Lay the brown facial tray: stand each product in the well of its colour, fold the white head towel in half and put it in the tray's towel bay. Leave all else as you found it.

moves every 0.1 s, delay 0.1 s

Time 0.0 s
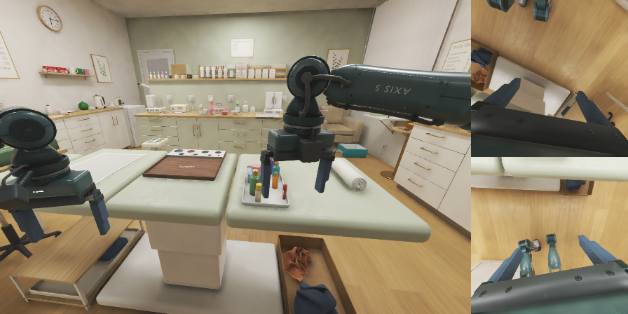C522 R529547329500600501599500516110e596506295 L418566319500600500401500485110e376522257 E491521

hold
L500497500
L500493500
L500489500
L500489500
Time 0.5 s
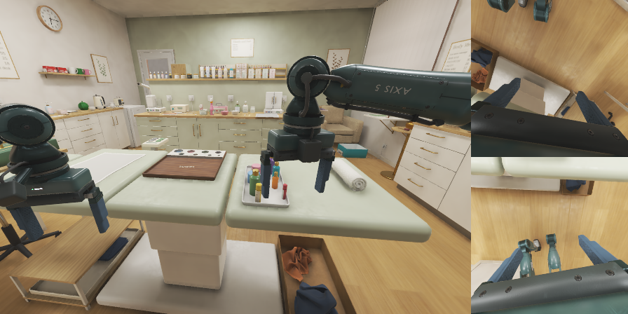C522 R529547329500600501599500516110e596506295 L418564319500600500401500485110e376522257 E491521

L500492500
hold
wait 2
B501501499
B502503495
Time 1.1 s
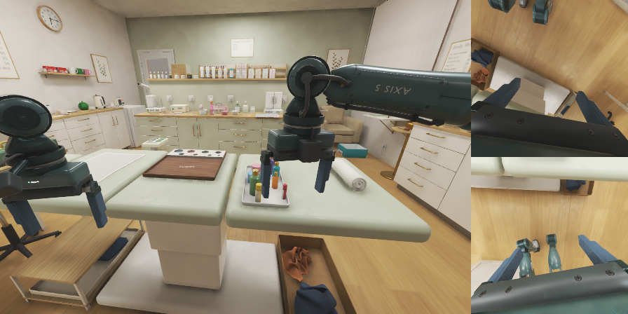C522 R529547329500600501599500516110e596506295 L418561319500600500401500485110e377521257 E491521

B504506489
B506510483
B509513478
B511516473
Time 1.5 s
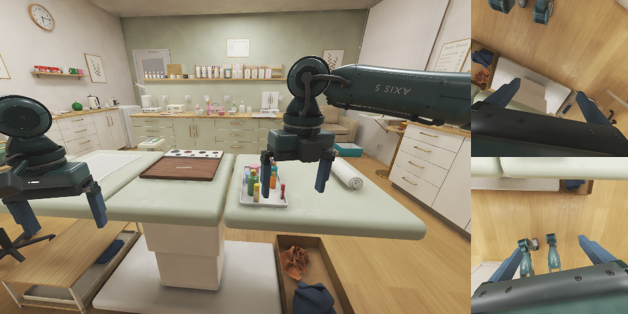C522 R529547329500600501599500516110e595506295 L418561319500600500401500485110e377521257 E491521

B513519467
B515522462
B517524458
B519527454
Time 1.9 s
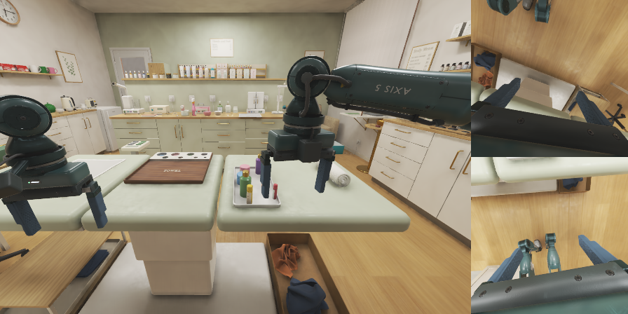C522 R529547329500600501599500516110e596506295 L418561319500600500401500485110e377521257 E491521

B521529449
B522531445
B524533442
B525535439
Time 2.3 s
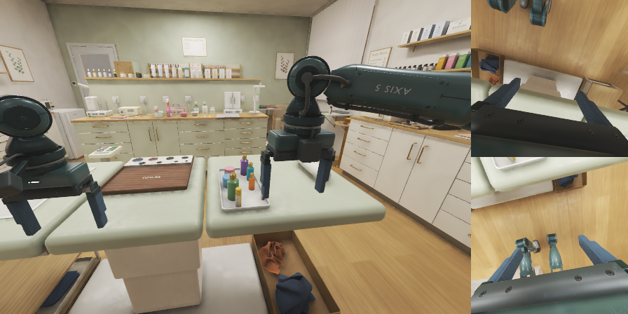C522 R529547329500600501599500516110e596506295 L418562319500600500401500485110e377521257 E491521

B527536436
B527537434
B528538433
B528539432
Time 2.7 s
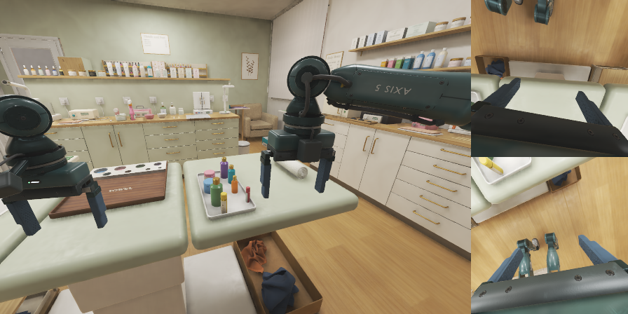C522 R529547329500600501599500516110e595506294 L418562319500600500401500485110e375521261 E491521

B529539430
B530539430
B530539430
B529539431
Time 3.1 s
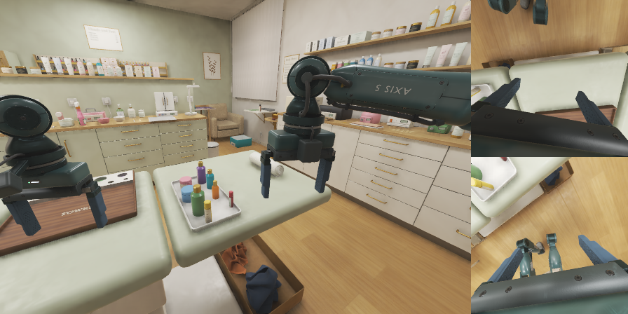C522 R529547329500600501599500516110e595506294 L418561319500600500401500485110e375521262 E491521

B528539431
B528538432
B527537435
B526536437
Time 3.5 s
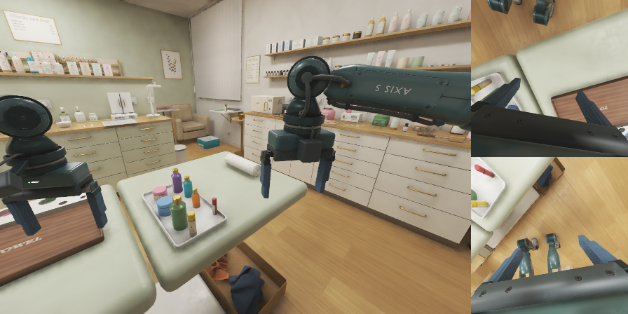C522 R529547329500600501599500516110e595506294 L418562319500600500401500485110e376521261 E491521

B525534440
B524532443
B522531446
B520529450
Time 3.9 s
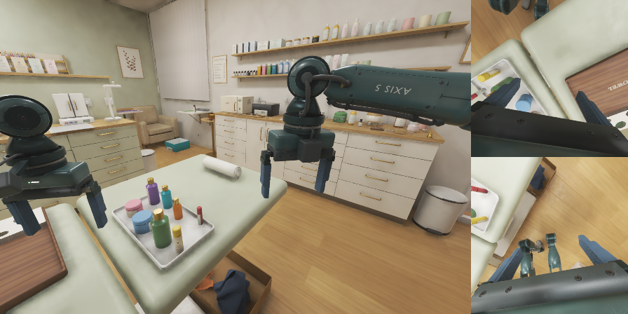C522 R529547329500600501599500516110e596506295 L418562319500600500401500485110e377521257 E491521

B518526454
B517523459
B515521463
B512519468
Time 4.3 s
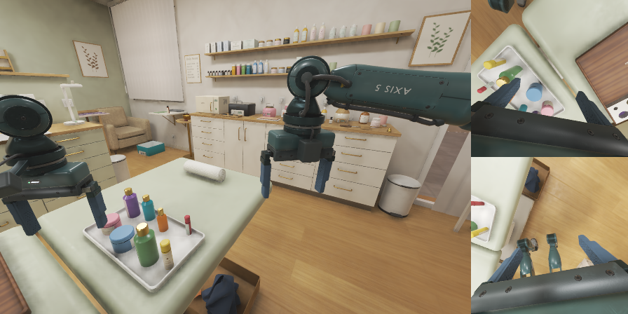C522 R529547329500600501599500516110e596506295 L418562319500600500401500485110e377521257 E491521

B510516474
B508512479
B506509485
B504506490
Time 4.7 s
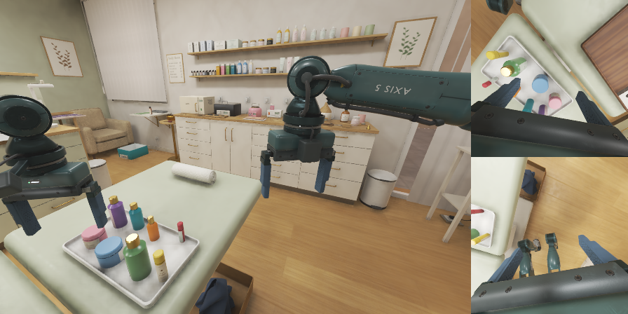C522 R529547329500600501599500516110e596506295 L418562319500600500401500485110e377521258 E491521

hold
hold
hold
hold
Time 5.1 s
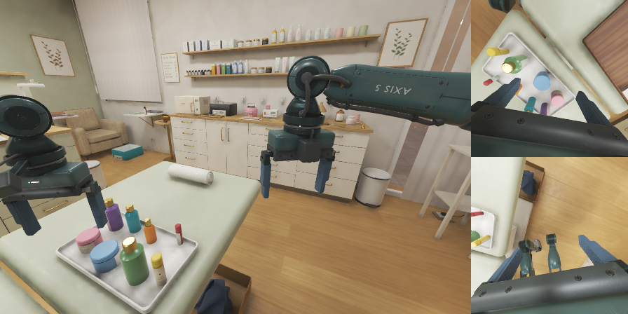C522 R529547329500600501599500516110e596506295 L418561319500600500401500485110e377521257 E491521

hold
E506501
E527503
E559508
E594512
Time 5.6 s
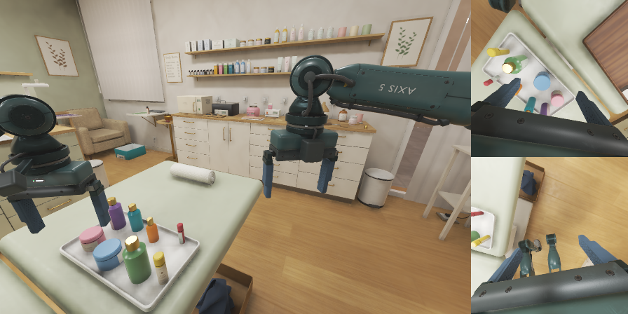C522 R532547328500600501599500514110e597506293 L420561321500600500401500487110e377521260 E492522

E622516
E638518
E639518
E624516
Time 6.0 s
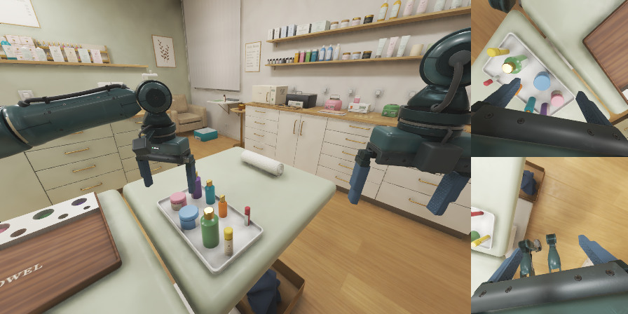C526 R572545305501600501595500470110e616504245 L468560346500600500405500531110e404519310 E518525

E596512
E560508
hold
hold
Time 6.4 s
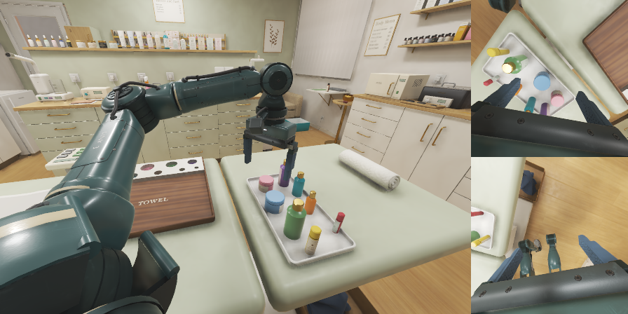C529 R600544264501600500571500430110e612503191 L526559348500600500429500571110e452518345 E545528

hold
hold
hold
hold
R501501498500503500460 L505500494498498502460
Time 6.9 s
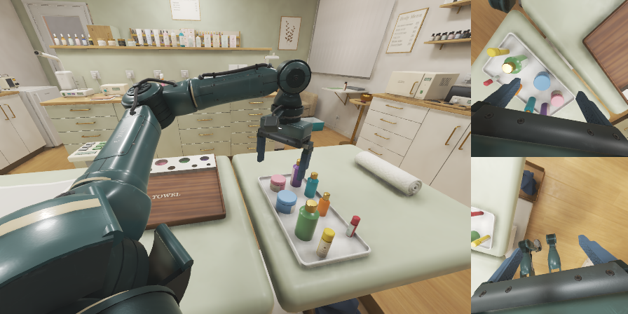C529 R601544262501600500570500428110e611503188 L529559348500600500431500572110e455518346 E546529

R502502496500507500460 L511500486496495503460
R504504493500512500460 L519500477494491505460
R504505491500516500460 L523500471492488507465
R504505490500518500500 L527500467490487508500
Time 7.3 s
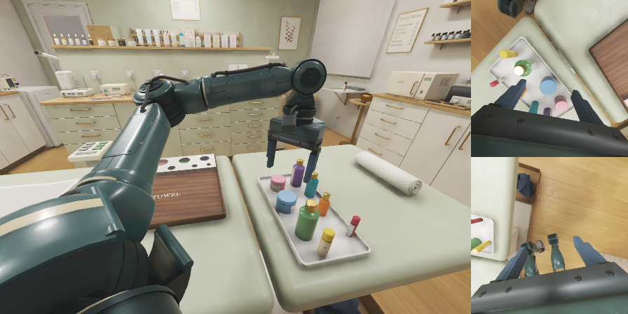C529 R602545259501600500558500418082e611504185 L535559339493599492423500564080e464516346 E546529

R505505490500518500500 L527501467490487507500e535495496
R505505489500518500500 L521504474492490505500e526497496
R505506489500519500500 L513505483494493504500
R505506489500519500500 L506504492
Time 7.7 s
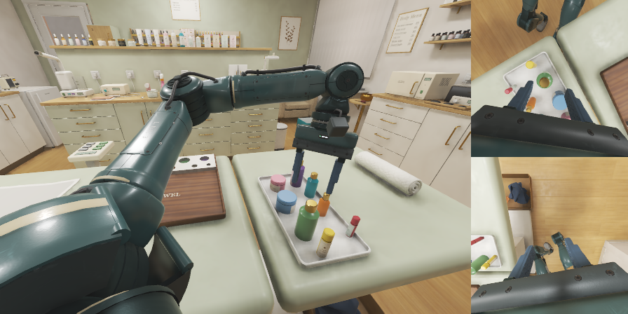C529 R604547255501600500537500407060e611504182 L543560329487597480415500552063e475515345 E546529

R505505490500518500500e499501489
R505505489500518500500e498500489
R504505489500519500500e498501489
R505506489500519501500e499503489
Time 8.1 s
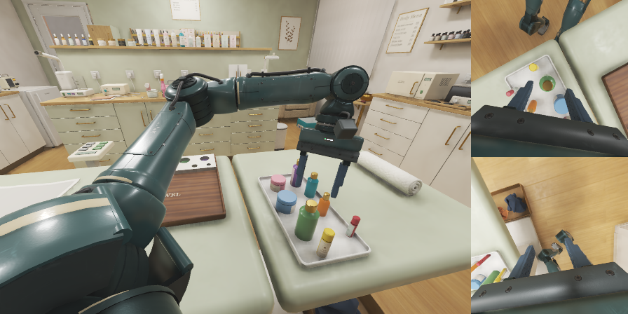C529 R606550250501600500508500400060e611505176 L545560328487597478414500551063e477515344 E546529

R505505490500518501500 L500500500
R505506490499518500500
R505506489499519500500
R505506489500519500500
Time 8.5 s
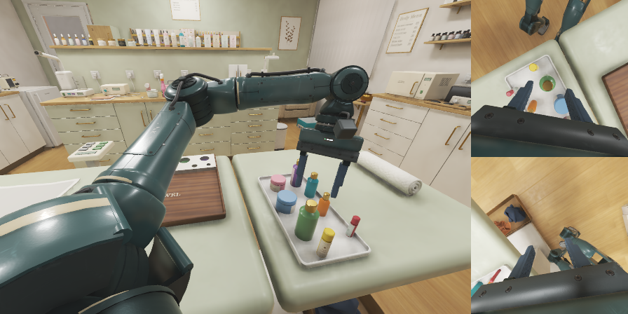C529 R608552247500600500484500401060e611507172 L545560328487597478414500551063e477515344 E546529

R505505489500518500500
R504505490500518500500
R505505490500519500500
R505506489500519500500e497502489
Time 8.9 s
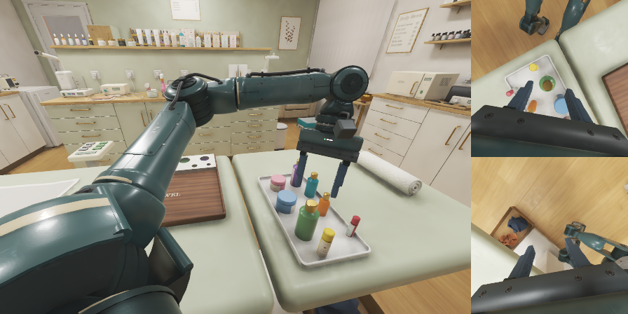C529 R610554242500600500459500409060e610509168 L545560328487597478414500551063e477515344 E546529

R505506489499518500500
R504505490500518500500
R504505491500517500500
R504504492500513500500
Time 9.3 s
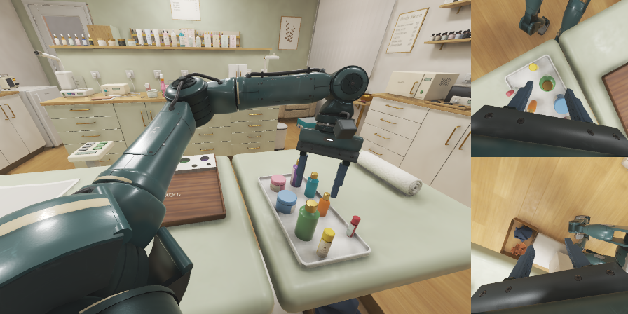C529 R612556238500600500436500423060e610510163 L545560328487597478414500551063e477515344 E546529

R503503495499508500500
R501501497500504500500
R500500499
hold
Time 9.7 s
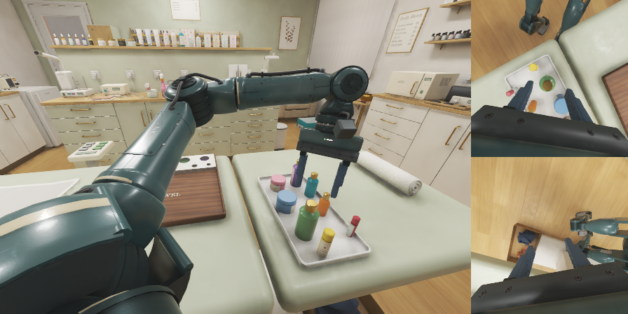C529 R613557236500600500428500431060e609512161 L545560328487597478414500551063e477515344 E546529

hold
L500509499500499500500
L500520499
L500534500500499500500
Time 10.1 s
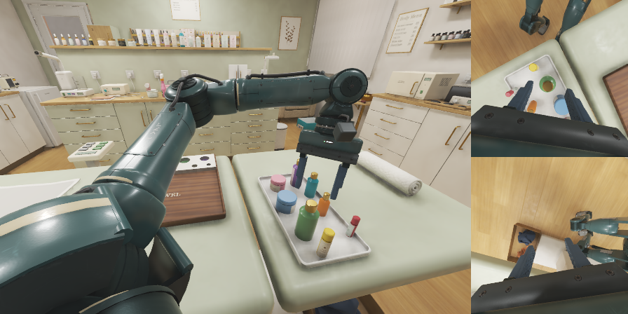C529 R613557236500600500428500431060e609512161 L545564327487597478414500550063e476517345 E546529

L500541500
L500541500
L500534500e500511503
L500525500
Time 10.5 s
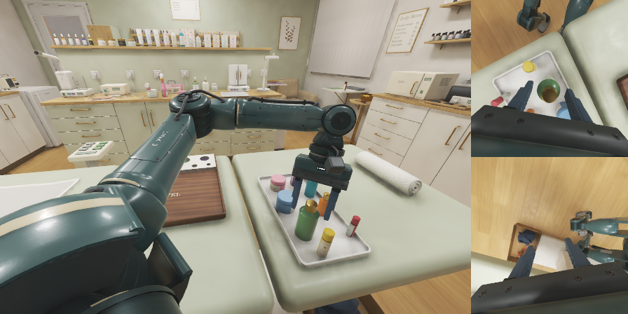C529 R613557236500600500428500430060e609512161 L545579327487597478413500550063e476522347 E546529

L500518500
L500510500
hold
hold
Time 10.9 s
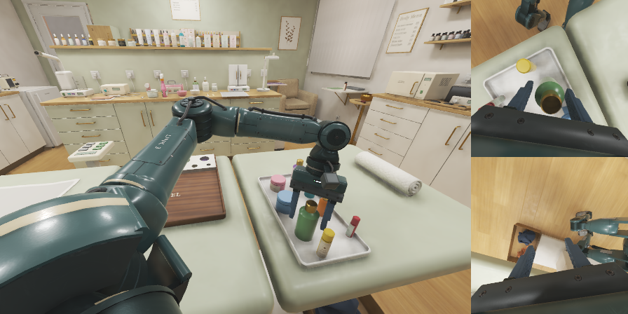C529 R613558236500600500428500430060e609512161 L545585327487597478413500550063e477525347 E546529

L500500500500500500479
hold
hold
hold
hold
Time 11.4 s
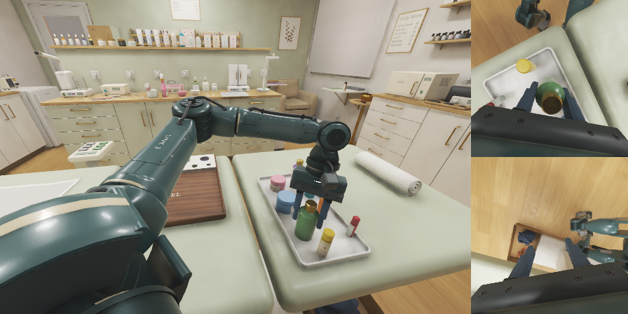C529 R613558236500600500428500430060e609512161 L545585327487597478413500550045e477525347 E546529

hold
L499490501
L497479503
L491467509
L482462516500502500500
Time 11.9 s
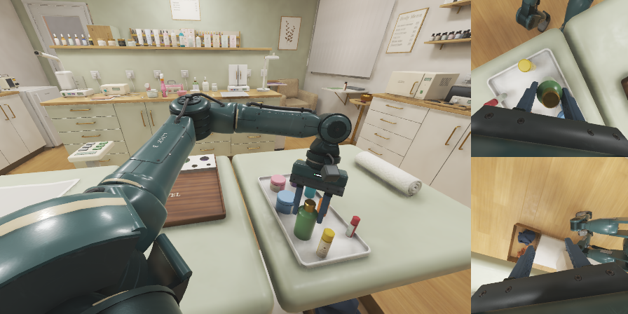C529 R613558236500600500428500430060e609512161 L544580328487597478413500550046e476524347 E546529

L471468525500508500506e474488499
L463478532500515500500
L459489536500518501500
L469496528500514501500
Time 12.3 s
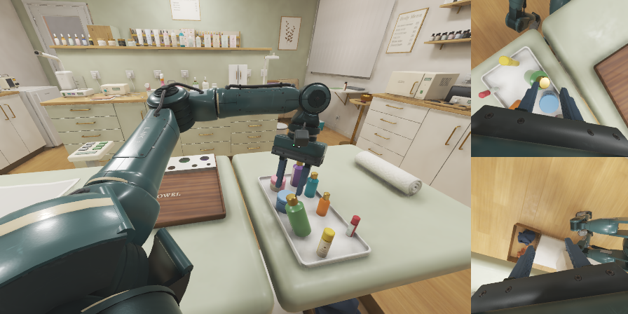C529 R613557236500600500428500430060e609512161 L531567339485597480421501562042e466520347 E546529

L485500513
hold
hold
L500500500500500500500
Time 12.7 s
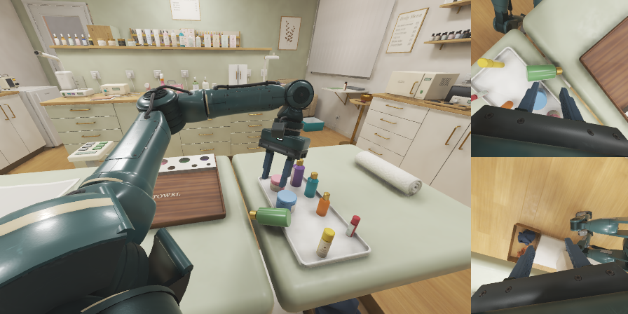C529 R613557236500600500428500430060e609512161 L525567345482597481427500568042e460521347 E546529

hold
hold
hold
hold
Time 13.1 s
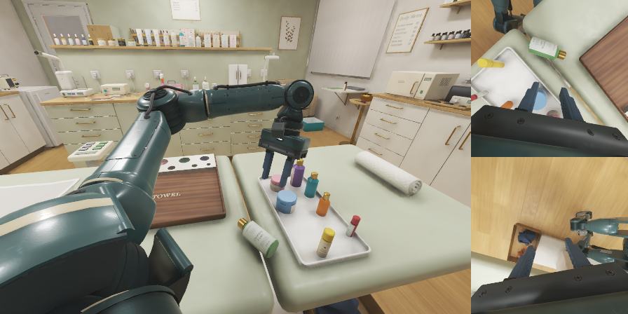C529 R613557236500600500428500430060e609512161 L525567345482597481427500568042e460521347 E546529

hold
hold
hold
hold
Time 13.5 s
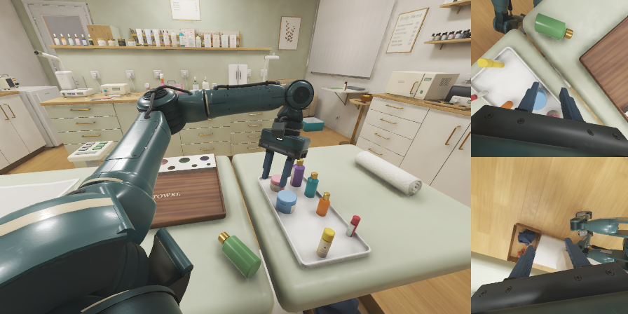C529 R613557236500600500428500430060e609512161 L525567345482597481427500568042e460521347 E546529

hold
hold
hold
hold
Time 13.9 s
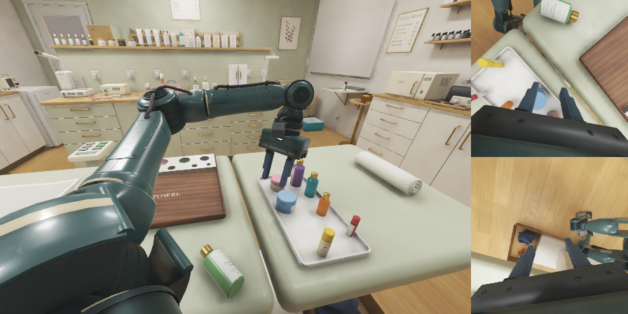C529 R613557236500600500428500430060e609512161 L525567345482597481427500568042e460521347 E546529

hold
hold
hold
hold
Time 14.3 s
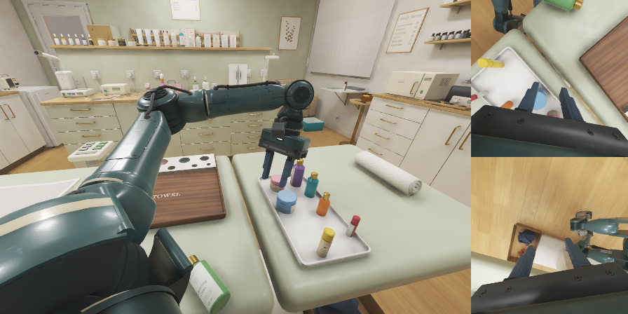C529 R613557236500600500428500430060e609512161 L525567345482597481427500568042e460521347 E546529

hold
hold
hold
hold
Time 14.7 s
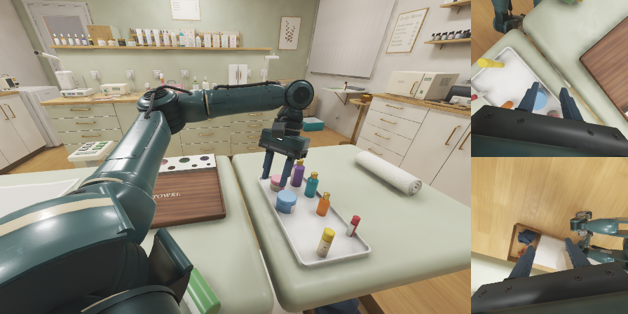C529 R613557236500600500428500430060e609512161 L525567345482597481427500568042e460521347 E546529

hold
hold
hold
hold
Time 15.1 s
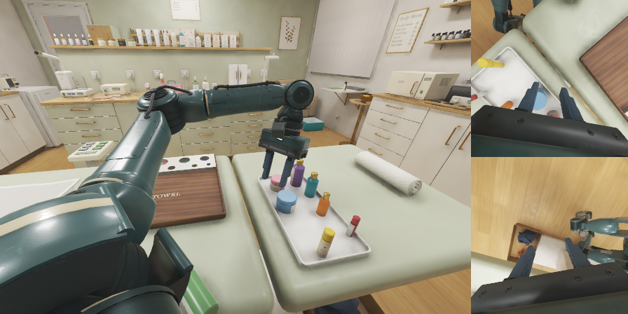C529 R613557236500600500428500430060e609512161 L525567345482597481427500568042e460521347 E546529

hold
hold
B493500500
B480500500
B463500500
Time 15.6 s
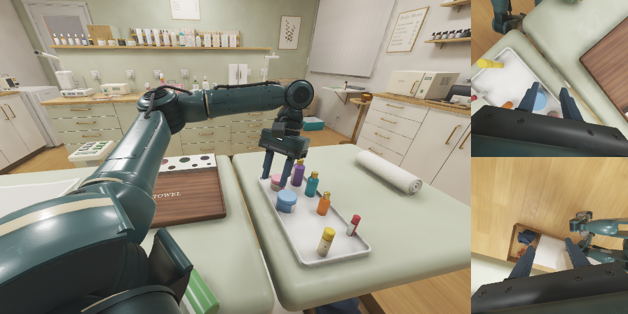C529 R613557236500600500428500430060e609512161 L525567344482597481427500568042e460521348 E546529

B451500500
B445500500
B446500500
B453500500
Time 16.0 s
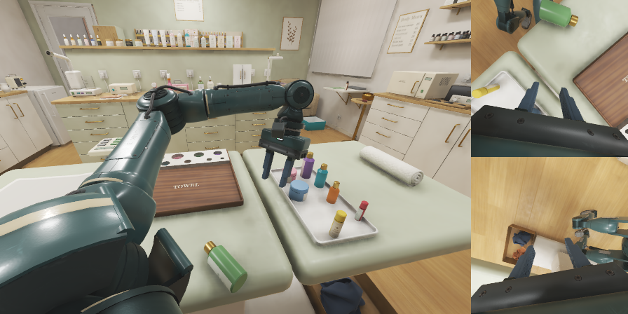C529 R613557236500600500428500430060e611512163 L525567345482597481427500568042e462521349 E546529

B465500501
B482500501
hold
hold
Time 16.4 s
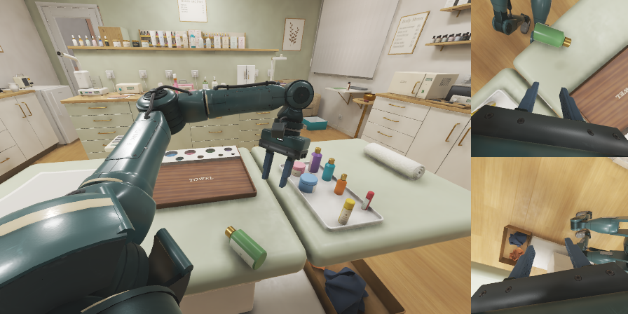C529 R613557236500600501428501430060e610512161 L525567345483597481427500568042e460521348 E546529

hold
hold
hold
hold
L499501498500503498532
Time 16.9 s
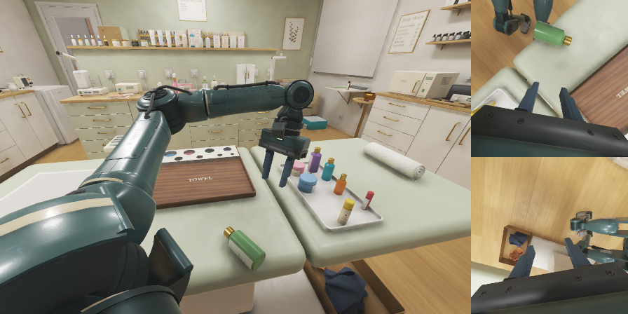C529 R613557236500600500428500430060e609512161 L525567345482597481427500568042e460521347 E546529

L497501496500506496500
L495502494500509494500
L494502492500512492500
L493503490500515491500
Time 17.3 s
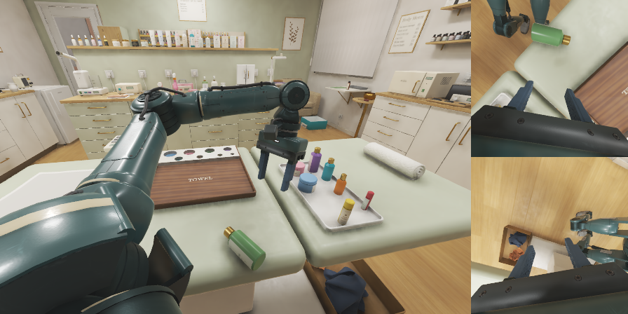C529 R613557236500600500428500430060e609512161 L524568343487598483434505575068e457522347 E546529

L493503490500516490500
L492503490500516490500
L492502489500515490500
L493502489500515491500
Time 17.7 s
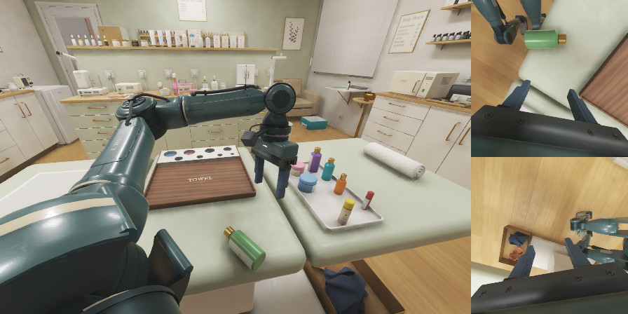C529 R613557236500600500428500430060e609512161 L521569338497599485454512588074e449525347 E546529

L493503490500515491500
L493503490500516490500
L492502489499516490500
L493502488499515490500
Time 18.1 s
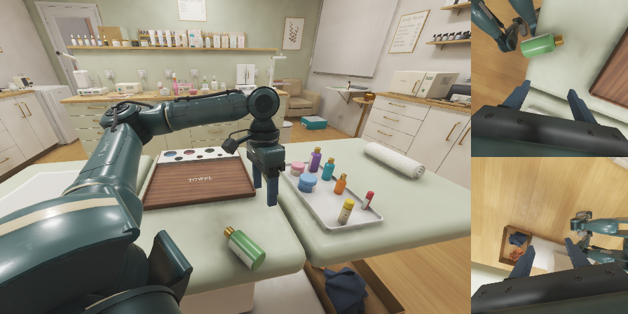C529 R613557236500600500428500430060e609512161 L517570333509598484480518596074e438529345 E546529

L493502489500515490500
L493502489500516490500
L492502489500516491500
L492503488500515491500
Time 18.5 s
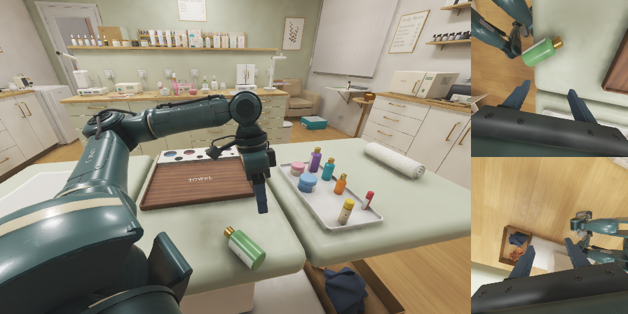C529 R613557236500600500428500430060e609512161 L514571329519596481505519598074e430533342 E546529

L493502488500515490500
L493503488500515490500
L493503489500516490500
L492504489499516490500
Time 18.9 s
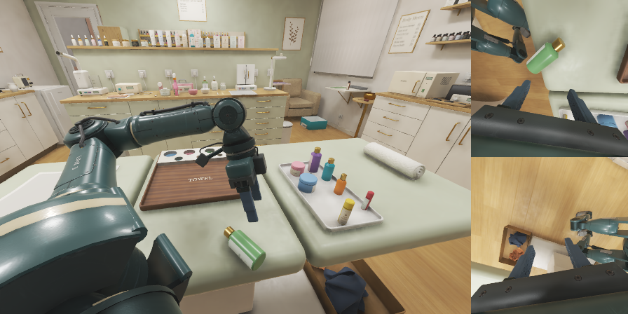C529 R613557236500600500428500430060e609512161 L511572324526594476526517595074e424535339 E546529

L492504489499515490500
L493505489500515490500
L493506489500516491500
L494507490500516491500
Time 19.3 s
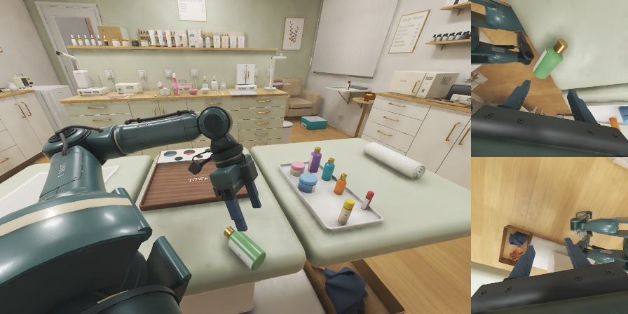C529 R613557236500600500428500430060e609512161 L508573320534589469548512587074e417538334 E546529

L494509490500515490500
L495510492500515490500
L497510494500514491500
L499508497500511493500
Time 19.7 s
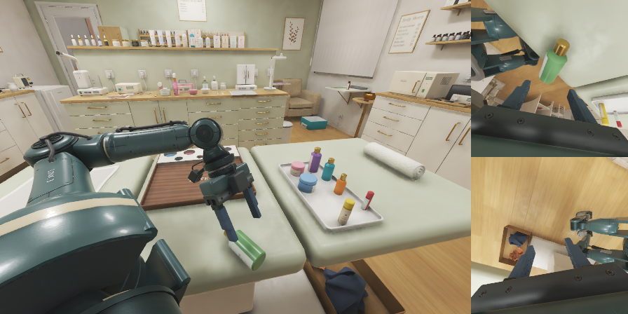C529 R613557236500600500428500430060e609512161 L506577316538584461567504574074e411540330 E546529

L499506499500507495500
hold
L500501500
hold
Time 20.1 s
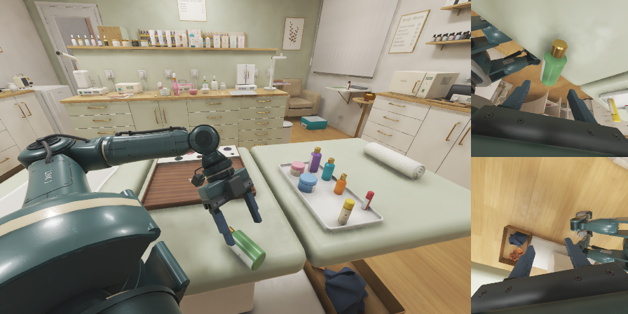C529 R613557236500600500428500430060e609512161 L506579316539582458574500568074e410541328 E546529

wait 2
L500507499500500500489
L500515499
L500524500
L500527500
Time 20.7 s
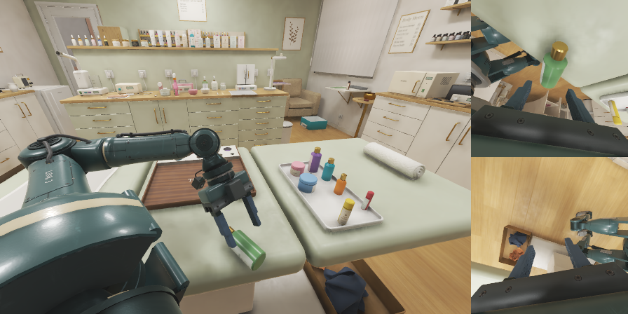C529 R613557236500600500428500430060e609512161 L506582315539582458574500568063e410541328 E546529

L500525500
L500520500
L500515500
L500512500
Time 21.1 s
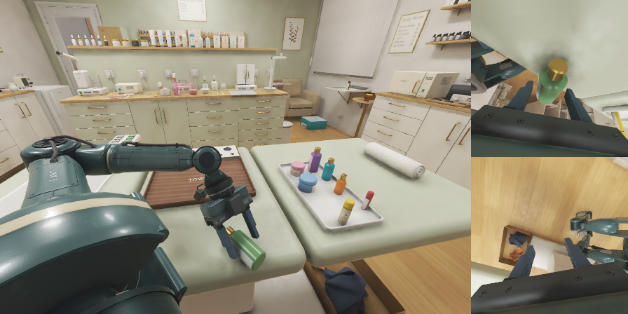C529 R613557236500600500428500430060e609512161 L506592315539582458574500568063e410541328 E546529

hold
L500502500
hold
L500500500500500500475
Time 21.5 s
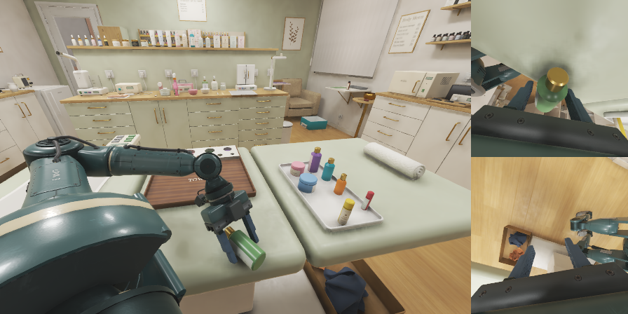C529 R613557236500600500428500430060e609512161 L506595315539582458574500568063e410541329 E546529

hold
hold
hold
hold
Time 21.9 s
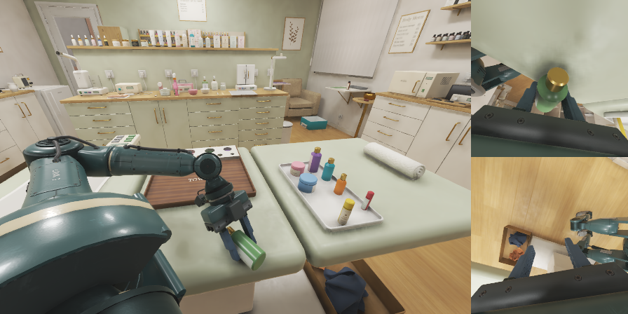C529 R613557236500600500428500430060e609512161 L506595315539582458574500568045e410541329 E546529

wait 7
L500500501
hold
hold
hold
L500490500
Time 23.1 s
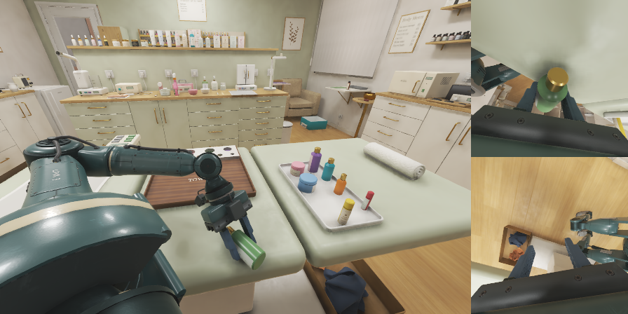C529 R613557236500600500428500430060e609512161 L506595316539582458574500568044e410541329 E546529

L499479501501500501500
L496467507506502504500
L492461516512504507500
L488465530515504508500
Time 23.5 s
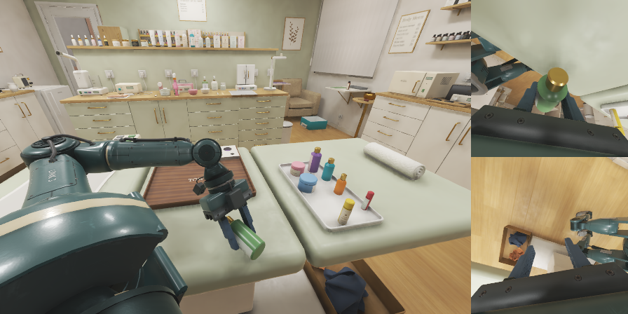C529 R613557236500600500428500430060e609512161 L505586318535585462575499566044e410541329 E546529

L485474542516504509500
L484486551516505509500
L484494555516505509500
L484499556516504509500
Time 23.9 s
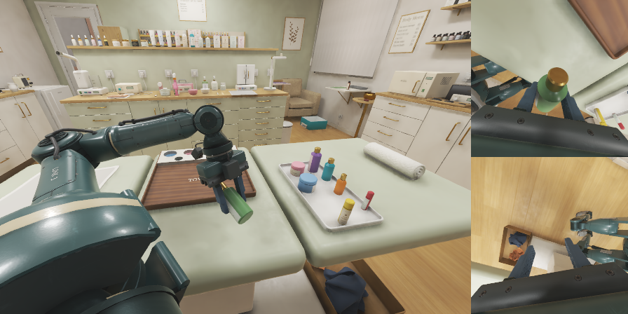C529 R613557236500600500428500430060e609512161 L499576335522596481579494560044e413539332 E546529

L484500556517504509500
L485500556517504509500
Re500500501 L485500557517504509500e508495506
L484499557517505510500
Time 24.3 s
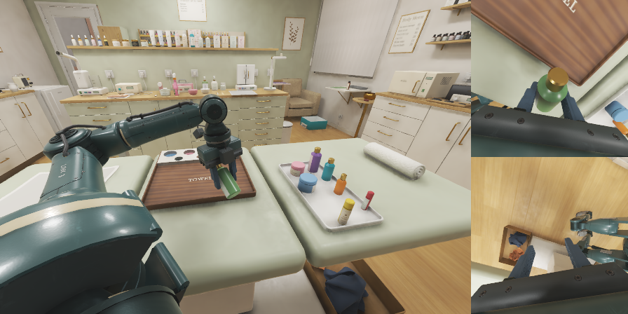C529 R613557236500600500428500430060e609512161 L492576361508600505584491553044e418538335 E546529

L484498558517505509500
L484499557517504509500
L484499557517504509500
L484498557517505510500
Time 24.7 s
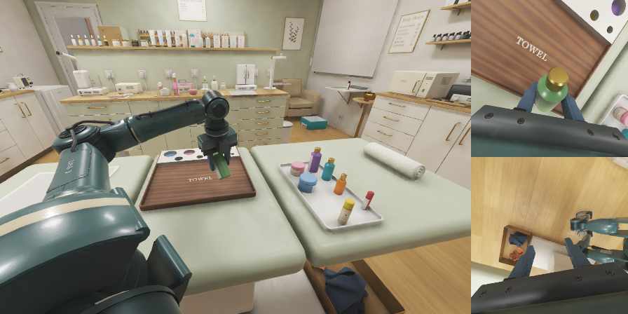C529 R613557236500600500428500430060e609512161 L486575382498597525588490547044e420537336 E546529

L485498557517505510500
L485497557517505509500
L485497557517505509500
L485497557517505509500e510497505
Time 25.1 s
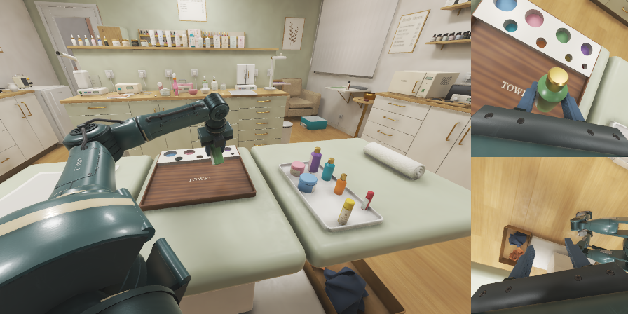C529 R613557236500600500428500430060e609512161 L480574405488588547592492539044e423537338 E546529

L485497557517504510500
L485495557518505509500
L486496556517505509500
L486499554516505509500
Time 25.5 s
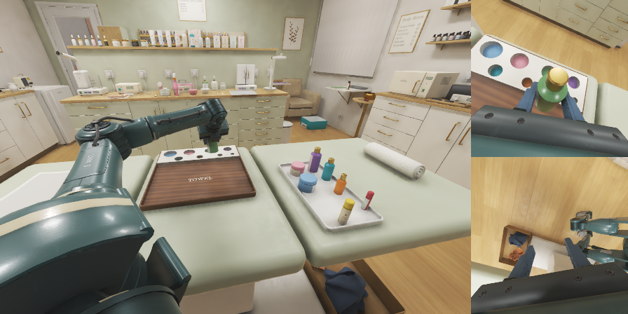C529 R613557236500600500428500430060e609512161 L474573428481572566595496531044e427537341 E546529

L488503549515504509500
L491509534510503506500
L496514518
L498511507
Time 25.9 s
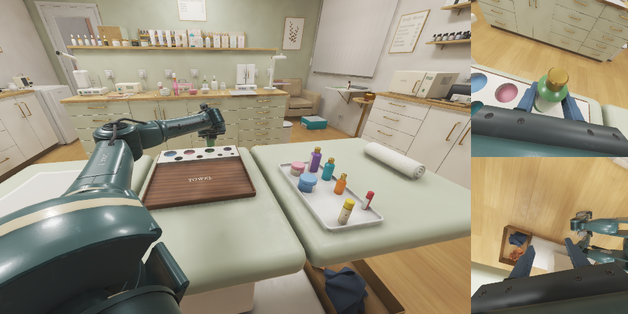C529 R613557236500600500428500430060e609512161 L469576445478559578596500527044e434539344 E546529

hold
hold
hold
L500501499
L499503499
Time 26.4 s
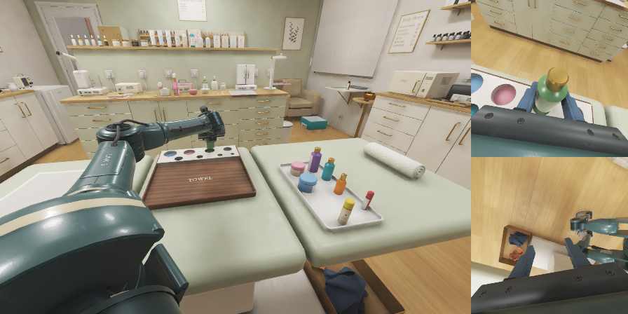C529 R613557236500600500428500430060e609512161 L469577446478558578596500526044e434539344 E546529

L499504498
L499505497
L499505497
L498505498
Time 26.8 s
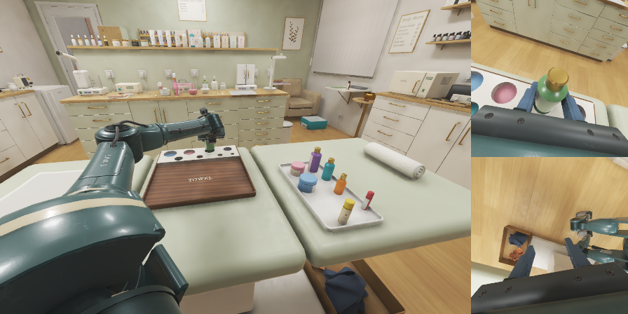C529 R613557236500600500428500430060e609512161 L469579445479558578596500526044e433539344 E546529

L499505499
L500506500
L500506500
L500505500
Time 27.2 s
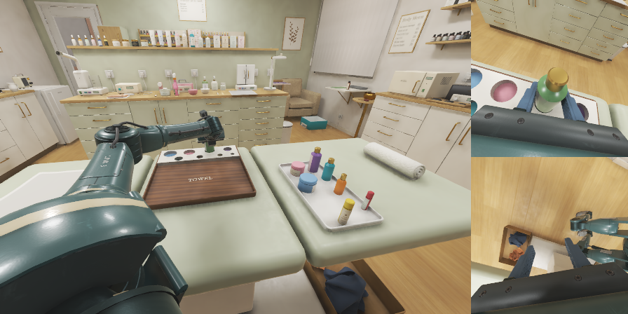C529 R613557236500600500428500430060e609512161 L469581445479558578596500526044e433540344 E546529

L500505500
L500505500
L500506500
L500505500
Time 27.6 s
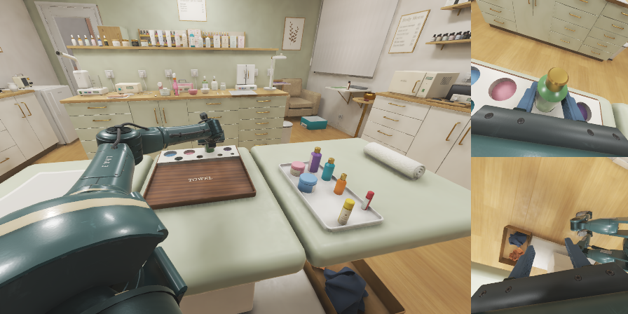C529 R613557236500600500428500430060e609512161 L469584445479558578596500526044e433540344 E546529

L500506500
L500504500
L500500500
hold
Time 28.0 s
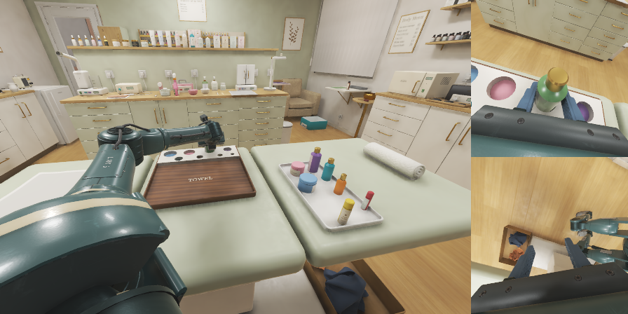C529 R613557236500600500428500430060e609512161 L469585445478558579597500526044e433541344 E546529

hold
hold
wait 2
L500500500500500500515
hold
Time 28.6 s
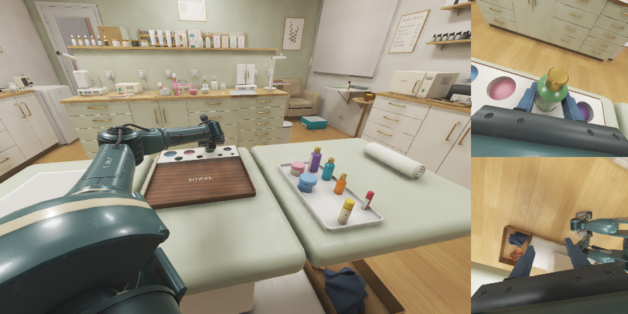C529 R613557236500600500428500430060e609512161 L469585445479558578596500526046e433541344 E546529

hold
hold
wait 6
L500490499
L500478499
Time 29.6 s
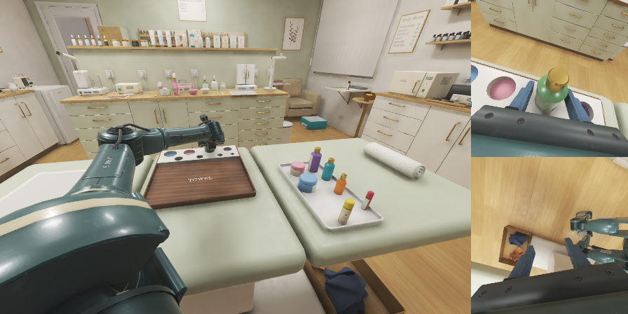C529 R613557236500600500428500430060e609512161 L469585445479558578596500526059e433541344 E546529

L502463498
L505455495
L516458484497500499500
L527469472495501499486
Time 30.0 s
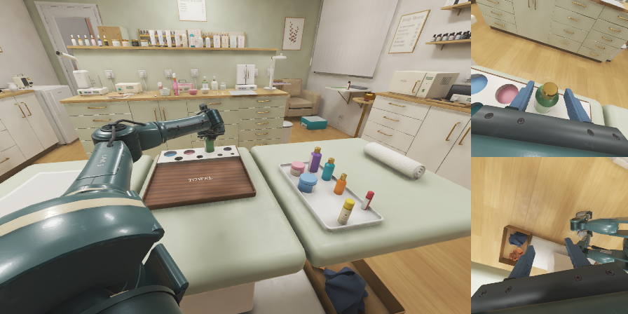C529 R613557236500600500428500430060e609512161 L470572444479558578596500526059e432538343 E546529

L536484463493501498500
L539495460492501498500
L541501459491501498500e511494504
L542503458491501498500e514493505
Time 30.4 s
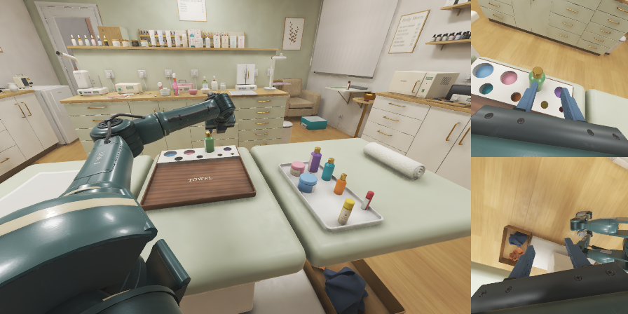C529 R613557236500600500428500430060e609512161 L483563430481566573597500525045e434536344 E546529

L542503457491501498500e516492505
L542502457491501498500
L541501458491501498500
L541502458491501498500
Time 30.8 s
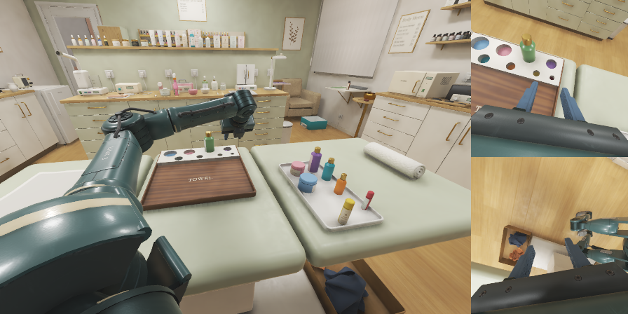C529 R613557236500600500428500430060e609512161 L502564410485576564597500523045e442532347 E546529

L541502458491501498500
L541502458491501498500
L541502458492501498500
L541502458492501498500e531494503
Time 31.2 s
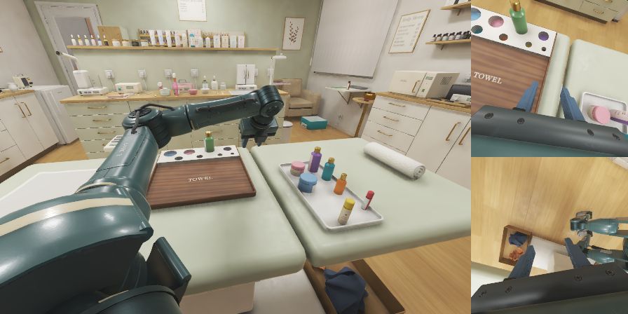C529 R613557236500600500428500430060e609512161 L517564395487582555598500522045e451531348 E546529

L541501458491501498500e533491501
L541500458491501498500
L541501458491501498500
L541501458492502498500e536494497
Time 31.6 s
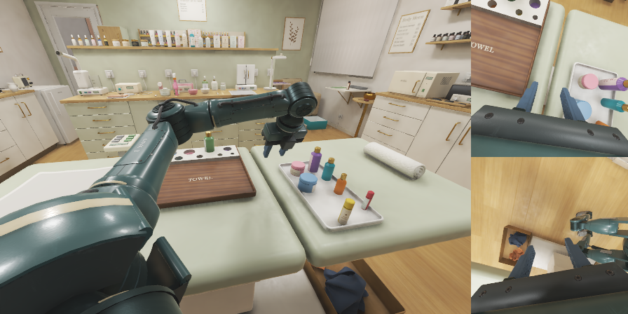C529 R613557236500600500428500430060e609512161 L536565375491589544598500521045e468528349 E546529

L541501457492502498500e536489494
L540500458492501499500e537488491
L539501459492501499500e537493490
L537501462492501498500e535489488
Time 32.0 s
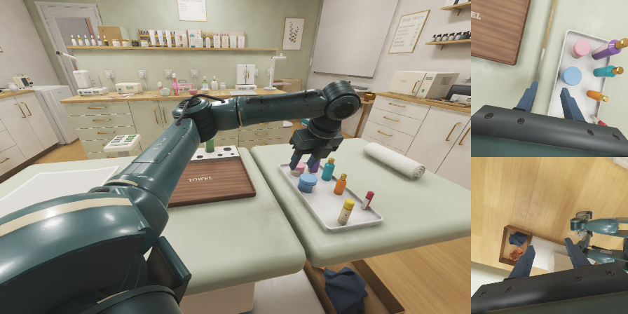C529 R613557236500600500428500430060e609512161 L551565359493594535598500519045e480525347 E546529

L529500469493501498500e525492490
L520500479e518495492
L510500490498500499500
L504500497
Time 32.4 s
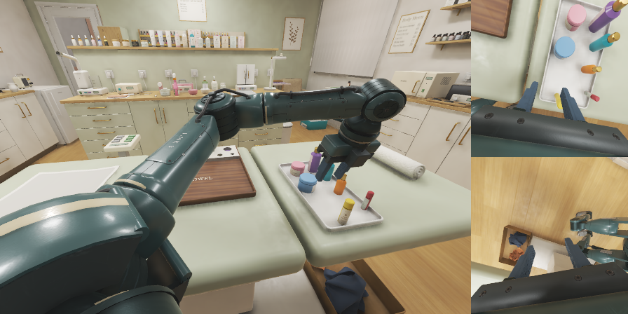C529 R613557236500600500428500430060e609512161 L563566346495596526598500518045e491522342 E546529

hold
hold
B501500500
B509500500
B524500500
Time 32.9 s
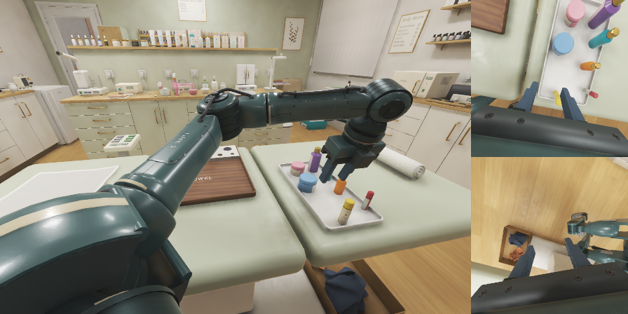C529 R613557236500600500428500430060e609512161 L564566345496597525598500518045e492522342 E546529

B540500500
B551501500
B555501499
B553501499
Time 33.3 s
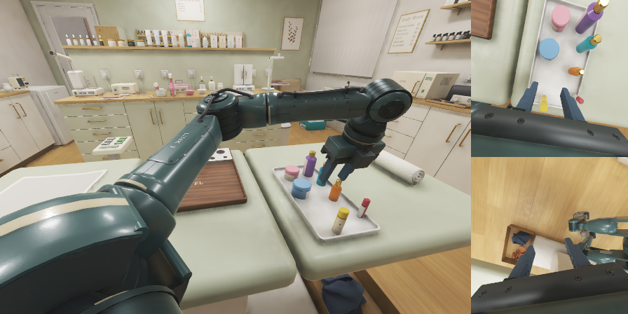C529 R613557236500600500428500430060e609512161 L564566345496597525598500518045e492522342 E546529

B544500500
B529500500
hold
hold
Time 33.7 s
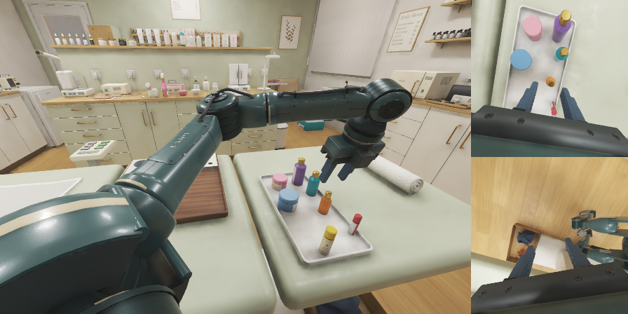C529 R613557236500600500428500430060e609512161 L564566345495597525598500518045e492522342 E546529

hold
hold
hold
hold
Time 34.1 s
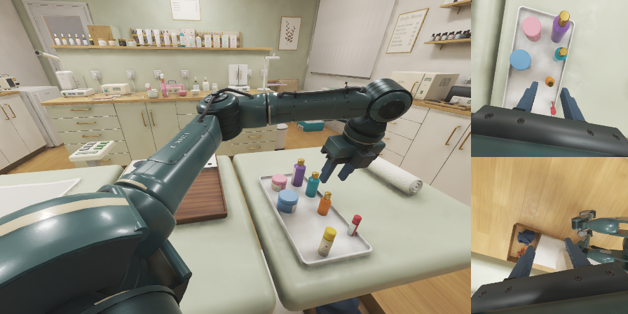C529 R613557236500600500428500430060e609512161 L564566345496597525598500518045e492522342 E546529

L500501500
L503508503
L505518505500501500500
L504533504
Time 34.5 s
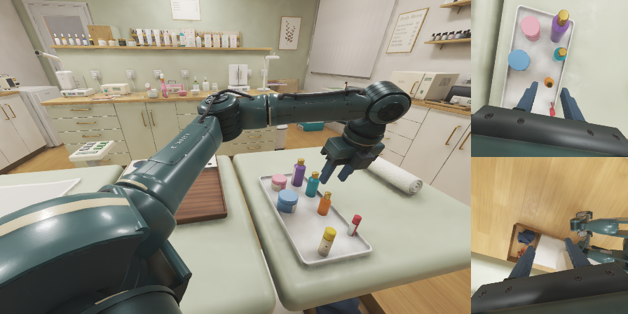C529 R613557236500600500428500430060e609512161 L565569346496597525598500517045e493524342 E546529

L502543502
L500542500
L500535500
L500526500
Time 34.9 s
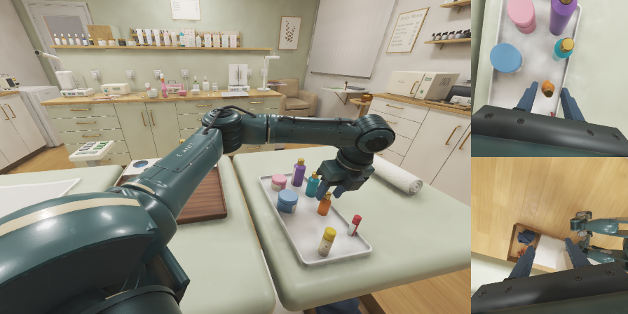C529 R613557236500600500428500430060e609512161 L565584347496597525599500517045e493530343 E546529

L500519500e502504500
L500509500e501502500
L500503499500500500500
hold
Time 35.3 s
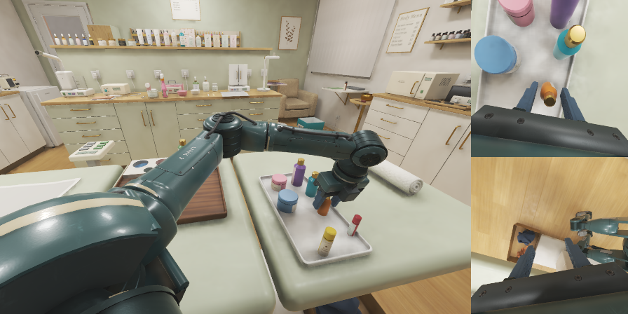C529 R613557236500600500428500430060e609512161 L565590347496597525599500517045e493533344 E546529

L500500500500500500478
hold
hold
hold
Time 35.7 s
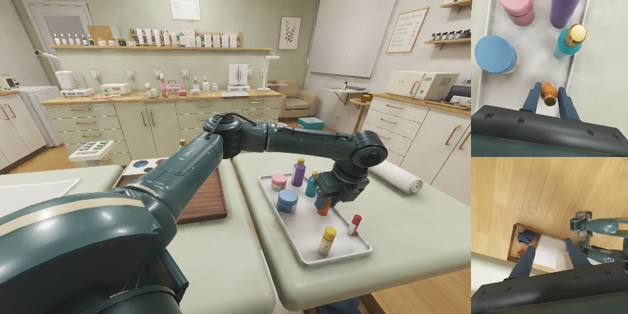C529 R613557236500600500428500430060e609512161 L565590347496597525599500517029e493534344 E546529

hold
hold
L500500500500500500496
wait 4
L499491501
L496480502
L487469505
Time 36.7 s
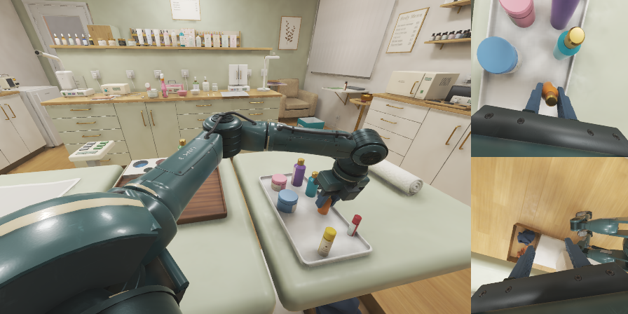C529 R613557236500600500428500430060e609512161 L565588347496597525599500517027e493533344 E546529

L477465509
L465470515e466484508
L457480519
L451491521
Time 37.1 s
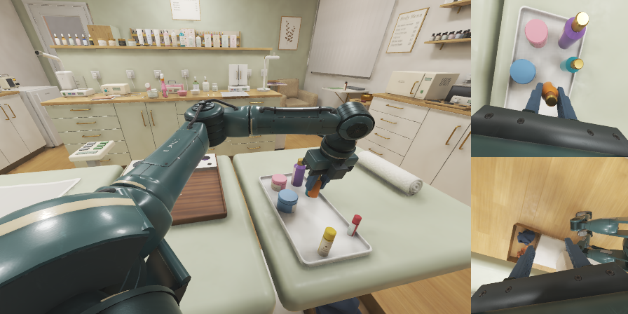C529 R613557236500600500428500430060e609512161 L554576352496597526599500517027e484527346 E546529

L450497521
L450500522
L451500522
L451500521
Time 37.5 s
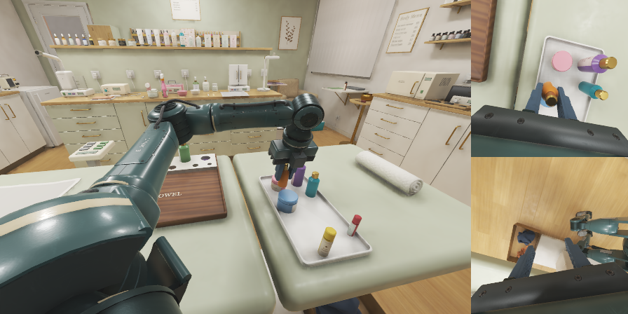C529 R613557236500600500428500430060e609512161 L534574361496597526599500517027e463528349 E546529

L451500521
L450500522e455506491
L450500522e455506488
L450500521e458507486
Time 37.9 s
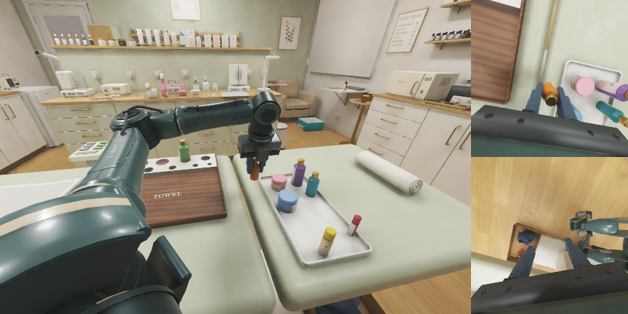C529 R613557236500600500428500430060e609512161 L510574371496597526599500517027e439532345 E546529

L450500521e460508484
L451500521
L451500522
L451500522500500500500
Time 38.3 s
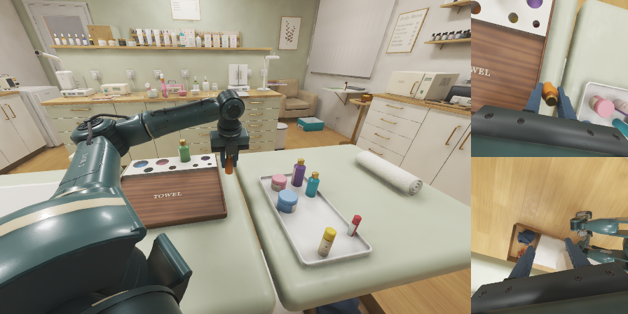C529 R613557236500600500428500430060e609512161 L490574380496597526599500517027e423536339 E546529

L450501522
L450500522
L451500522
L451500521
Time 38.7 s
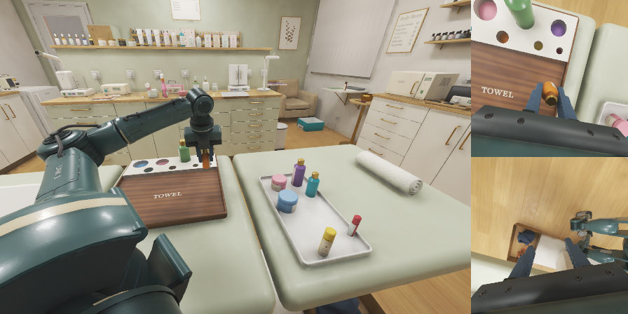C529 R613557236500600500428500430060e609512161 L469574389496597525599500517027e413540331 E546529

L451500521
L450501522
L451505522
L454511520
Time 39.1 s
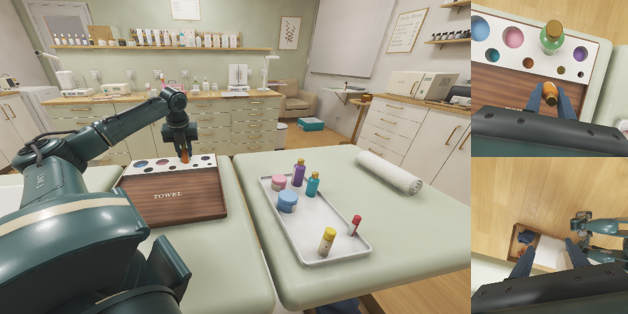C529 R613557236500600500428500430060e609512161 L451574397496597525599500517027e408541327 E546529

L460516517e495505493
L473519512e497506495
L487518506
L496511502
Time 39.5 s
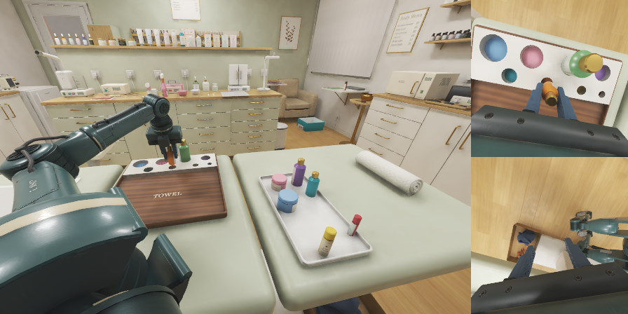C529 R613557236500600500428500430060e609512161 L436582404495597525599500517027e405543323 E546529

hold
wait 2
L501500500
L501501500
L500502501
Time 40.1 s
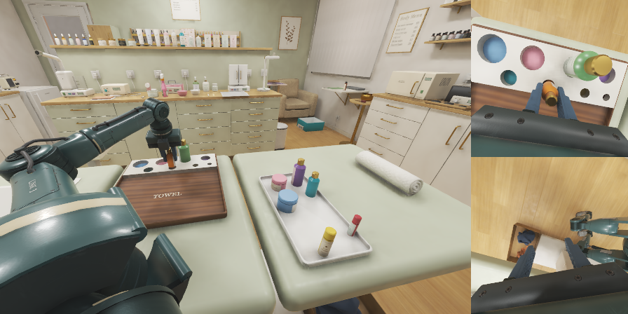C529 R613557236500600500428500430060e609512161 L436583404495597525599500517027e405543323 E546529

L500503501
L500503501
L500504500
L500505500
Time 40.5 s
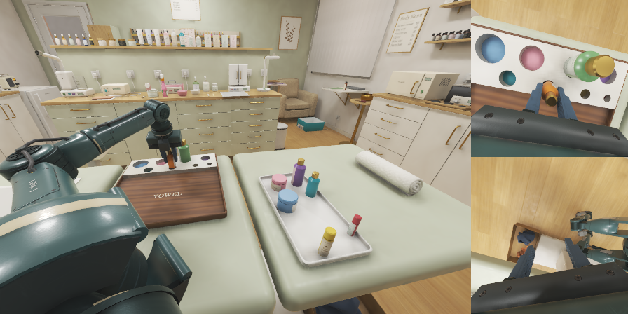C529 R613557236500600500428500430060e609512161 L436584404495597525599500517027e405543323 E546529

L500506500
L500506500
L500506500
L500506500
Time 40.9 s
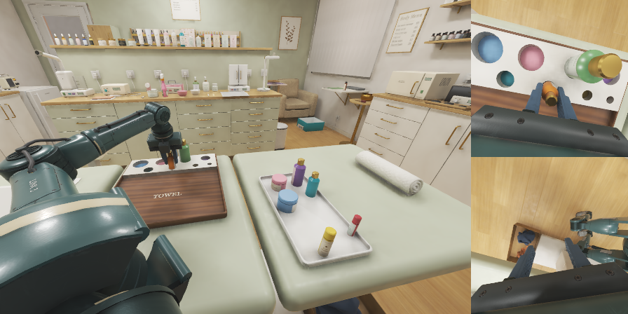C529 R613557236500600500428500430060e609512161 L436586404495597525599501517027e405543323 E546529

L500506500
L500506500
L500506500
L500505500
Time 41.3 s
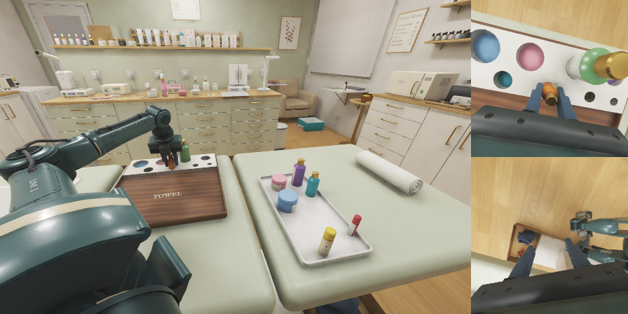C529 R613557236500600500428500430060e609512161 L436589404495597525599500517027e405543323 E546529

L500500500
hold
L500500500
hold
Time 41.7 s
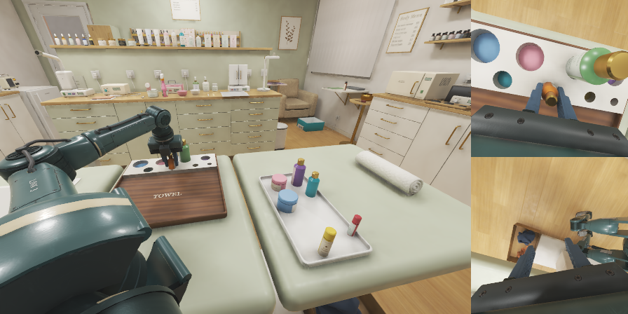C529 R613557236500600500428500430060e609512161 L436589404495597525599500517027e405543323 E546529

hold
hold
L500500500500500499514
hold
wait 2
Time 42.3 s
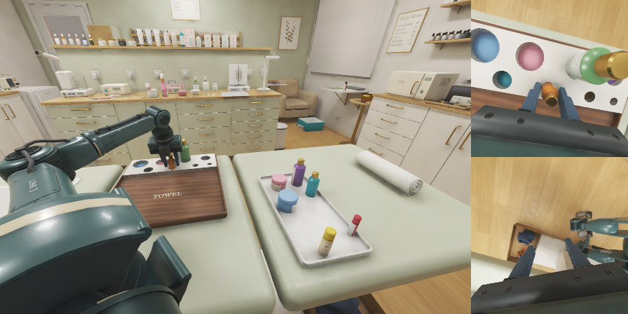C529 R613557236500600500428500430060e609512161 L436589404496597526599500517039e405543323 E546529

hold
hold
L500490499
L500478499
L502463499
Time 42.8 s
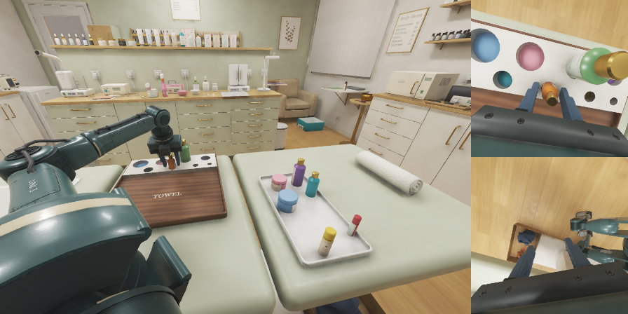C529 R613557236500600500428500430060e609512161 L436588404496597525599500517041e405543323 E546529

L506454497
L520457489
L534468482500500501492
L544483476
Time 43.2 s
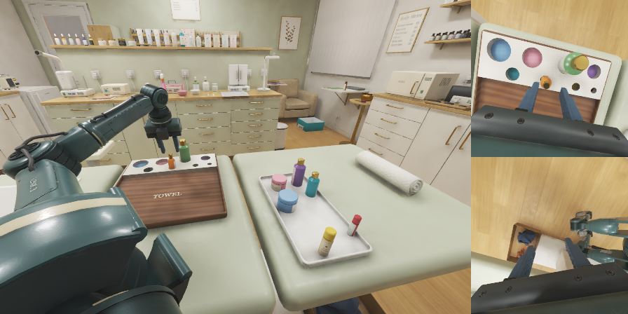C529 R613557236500600500428500430060e609512161 L440571402496597526599499517041e407542325 E546529

L548494474
L550500473
L551501473
L551500473
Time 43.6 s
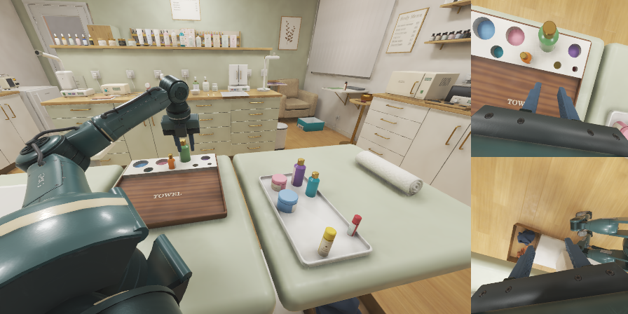C529 R613557236500600500428500430060e609512161 L462567390495596526599500517033e411540330 E546529

L551500472
L550500473499499500500
L550500473e526489517
L550500473
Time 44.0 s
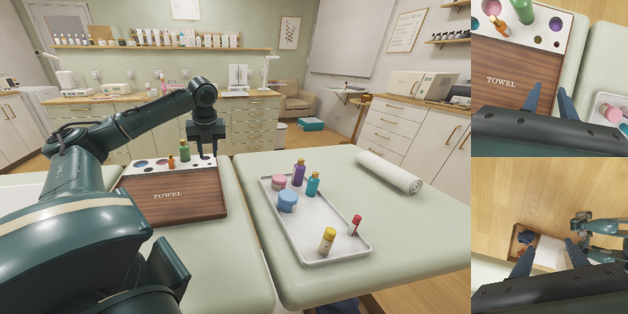C529 R613557236500600500428500430060e609512161 L480567380495596526598500518033e418538335 E546529

L551499473
L551501473
L550500473
L550500473e542488514
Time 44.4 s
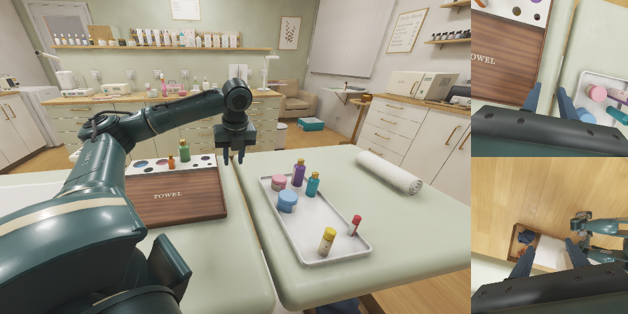C529 R613557236500600500428500430060e609512161 L504567367495597525598500518033e436532344 E546529

L550499473e545488512
L551499473e548487509
L551500473
L550500474
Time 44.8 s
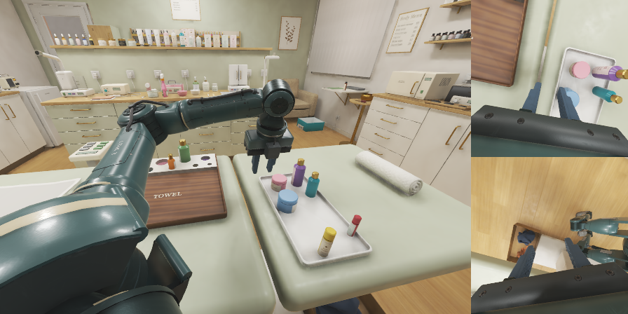C529 R613557236500600500428500430060e609512161 L522567357495597525598500518033e451528348 E546529

L550500473
L551500473
L551500473e552490491
L551500473e549484486
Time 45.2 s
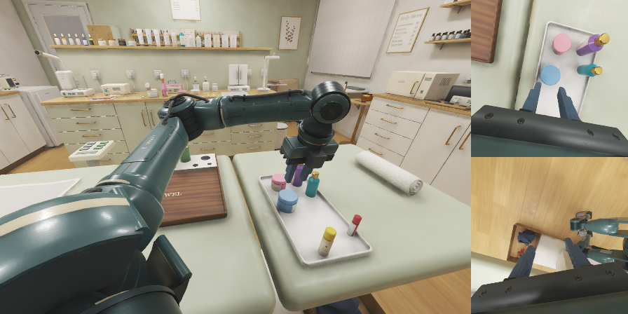C529 R613557236500600500428500430060e609512161 L543567346495597525598500518033e473525348 E546529

L550499474e549484482
L549499474e548491480
L546500476e545498479
L536500481e536499481
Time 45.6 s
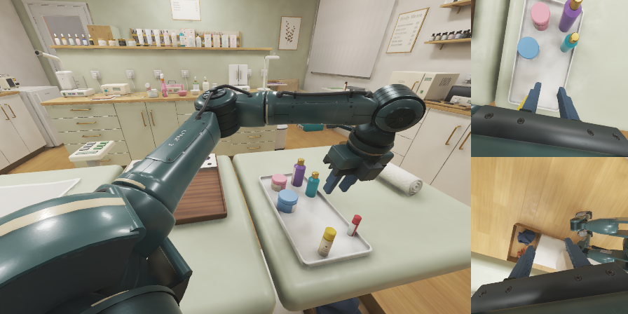C529 R613557236500600500428500430060e609512161 L564567334495597525598500518033e494520341 E546529

L525500487
L512500493500499499500
hold
hold
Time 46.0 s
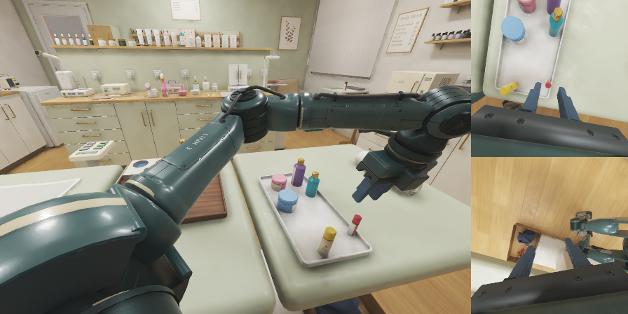C529 R613557236500600500428500430060e609512161 L575567328495597525598500519033e505520334 E546529

L500500501
hold
L500501500
L500509500
L500519500
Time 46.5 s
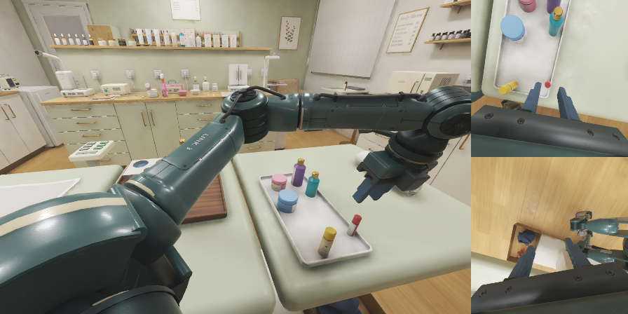C529 R613557236500600500428500430060e609512161 L575567328496597525598500519033e505520335 E546529

L500532500
L500540500
L500540500
L500532500
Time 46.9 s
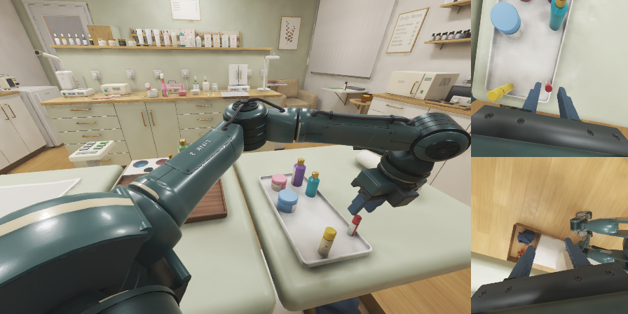C529 R613557236500600500428500430060e609512161 L575579328496597525598500519033e505526336 E546529

L500524500e501508501
L500517500
L500509500
L500504500
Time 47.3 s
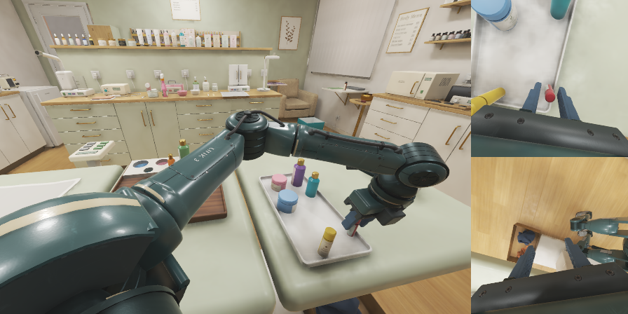C529 R613557236500600500428500430060e609512161 L575590328496597525598500519033e506530337 E546529

hold
L500500500500500500479
hold
hold
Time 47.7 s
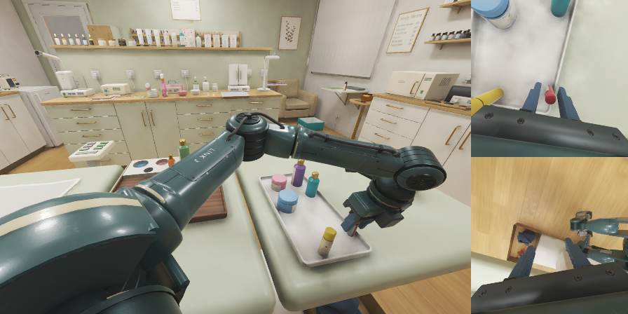C529 R613557236500600500428500430060e609512161 L575591328496597525598499519033e506531337 E546529

hold
hold
hold
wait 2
L499490501
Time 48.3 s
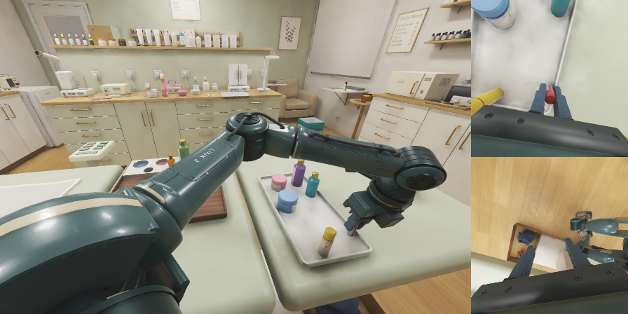C529 R613557236500600500428500430060e609512161 L575591328496597525598499519016e506531337 E546529

L497480503
L490468508
L481465515
L470469524
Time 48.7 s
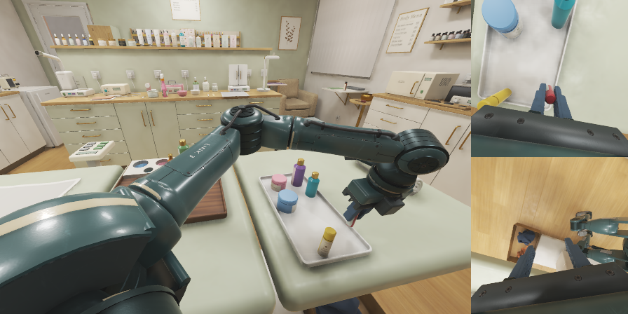C529 R613557236500600500428500430060e609512161 L572581330496597525598499519016e503528338 E546529

L462480530e460490516
L458490533e456494516
L457496534
L456499534
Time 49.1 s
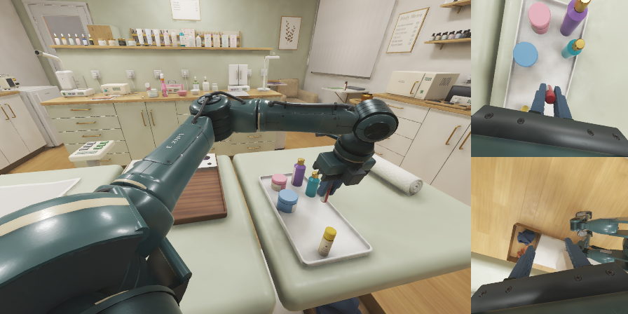C529 R613557236500600500428500430060e609512161 L555574345496597525598499519016e483524346 E546529

L456500534
L457500534
L457500534
L457501534e457503500
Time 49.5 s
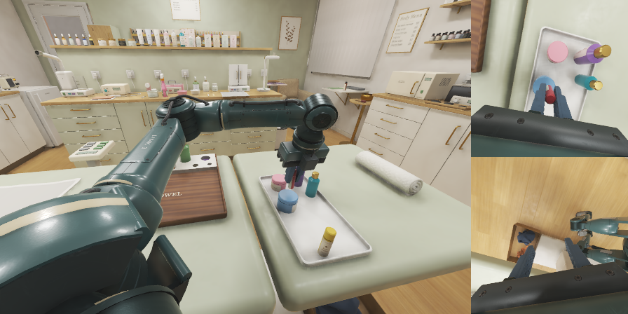C529 R613557236500600500428500430060e609512161 L539574357496597525598499519016e468526348 E546529

L457501534
L457500534
L457500534
L457500534
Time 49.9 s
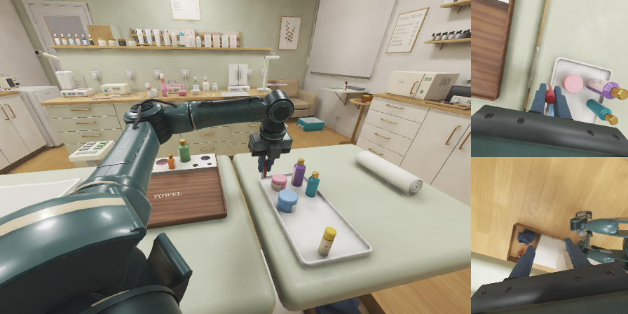C529 R613557236500600500428500430060e609512161 L519574373496597525598500519016e447529347 E546529

L457500534
L457500535
L457500535
L457500534
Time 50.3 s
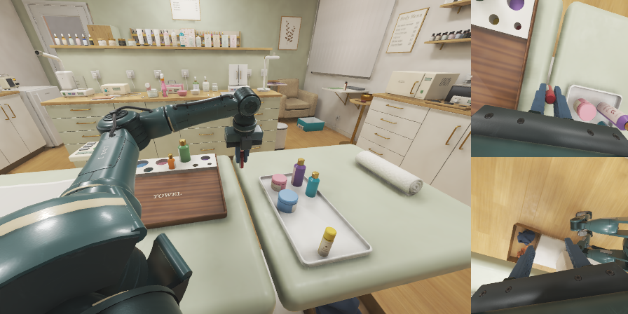C529 R613557236500600500428500430060e609512161 L503574386496597525598500519016e438532345 E546529

L457500534e481503492
L457502534e483502492
L458504534
L460511532500500500500
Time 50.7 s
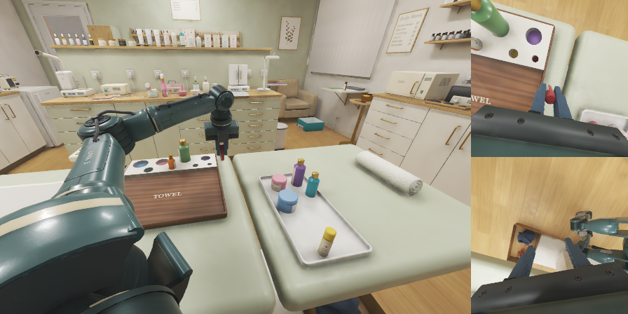C529 R613557236500600500428500430060e609512161 L485574400495597525598500519016e429534342 E546529

L465516529
L476519519
L489518509501500500500
L497511503
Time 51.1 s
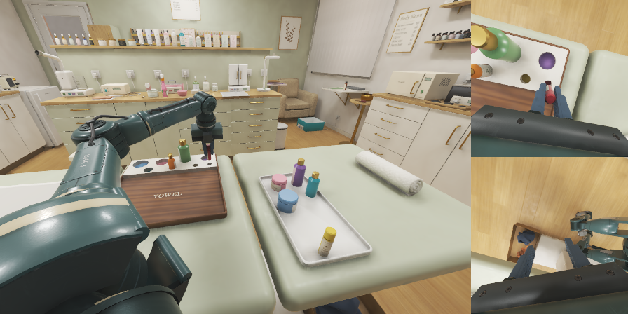C529 R613557236500600500428500430060e609512161 L473581410495597524598500519016e426536340 E546529

L499504501
hold
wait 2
L501502500
L501503500
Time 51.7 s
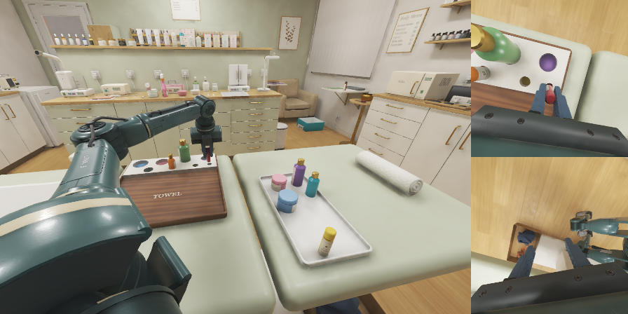C529 R613557236500600500428500430060e609512161 L472583411496597525598500519016e426537340 E546529

L502504501
L502504501
L501505500
L500506500
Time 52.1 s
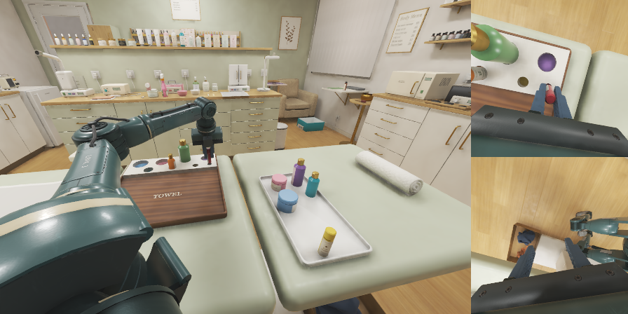C529 R613557236500600500428500430060e609512161 L473584411496597525598500519016e426537340 E546529

L499506500
L500506500
L500506500
L500506500
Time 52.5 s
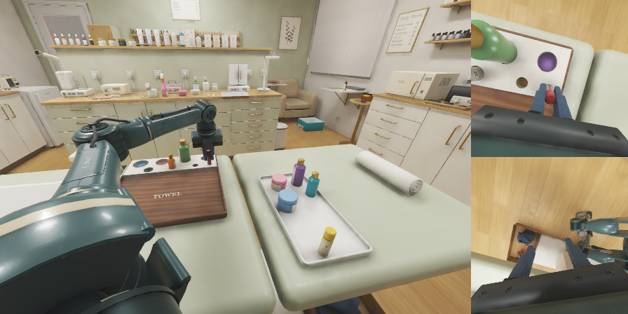C529 R613557236500600500428500430060e609512161 L473587411496597525598500519016e426537340 E546529

L500506500
L500506500
L500506500
L500506500
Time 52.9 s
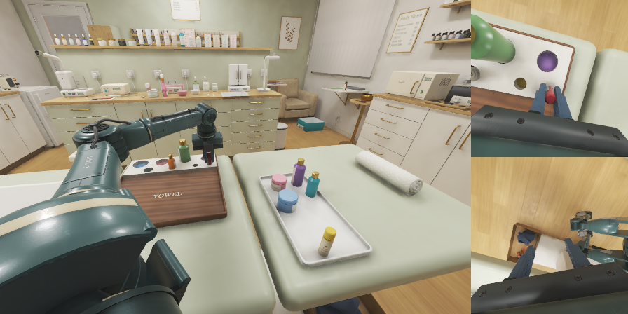C529 R613557236500600500428500430060e609512161 L473589411495597525598500519016e426538340 E546529

L500505500
L500500500
hold
hold
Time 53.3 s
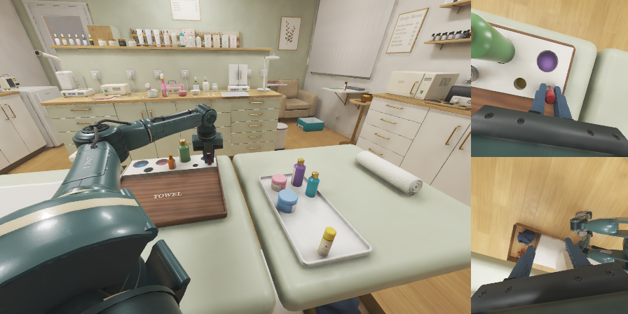C529 R613557236500600500428500430060e609512161 L473590411495597525598500519016e426538340 E546529

hold
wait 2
L500500500500500500514
hold
hold
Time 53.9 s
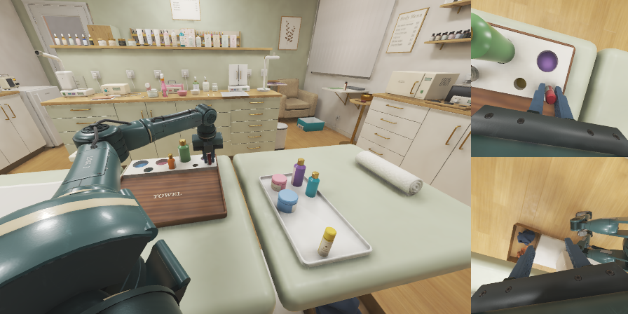C529 R613557236500600500428500430060e609512161 L473590411496597525598500519023e426538340 E546529

hold
hold
hold
L500490500
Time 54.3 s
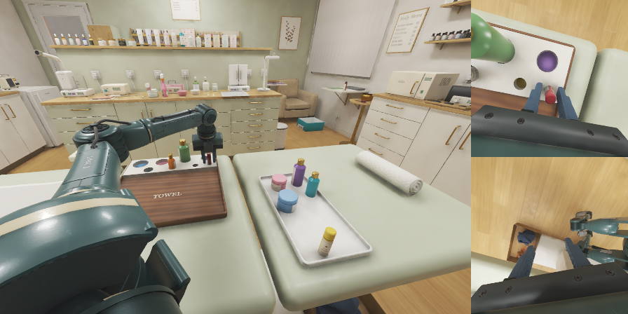C529 R613557236500600500428500430060e609512161 L473590411496597525598500519030e426538340 E546529

L501478498
L505464494
L511457487
L519459477
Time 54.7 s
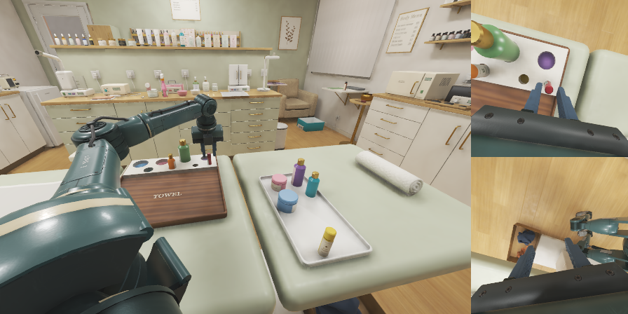C529 R613557236500600500428500430060e609512161 L475577408496597525598499519030e426536340 E546529

L526467468500500500510
L532480462
L535490458
L536497457e509494504
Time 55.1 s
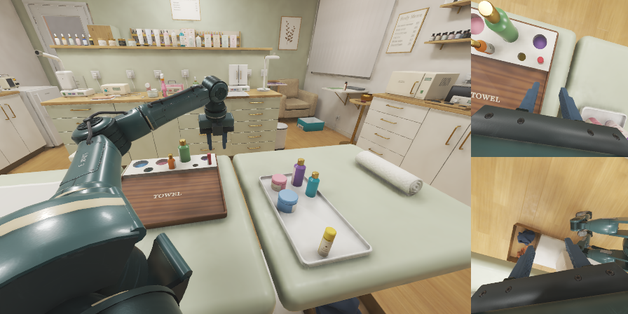C529 R613557236500600500428500430060e609512161 L485567396496597526598499519040e427534341 E546529

L536499456499501501500e511494505
L537500456e514493506
L536501456
L536501457
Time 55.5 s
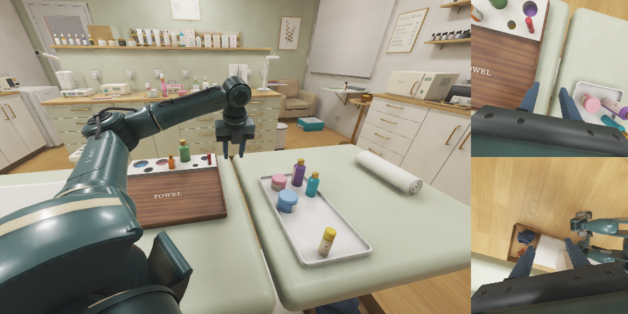C529 R613557236500600500428500430060e609512161 L502567375495597525598500518040e434531343 E546529

L537500457
L537500457
L536500457e533488507
L536500457500500500500
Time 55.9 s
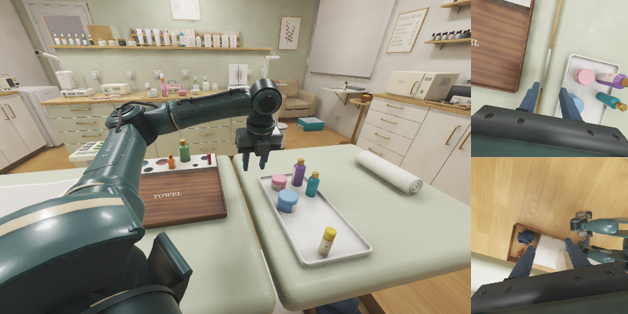C529 R613557236500600500428500430060e609512161 L517567357495597525598500518040e446528347 E546529

L536500457
L537500456
L537500457
L537500457e547482495
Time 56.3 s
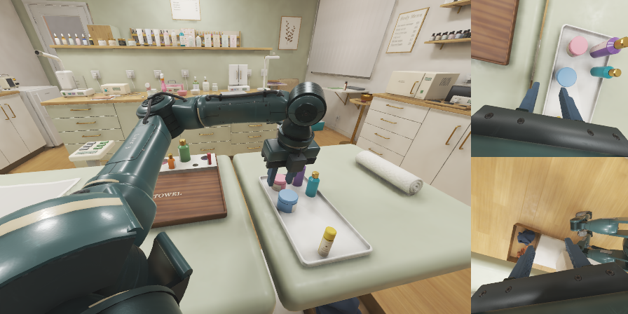C529 R613557236500600500428500430060e609512161 L531566341495597525598500518040e459524348 E546529

L536500457e546477490
L535500458e546481488
L533500461500500500500e544491488
L526500470e535494489
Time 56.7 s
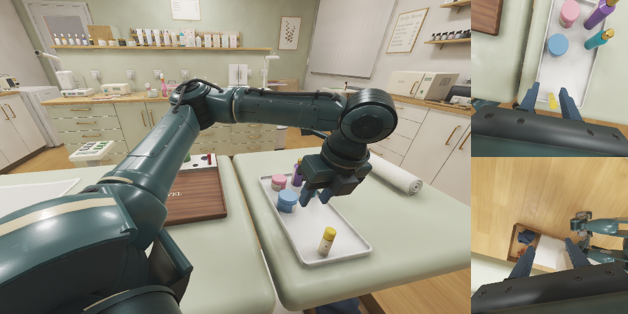C529 R613557236500600500428500430060e609512161 L546567323495597525598500518040e479517345 E546529

L517500479
L508500490
hold
hold
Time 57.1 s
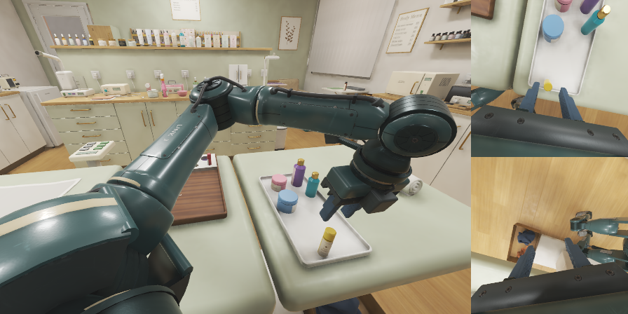C529 R613557236500600500428500430060e609512161 L552567316495597525598500518040e490516341 E546529

L500500500
L500501500
L501508500
L501518501
L501530501
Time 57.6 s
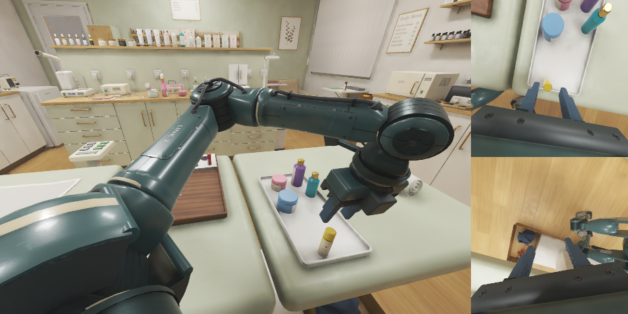C529 R613557236500600500428500430060e609512161 L552569316495597525598500518040e490516341 E546529

L500538500
L500537500
L499530500
L500522500e500508502
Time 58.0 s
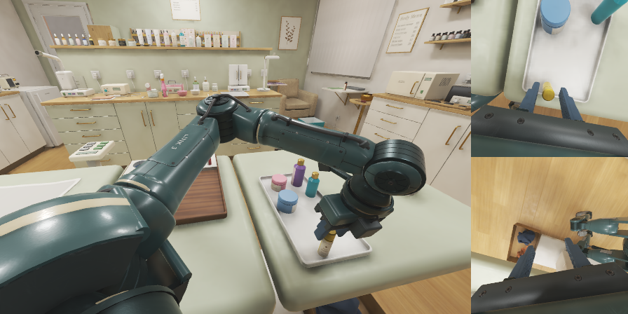C529 R613557236500600500428500430060e609512161 L552585316495597525598500518040e491525343 E546529

L500517500e502505500
L500509500
L500503500
hold
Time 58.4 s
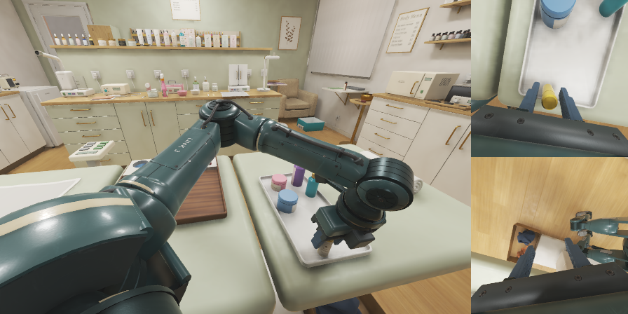C529 R613557236500600500428500430060e609512161 L552589316495597525598500518040e492526343 E546529

L500500500500500500478
hold
hold
hold
hold
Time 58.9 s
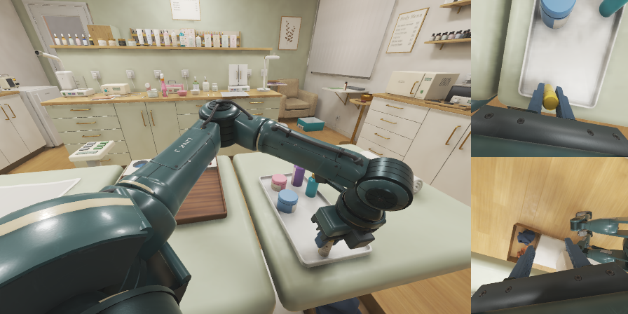C529 R613557236500600500428500430060e609512161 L552589316495597525598500518022e492526343 E546529

hold
L499490501
L496480504
L486474514
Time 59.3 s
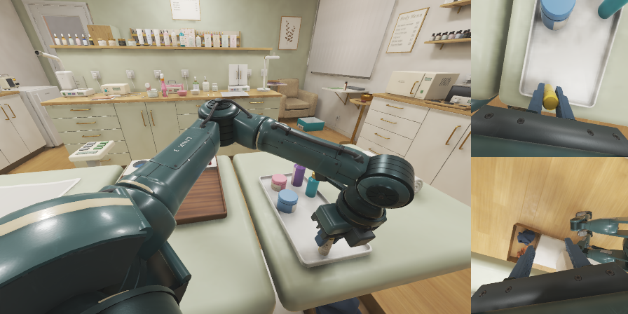C529 R613557236500600500428500430060e609512161 L551585317496597525598500518022e490524343 E546529

L474476525
L465484534
L460493538e446502510
L459499540e444505507
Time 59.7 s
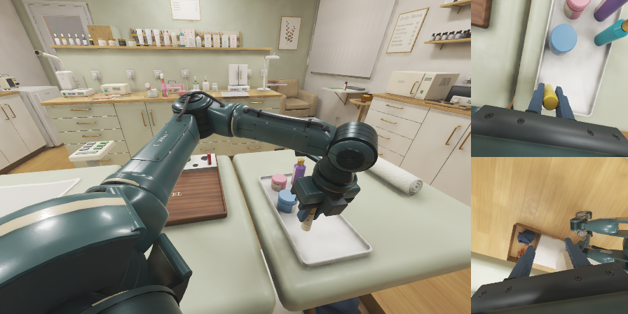C529 R613557236500600500428500430060e609512161 L541578327496597525598500518022e478523347 E546529

L460500540e446507503
L460500540500500500500e447510499
L460501540e448512496
L460501540e452513493
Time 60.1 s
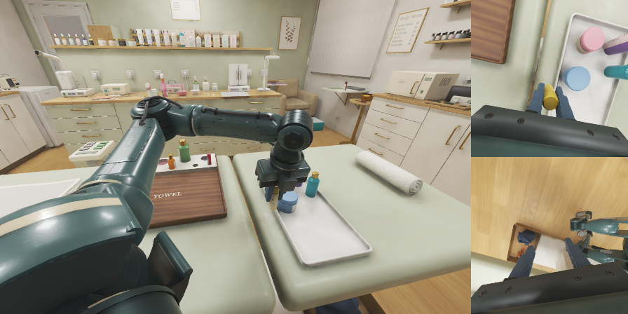C529 R613557236500600500428500430060e609512161 L524578344496597525598500518022e455526348 E546529

L460500540e455511490
L460500540
L460499539
L459500539
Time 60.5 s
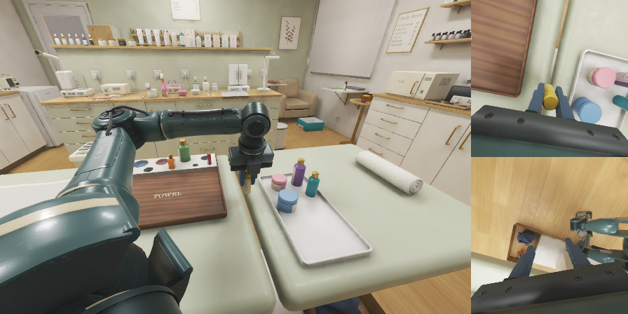C529 R613557236500600500428500430060e609512161 L507578361496597525598500518022e436531344 E546529

L460500540500500500500
L460500541
L460500540
L460500540
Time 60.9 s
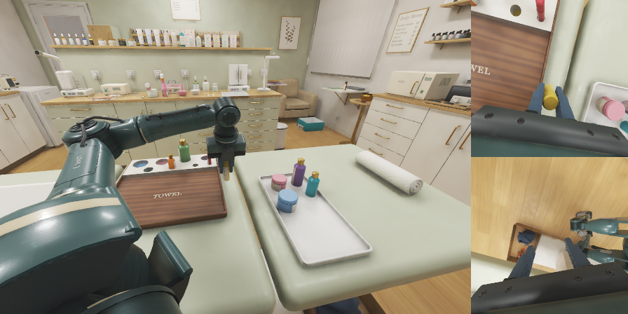C529 R613557236500600500428500430060e609512161 L490578378496597525598500518022e424536339 E546529

L460500540
L460500540
L460501540
L461502539
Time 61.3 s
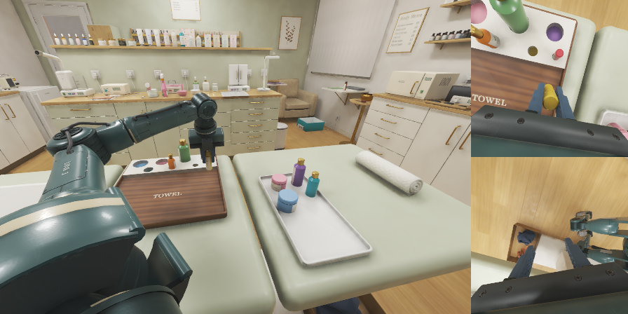C529 R613557236500600500428500430060e609512161 L473578394495597525598500518022e418538335 E546529

L464503536
L473506527501500500500
L483507518
L492505509
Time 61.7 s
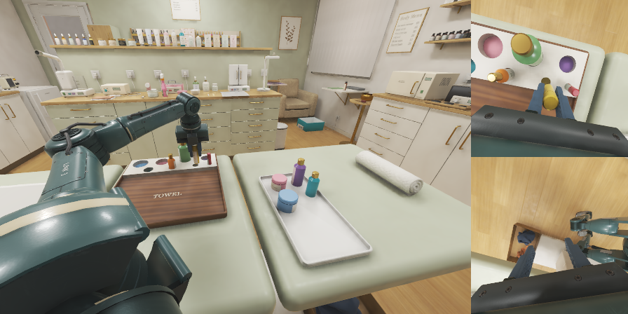C529 R613557236500600500428500430060e609512161 L460580408496597525598500518022e417539334 E546529

hold
hold
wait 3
L500501500
L500503500
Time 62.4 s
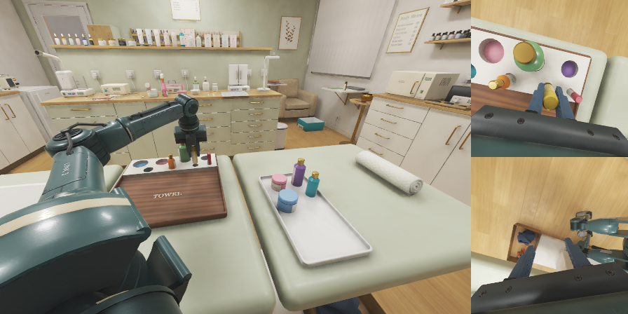C529 R613557236500600500428500430060e609512161 L458581409495597525598500518022e417539335 E546529

hold
L500503500
L500504500
L500506500
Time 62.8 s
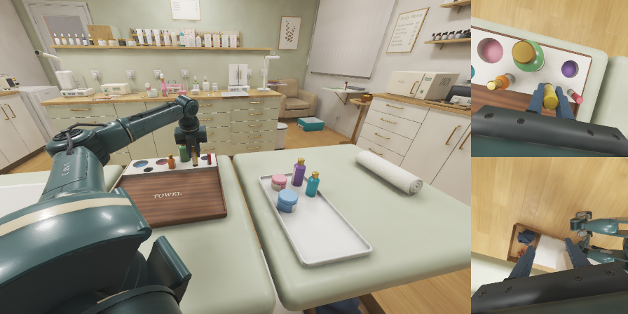C529 R613557236500600500428500430060e609512161 L458582409495597525598500518022e417539334 E546529

L500506500
L500506500
L500506500
L500506500
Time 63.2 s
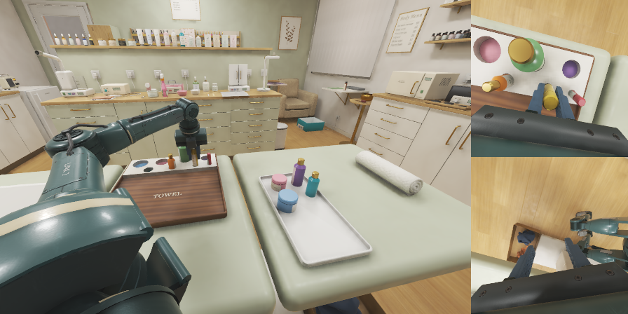C529 R613557236500600500428500430060e609512161 L458585409495597525598500518022e417539334 E546529

L500505500
L500505500
L500506500
L500506500
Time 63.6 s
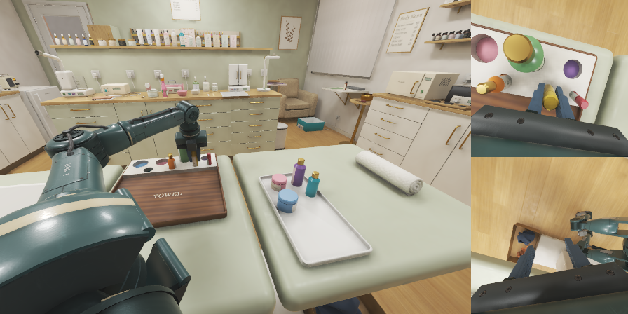C529 R613557236500600500428500430060e609512161 L458587409495597525598500518022e417539334 E546529

L500505500
L500500500
hold
hold
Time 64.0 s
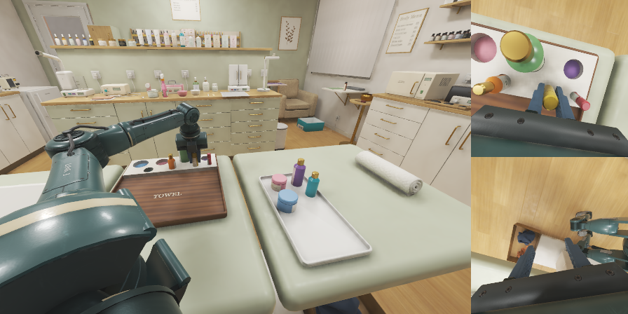C529 R613557236500600500428500430060e609512161 L458588409495597526598500518022e417540334 E546529

hold
hold
hold
L500500500500500500514
hold
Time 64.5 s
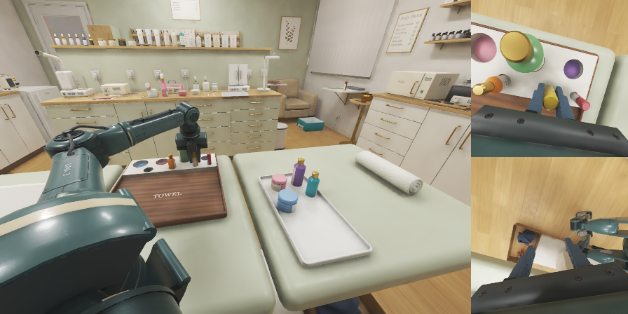C529 R613557236500600500428500430060e609512161 L459588409495597525598500518022e417540334 E546529

hold
hold
hold
hold
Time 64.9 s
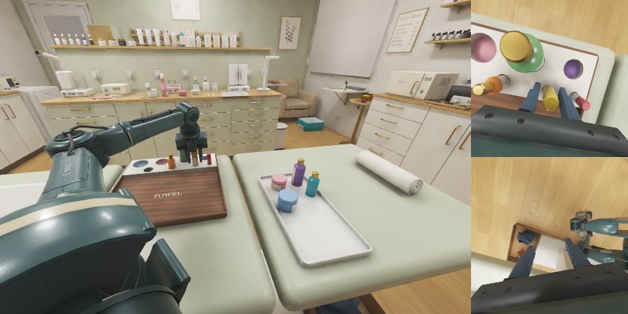C529 R613557236500600500428500430060e609512161 L459588409495597525598500518036e417540334 E546529

L499498500
L499490500
L500479499
L503464498
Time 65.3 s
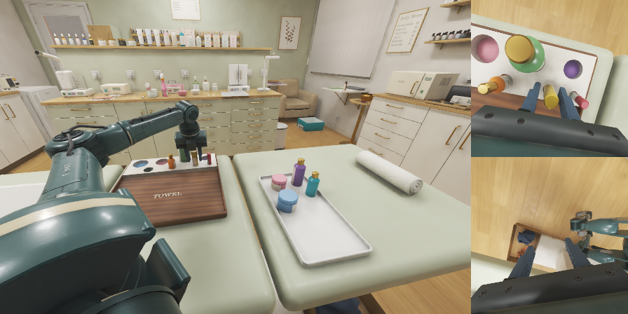C529 R613557236500600500428500430060e609512161 L458585409495597525598500518036e417539334 E546529

L508454495
L520458487
L533470477500500500540
L542485471
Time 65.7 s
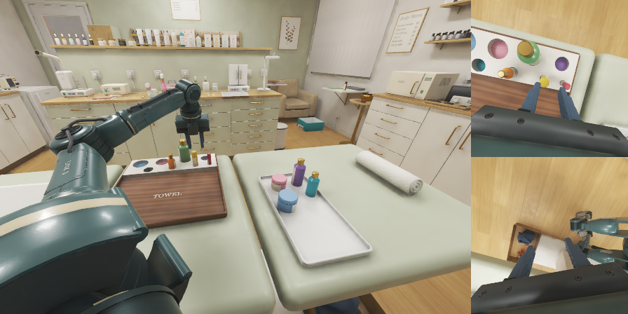C529 R613557236500600500428500430060e609512161 L464569405496597526598500518036e419537336 E546529

L545495468
L547500467
L548500468499500500500e517491509
L548500468e521491511
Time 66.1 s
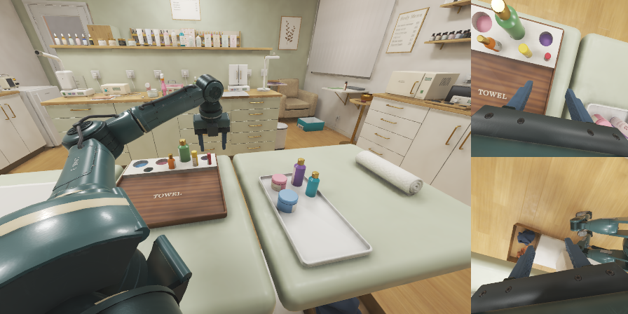C529 R613557236500600500428500430060e609512161 L483566392496596526598500518069e423536339 E546529

L547500468e525492512
L547501467e527493512
L547500468500500500500e531492512
L547500467e534491511
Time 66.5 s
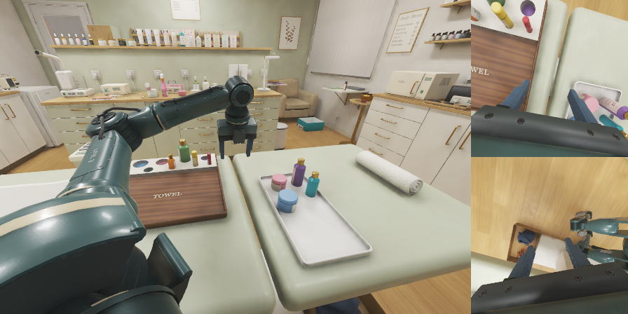C529 R613557236500600500428500430060e609512161 L503566379496597525598500518076e433532343 E546529

L547500467
L547499468
L547499468
L546500469
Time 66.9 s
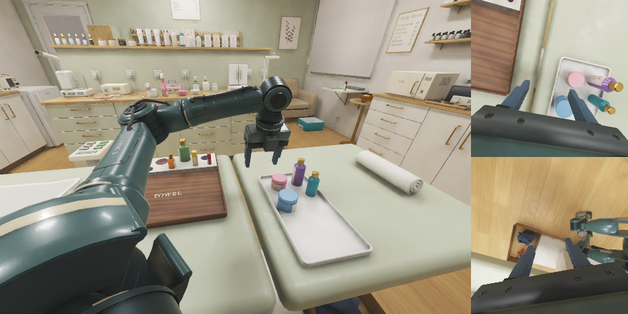C529 R613557236500600500428500430060e609512161 L522566365495597526598500518076e449528348 E546529

L543500471e541492502
L534500477500500500500e535491499
L523500484
L511500492
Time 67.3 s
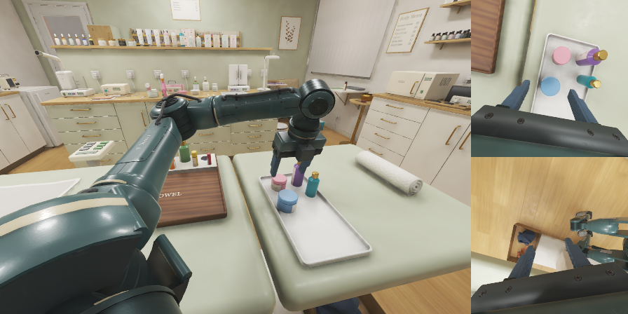C529 R613557236500600500428500430060e609512161 L539566353495597525598500518076e468525348 E546529

hold
hold
hold
L500509501
L500520501
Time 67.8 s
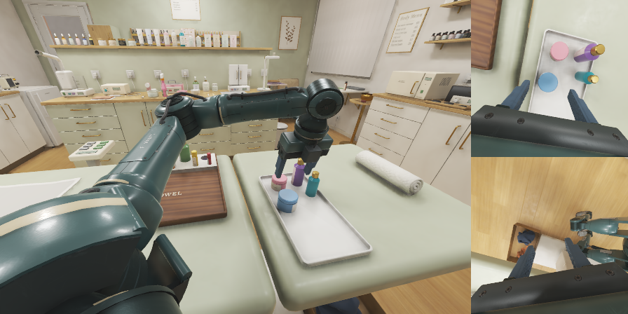C529 R613557236500600500428500430060e609512161 L540566352495597525598500518076e468525348 E546529

L500533501
L500541501
L499540500
L499532500
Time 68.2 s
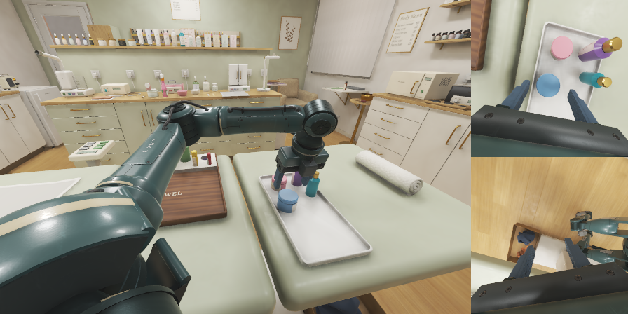C529 R613557236500600500428500430060e609512161 L540578353495597525598500518076e468530349 E546529

L500523500
L501517500
L500510500
hold
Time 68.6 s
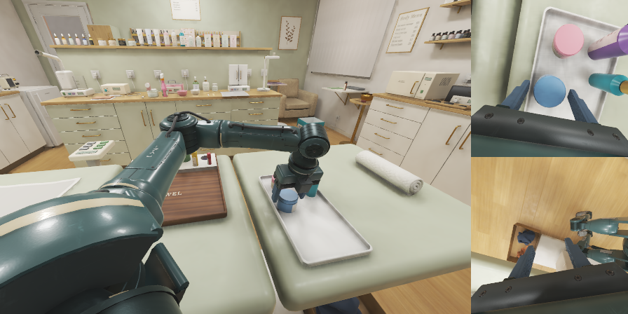C529 R613557236500600500428500430060e609512161 L540590353495597525598500518076e468535350 E546529

hold
L500500500500500500476
hold
hold
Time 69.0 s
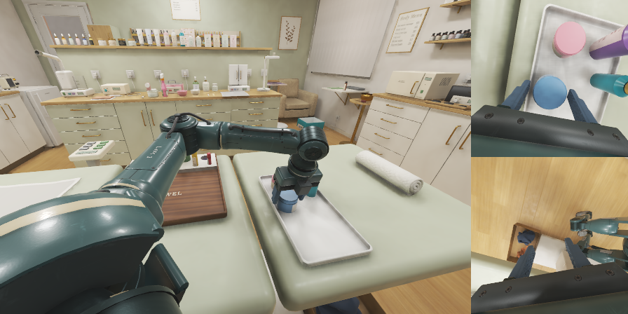C529 R613557236500600500428500430060e609512161 L540590353495597525598500518070e468535350 E546529

hold
hold
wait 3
L500491500
L499479500e499488499
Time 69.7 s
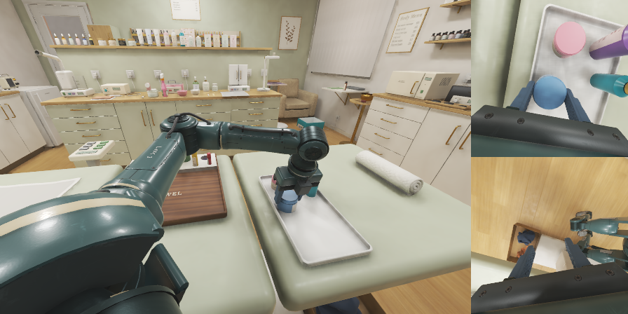C529 R613557236500600500428500430060e609512161 L540590353495597525598500518058e468535350 E546529

L497464501
L491455503
L481454508
L470459512500499500500
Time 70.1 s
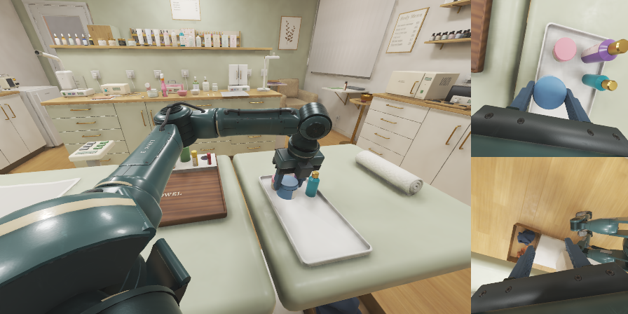C529 R613557236500600500428500430060e609512161 L537575354496597525598500518058e466530349 E546529

L460471516500498500500
L454482518500497500500
L450492521500497500500e455504493
L449498521500497500500e454506490
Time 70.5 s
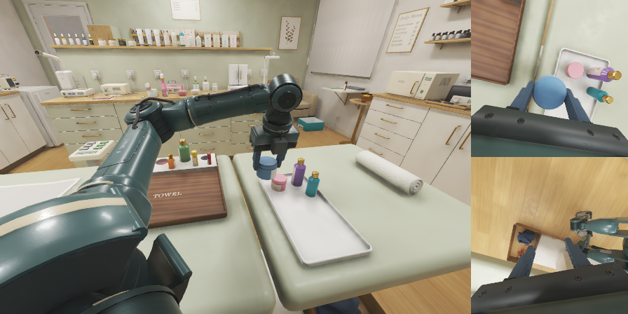C529 R613557236500600500428500430060e609512161 L520564361495597525598500521058e452528348 E546529

L449500521500497500500
L450500521500497500500
L450500521500497501500
L449500520500497501500
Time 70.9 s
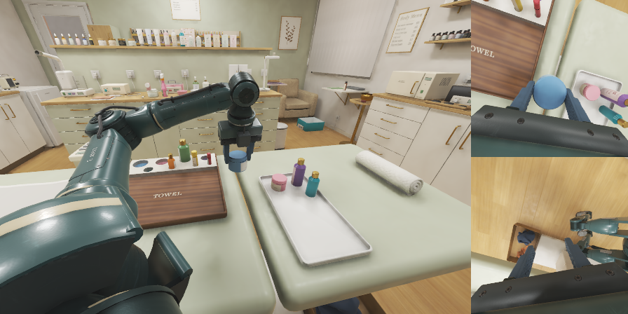C529 R613557236500600500428500430060e609512161 L497564371494597525597500525058e429533342 E546529

L449500520500497500500
L449500521500497500500
L449500521500497500500
L450500521500497500500
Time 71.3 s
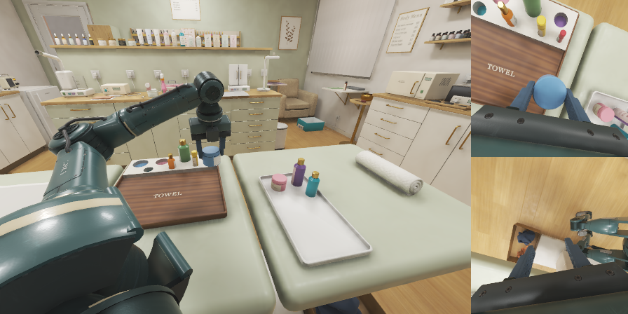C529 R613557236500600500428500430060e609512161 L478564379493597524596500529058e419536336 E546529

L450500521500497500500
L450500521500497500500
L449499521501497501500
L449499521501497501500
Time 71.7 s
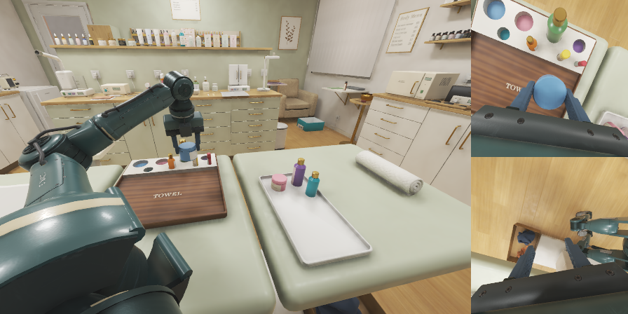C529 R613557236500600500428500430060e609512161 L457564387492597524594500533058e410540329 E546529

L449499521501497500500
L450500521500497500500e494506493
L449500521500497500500e497504495
L450500521500497500500e500502498
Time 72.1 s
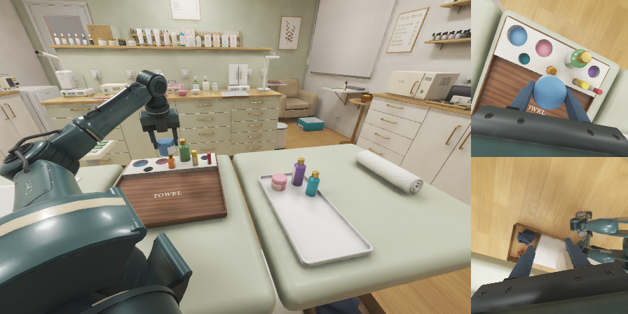C529 R613556236500600500428500430060e609512161 L435563396491597523593500537058e406541324 E546529

L449500521501497500500
L450503521501497501500
L452509521501497501500
L455517520501497500500
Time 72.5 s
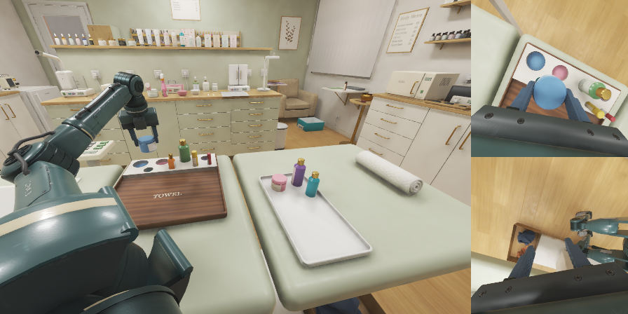C529 R613557236500600500428500430060e609512161 L414565405490597523591500541058e406542324 E546529

L464528516
L474536512
L487533507
L495524503
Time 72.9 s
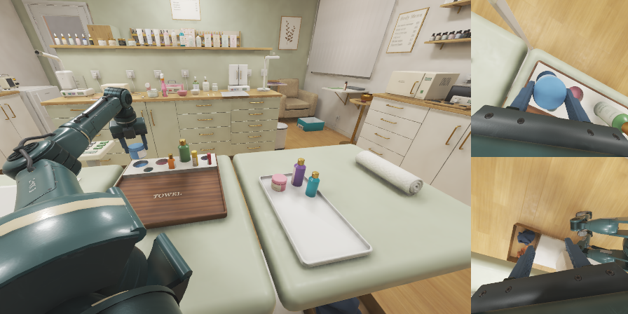C529 R613557236500600500428500430060e609512161 L400579411489597523590500543058e406542324 E546529

L500512501
L501504500
hold
hold
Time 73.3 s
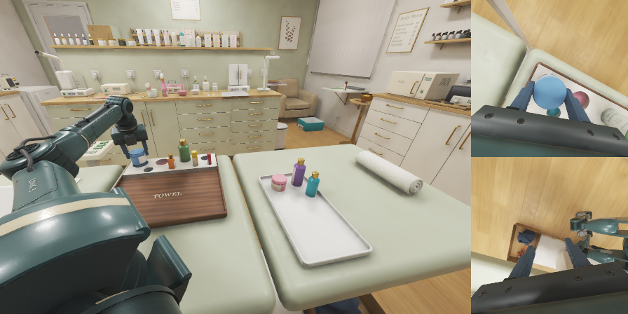C529 R613557236500600500428500430060e609512161 L400582411489597523590500543058e406542324 E546529

hold
L500501500
L501503500
L501504499
L501504499
L500504500
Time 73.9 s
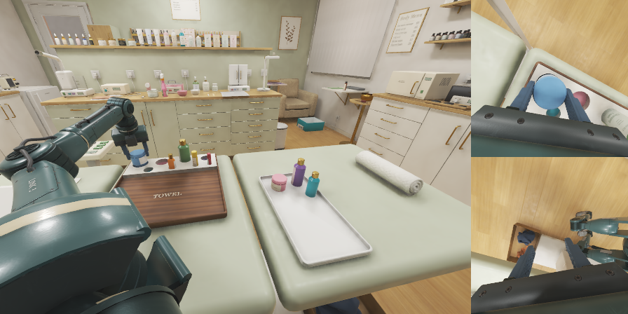C529 R613557236500600500428500430060e609512161 L400583411489597523590500543058e405542324 E546529

L500504500
L500505500
L500506500
L501506500
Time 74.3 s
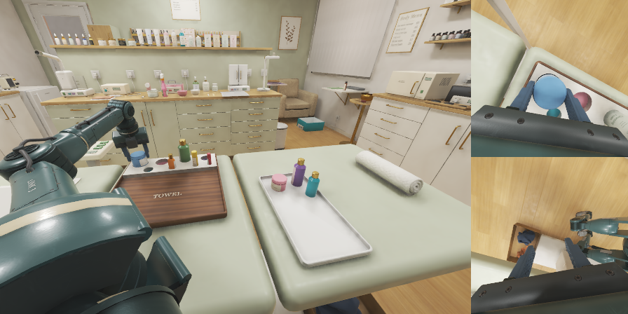C529 R613557236500600500428500430060e609512161 L400586411489597523590500543058e405543323 E546529

L500505500
L500505500
L500505500
L500505500
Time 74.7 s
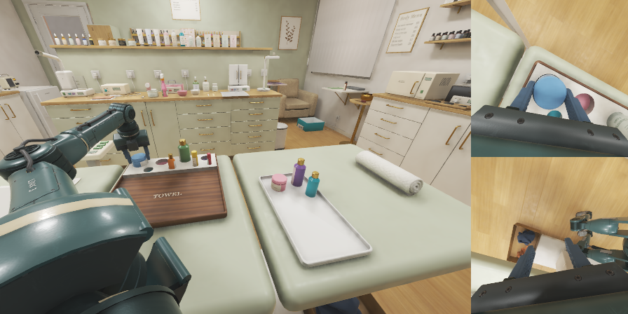C529 R613557236500600500428500430060e609512161 L400588411489597523590500543058e405543323 E546529

L500505500
L500500500
hold
hold
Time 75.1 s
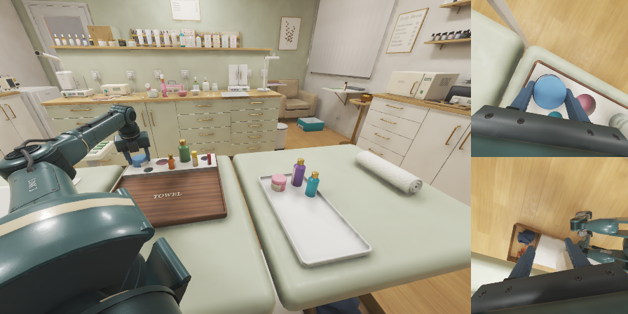C529 R613557236500600500428500430060e609512161 L400589411489597524591500542058e405543323 E546529

hold
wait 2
L500500500500500500513
hold
hold
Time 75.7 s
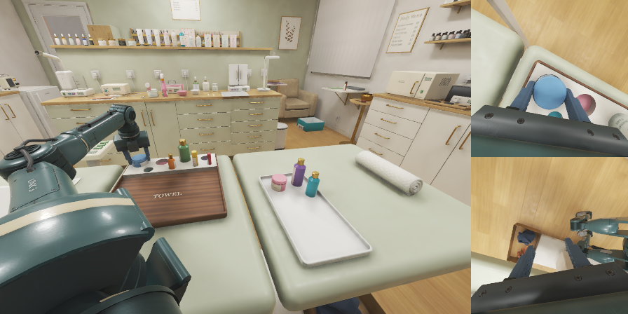C529 R613557236500600500428500430060e609512161 L400589411489597523590500543059e405543323 E546529

hold
hold
hold
L501491500
L502480499
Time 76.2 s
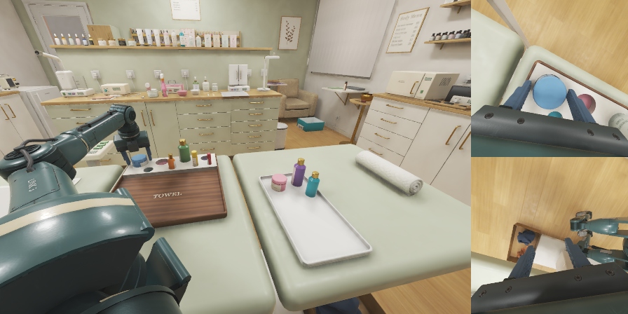C529 R613557236500600500428500430060e609512161 L400589411489597523590500543071e405543323 E546529

L508467498
L516459496
L528460493499502500500
L538468490499504500500
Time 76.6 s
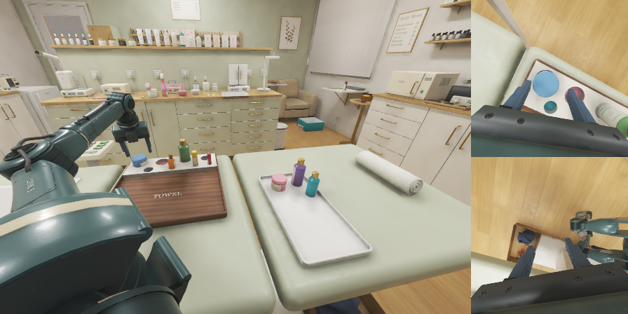C529 R613557236500600500428500430060e609512161 L403577410489597524591500543071e406542324 E546529

L547480489500506501500
L551489488500507500500
L553496487500507500500
L553499487499507500500
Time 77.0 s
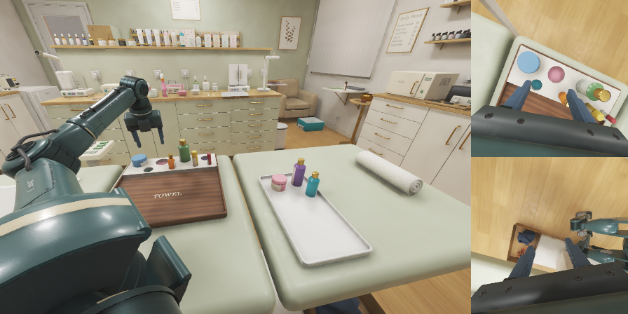C529 R613557236500600500428500430060e609512161 L422567406491597524593500536071e406541325 E546529

L554501487499508500500
L554501487499508500500
L554500486500507499500
L554500486500507499500
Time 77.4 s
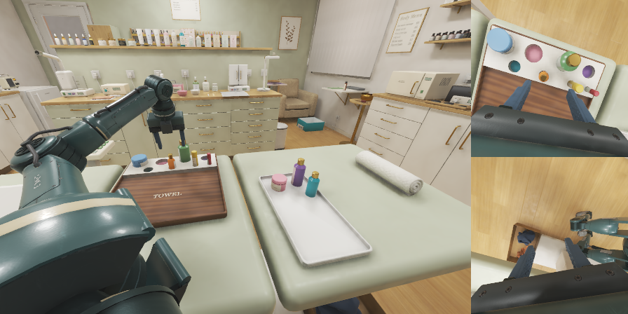C529 R613557236500600500428500430060e609512161 L444567400493597525597501525071e409540327 E546529

L554500487500507500500
L554500487499507500500
L553500487499507500500
Re500500500 L553500487500507500500e523492516
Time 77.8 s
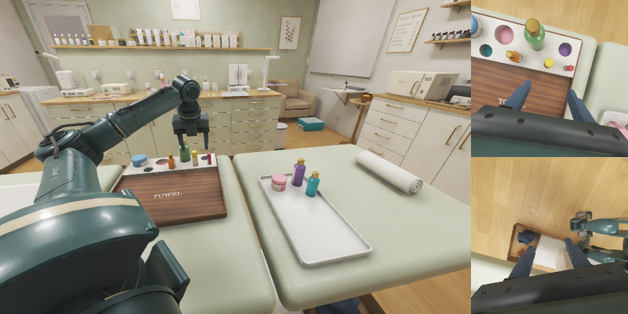C529 R613557236500600500428500430060e609512161 L469567394496597525599501515071e418538335 E546529

L554499487500507500500
L553498487500507499500
L553500487500507500500
L553500487500507500500
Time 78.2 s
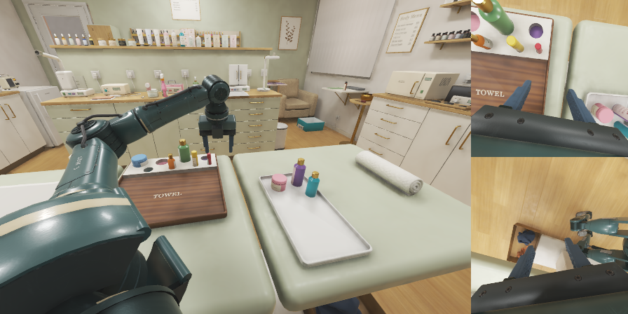C529 R613557236500600500428500430060e609512161 L489567389498597525600501506071e426535340 E546529

L554500487500507500500
L554500488500507499500
L554500488500507499500e538491510
L553500487500506500500
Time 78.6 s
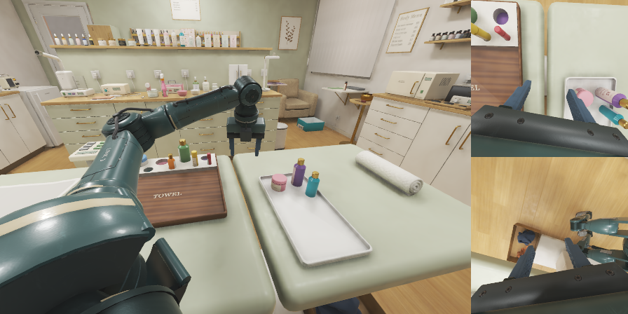C529 R613557236500600500428500430060e609512161 L511567383501597525600501496071e441533346 E546529

L551499487500506500500
L548500488500506500500
L537500491500505499500
L525499494500503499500
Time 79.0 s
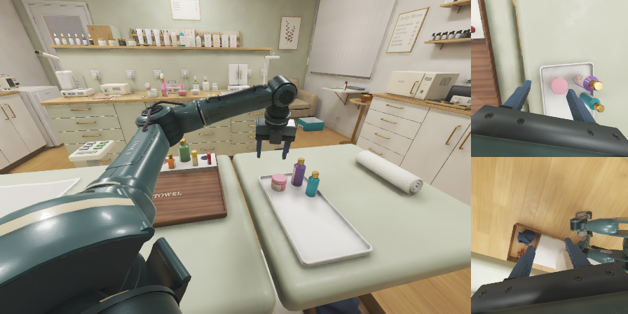C529 R613557236500600500428500430060e609512161 L532567378503597525599501487071e459530349 E546529

L512499497
L504500499500501500500
hold
hold
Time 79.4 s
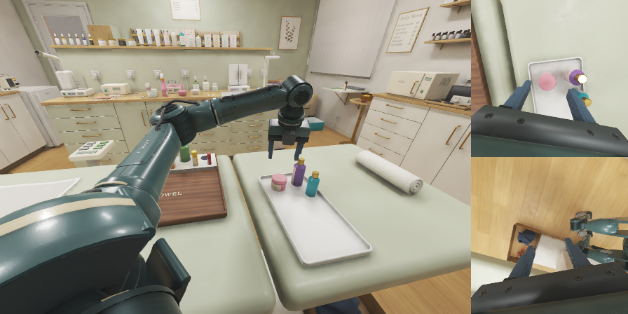C529 R613557236500600500428500430060e609512161 L539566376504597525599500484071e464529349 E546529

L500509501
L499520501
L499533501
L500540500
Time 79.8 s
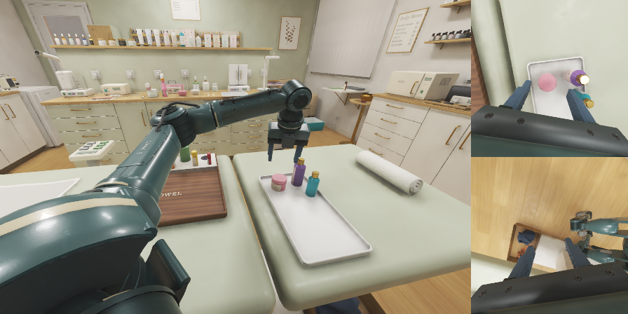C529 R613557236500600500428500430060e609512161 L539570376504597525599500483071e464531349 E546529

L500540500
L500533500e498510501
L500523500e497505500
L500517500
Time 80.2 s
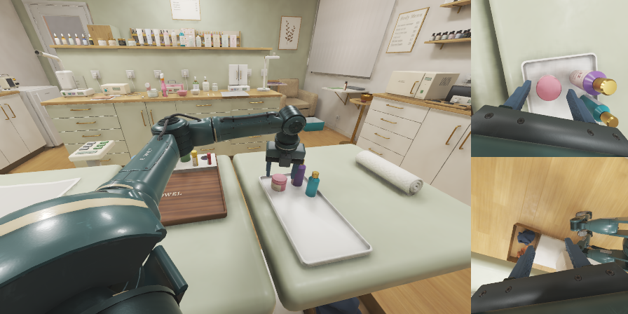C529 R613557236500600500428500430060e609512161 L539586376504597525599500483071e462538350 E546529

L500510500
hold
hold
L500500500500500500475
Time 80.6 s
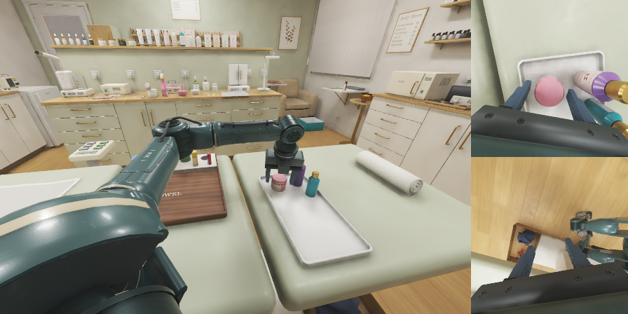C529 R613557236500600500428500430060e609512161 L539590376504597525599500483071e462538350 E546529

hold
hold
hold
hold
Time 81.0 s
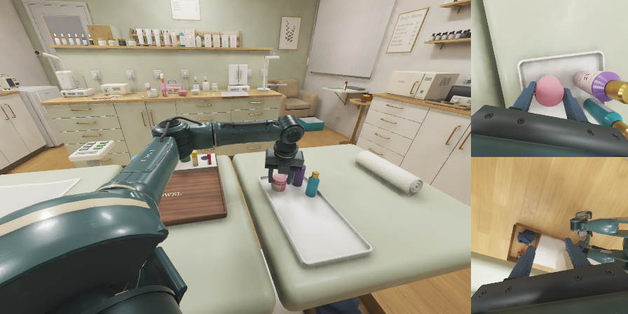C529 R613557236500600500428500430060e609512161 L539591376504597525599500483052e462538350 E546529

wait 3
L500490500
L500478500
L499462500
L496453501
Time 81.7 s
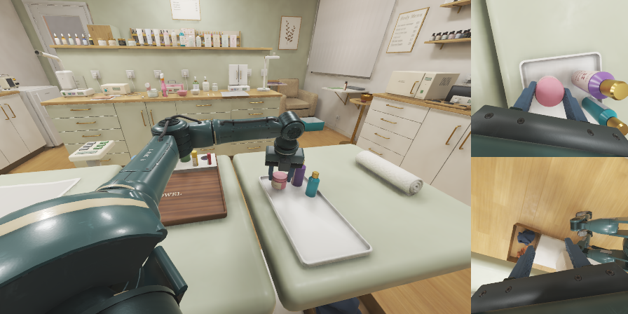C529 R613557236500600500428500430060e609512161 L539585376504597525599500483051e462536350 E546529

L489448503
L479451506500499500500
L466461511500498500500e475485496
L455472515500496500500
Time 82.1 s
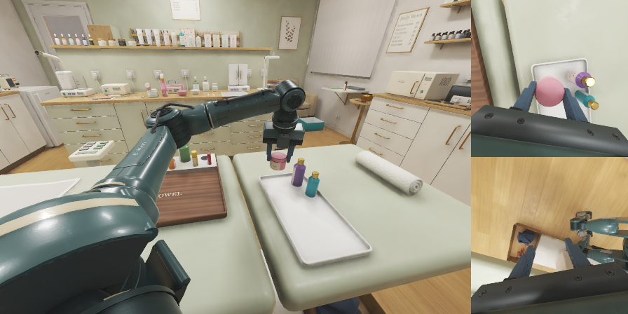C529 R613557236500600500428500430060e609512161 L533564378504597525599500484051e457529349 E546529

L449485516500495500500
L447494517500495500500
L446499518500495501500
L446500518500495501500
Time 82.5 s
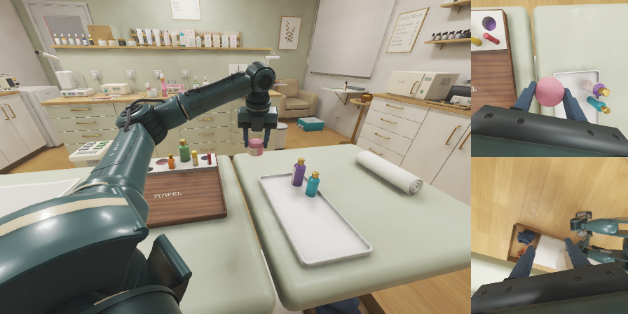C529 R613557236500600500428500430060e609512161 L514559384503597525599500490051e445529347 E546529

L446500517500495500500
L446500517500495500500
L446500517500495500500
L447500518500495500500
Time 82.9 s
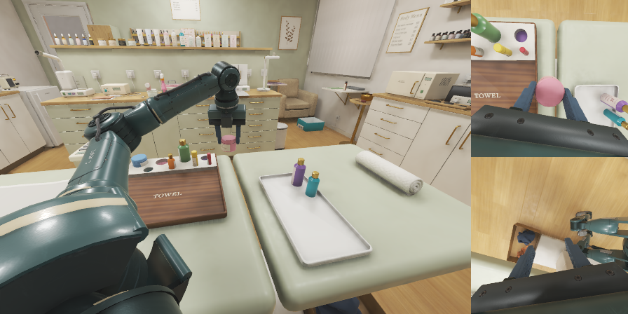C529 R613557236500600500428500430060e609512161 L492559392501597525600500497051e431533342 E546529

L446500518500495500500
L446500518500495500500
L446500517501495500500
L446500517501495501500
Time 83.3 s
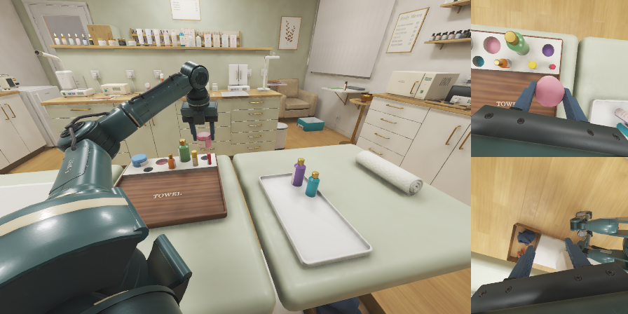C529 R613557236500600500428500430060e609512161 L469559399499597525600500504051e421536337 E546529

L446500518500495501500
L446501518500495500500
L447504517500495500500
L448508517501495500500
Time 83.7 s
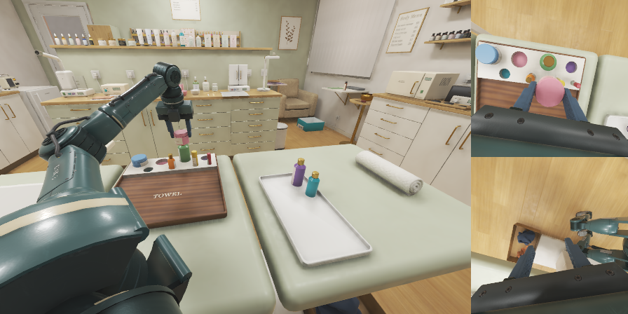C529 R613557236500600500428500430060e609512161 L447559407497597525599500511051e415538333 E546529

L453518516500495500500
L458530514500496501500
L470541509
L482545506501499500500
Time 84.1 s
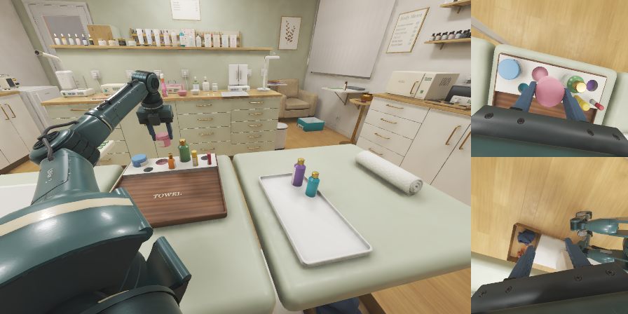C529 R613557236500600500428500430060e609512161 L425568414495597524598500518051e412539330 E546529

L492538503
L497526501
L500513499
hold
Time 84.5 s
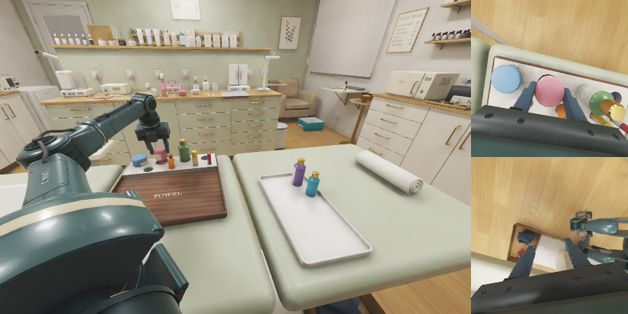C529 R613557236500600500428500430060e609512161 L422582415495597525598500519051e410540328 E546529

L501500500
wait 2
L500500500
L500501500
L500502501
L500503501
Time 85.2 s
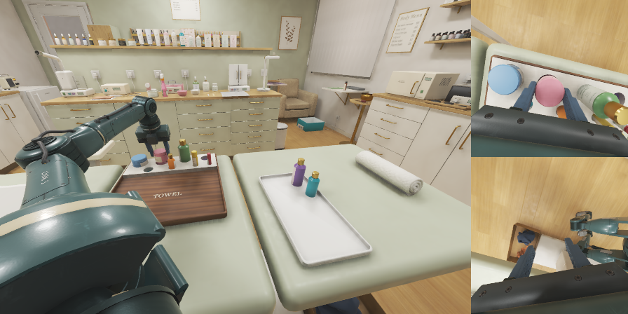C529 R613557236500600500428500430060e609512161 L422583415495597525598500518051e409540328 E546529

L500504500
L500505500
L500505500
L500506500
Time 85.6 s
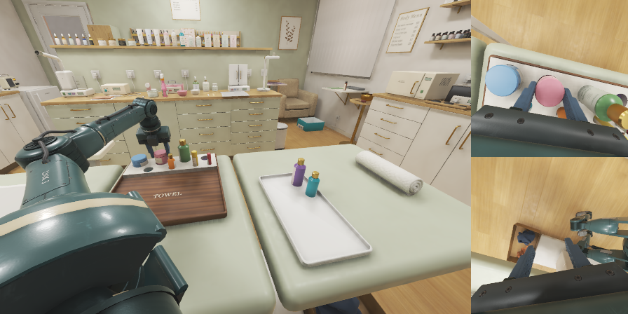C529 R613557236500600500428500430060e609512161 L422585415495597525598500518051e409540328 E546529

L500506500
L500506500
L500505500
L500505499
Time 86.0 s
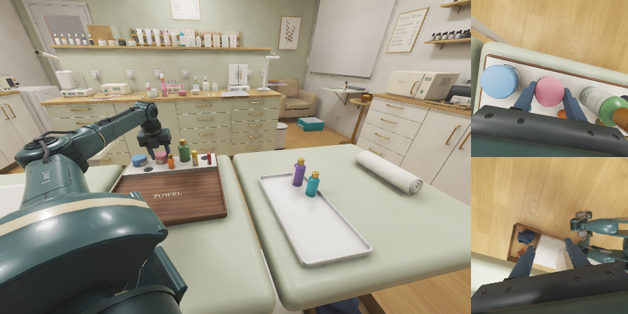C529 R613557236500600500428500430060e609512161 L422587415495597525598500518051e409540328 E546529

L500506500
L500506500
L500500500
hold
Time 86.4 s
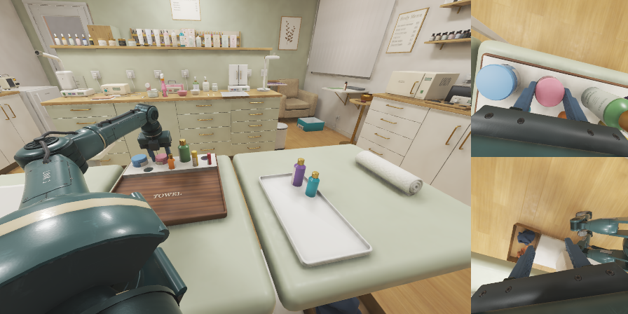C529 R613557236500600500428500430060e609512161 L422589415495597525598500518051e409541328 E546529

hold
hold
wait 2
L500500500500500500514
hold
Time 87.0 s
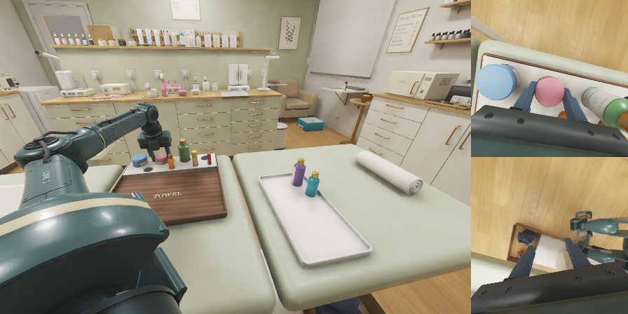C529 R613557236500600500428500430060e609512161 L422589415495597525598500518051e409541327 E546529

hold
hold
hold
hold
L500490500
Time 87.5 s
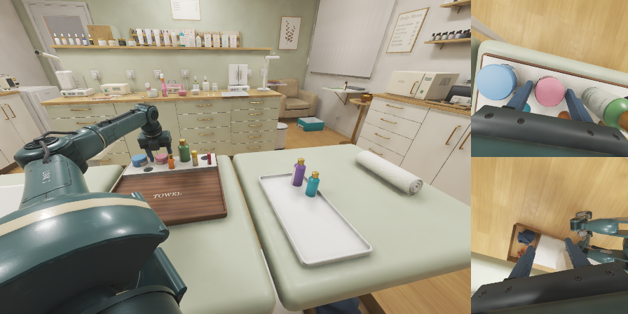C529 R613557236500600500428500430060e609512161 L422589415495597525598500518065e409541327 E546529

L500479500
L500464500
L502454499
L513452496
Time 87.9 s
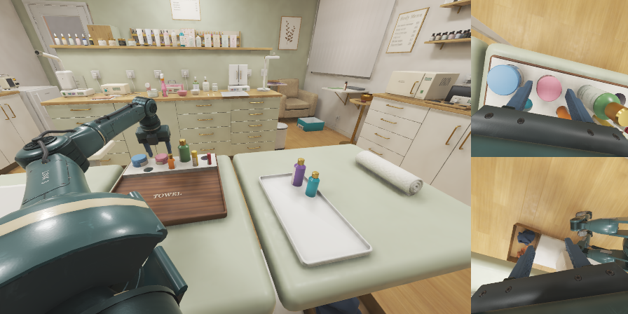C529 R613557236500600500428500430060e609512161 L422581415495597525598500518065e410540328 E546529

L526458492500500500486
L539473487
L548488484
L553497482
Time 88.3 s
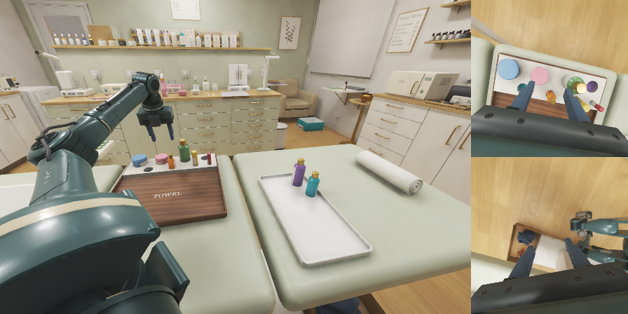C529 R613557236500600500428500430060e609512161 L431564412496597525598500518053e413539331 E546529

L554500482
L554500482499500500500
L553500483
L553500483
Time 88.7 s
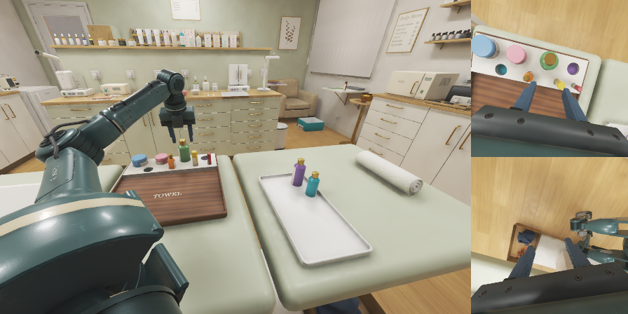C529 R613557236500600500428500430060e609512161 L453563404495597525598500519051e416538333 E546529

L553500482
L553500482e522495513
L554500483e526493515
L553499483
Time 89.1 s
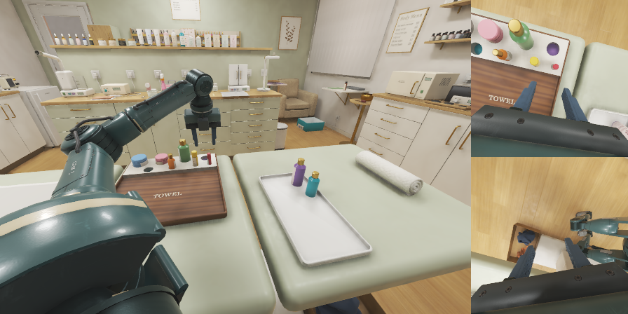C529 R613557236500600500428500430060e609512161 L475564397495597525598500519051e424538339 E546529

L553500482
L553500482
L554500483
L553500483
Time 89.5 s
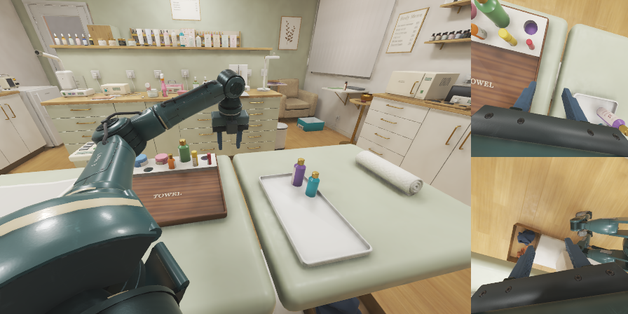C529 R613557236500600500428500430060e609512161 L498563389495597525598500519051e436536345 E546529

L553500483e542493510
L553500482e542491507
L554499482e545493505
L553500483
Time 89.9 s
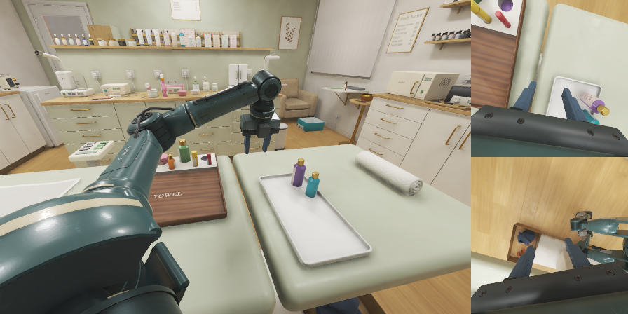C529 R613557236500600500428500430060e609512161 L520564382495597525598500519051e453533349 E546529

L553500483500501500500
L553501483e549490496
L553500482e548486492
L552501483501500500500e548490489
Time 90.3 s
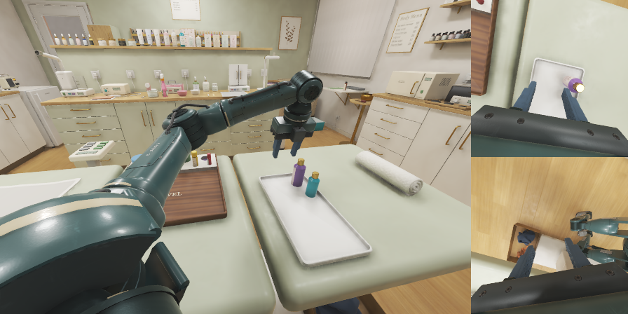C529 R613557236500600500428500430060e609512161 L542564375495597524598500518051e473531349 E546529

L548503484e545495487
L536507489
L523507493
L511505497
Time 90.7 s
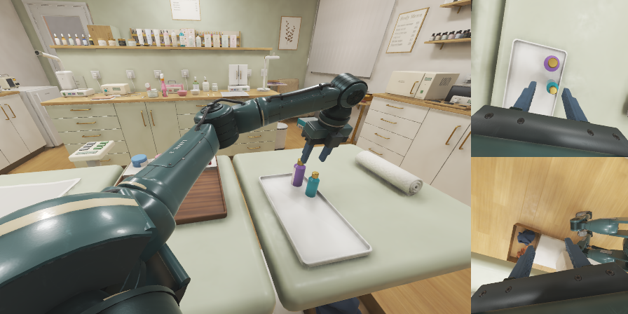C529 R613557236500600500428500430060e609512161 L561565368495597525598501518051e491528344 E546529

hold
L500501500
hold
L499502500
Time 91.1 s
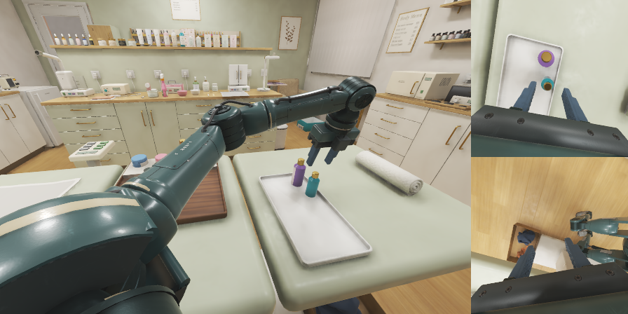C529 R613557236500600500428500430060e609512161 L564567367495597525598500518051e494529343 E546529

L499508500
L499517500
L499530501
L500538500
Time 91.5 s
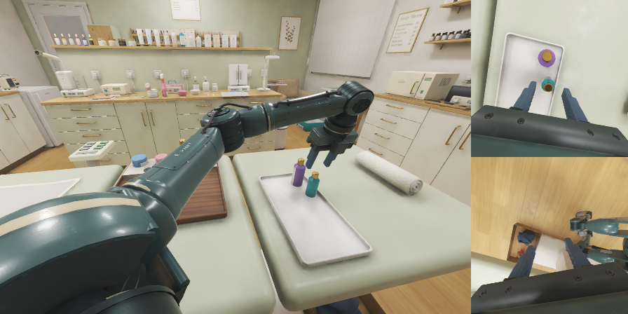C529 R613557236500600500428500430060e609512161 L564570367495597525598500518051e493530344 E546529

L500537500
L500530500
L500522500
L500517500
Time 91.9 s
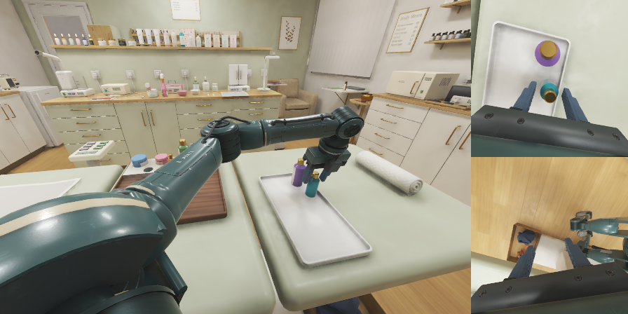C529 R613557236500600500428500430060e609512161 L564584367495597525598500518051e492538345 E546529

L500509500
hold
hold
L500500500500500500476
hold
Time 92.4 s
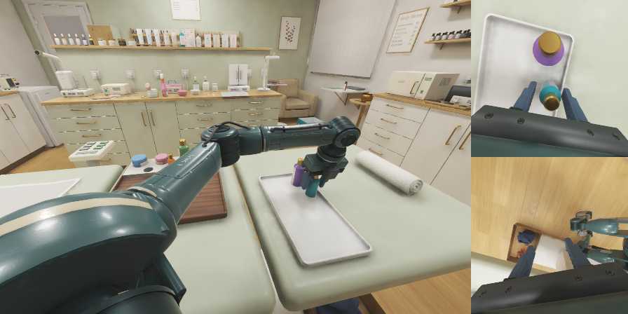C529 R613557236500600500428500430060e609512161 L564589367495597525598500518051e491540345 E546529

hold
hold
hold
hold
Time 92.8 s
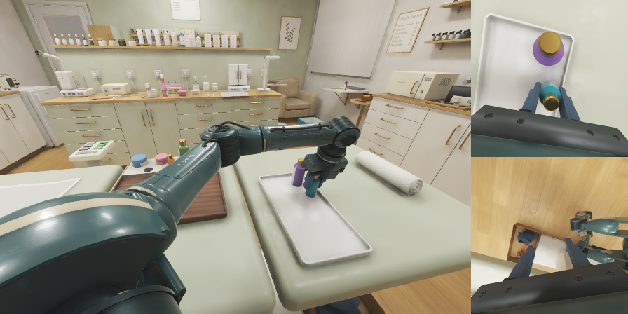C529 R613557236500600500428500430060e609512161 L564589367495597525598500518033e491540345 E546529

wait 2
L500490500
L498478500e498486500
L491463502
L482455504
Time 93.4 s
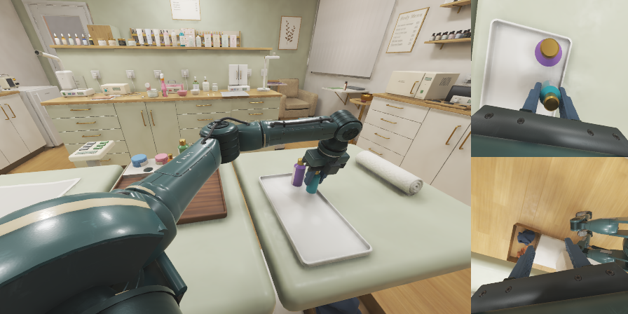C529 R613557236500600500428500430060e609512161 L563583367495597525598500518033e491538345 E546529

L470458506
L458467508
L449480510
L445490512
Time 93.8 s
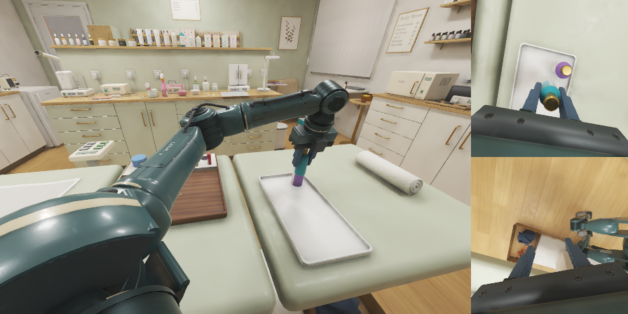C529 R613557236500600500428500430060e609512161 L549567370496597526598500518033e481531347 E546529

L444497512
L443500512e446502500
L444501511
L444500511
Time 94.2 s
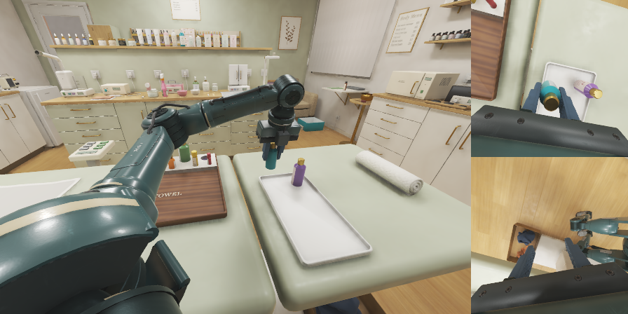C529 R613557236500600500428500430060e609512161 L526566375496597526598500518033e459532349 E546529

L444500511
L443500512
L444500512
L444500512
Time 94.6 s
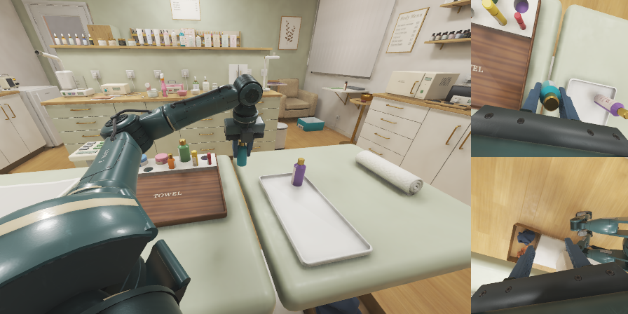C529 R613557236500600500428500430060e609512161 L502566380495597526598500518033e438534345 E546529

L444501512
L443501512
L444500512
L444500512500500500500
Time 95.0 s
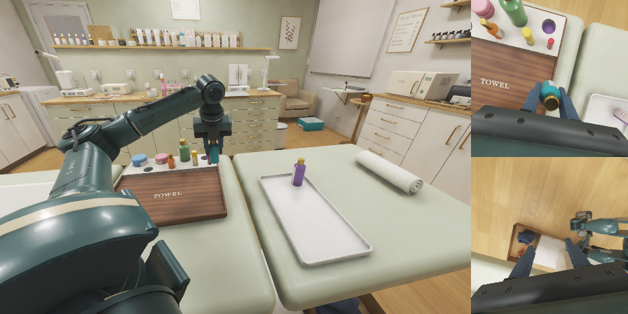C529 R613557236500600500428500430060e609512161 L479566385495597525598500518033e421537337 E546529

L444500512
L444500512
L444500512
L444500512
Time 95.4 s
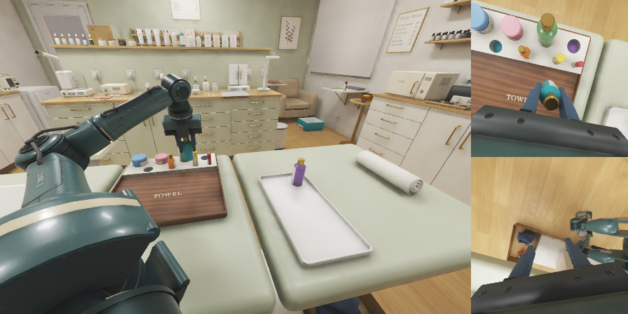C529 R613557236500600500428500430060e609512161 L456566391495597525598500518033e409540328 E546529

L444500512e485506483
Re501502500 L444501512e488507486
L445505512500500500500
L447510511
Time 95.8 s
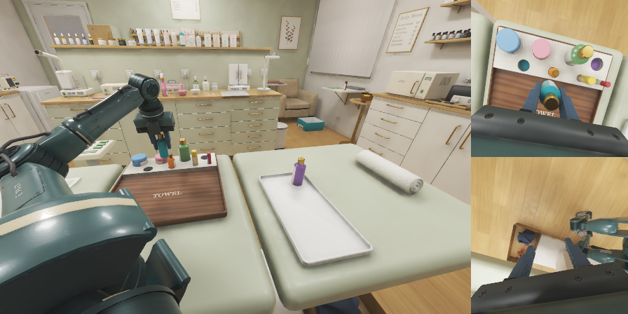C529 R613556236500600500428500430060e609513161 L432566396495597525598500518033e403542321 E546529

L453522509
L463531508
L477531505
L490524502
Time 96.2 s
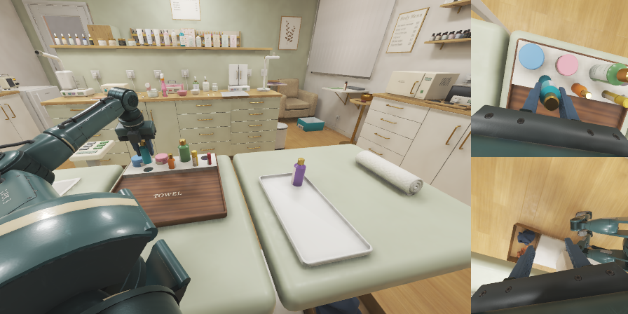C529 R613557236500600500428500430060e610513161 L414576399495597525598500518033e399543316 E546529

L498513500
L500505500
hold
hold
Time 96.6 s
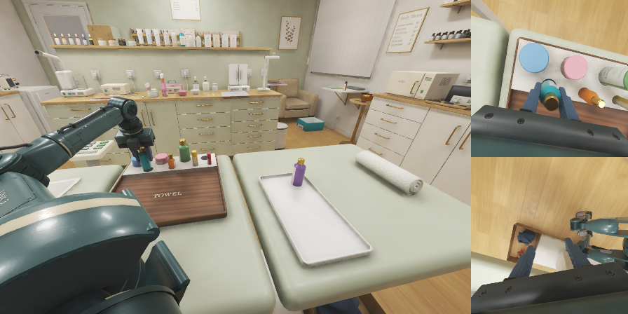C529 R613557236500600500428500430060e610513161 L413581400495597525598500518033e398543314 E546529

hold
L501500500
L501502501
L501503501
L501503501
L501504500
L500505500
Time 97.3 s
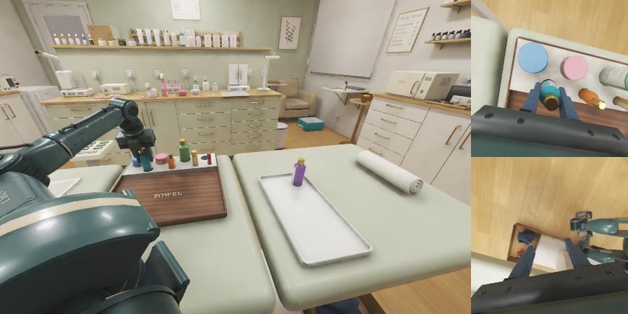C529 R613557236500600500428500430060e610513161 L413582400495597525598500518033e398543314 E546529

L499506499
L500506500
L500505500
L501505500
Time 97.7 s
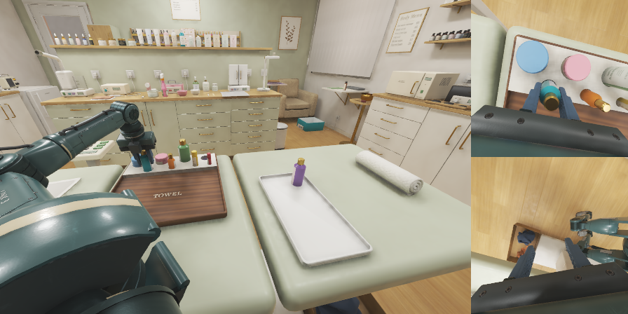C529 R613557236500600500428500430060e610513161 L413585400495597525598500518033e398543314 E546529

L500506500
L500506500e500503499
L500506500e500505499
L500505500e500503500
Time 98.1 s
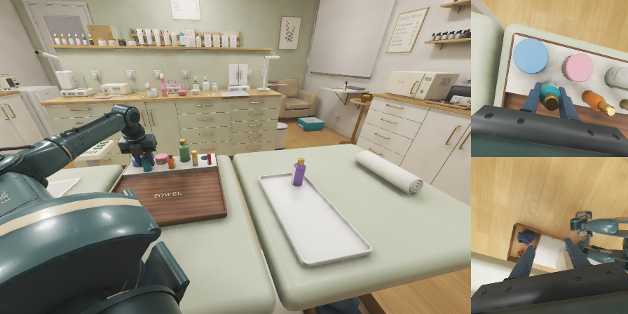C529 R613557236500600500428500430060e610513161 L413587400495597525598500518033e398544314 E546529

R500500500 L500500500e500499500
hold
hold
hold
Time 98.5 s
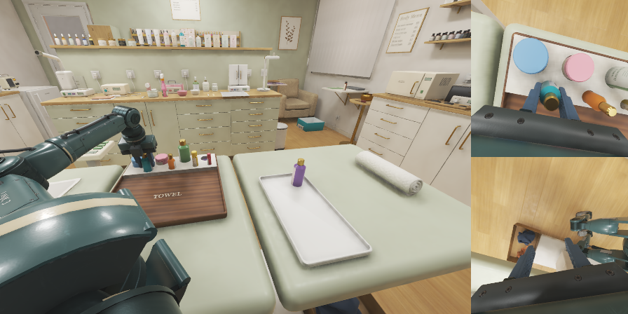C529 R613557236500600500428500430060e610513161 L413587400495597525598500518033e398544313 E546529

hold
hold
L500500500500500500514
hold
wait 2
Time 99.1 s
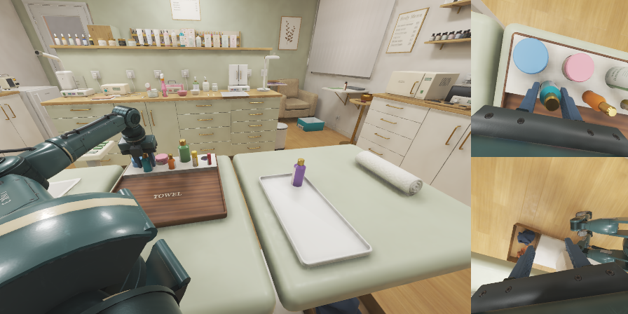C529 R613557236500600500428500430060e610513161 L413587400495597525598500518044e398544314 E546529

hold
hold
L500490500
L500478500
L502462500
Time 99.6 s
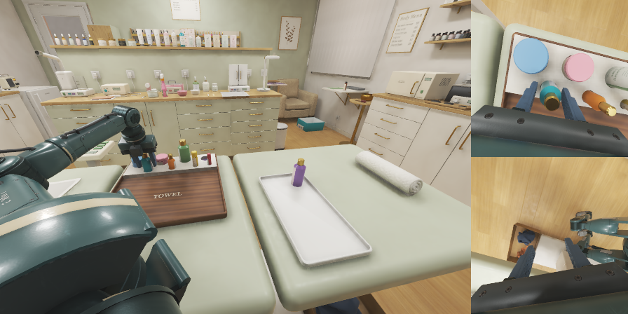C529 R613557236500600500428500430060e610513161 L413585400495597525598500518047e398544314 E546529

L506453499
L520456497
L535465495500500500510
L548480495
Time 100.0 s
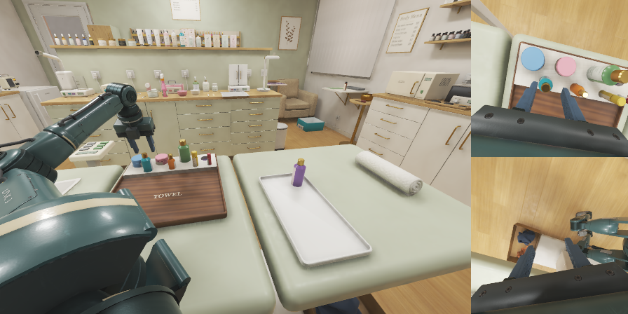C529 R613557236500600500428500430060e610513161 L417569400495597525598500518047e400542317 E546529

L554492494
L557500493
L557500493
L557500493
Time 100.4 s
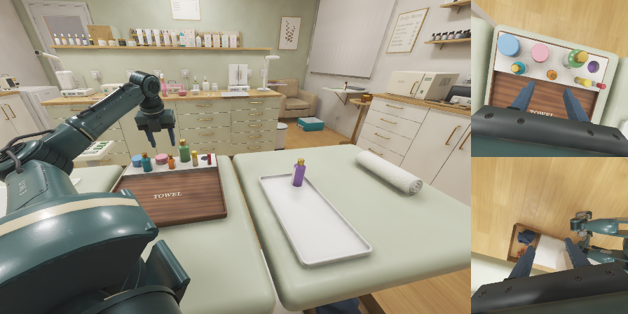C529 R613557236500600500428500430060e610513161 L438564397495597526598500518057e405541323 E546529

L557500493
L557500493
L557500493
L557500493500499500500
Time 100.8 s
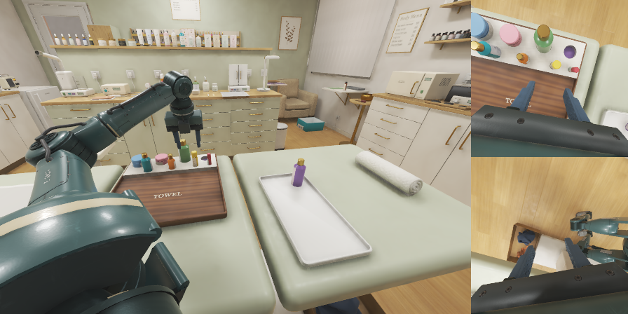C529 R613557236500600500428500430060e610513161 L465564394495597525598500518057e416538334 E546529

L557499494
L556499494e535492520
L556500493e536491518
L557499493
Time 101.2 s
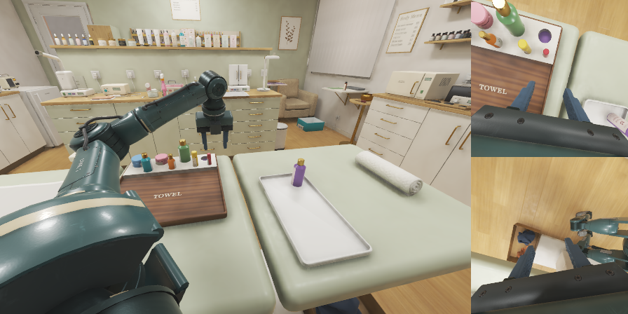C529 R613557236500600500428500430060e610513161 L486564391495597525598500519057e427537341 E546529

L557500494
L557500494
L557500493
L557499493
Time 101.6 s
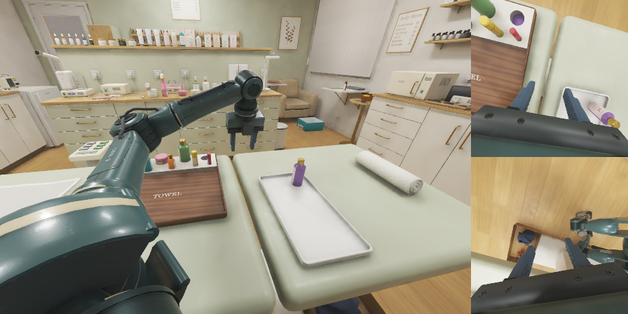C529 R613557236500600500428500430060e610513161 L512564388495597525598500519057e450533348 E546529

L557499493
L556500493e549491500
L556500494
L555501494
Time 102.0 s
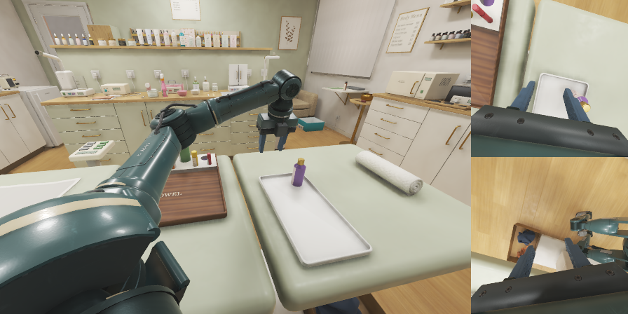C529 R613557236500600500428500430060e609513161 L536564385495597525598500519057e472530349 E546529

L552504494
L540507496
L526508497
L512505499
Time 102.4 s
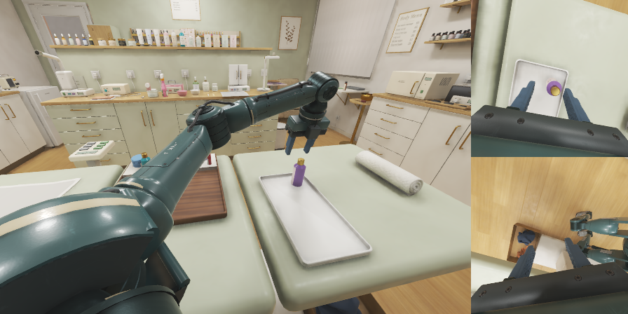C529 R613557236500600500428500430060e609513161 L554565383495597525598500519057e487530346 E546529

hold
hold
L499500500
L500501500
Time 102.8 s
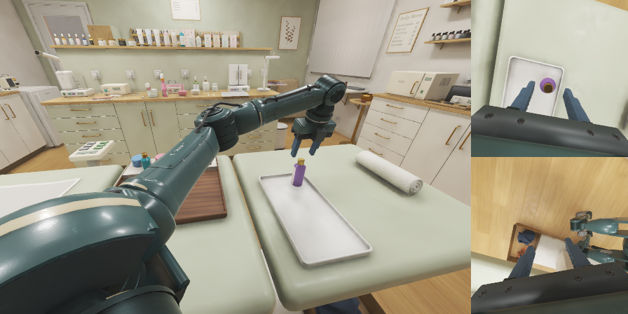C529 R613557236500600500428500430060e610513161 L557567382495597525598500518057e490530345 E546529

L500508500
L500516500
L499526501
L500532501
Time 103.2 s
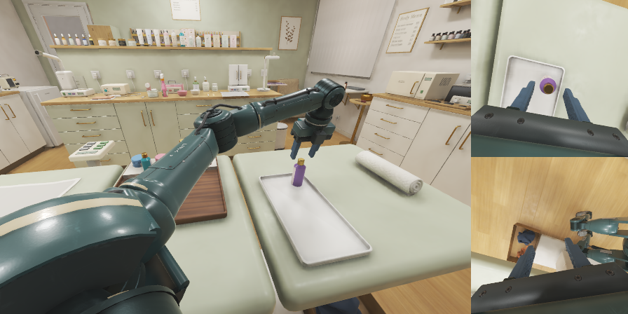C529 R613557236500600500428500430060e609513161 L557570382495597525598500518057e489532345 E546529

L500531500
L500525500
L500519500
L500514500
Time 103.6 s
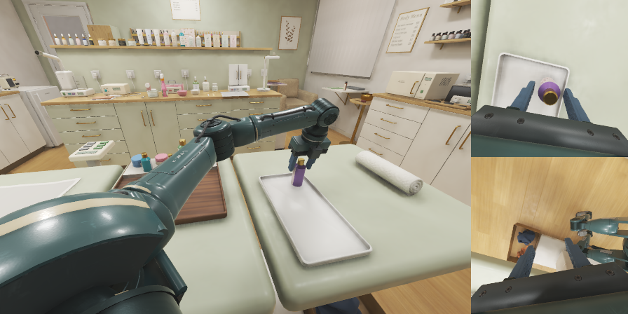C529 R613557236500600500428500430060e609513161 L557582382495597525598500518057e488538346 E546529

L500508500
hold
hold
L500500500500500500477
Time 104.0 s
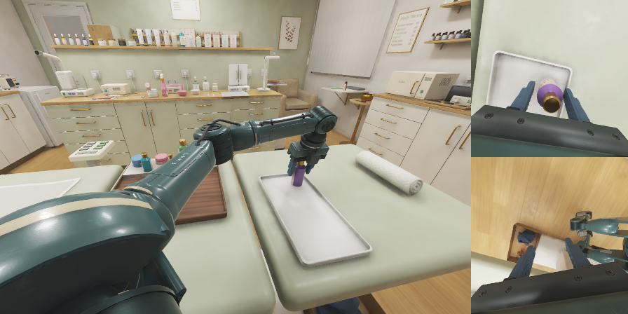C529 R613557236500600500428500430060e610513161 L557586382495597525598500518057e487540346 E546529

hold
hold
hold
hold
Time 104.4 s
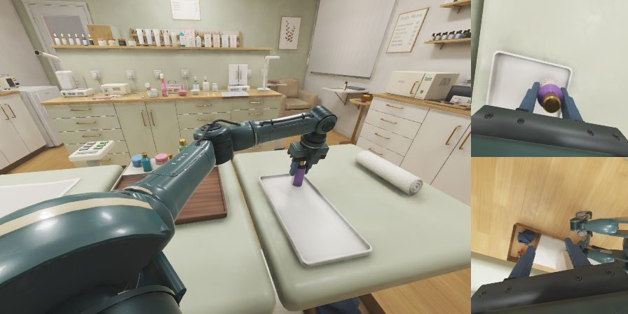C529 R613557236500600500428500430060e610513161 L557586382495597525598500518039e487540346 E546529

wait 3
L500491500
L498479500e500487500
L494464503
L486456506
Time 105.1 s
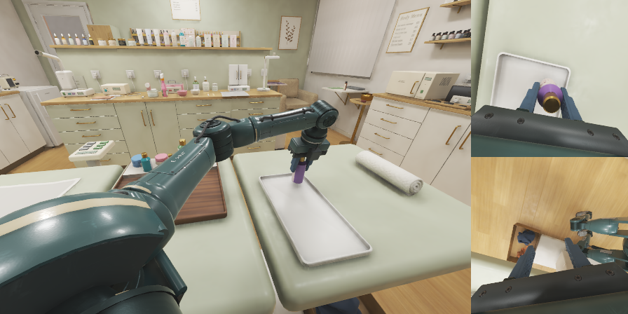C529 R613557236500600500428500430060e609513161 L556578383495597525598500518039e487535346 E546529

L475458511
L465465515
L457478520
L453488522
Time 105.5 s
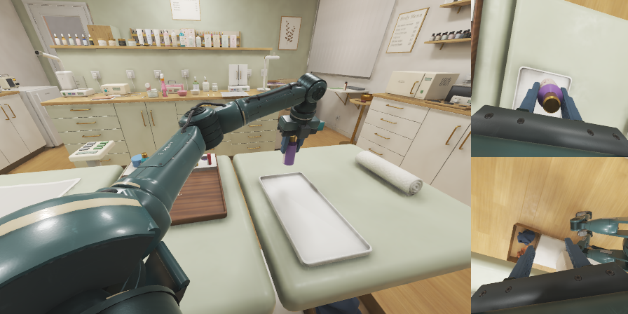C529 R613557236500600500428500430060e610513161 L545565388496597525598500518039e481531347 E546529

L450495523
L449498522e460500502
L450500522e462500500
L450501523
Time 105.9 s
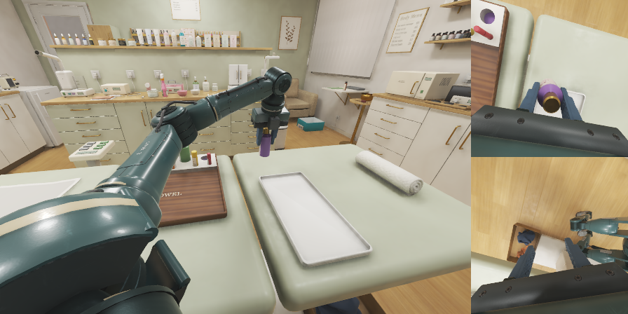C529 R613557236500600500428500430060e610512161 L524562397495597525598500518039e465530349 E546529

L450500523
L450500523
L450500523
L450500523
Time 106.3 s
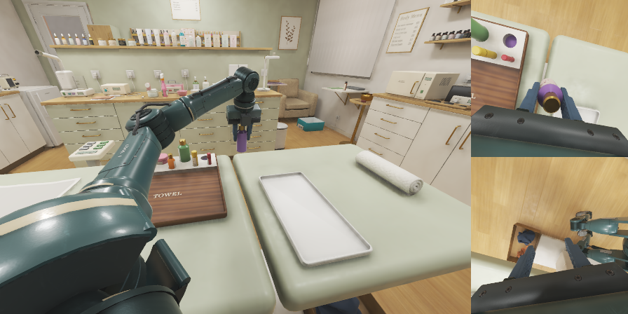C529 R613557236500600500428500430060e610513161 L503562407495597525598500518039e451532348 E546529

L450500523
L451501522
L451505522
L453511522
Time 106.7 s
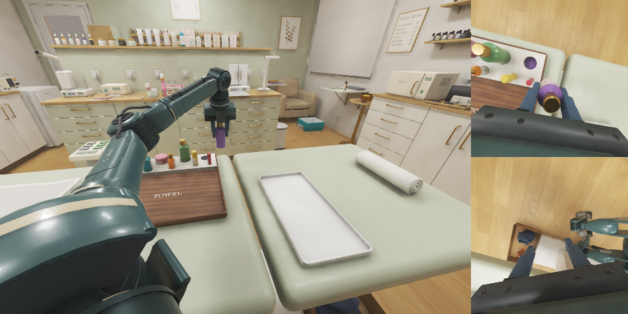C529 R613557236500600500428500430060e610513161 L483563416495597525598500518039e442533346 E546529

L459522519e486504496
L468531514
L482530508
L493523504
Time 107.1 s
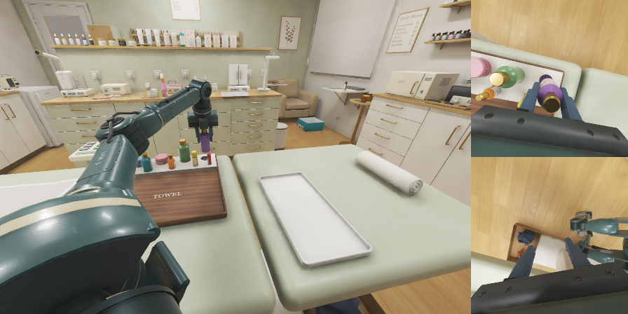C529 R613557236500600500428500430060e610513161 L467573423495597525598500518039e436536345 E546529

L499512501
hold
hold
hold
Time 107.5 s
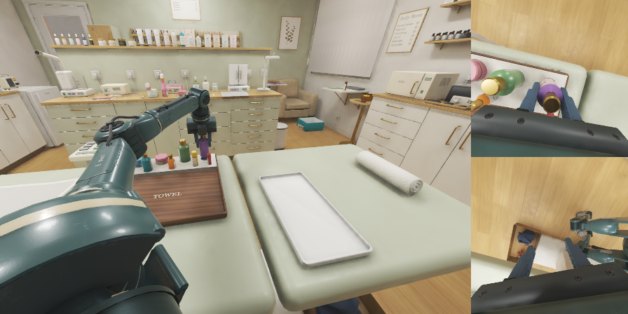C529 R613557236500600500428500430060e610513161 L466578424495597525598500518039e434538344 E546529

hold
L501502499
L501504499
L501505499
L501504499500500499500
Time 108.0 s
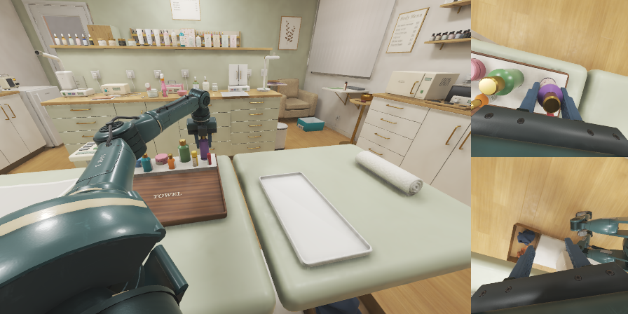C529 R613557236500600500428500430060e610513161 L466579424495597525598500519039e434538344 E546529

L501505499
L501505500
L501505500
L500505500
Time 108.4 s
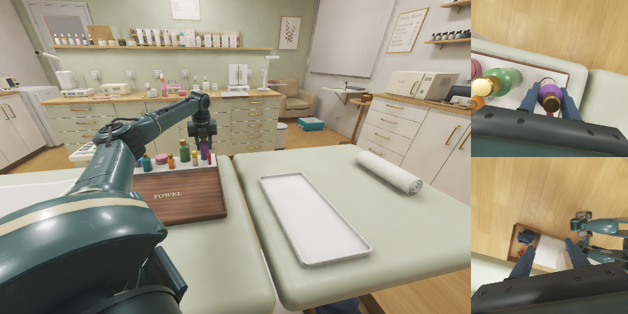C529 R613557236500600500428500430060e610513161 L467581424496597525598499518039e434539344 E546529

L500506500
L500506500
L500506500
L500505500
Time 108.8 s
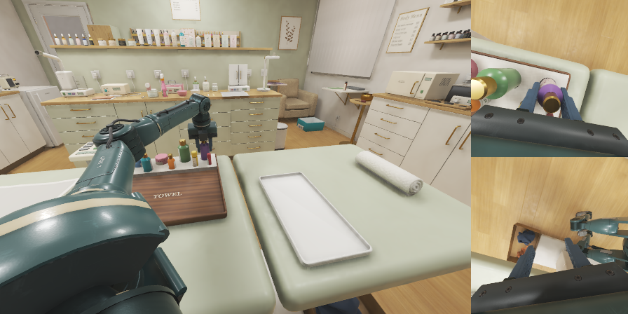C529 R613557236500600500428500430060e610513161 L467584424496597525598499518039e433539344 E546529

L499505500
L500505500
L499505500
L500500500
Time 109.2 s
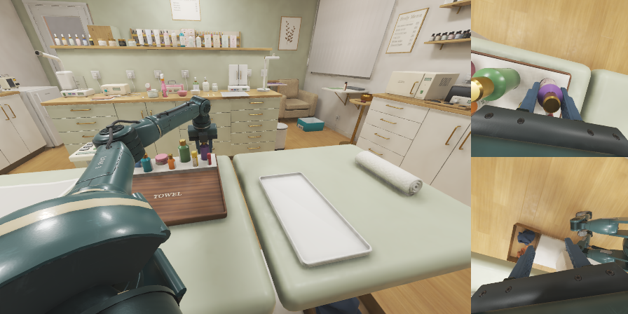C529 R613557236500600500428500430060e610513161 L467585424496597526598499518039e433540344 E546529

hold
hold
hold
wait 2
L499500500500500500515
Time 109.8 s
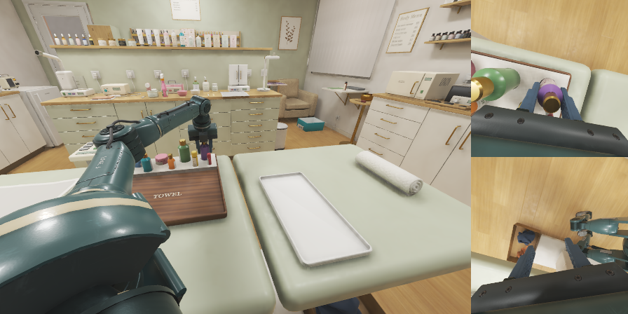C529 R613557236500600500428500430060e610513161 L467585424496597525598499518039e433540344 E546529

hold
hold
hold
hold
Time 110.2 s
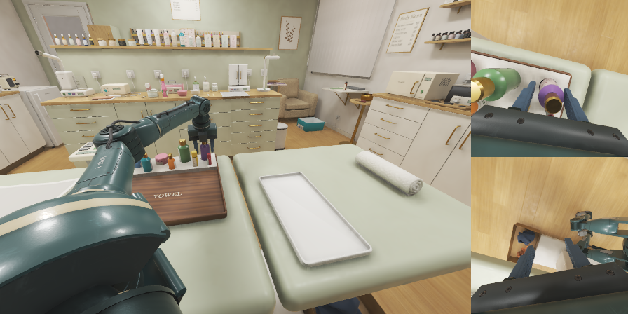C529 R613557236500600500428500430060e610513161 L467585424496597525598499518054e433540344 E546529

hold
L500491500
L500481499
L502467497
L505458494
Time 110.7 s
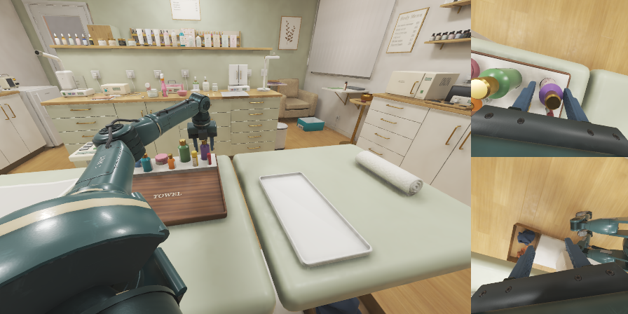C529 R613557236500600500428500430060e610513161 L467581423496597525598499519054e433539344 E546529

L511455486499499500500
L517459477498497500506
L522469468497493500500
L527479462496490499500
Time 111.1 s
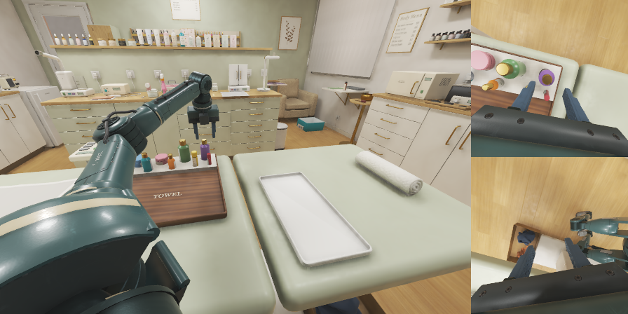C529 R613557236500600500428500430060e610513161 L472562416495597524598499522060e435534344 E546529

L530490458495489499500
L531497456495489499500e499498499
L532501455494489499500
L531501455494488498500
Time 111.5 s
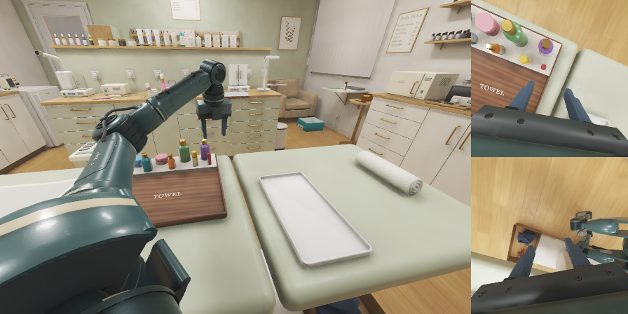C529 R613557236500600500428500430060e610513161 L482558401494598518594500535060e435534344 E546529

L532502455494489498500
L533502455495489498500
L533501455495490497500e509497503
L533501455495490497500e508493502
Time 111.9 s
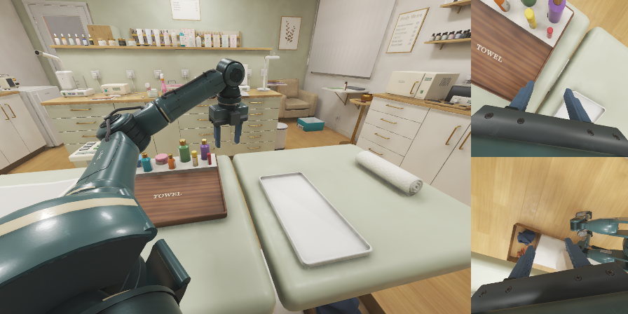C529 R613557236500600500428500430060e610513161 L495558383494599511587500549060e437534345 E546529

L533501455495490497500e512492503
L533501456495489497500e514490503
L531501457496490497500e515491503
L528500460496491497500e516492503
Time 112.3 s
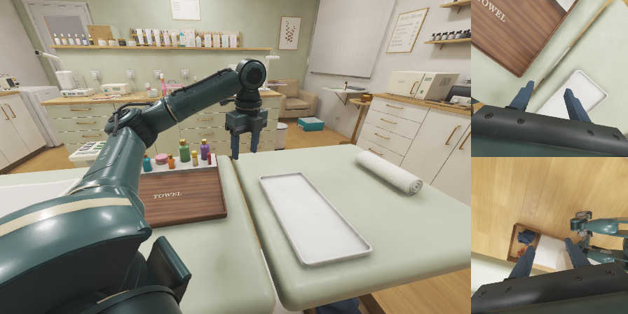C529 R613557236500600500428500430060e609513161 L510558362497600504578500563060e443529346 E546529

L522501469497493498500e514496503
L515501480497495499500e510497502
L508501490
L503500496499499499500
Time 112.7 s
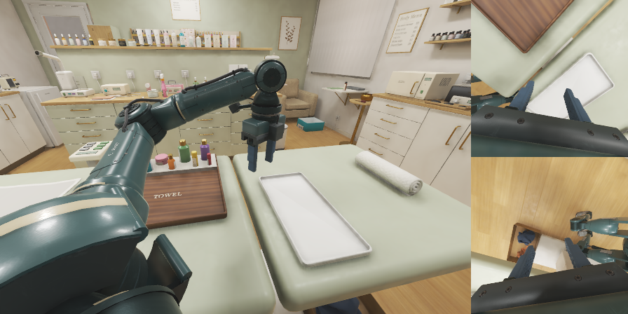C529 R613557236500600500428500430060e610513161 L518559351499600500572500569060e447528347 E546529

hold
hold
L500500501
B497503505
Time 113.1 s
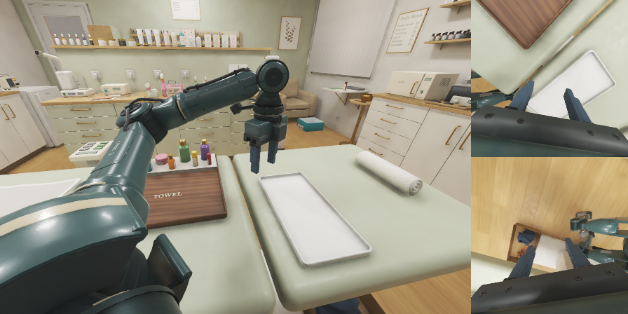C529 R613557236500600500428500430060e610513161 L519559350500600500571500570060e448528347 E546529

B491508513
B483514523
B476520532
B470525540
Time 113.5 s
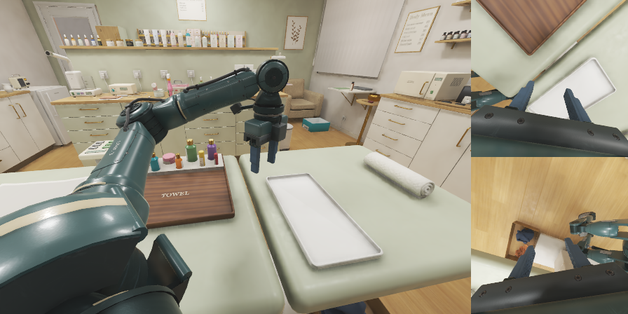C529 R613557236500600500428500430060e608513163 L519559351500600500571501570060e444528347 E546529

B465529547
B461532552
B458534556
B456535558
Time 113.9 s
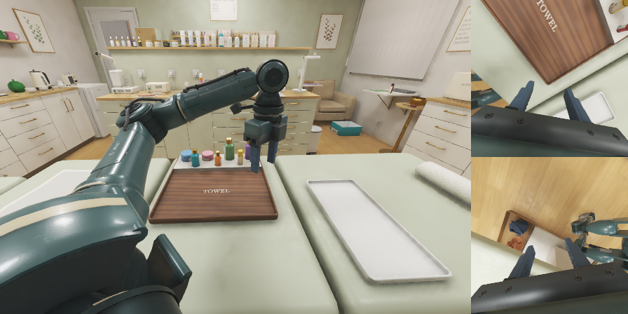C529 R613557236500600500428500430060e608513163 L519559351500600500571501570060e442528346 E546529

B455535559
B457534557
B459532554
B463530550
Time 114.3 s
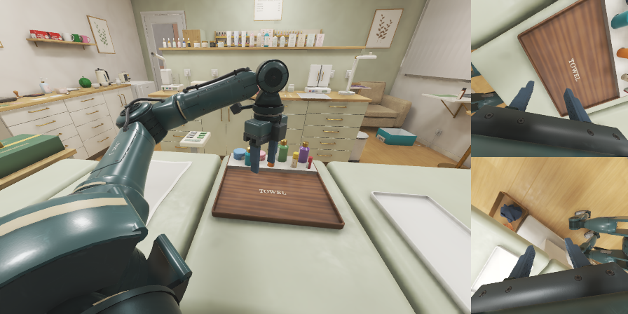C529 R613557236500600500428500430060e610513161 L519559351500600500571500570060e448528347 E546529

B467526545
B473522537
B479517529
B486512519
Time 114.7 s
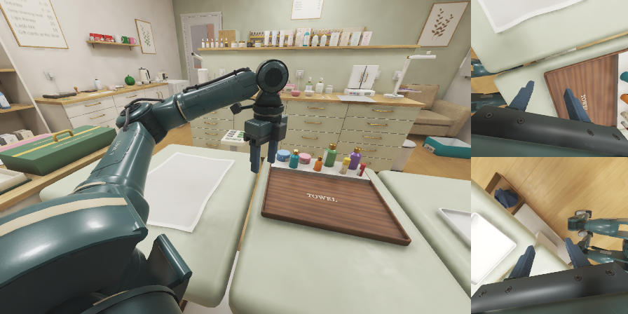C529 R613557236500600500428500430060e610513161 L519559351500600499571500570060e448528347 E546529

B493506510
B498503504
B500505505
B498510510
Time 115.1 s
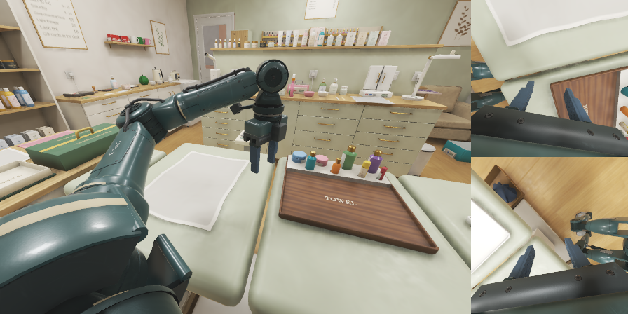C529 R613557236500600500428500430060e610513161 L519559351500600500571500570060e448528347 E546529

B496515515
B494519520
B493523525
B492527529
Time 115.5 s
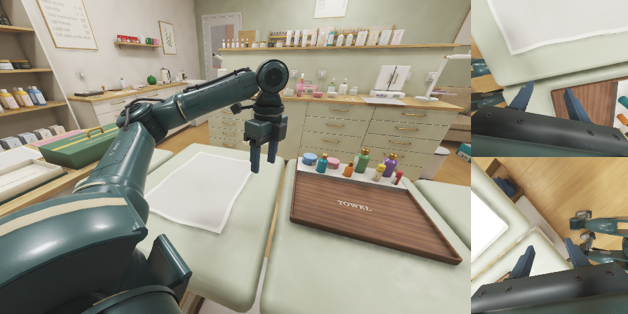C529 R613557236500600500428500430060e609513163 L519559351500600500571500570060e445528348 E546529

B491531533
B489533536
B489535538
B488537540
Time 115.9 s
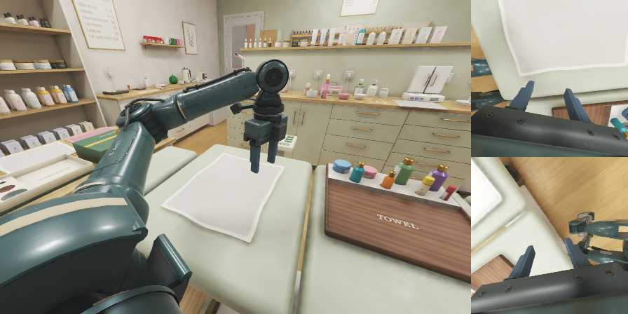C529 R613557236500600500428500430060e609513161 L519559351500600500571501570060e448528347 E546529

B488538541
B488539542
B488539542
B488539542
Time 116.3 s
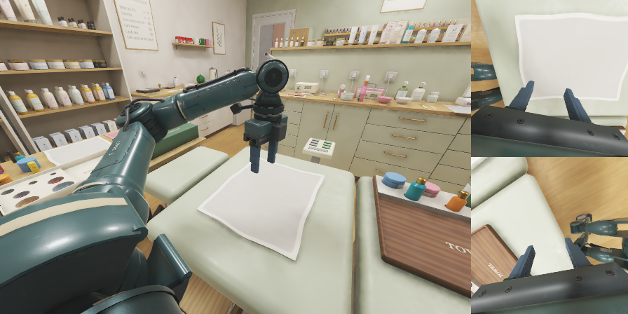C529 R613557236500600500428500430060e610513161 L519559351500600500571500570060e448528347 E546529

B488537541
B489535539
B489533537
B490531534
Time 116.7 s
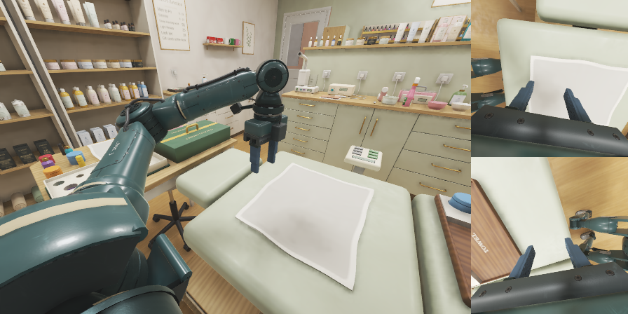C529 R613557236500600500428500430060e610513161 L519559351500600499571500570060e448528347 E546529

B492528530
B493524526
B494520521
B495516517
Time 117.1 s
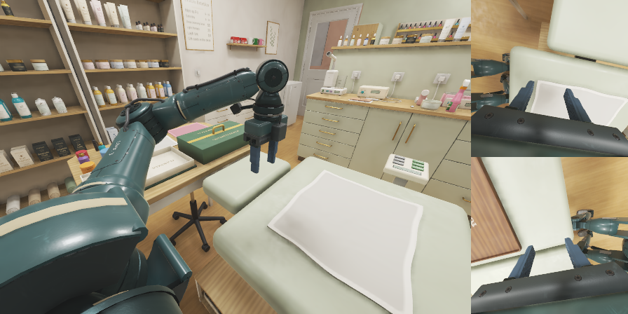C529 R613557236500600500428500430060e610513161 L519559351500600499571500570060e448528347 E546529

B497511512
B498506507
hold
hold
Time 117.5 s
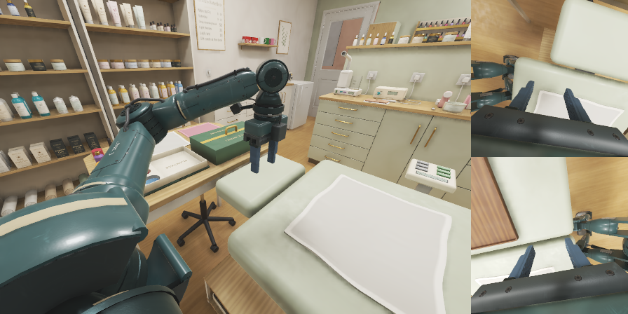C529 R613557236500600500428500430060e610513161 L519559351500600499571500570060e448528347 E546529

hold
hold
hold
E494500
E474503
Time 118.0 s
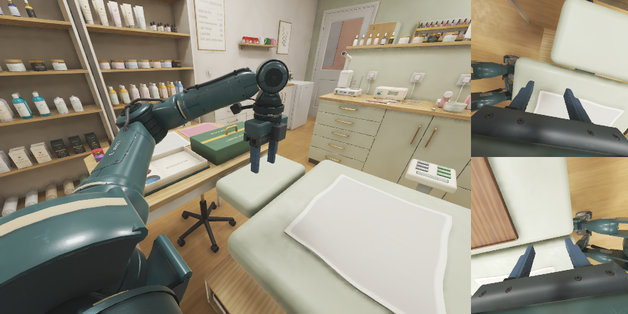C529 R613557236500600500428500430060e610513161 L518559351500600500571500570060e447528347 E546529

E442508
E407514
E381518
E371520
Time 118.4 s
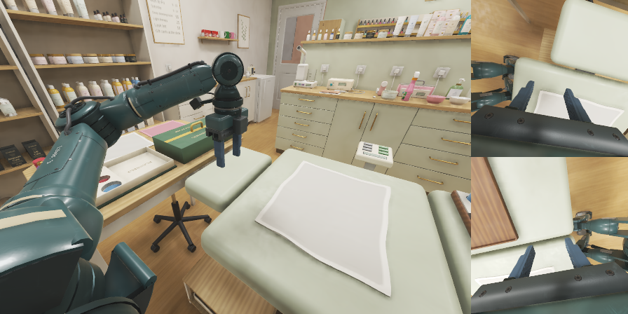C531 R608556264500600500447500415060e622512190 L488558352500600500552500585060e420528331 E532531

E378519
E403515
E438509
hold
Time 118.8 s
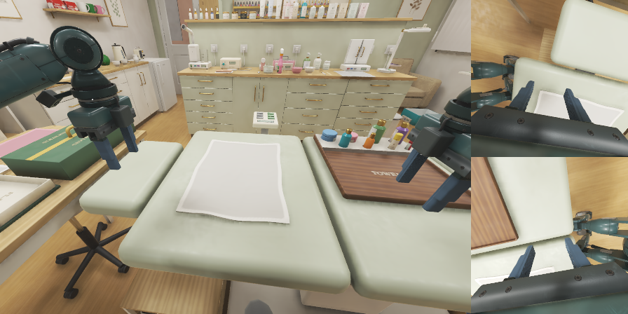C536 R578555311500600500493500400060e626510253 L432556333500600500506500600060e381526283 E504535

hold
hold
hold
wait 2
R493502507 L505502507
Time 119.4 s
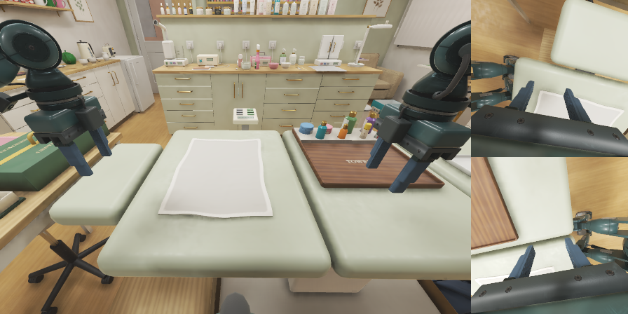C536 R572555316500600500500500400060e624510262 L425556328500600500499500600060e377526275 E500535

R485504516 L510504515
R475507527500501500500 L516507524500501500500
R468509534 L520508529
R463510539500501500500 L522509532
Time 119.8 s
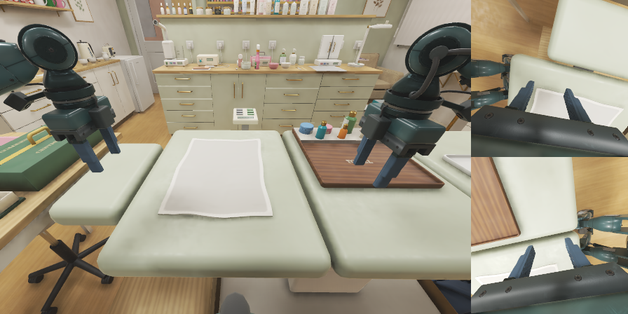C536 R567556322500600500500500400060e619507268 L428557334500600499500501600060e381525280 E500535

R462511541e462490540 L522510533500501500500
R461511541501501500500e459493538 L522509533
R462511541501501500500e457498537 L523509533501501500500
R461510541e456503535 L523509533
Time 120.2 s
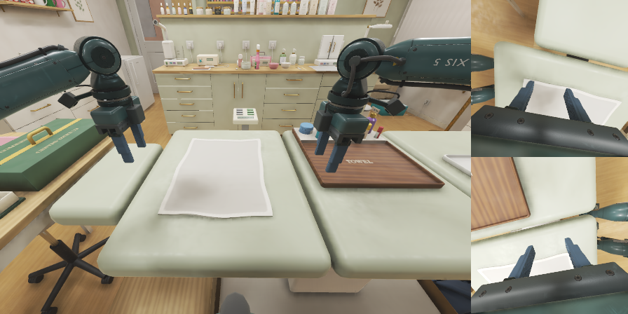C536 R551561338500600500498500400060e604503285 L438561347500600499501501600060e391525291 E500535

R461510541501501500500e453506533 L522509533501501500500
R461510541 L522509532
R462510541 L522509532501501500500
R463510541500501500500 L522508532
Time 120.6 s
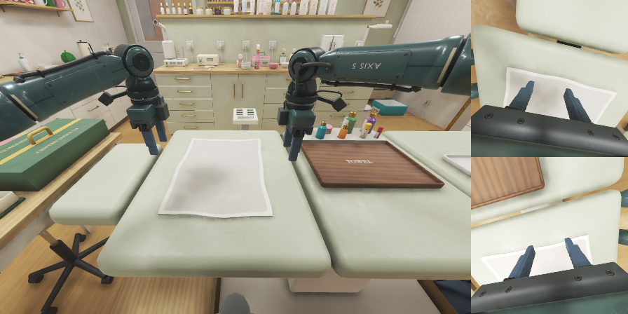C536 R533565357500600500497500400060e579507302 L448566362500600499502501600060e408526303 E500535

R465510538 L521508531501501500500
R472508530501501500500 L518507526
R481505521 L513505519
R491501511 L506502509
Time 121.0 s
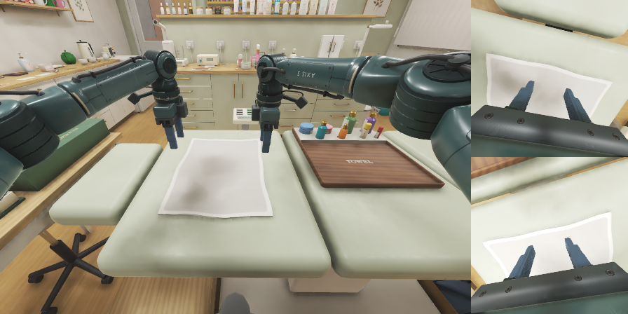C536 R520569370500600499496499400060e562514307 L456569372500600500504500600060e420527307 E500535

hold
L500500500
hold
hold
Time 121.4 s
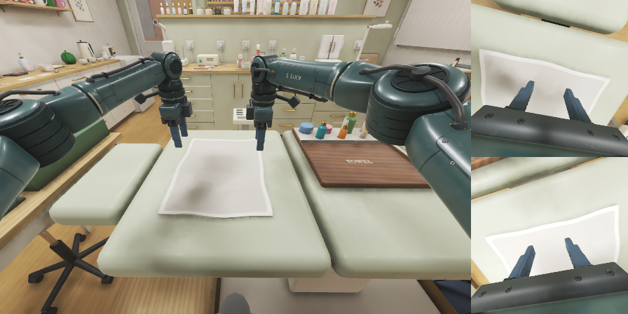C536 R518569373500600500496500400060e557516308 L457570375500600500504500600060e424527309 E500535

hold
R500509499 L500509499
R499520498 L500519498e494507500
R499535497500499500500 L500534497e491514500
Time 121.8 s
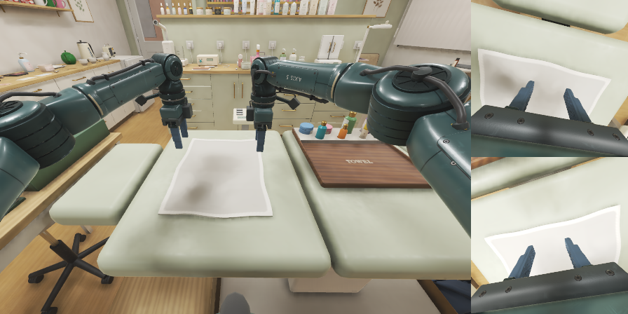C536 R518573372500600500496500400060e558517309 L457573375500600500503500600060e422528309 E500535

R498542496 L500542497e491518500
R499541497 L500542497500499500500e492518499
R499533498 L500534498
R500524499 L500524499
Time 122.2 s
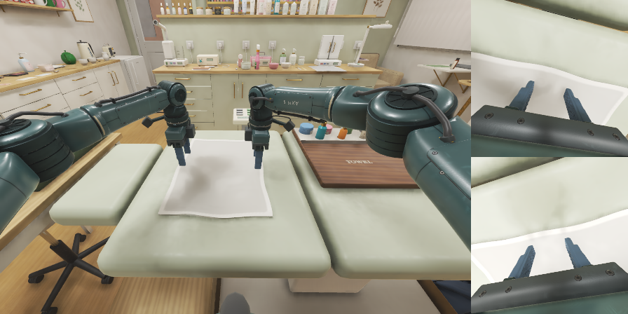C536 R517589371500600500497500400060e561524310 L457589373500600500503500600060e419535308 E500535

R500516500 L500515500
R500508500 L500508500
hold
hold
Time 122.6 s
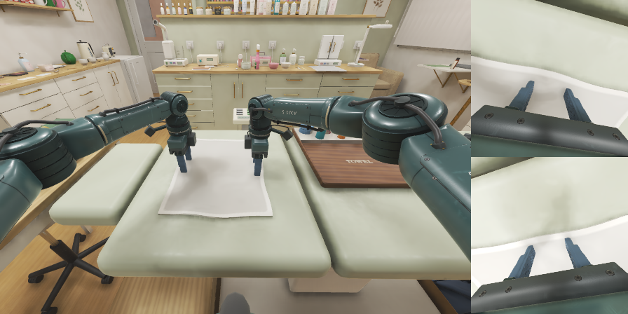C536 R517593371500600500497500400060e561526310 L457593373500600500503500600060e419537308 E500535

hold
R500502500
L500502500
R500503500 L500503500
L500504500
R500503500 L500504500
L500504500
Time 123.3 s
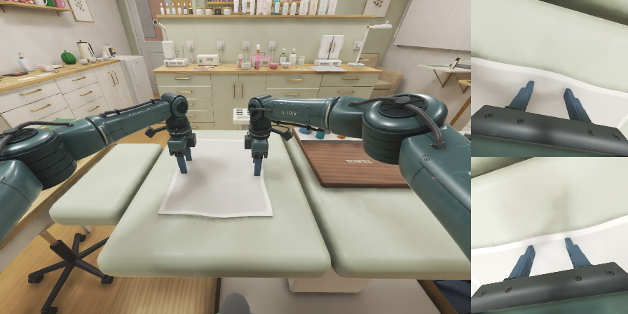C536 R517593371500600500497500400060e561526311 L457594373500600500503500600060e419538308 E500535

R500504500 L500504500
L500504501
hold
L500504500
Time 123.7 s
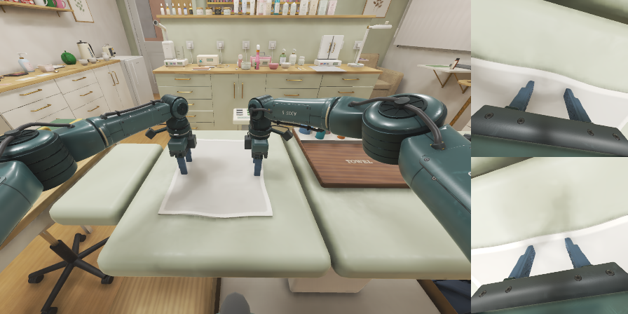C536 R517593371500600501497501400060e561526311 L457595373500600501503499600060e419538308 E500535

R500504500499500500490 L500504500500500500490
R500504500499500500490 L500504500500500500490
R500504500500500500490 L499504501499500500490
hold
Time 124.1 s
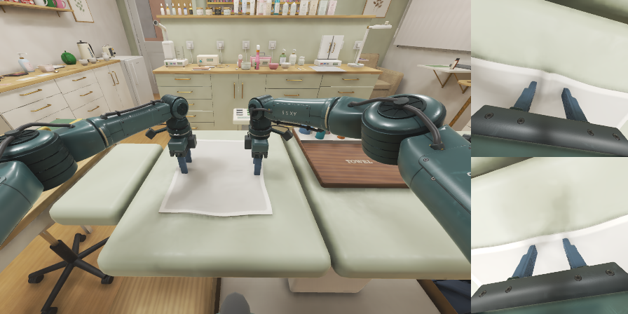C536 R517593371500600500497500400050e561526311 L457595373500600501503499600046e419538308 E500535

L500504500500500500497
R500504500499500500497
hold
hold
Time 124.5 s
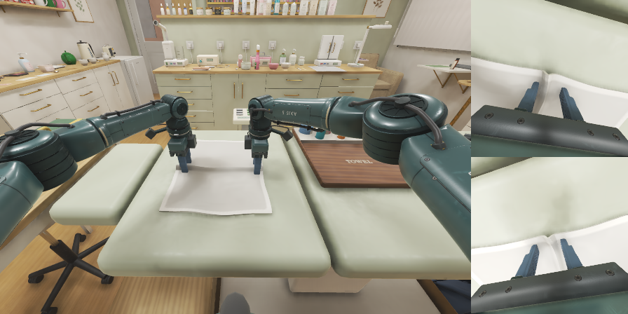C536 R517593371500600500497500400043e561526311 L457595374500600501503499600042e419539308 E500535

R500504500500500499490 L499505500499500500490
R500504500500500499490 L500504500499500500490
R500504500499500500493 L500504500500500500494
hold
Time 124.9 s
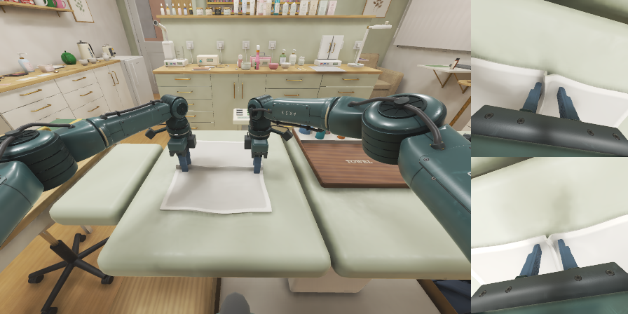C536 R517593371500600501497501400034e561526311 L457595374500600500503500600033e419539308 E500535

hold
hold
R500504500500499500490 L499504500499500501490
R500504500500499500490 L499505500499500501490
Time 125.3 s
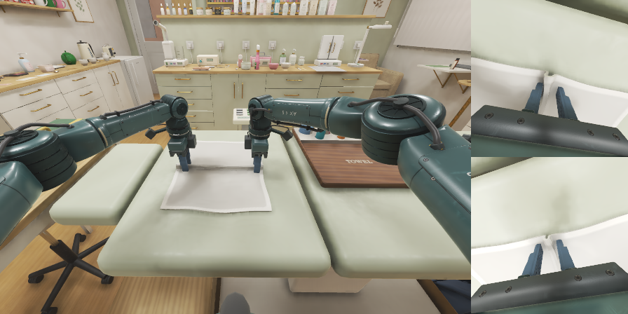C536 R517593371500600500496500400028e560526311 L457595373501600501503499600028e419539308 E500535

R500504500500500500492 L500504501499500500492
hold
L500505500
hold
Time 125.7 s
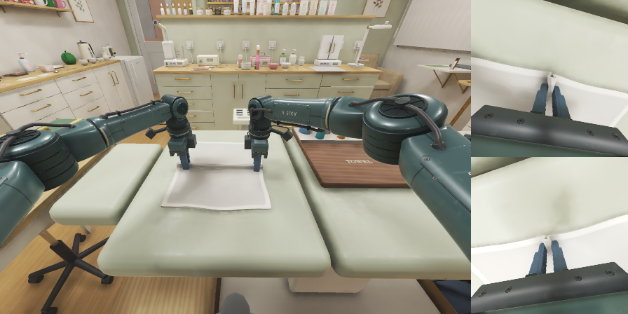C536 R517593371500600501497501400013e561526311 L457595374500600500503500600012e419539309 E500535

R501504500499500499494 L500504500500500500494
R501504500499500499494 L500504500500500500494
hold
R500505500
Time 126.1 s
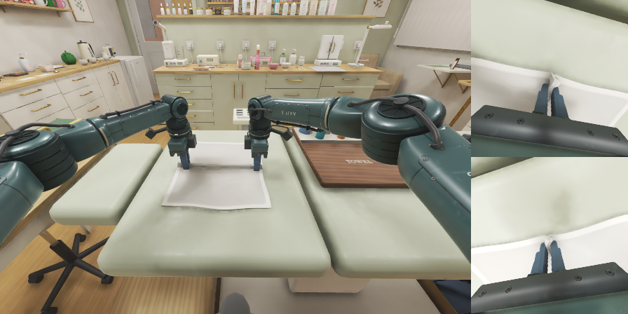C536 R517593371500600500497500400008e560526311 L457595374501600501503499600008e419539308 E500535

R500505500500500500500
R500504500
hold
L500505500
hold
hold
L499504500
hold
hold
L500505500
hold
hold
L500504500
hold
hold
hold
hold
L500505500
hold
hold
L499504500
hold
hold
R501505500 L500505500
hold
R500504500
L499504500
hold
hold
hold
L500505500
hold
hold
L500504500
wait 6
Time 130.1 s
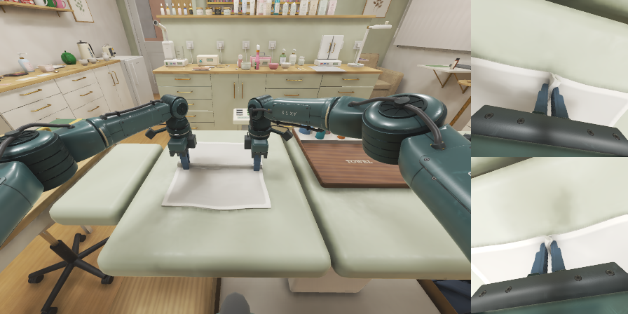C536 R517593371500600501497501400008e561526311 L457595374501600501503499600008e419539308 E500535

hold
L499505500
hold
L500504500
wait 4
R500495500 L500496500
R500485501 L500485500
R501471502503500500500 L500471501503500500500
R500462502507500500500 L500462501507500500500
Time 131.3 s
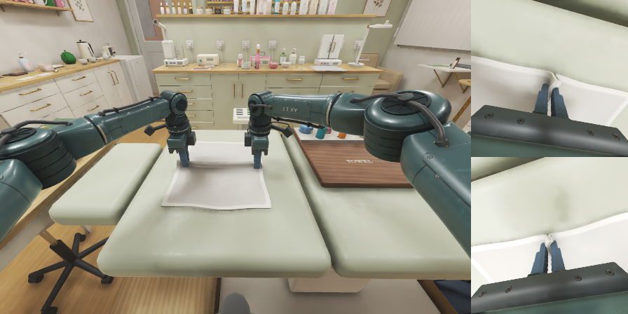C536 R517590371500600500497500400008e561525310 L457591373500600500503500600008e419537308 E500535

R500459503512500500500 L499459502512500500500
R500460504516500500500 L499460504516500500500
R501460505518500499500 L500461504518500500500e479480489
R500460504518500499500 L501460504518500500500
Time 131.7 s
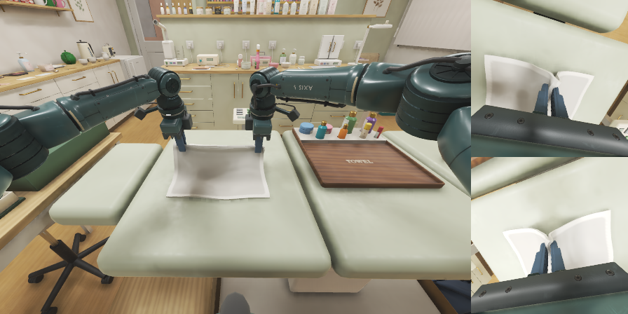C536 R517570373501597522497523403008e568510305 L457572375500597522503478597008e410528304 E500535

R500461504518500499500 L500461504518500500500
R500460505518500500500e511471484 L500461505518501499500
R500460505518500500500 L500460504518501500500
R500459504518500500500 L500459504518500500500
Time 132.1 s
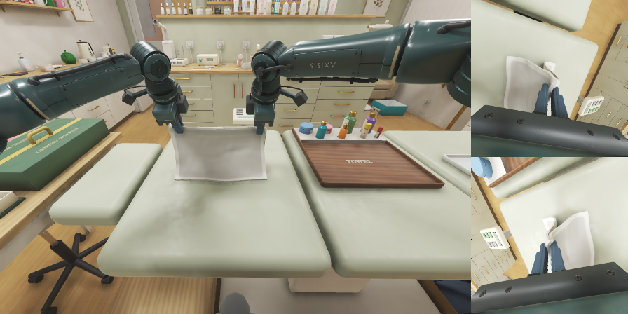C536 R517556374501590544497544410008e572502301 L457558377501590544503456590008e405524301 E500535

R500460504518500499500 L500460504518500500500
R500461504517500499500 L500462504517500499500
R500469503514500499500 L500469503514500499500
R501478502510500500500 L500478502510500500500
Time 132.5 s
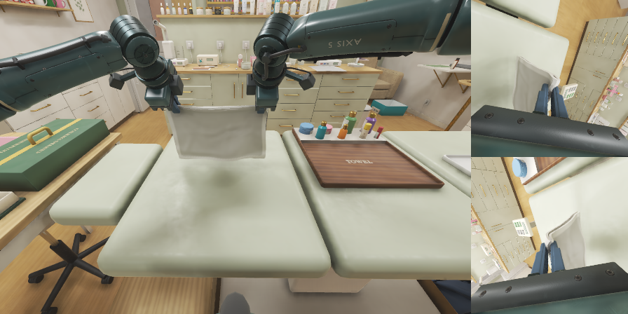C536 R517540376502576565498565424007e575492294 L457542378502576565502435576008e400520297 E500535

R501489502505500500500 L500489501505500500500
R500496501 L500496501502500500500
L500500500
hold
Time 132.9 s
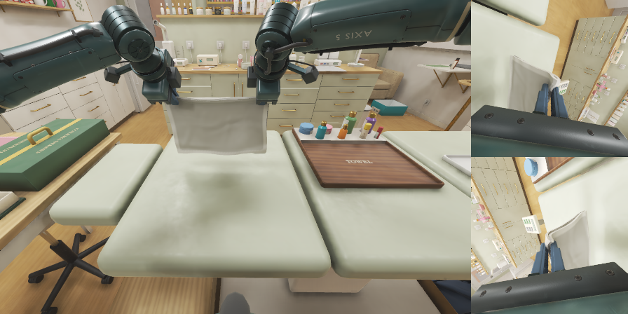C536 R517536376502572570498570429007e576490292 L457537379502571570502430571008e399519296 E500535

hold
hold
B500498500
B500496500
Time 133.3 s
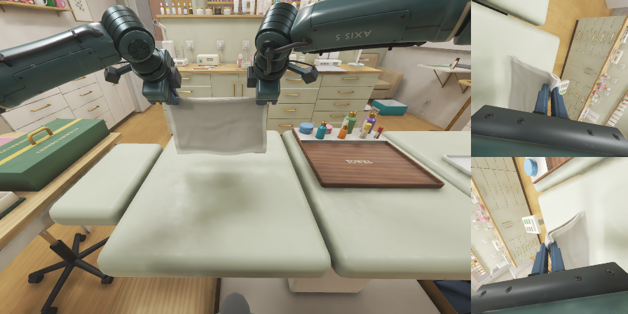C536 R517536376502572570498570428007e576490292 L458537378502571570503430571008e399519296 E500535

B500492500
B501489500
B501486500
B501483500
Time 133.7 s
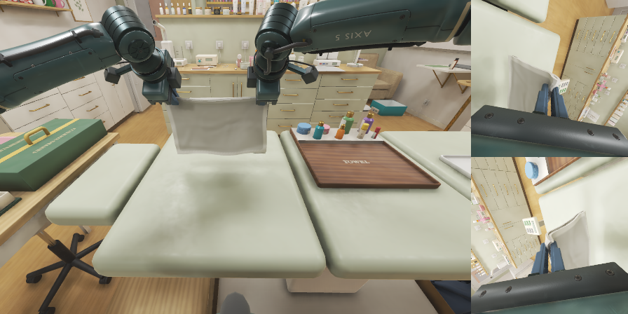C536 R517536376502572570498570428007e576490292 L458537378502571570502430571008e399519296 E500535

B501479500
B501476499
B501474499
B501472500
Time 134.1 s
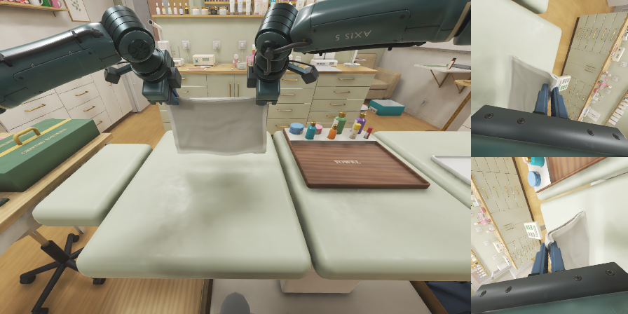C536 R517536376502572570498570428007e576490292 L458537378502571570502430571008e399519296 E500535

B501469500
B501466500
B502465499
B502464500
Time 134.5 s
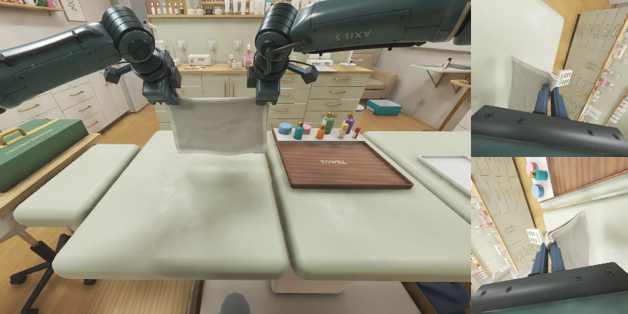C536 R517536376502572570498570428007e574490292 L458537378502571570503430571008e397519296 E500535

B502462500
B502460500
B502460499
B501459499
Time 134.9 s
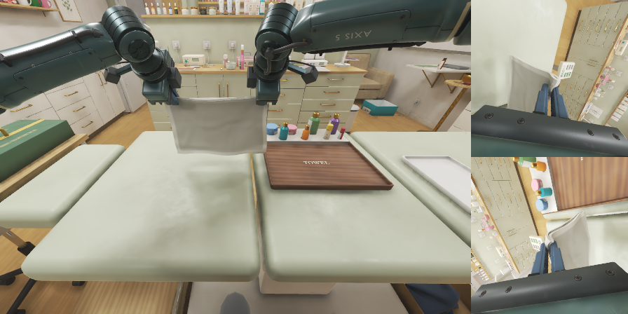C536 R517536376502572570498570428007e574490292 L458537378502571570503430571008e397519295 E500535

B501459500
B502459500
B502459500
B502459499
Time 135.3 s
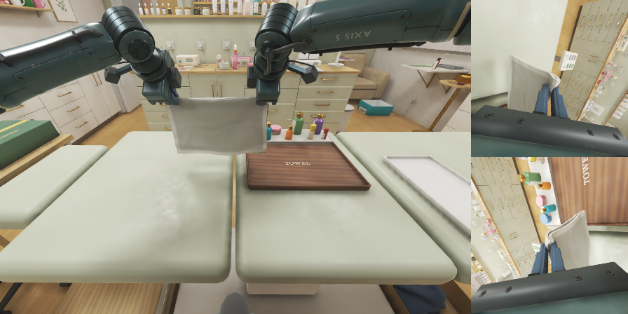C536 R517536376502572570498570428007e576490292 L458538378502571570502430571008e399519295 E500535

B502460499
B502462500
B502463500
B501464500
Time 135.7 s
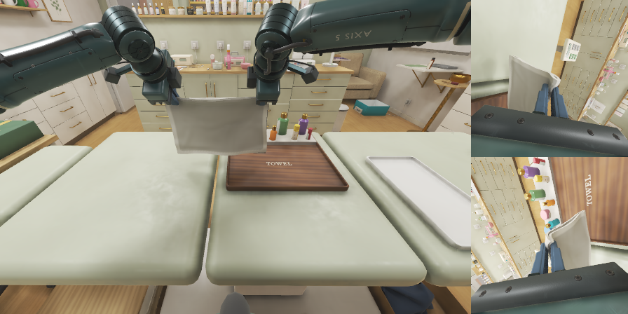C536 R517536376502572570498570428007e576490292 L458538378502571570502430571008e399519296 E500535

B501466499
B501468500
B502471500
B501473500
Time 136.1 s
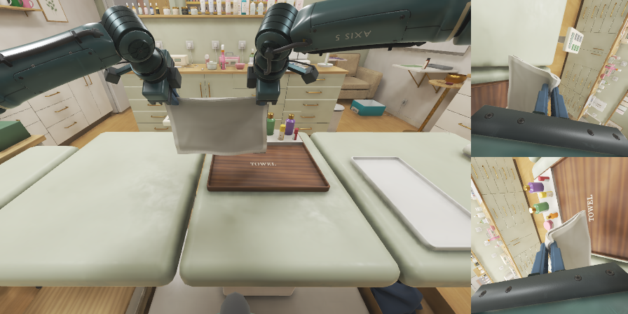C536 R517536376502572570498570428007e576490292 L458537378502571570503430571008e399519296 E500535

B501476499
B501478500
B501481500
B501484500
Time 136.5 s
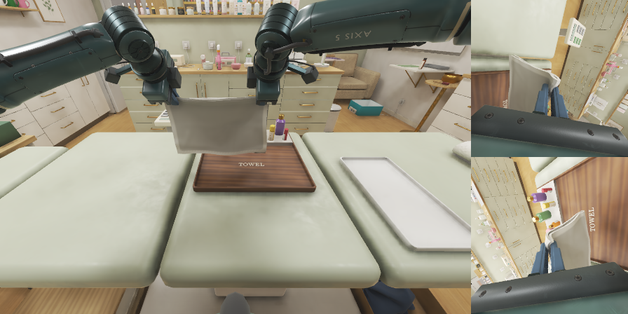C536 R517536376502572570498570428007e575490292 L458537378502571570503430571008e398519296 E500535

B500488500
B500491500
B500495500
hold
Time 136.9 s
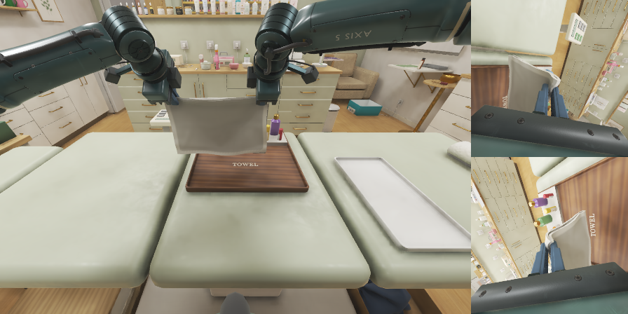C536 R517536376502572570498570428007e575490292 L458537378502571570502430571008e399519296 E500535

hold
hold
hold
hold
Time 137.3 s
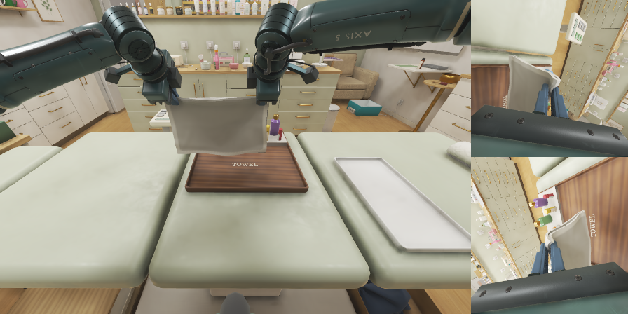C536 R517536376502572570498570428007e576490292 L458537378502571570503430571008e399519296 E500535

hold
hold
hold
hold
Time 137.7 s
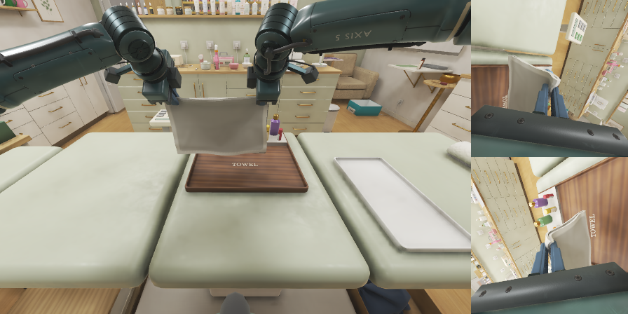C536 R517536376502572570498570428007e576490292 L458537378502571570503430571008e399519296 E500535

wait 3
R504501505 L504500504
R508501511 L508501510
R515502518 L514502517
R519503522500499500500 L518503521500499500500
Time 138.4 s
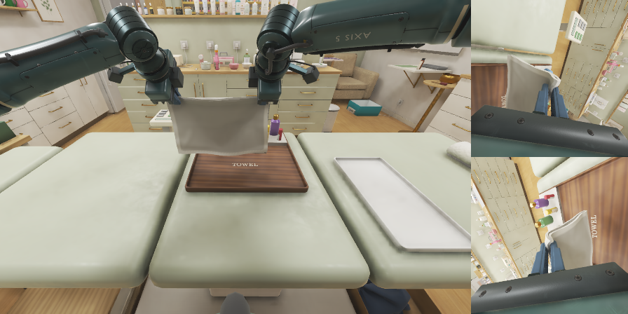C536 R519536378502572570498570428007e576491292 L459538380502571570502430571008e401519297 E500535

R522504527 L522503525
R524504530501499500500 L524503529501499500500
R525504532 L524503530
R525503531 L524503529501499500500
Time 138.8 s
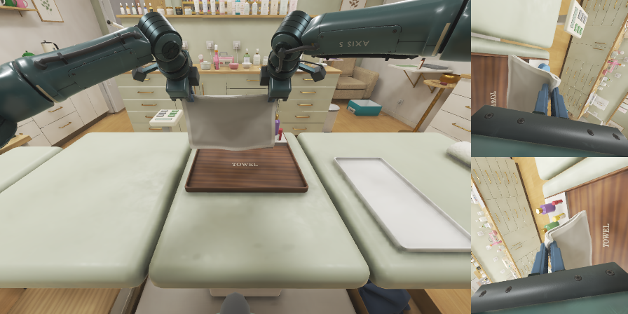C536 R529538390501571570499570429007e579498296 L469539392501571570501430571008e417519305 E500535

R522503528501499500500 L522503526
R519502524 L519502523
R514502518 L514501517
R510502511 L509501510
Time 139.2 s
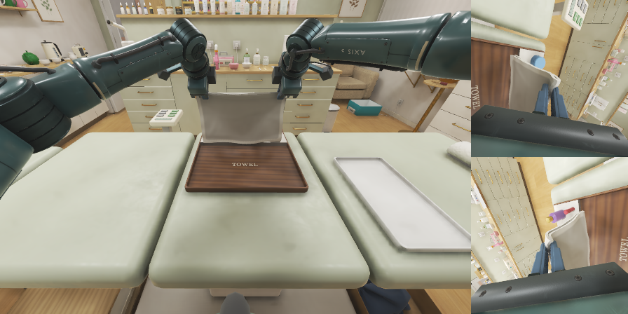C536 R537539401500571570499570429007e579502299 L477541401500571570501430571008e428519308 E500535

R505507501 L504506501
R502513491 L501513492
R500520482 L499522483500499500500e478507497
R499525476 L499526476e473507495
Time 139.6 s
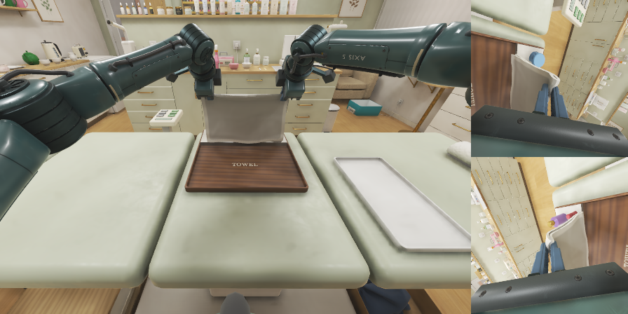C536 R539542402500571570500570429007e580504300 L480543402501571570501430571008e430521309 E500535

R499527472e517494489 L500527472e474508495
R500526471e516494489 L500527471e476509495
R500526471 L500527471
R500527471499500500500e517505494 L500527472
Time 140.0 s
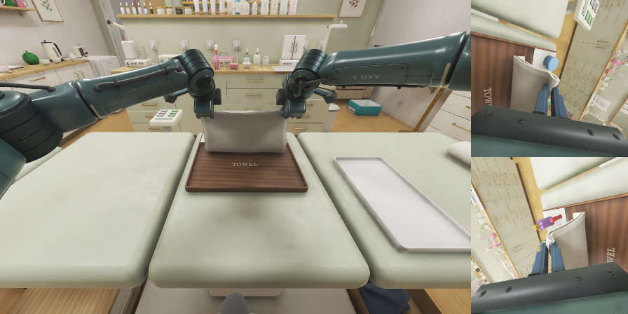C536 R539552391501571571500571429007e587502295 L479554392500571571500429571008e420524307 E500535

R499528472e518511496 L500528473
R500528473 L500529473
R500529473 L500529474
R500529473 L500530474
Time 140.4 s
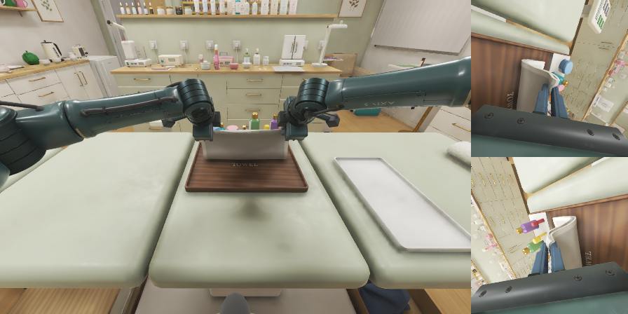C536 R539565378500571571500571429007e595505293 L479567378500571571500429571008e411530305 E500535

R499531474 L499530475
R500531475e513520501 L499530475
R500530477e512522502 L500530477
R500528479 L500529479
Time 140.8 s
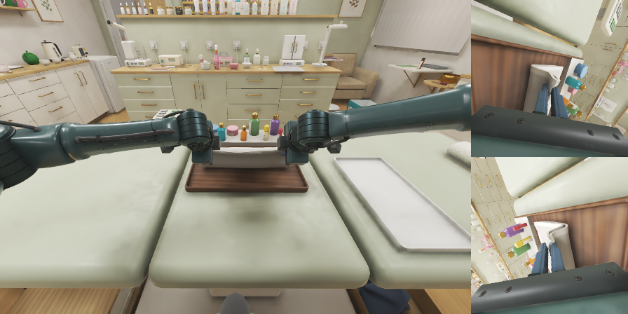C536 R539578368500571571500571429007e600512293 L479579368500571571500429571008e408536304 E500535

R500522483 L500523483
R500517487 L500518487
R500513490 L500514490
R500512492 L500511493
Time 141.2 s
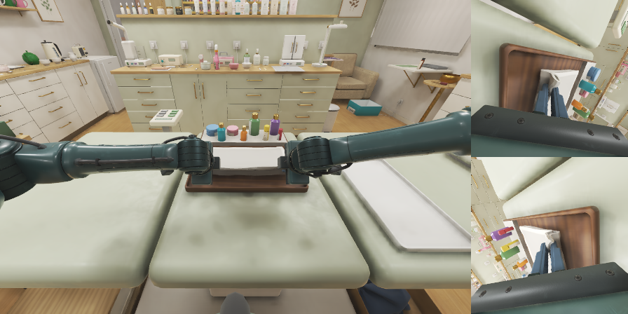C536 R539586361500571571500571429007e601516294 L479588361500571571500429571008e406540303 E500535

R500507495 L500506496
L500503498
hold
hold
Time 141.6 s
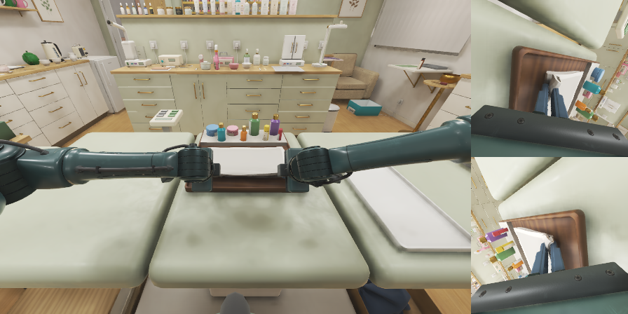C536 R539589359500571571499571429007e602517294 L479590360500571571500429571008e406541303 E500535

R500500498 L499501496e500496500
R500500496 L499501492
R500500495 L500501492
R500500497500500500517 L500500495500500500517
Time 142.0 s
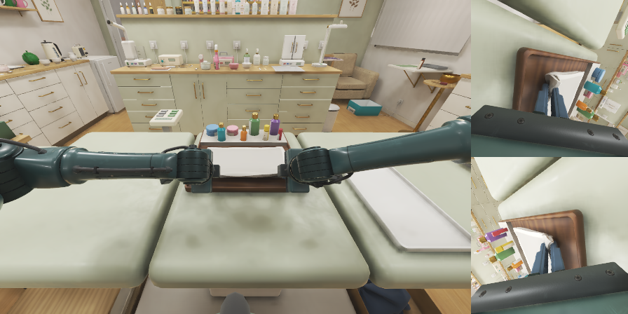C536 R539589358500571570500570429007e602517294 L479590358500571571500429571008e406540303 E500535

R500499498 L500499497
R500497499 L500497499
R500496499 L500497498
R500496498 L500497497
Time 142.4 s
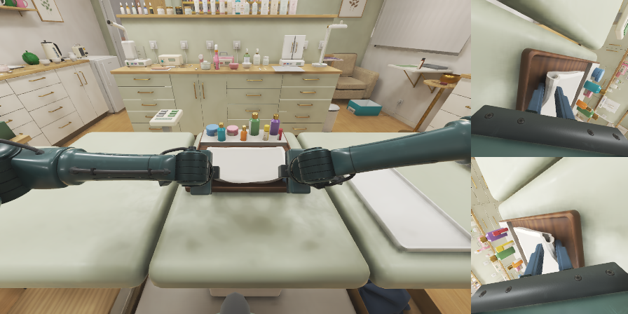C536 R539588357500571570500570429024e602517293 L479590357500571571500429571024e406540303 E500535

R500493495 L500493495
R500489491 L500488491
R500483485e505487491 L500483485
R500477481500500500540 L499477481500500500540
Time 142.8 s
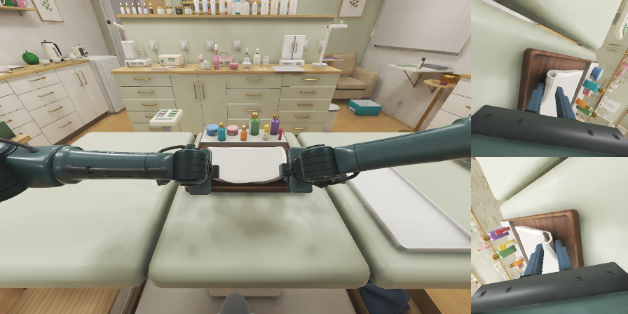C536 R539585355500571570500570429024e603516292 L479587354500571571500429571025e405538302 E500535

R503471479500500500540 L496471479500500500540
R508468479500500500540 L493468479499500500540
R512466481500500500540 L488467481499500500540
R515466485500500500540 L484466484500500500540
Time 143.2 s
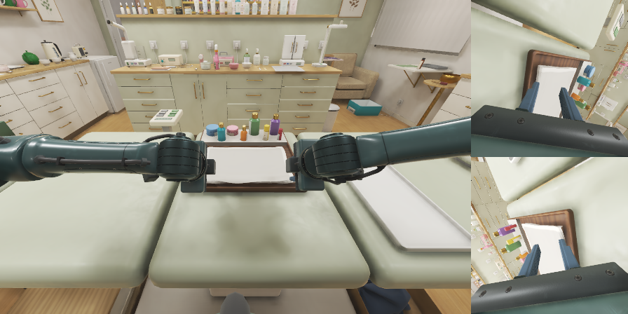C536 R541574347500571571500571429042e608510285 L478576346501571570500430571045e402533300 E500535

R516469488499500500534e517490473 L483469487e485482487
R515473490 L486473489
R511480493 L490480493
R507487495 L493487495
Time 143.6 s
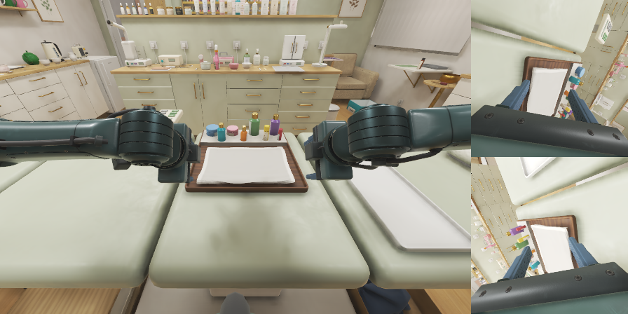C536 R547561341500571570500570429078e615506274 L471563340501571571500429571081e396526295 E500535

R503494498 L496494498
hold
hold
hold
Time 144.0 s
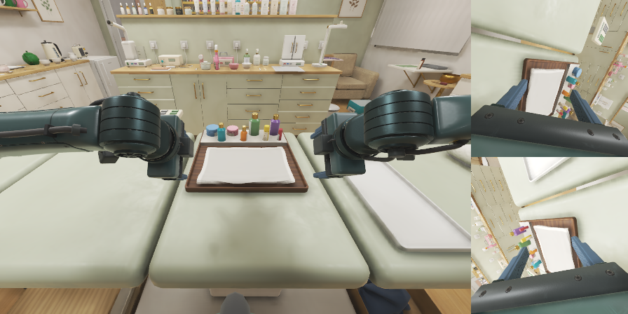C536 R549558340500571570500570429085e617506271 L469559339501571570500430571085e394525293 E500535

hold
hold
hold
hold
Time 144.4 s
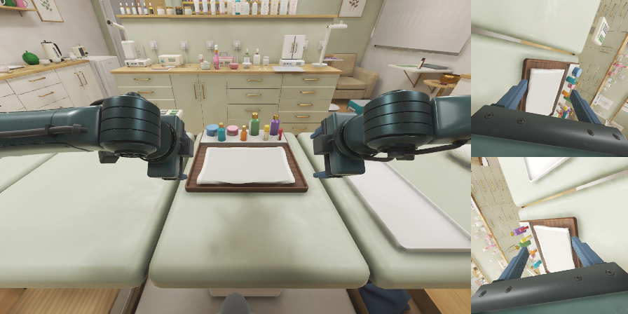C536 R549558340500571570500570429085e617506271 L469559339501571570500430571085e394525293 E500535

hold
hold
hold
hold
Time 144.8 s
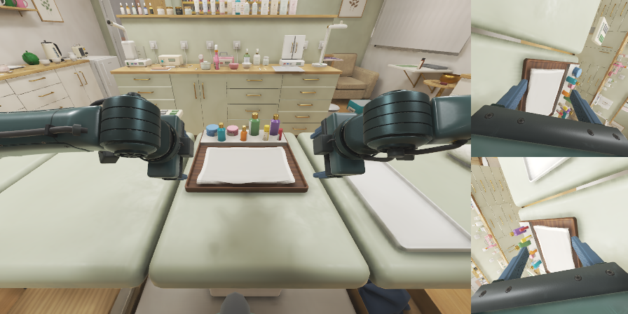C536 R549558340500571570500570429085e617506271 L469559339501571570500430571085e394525293 E500535

done
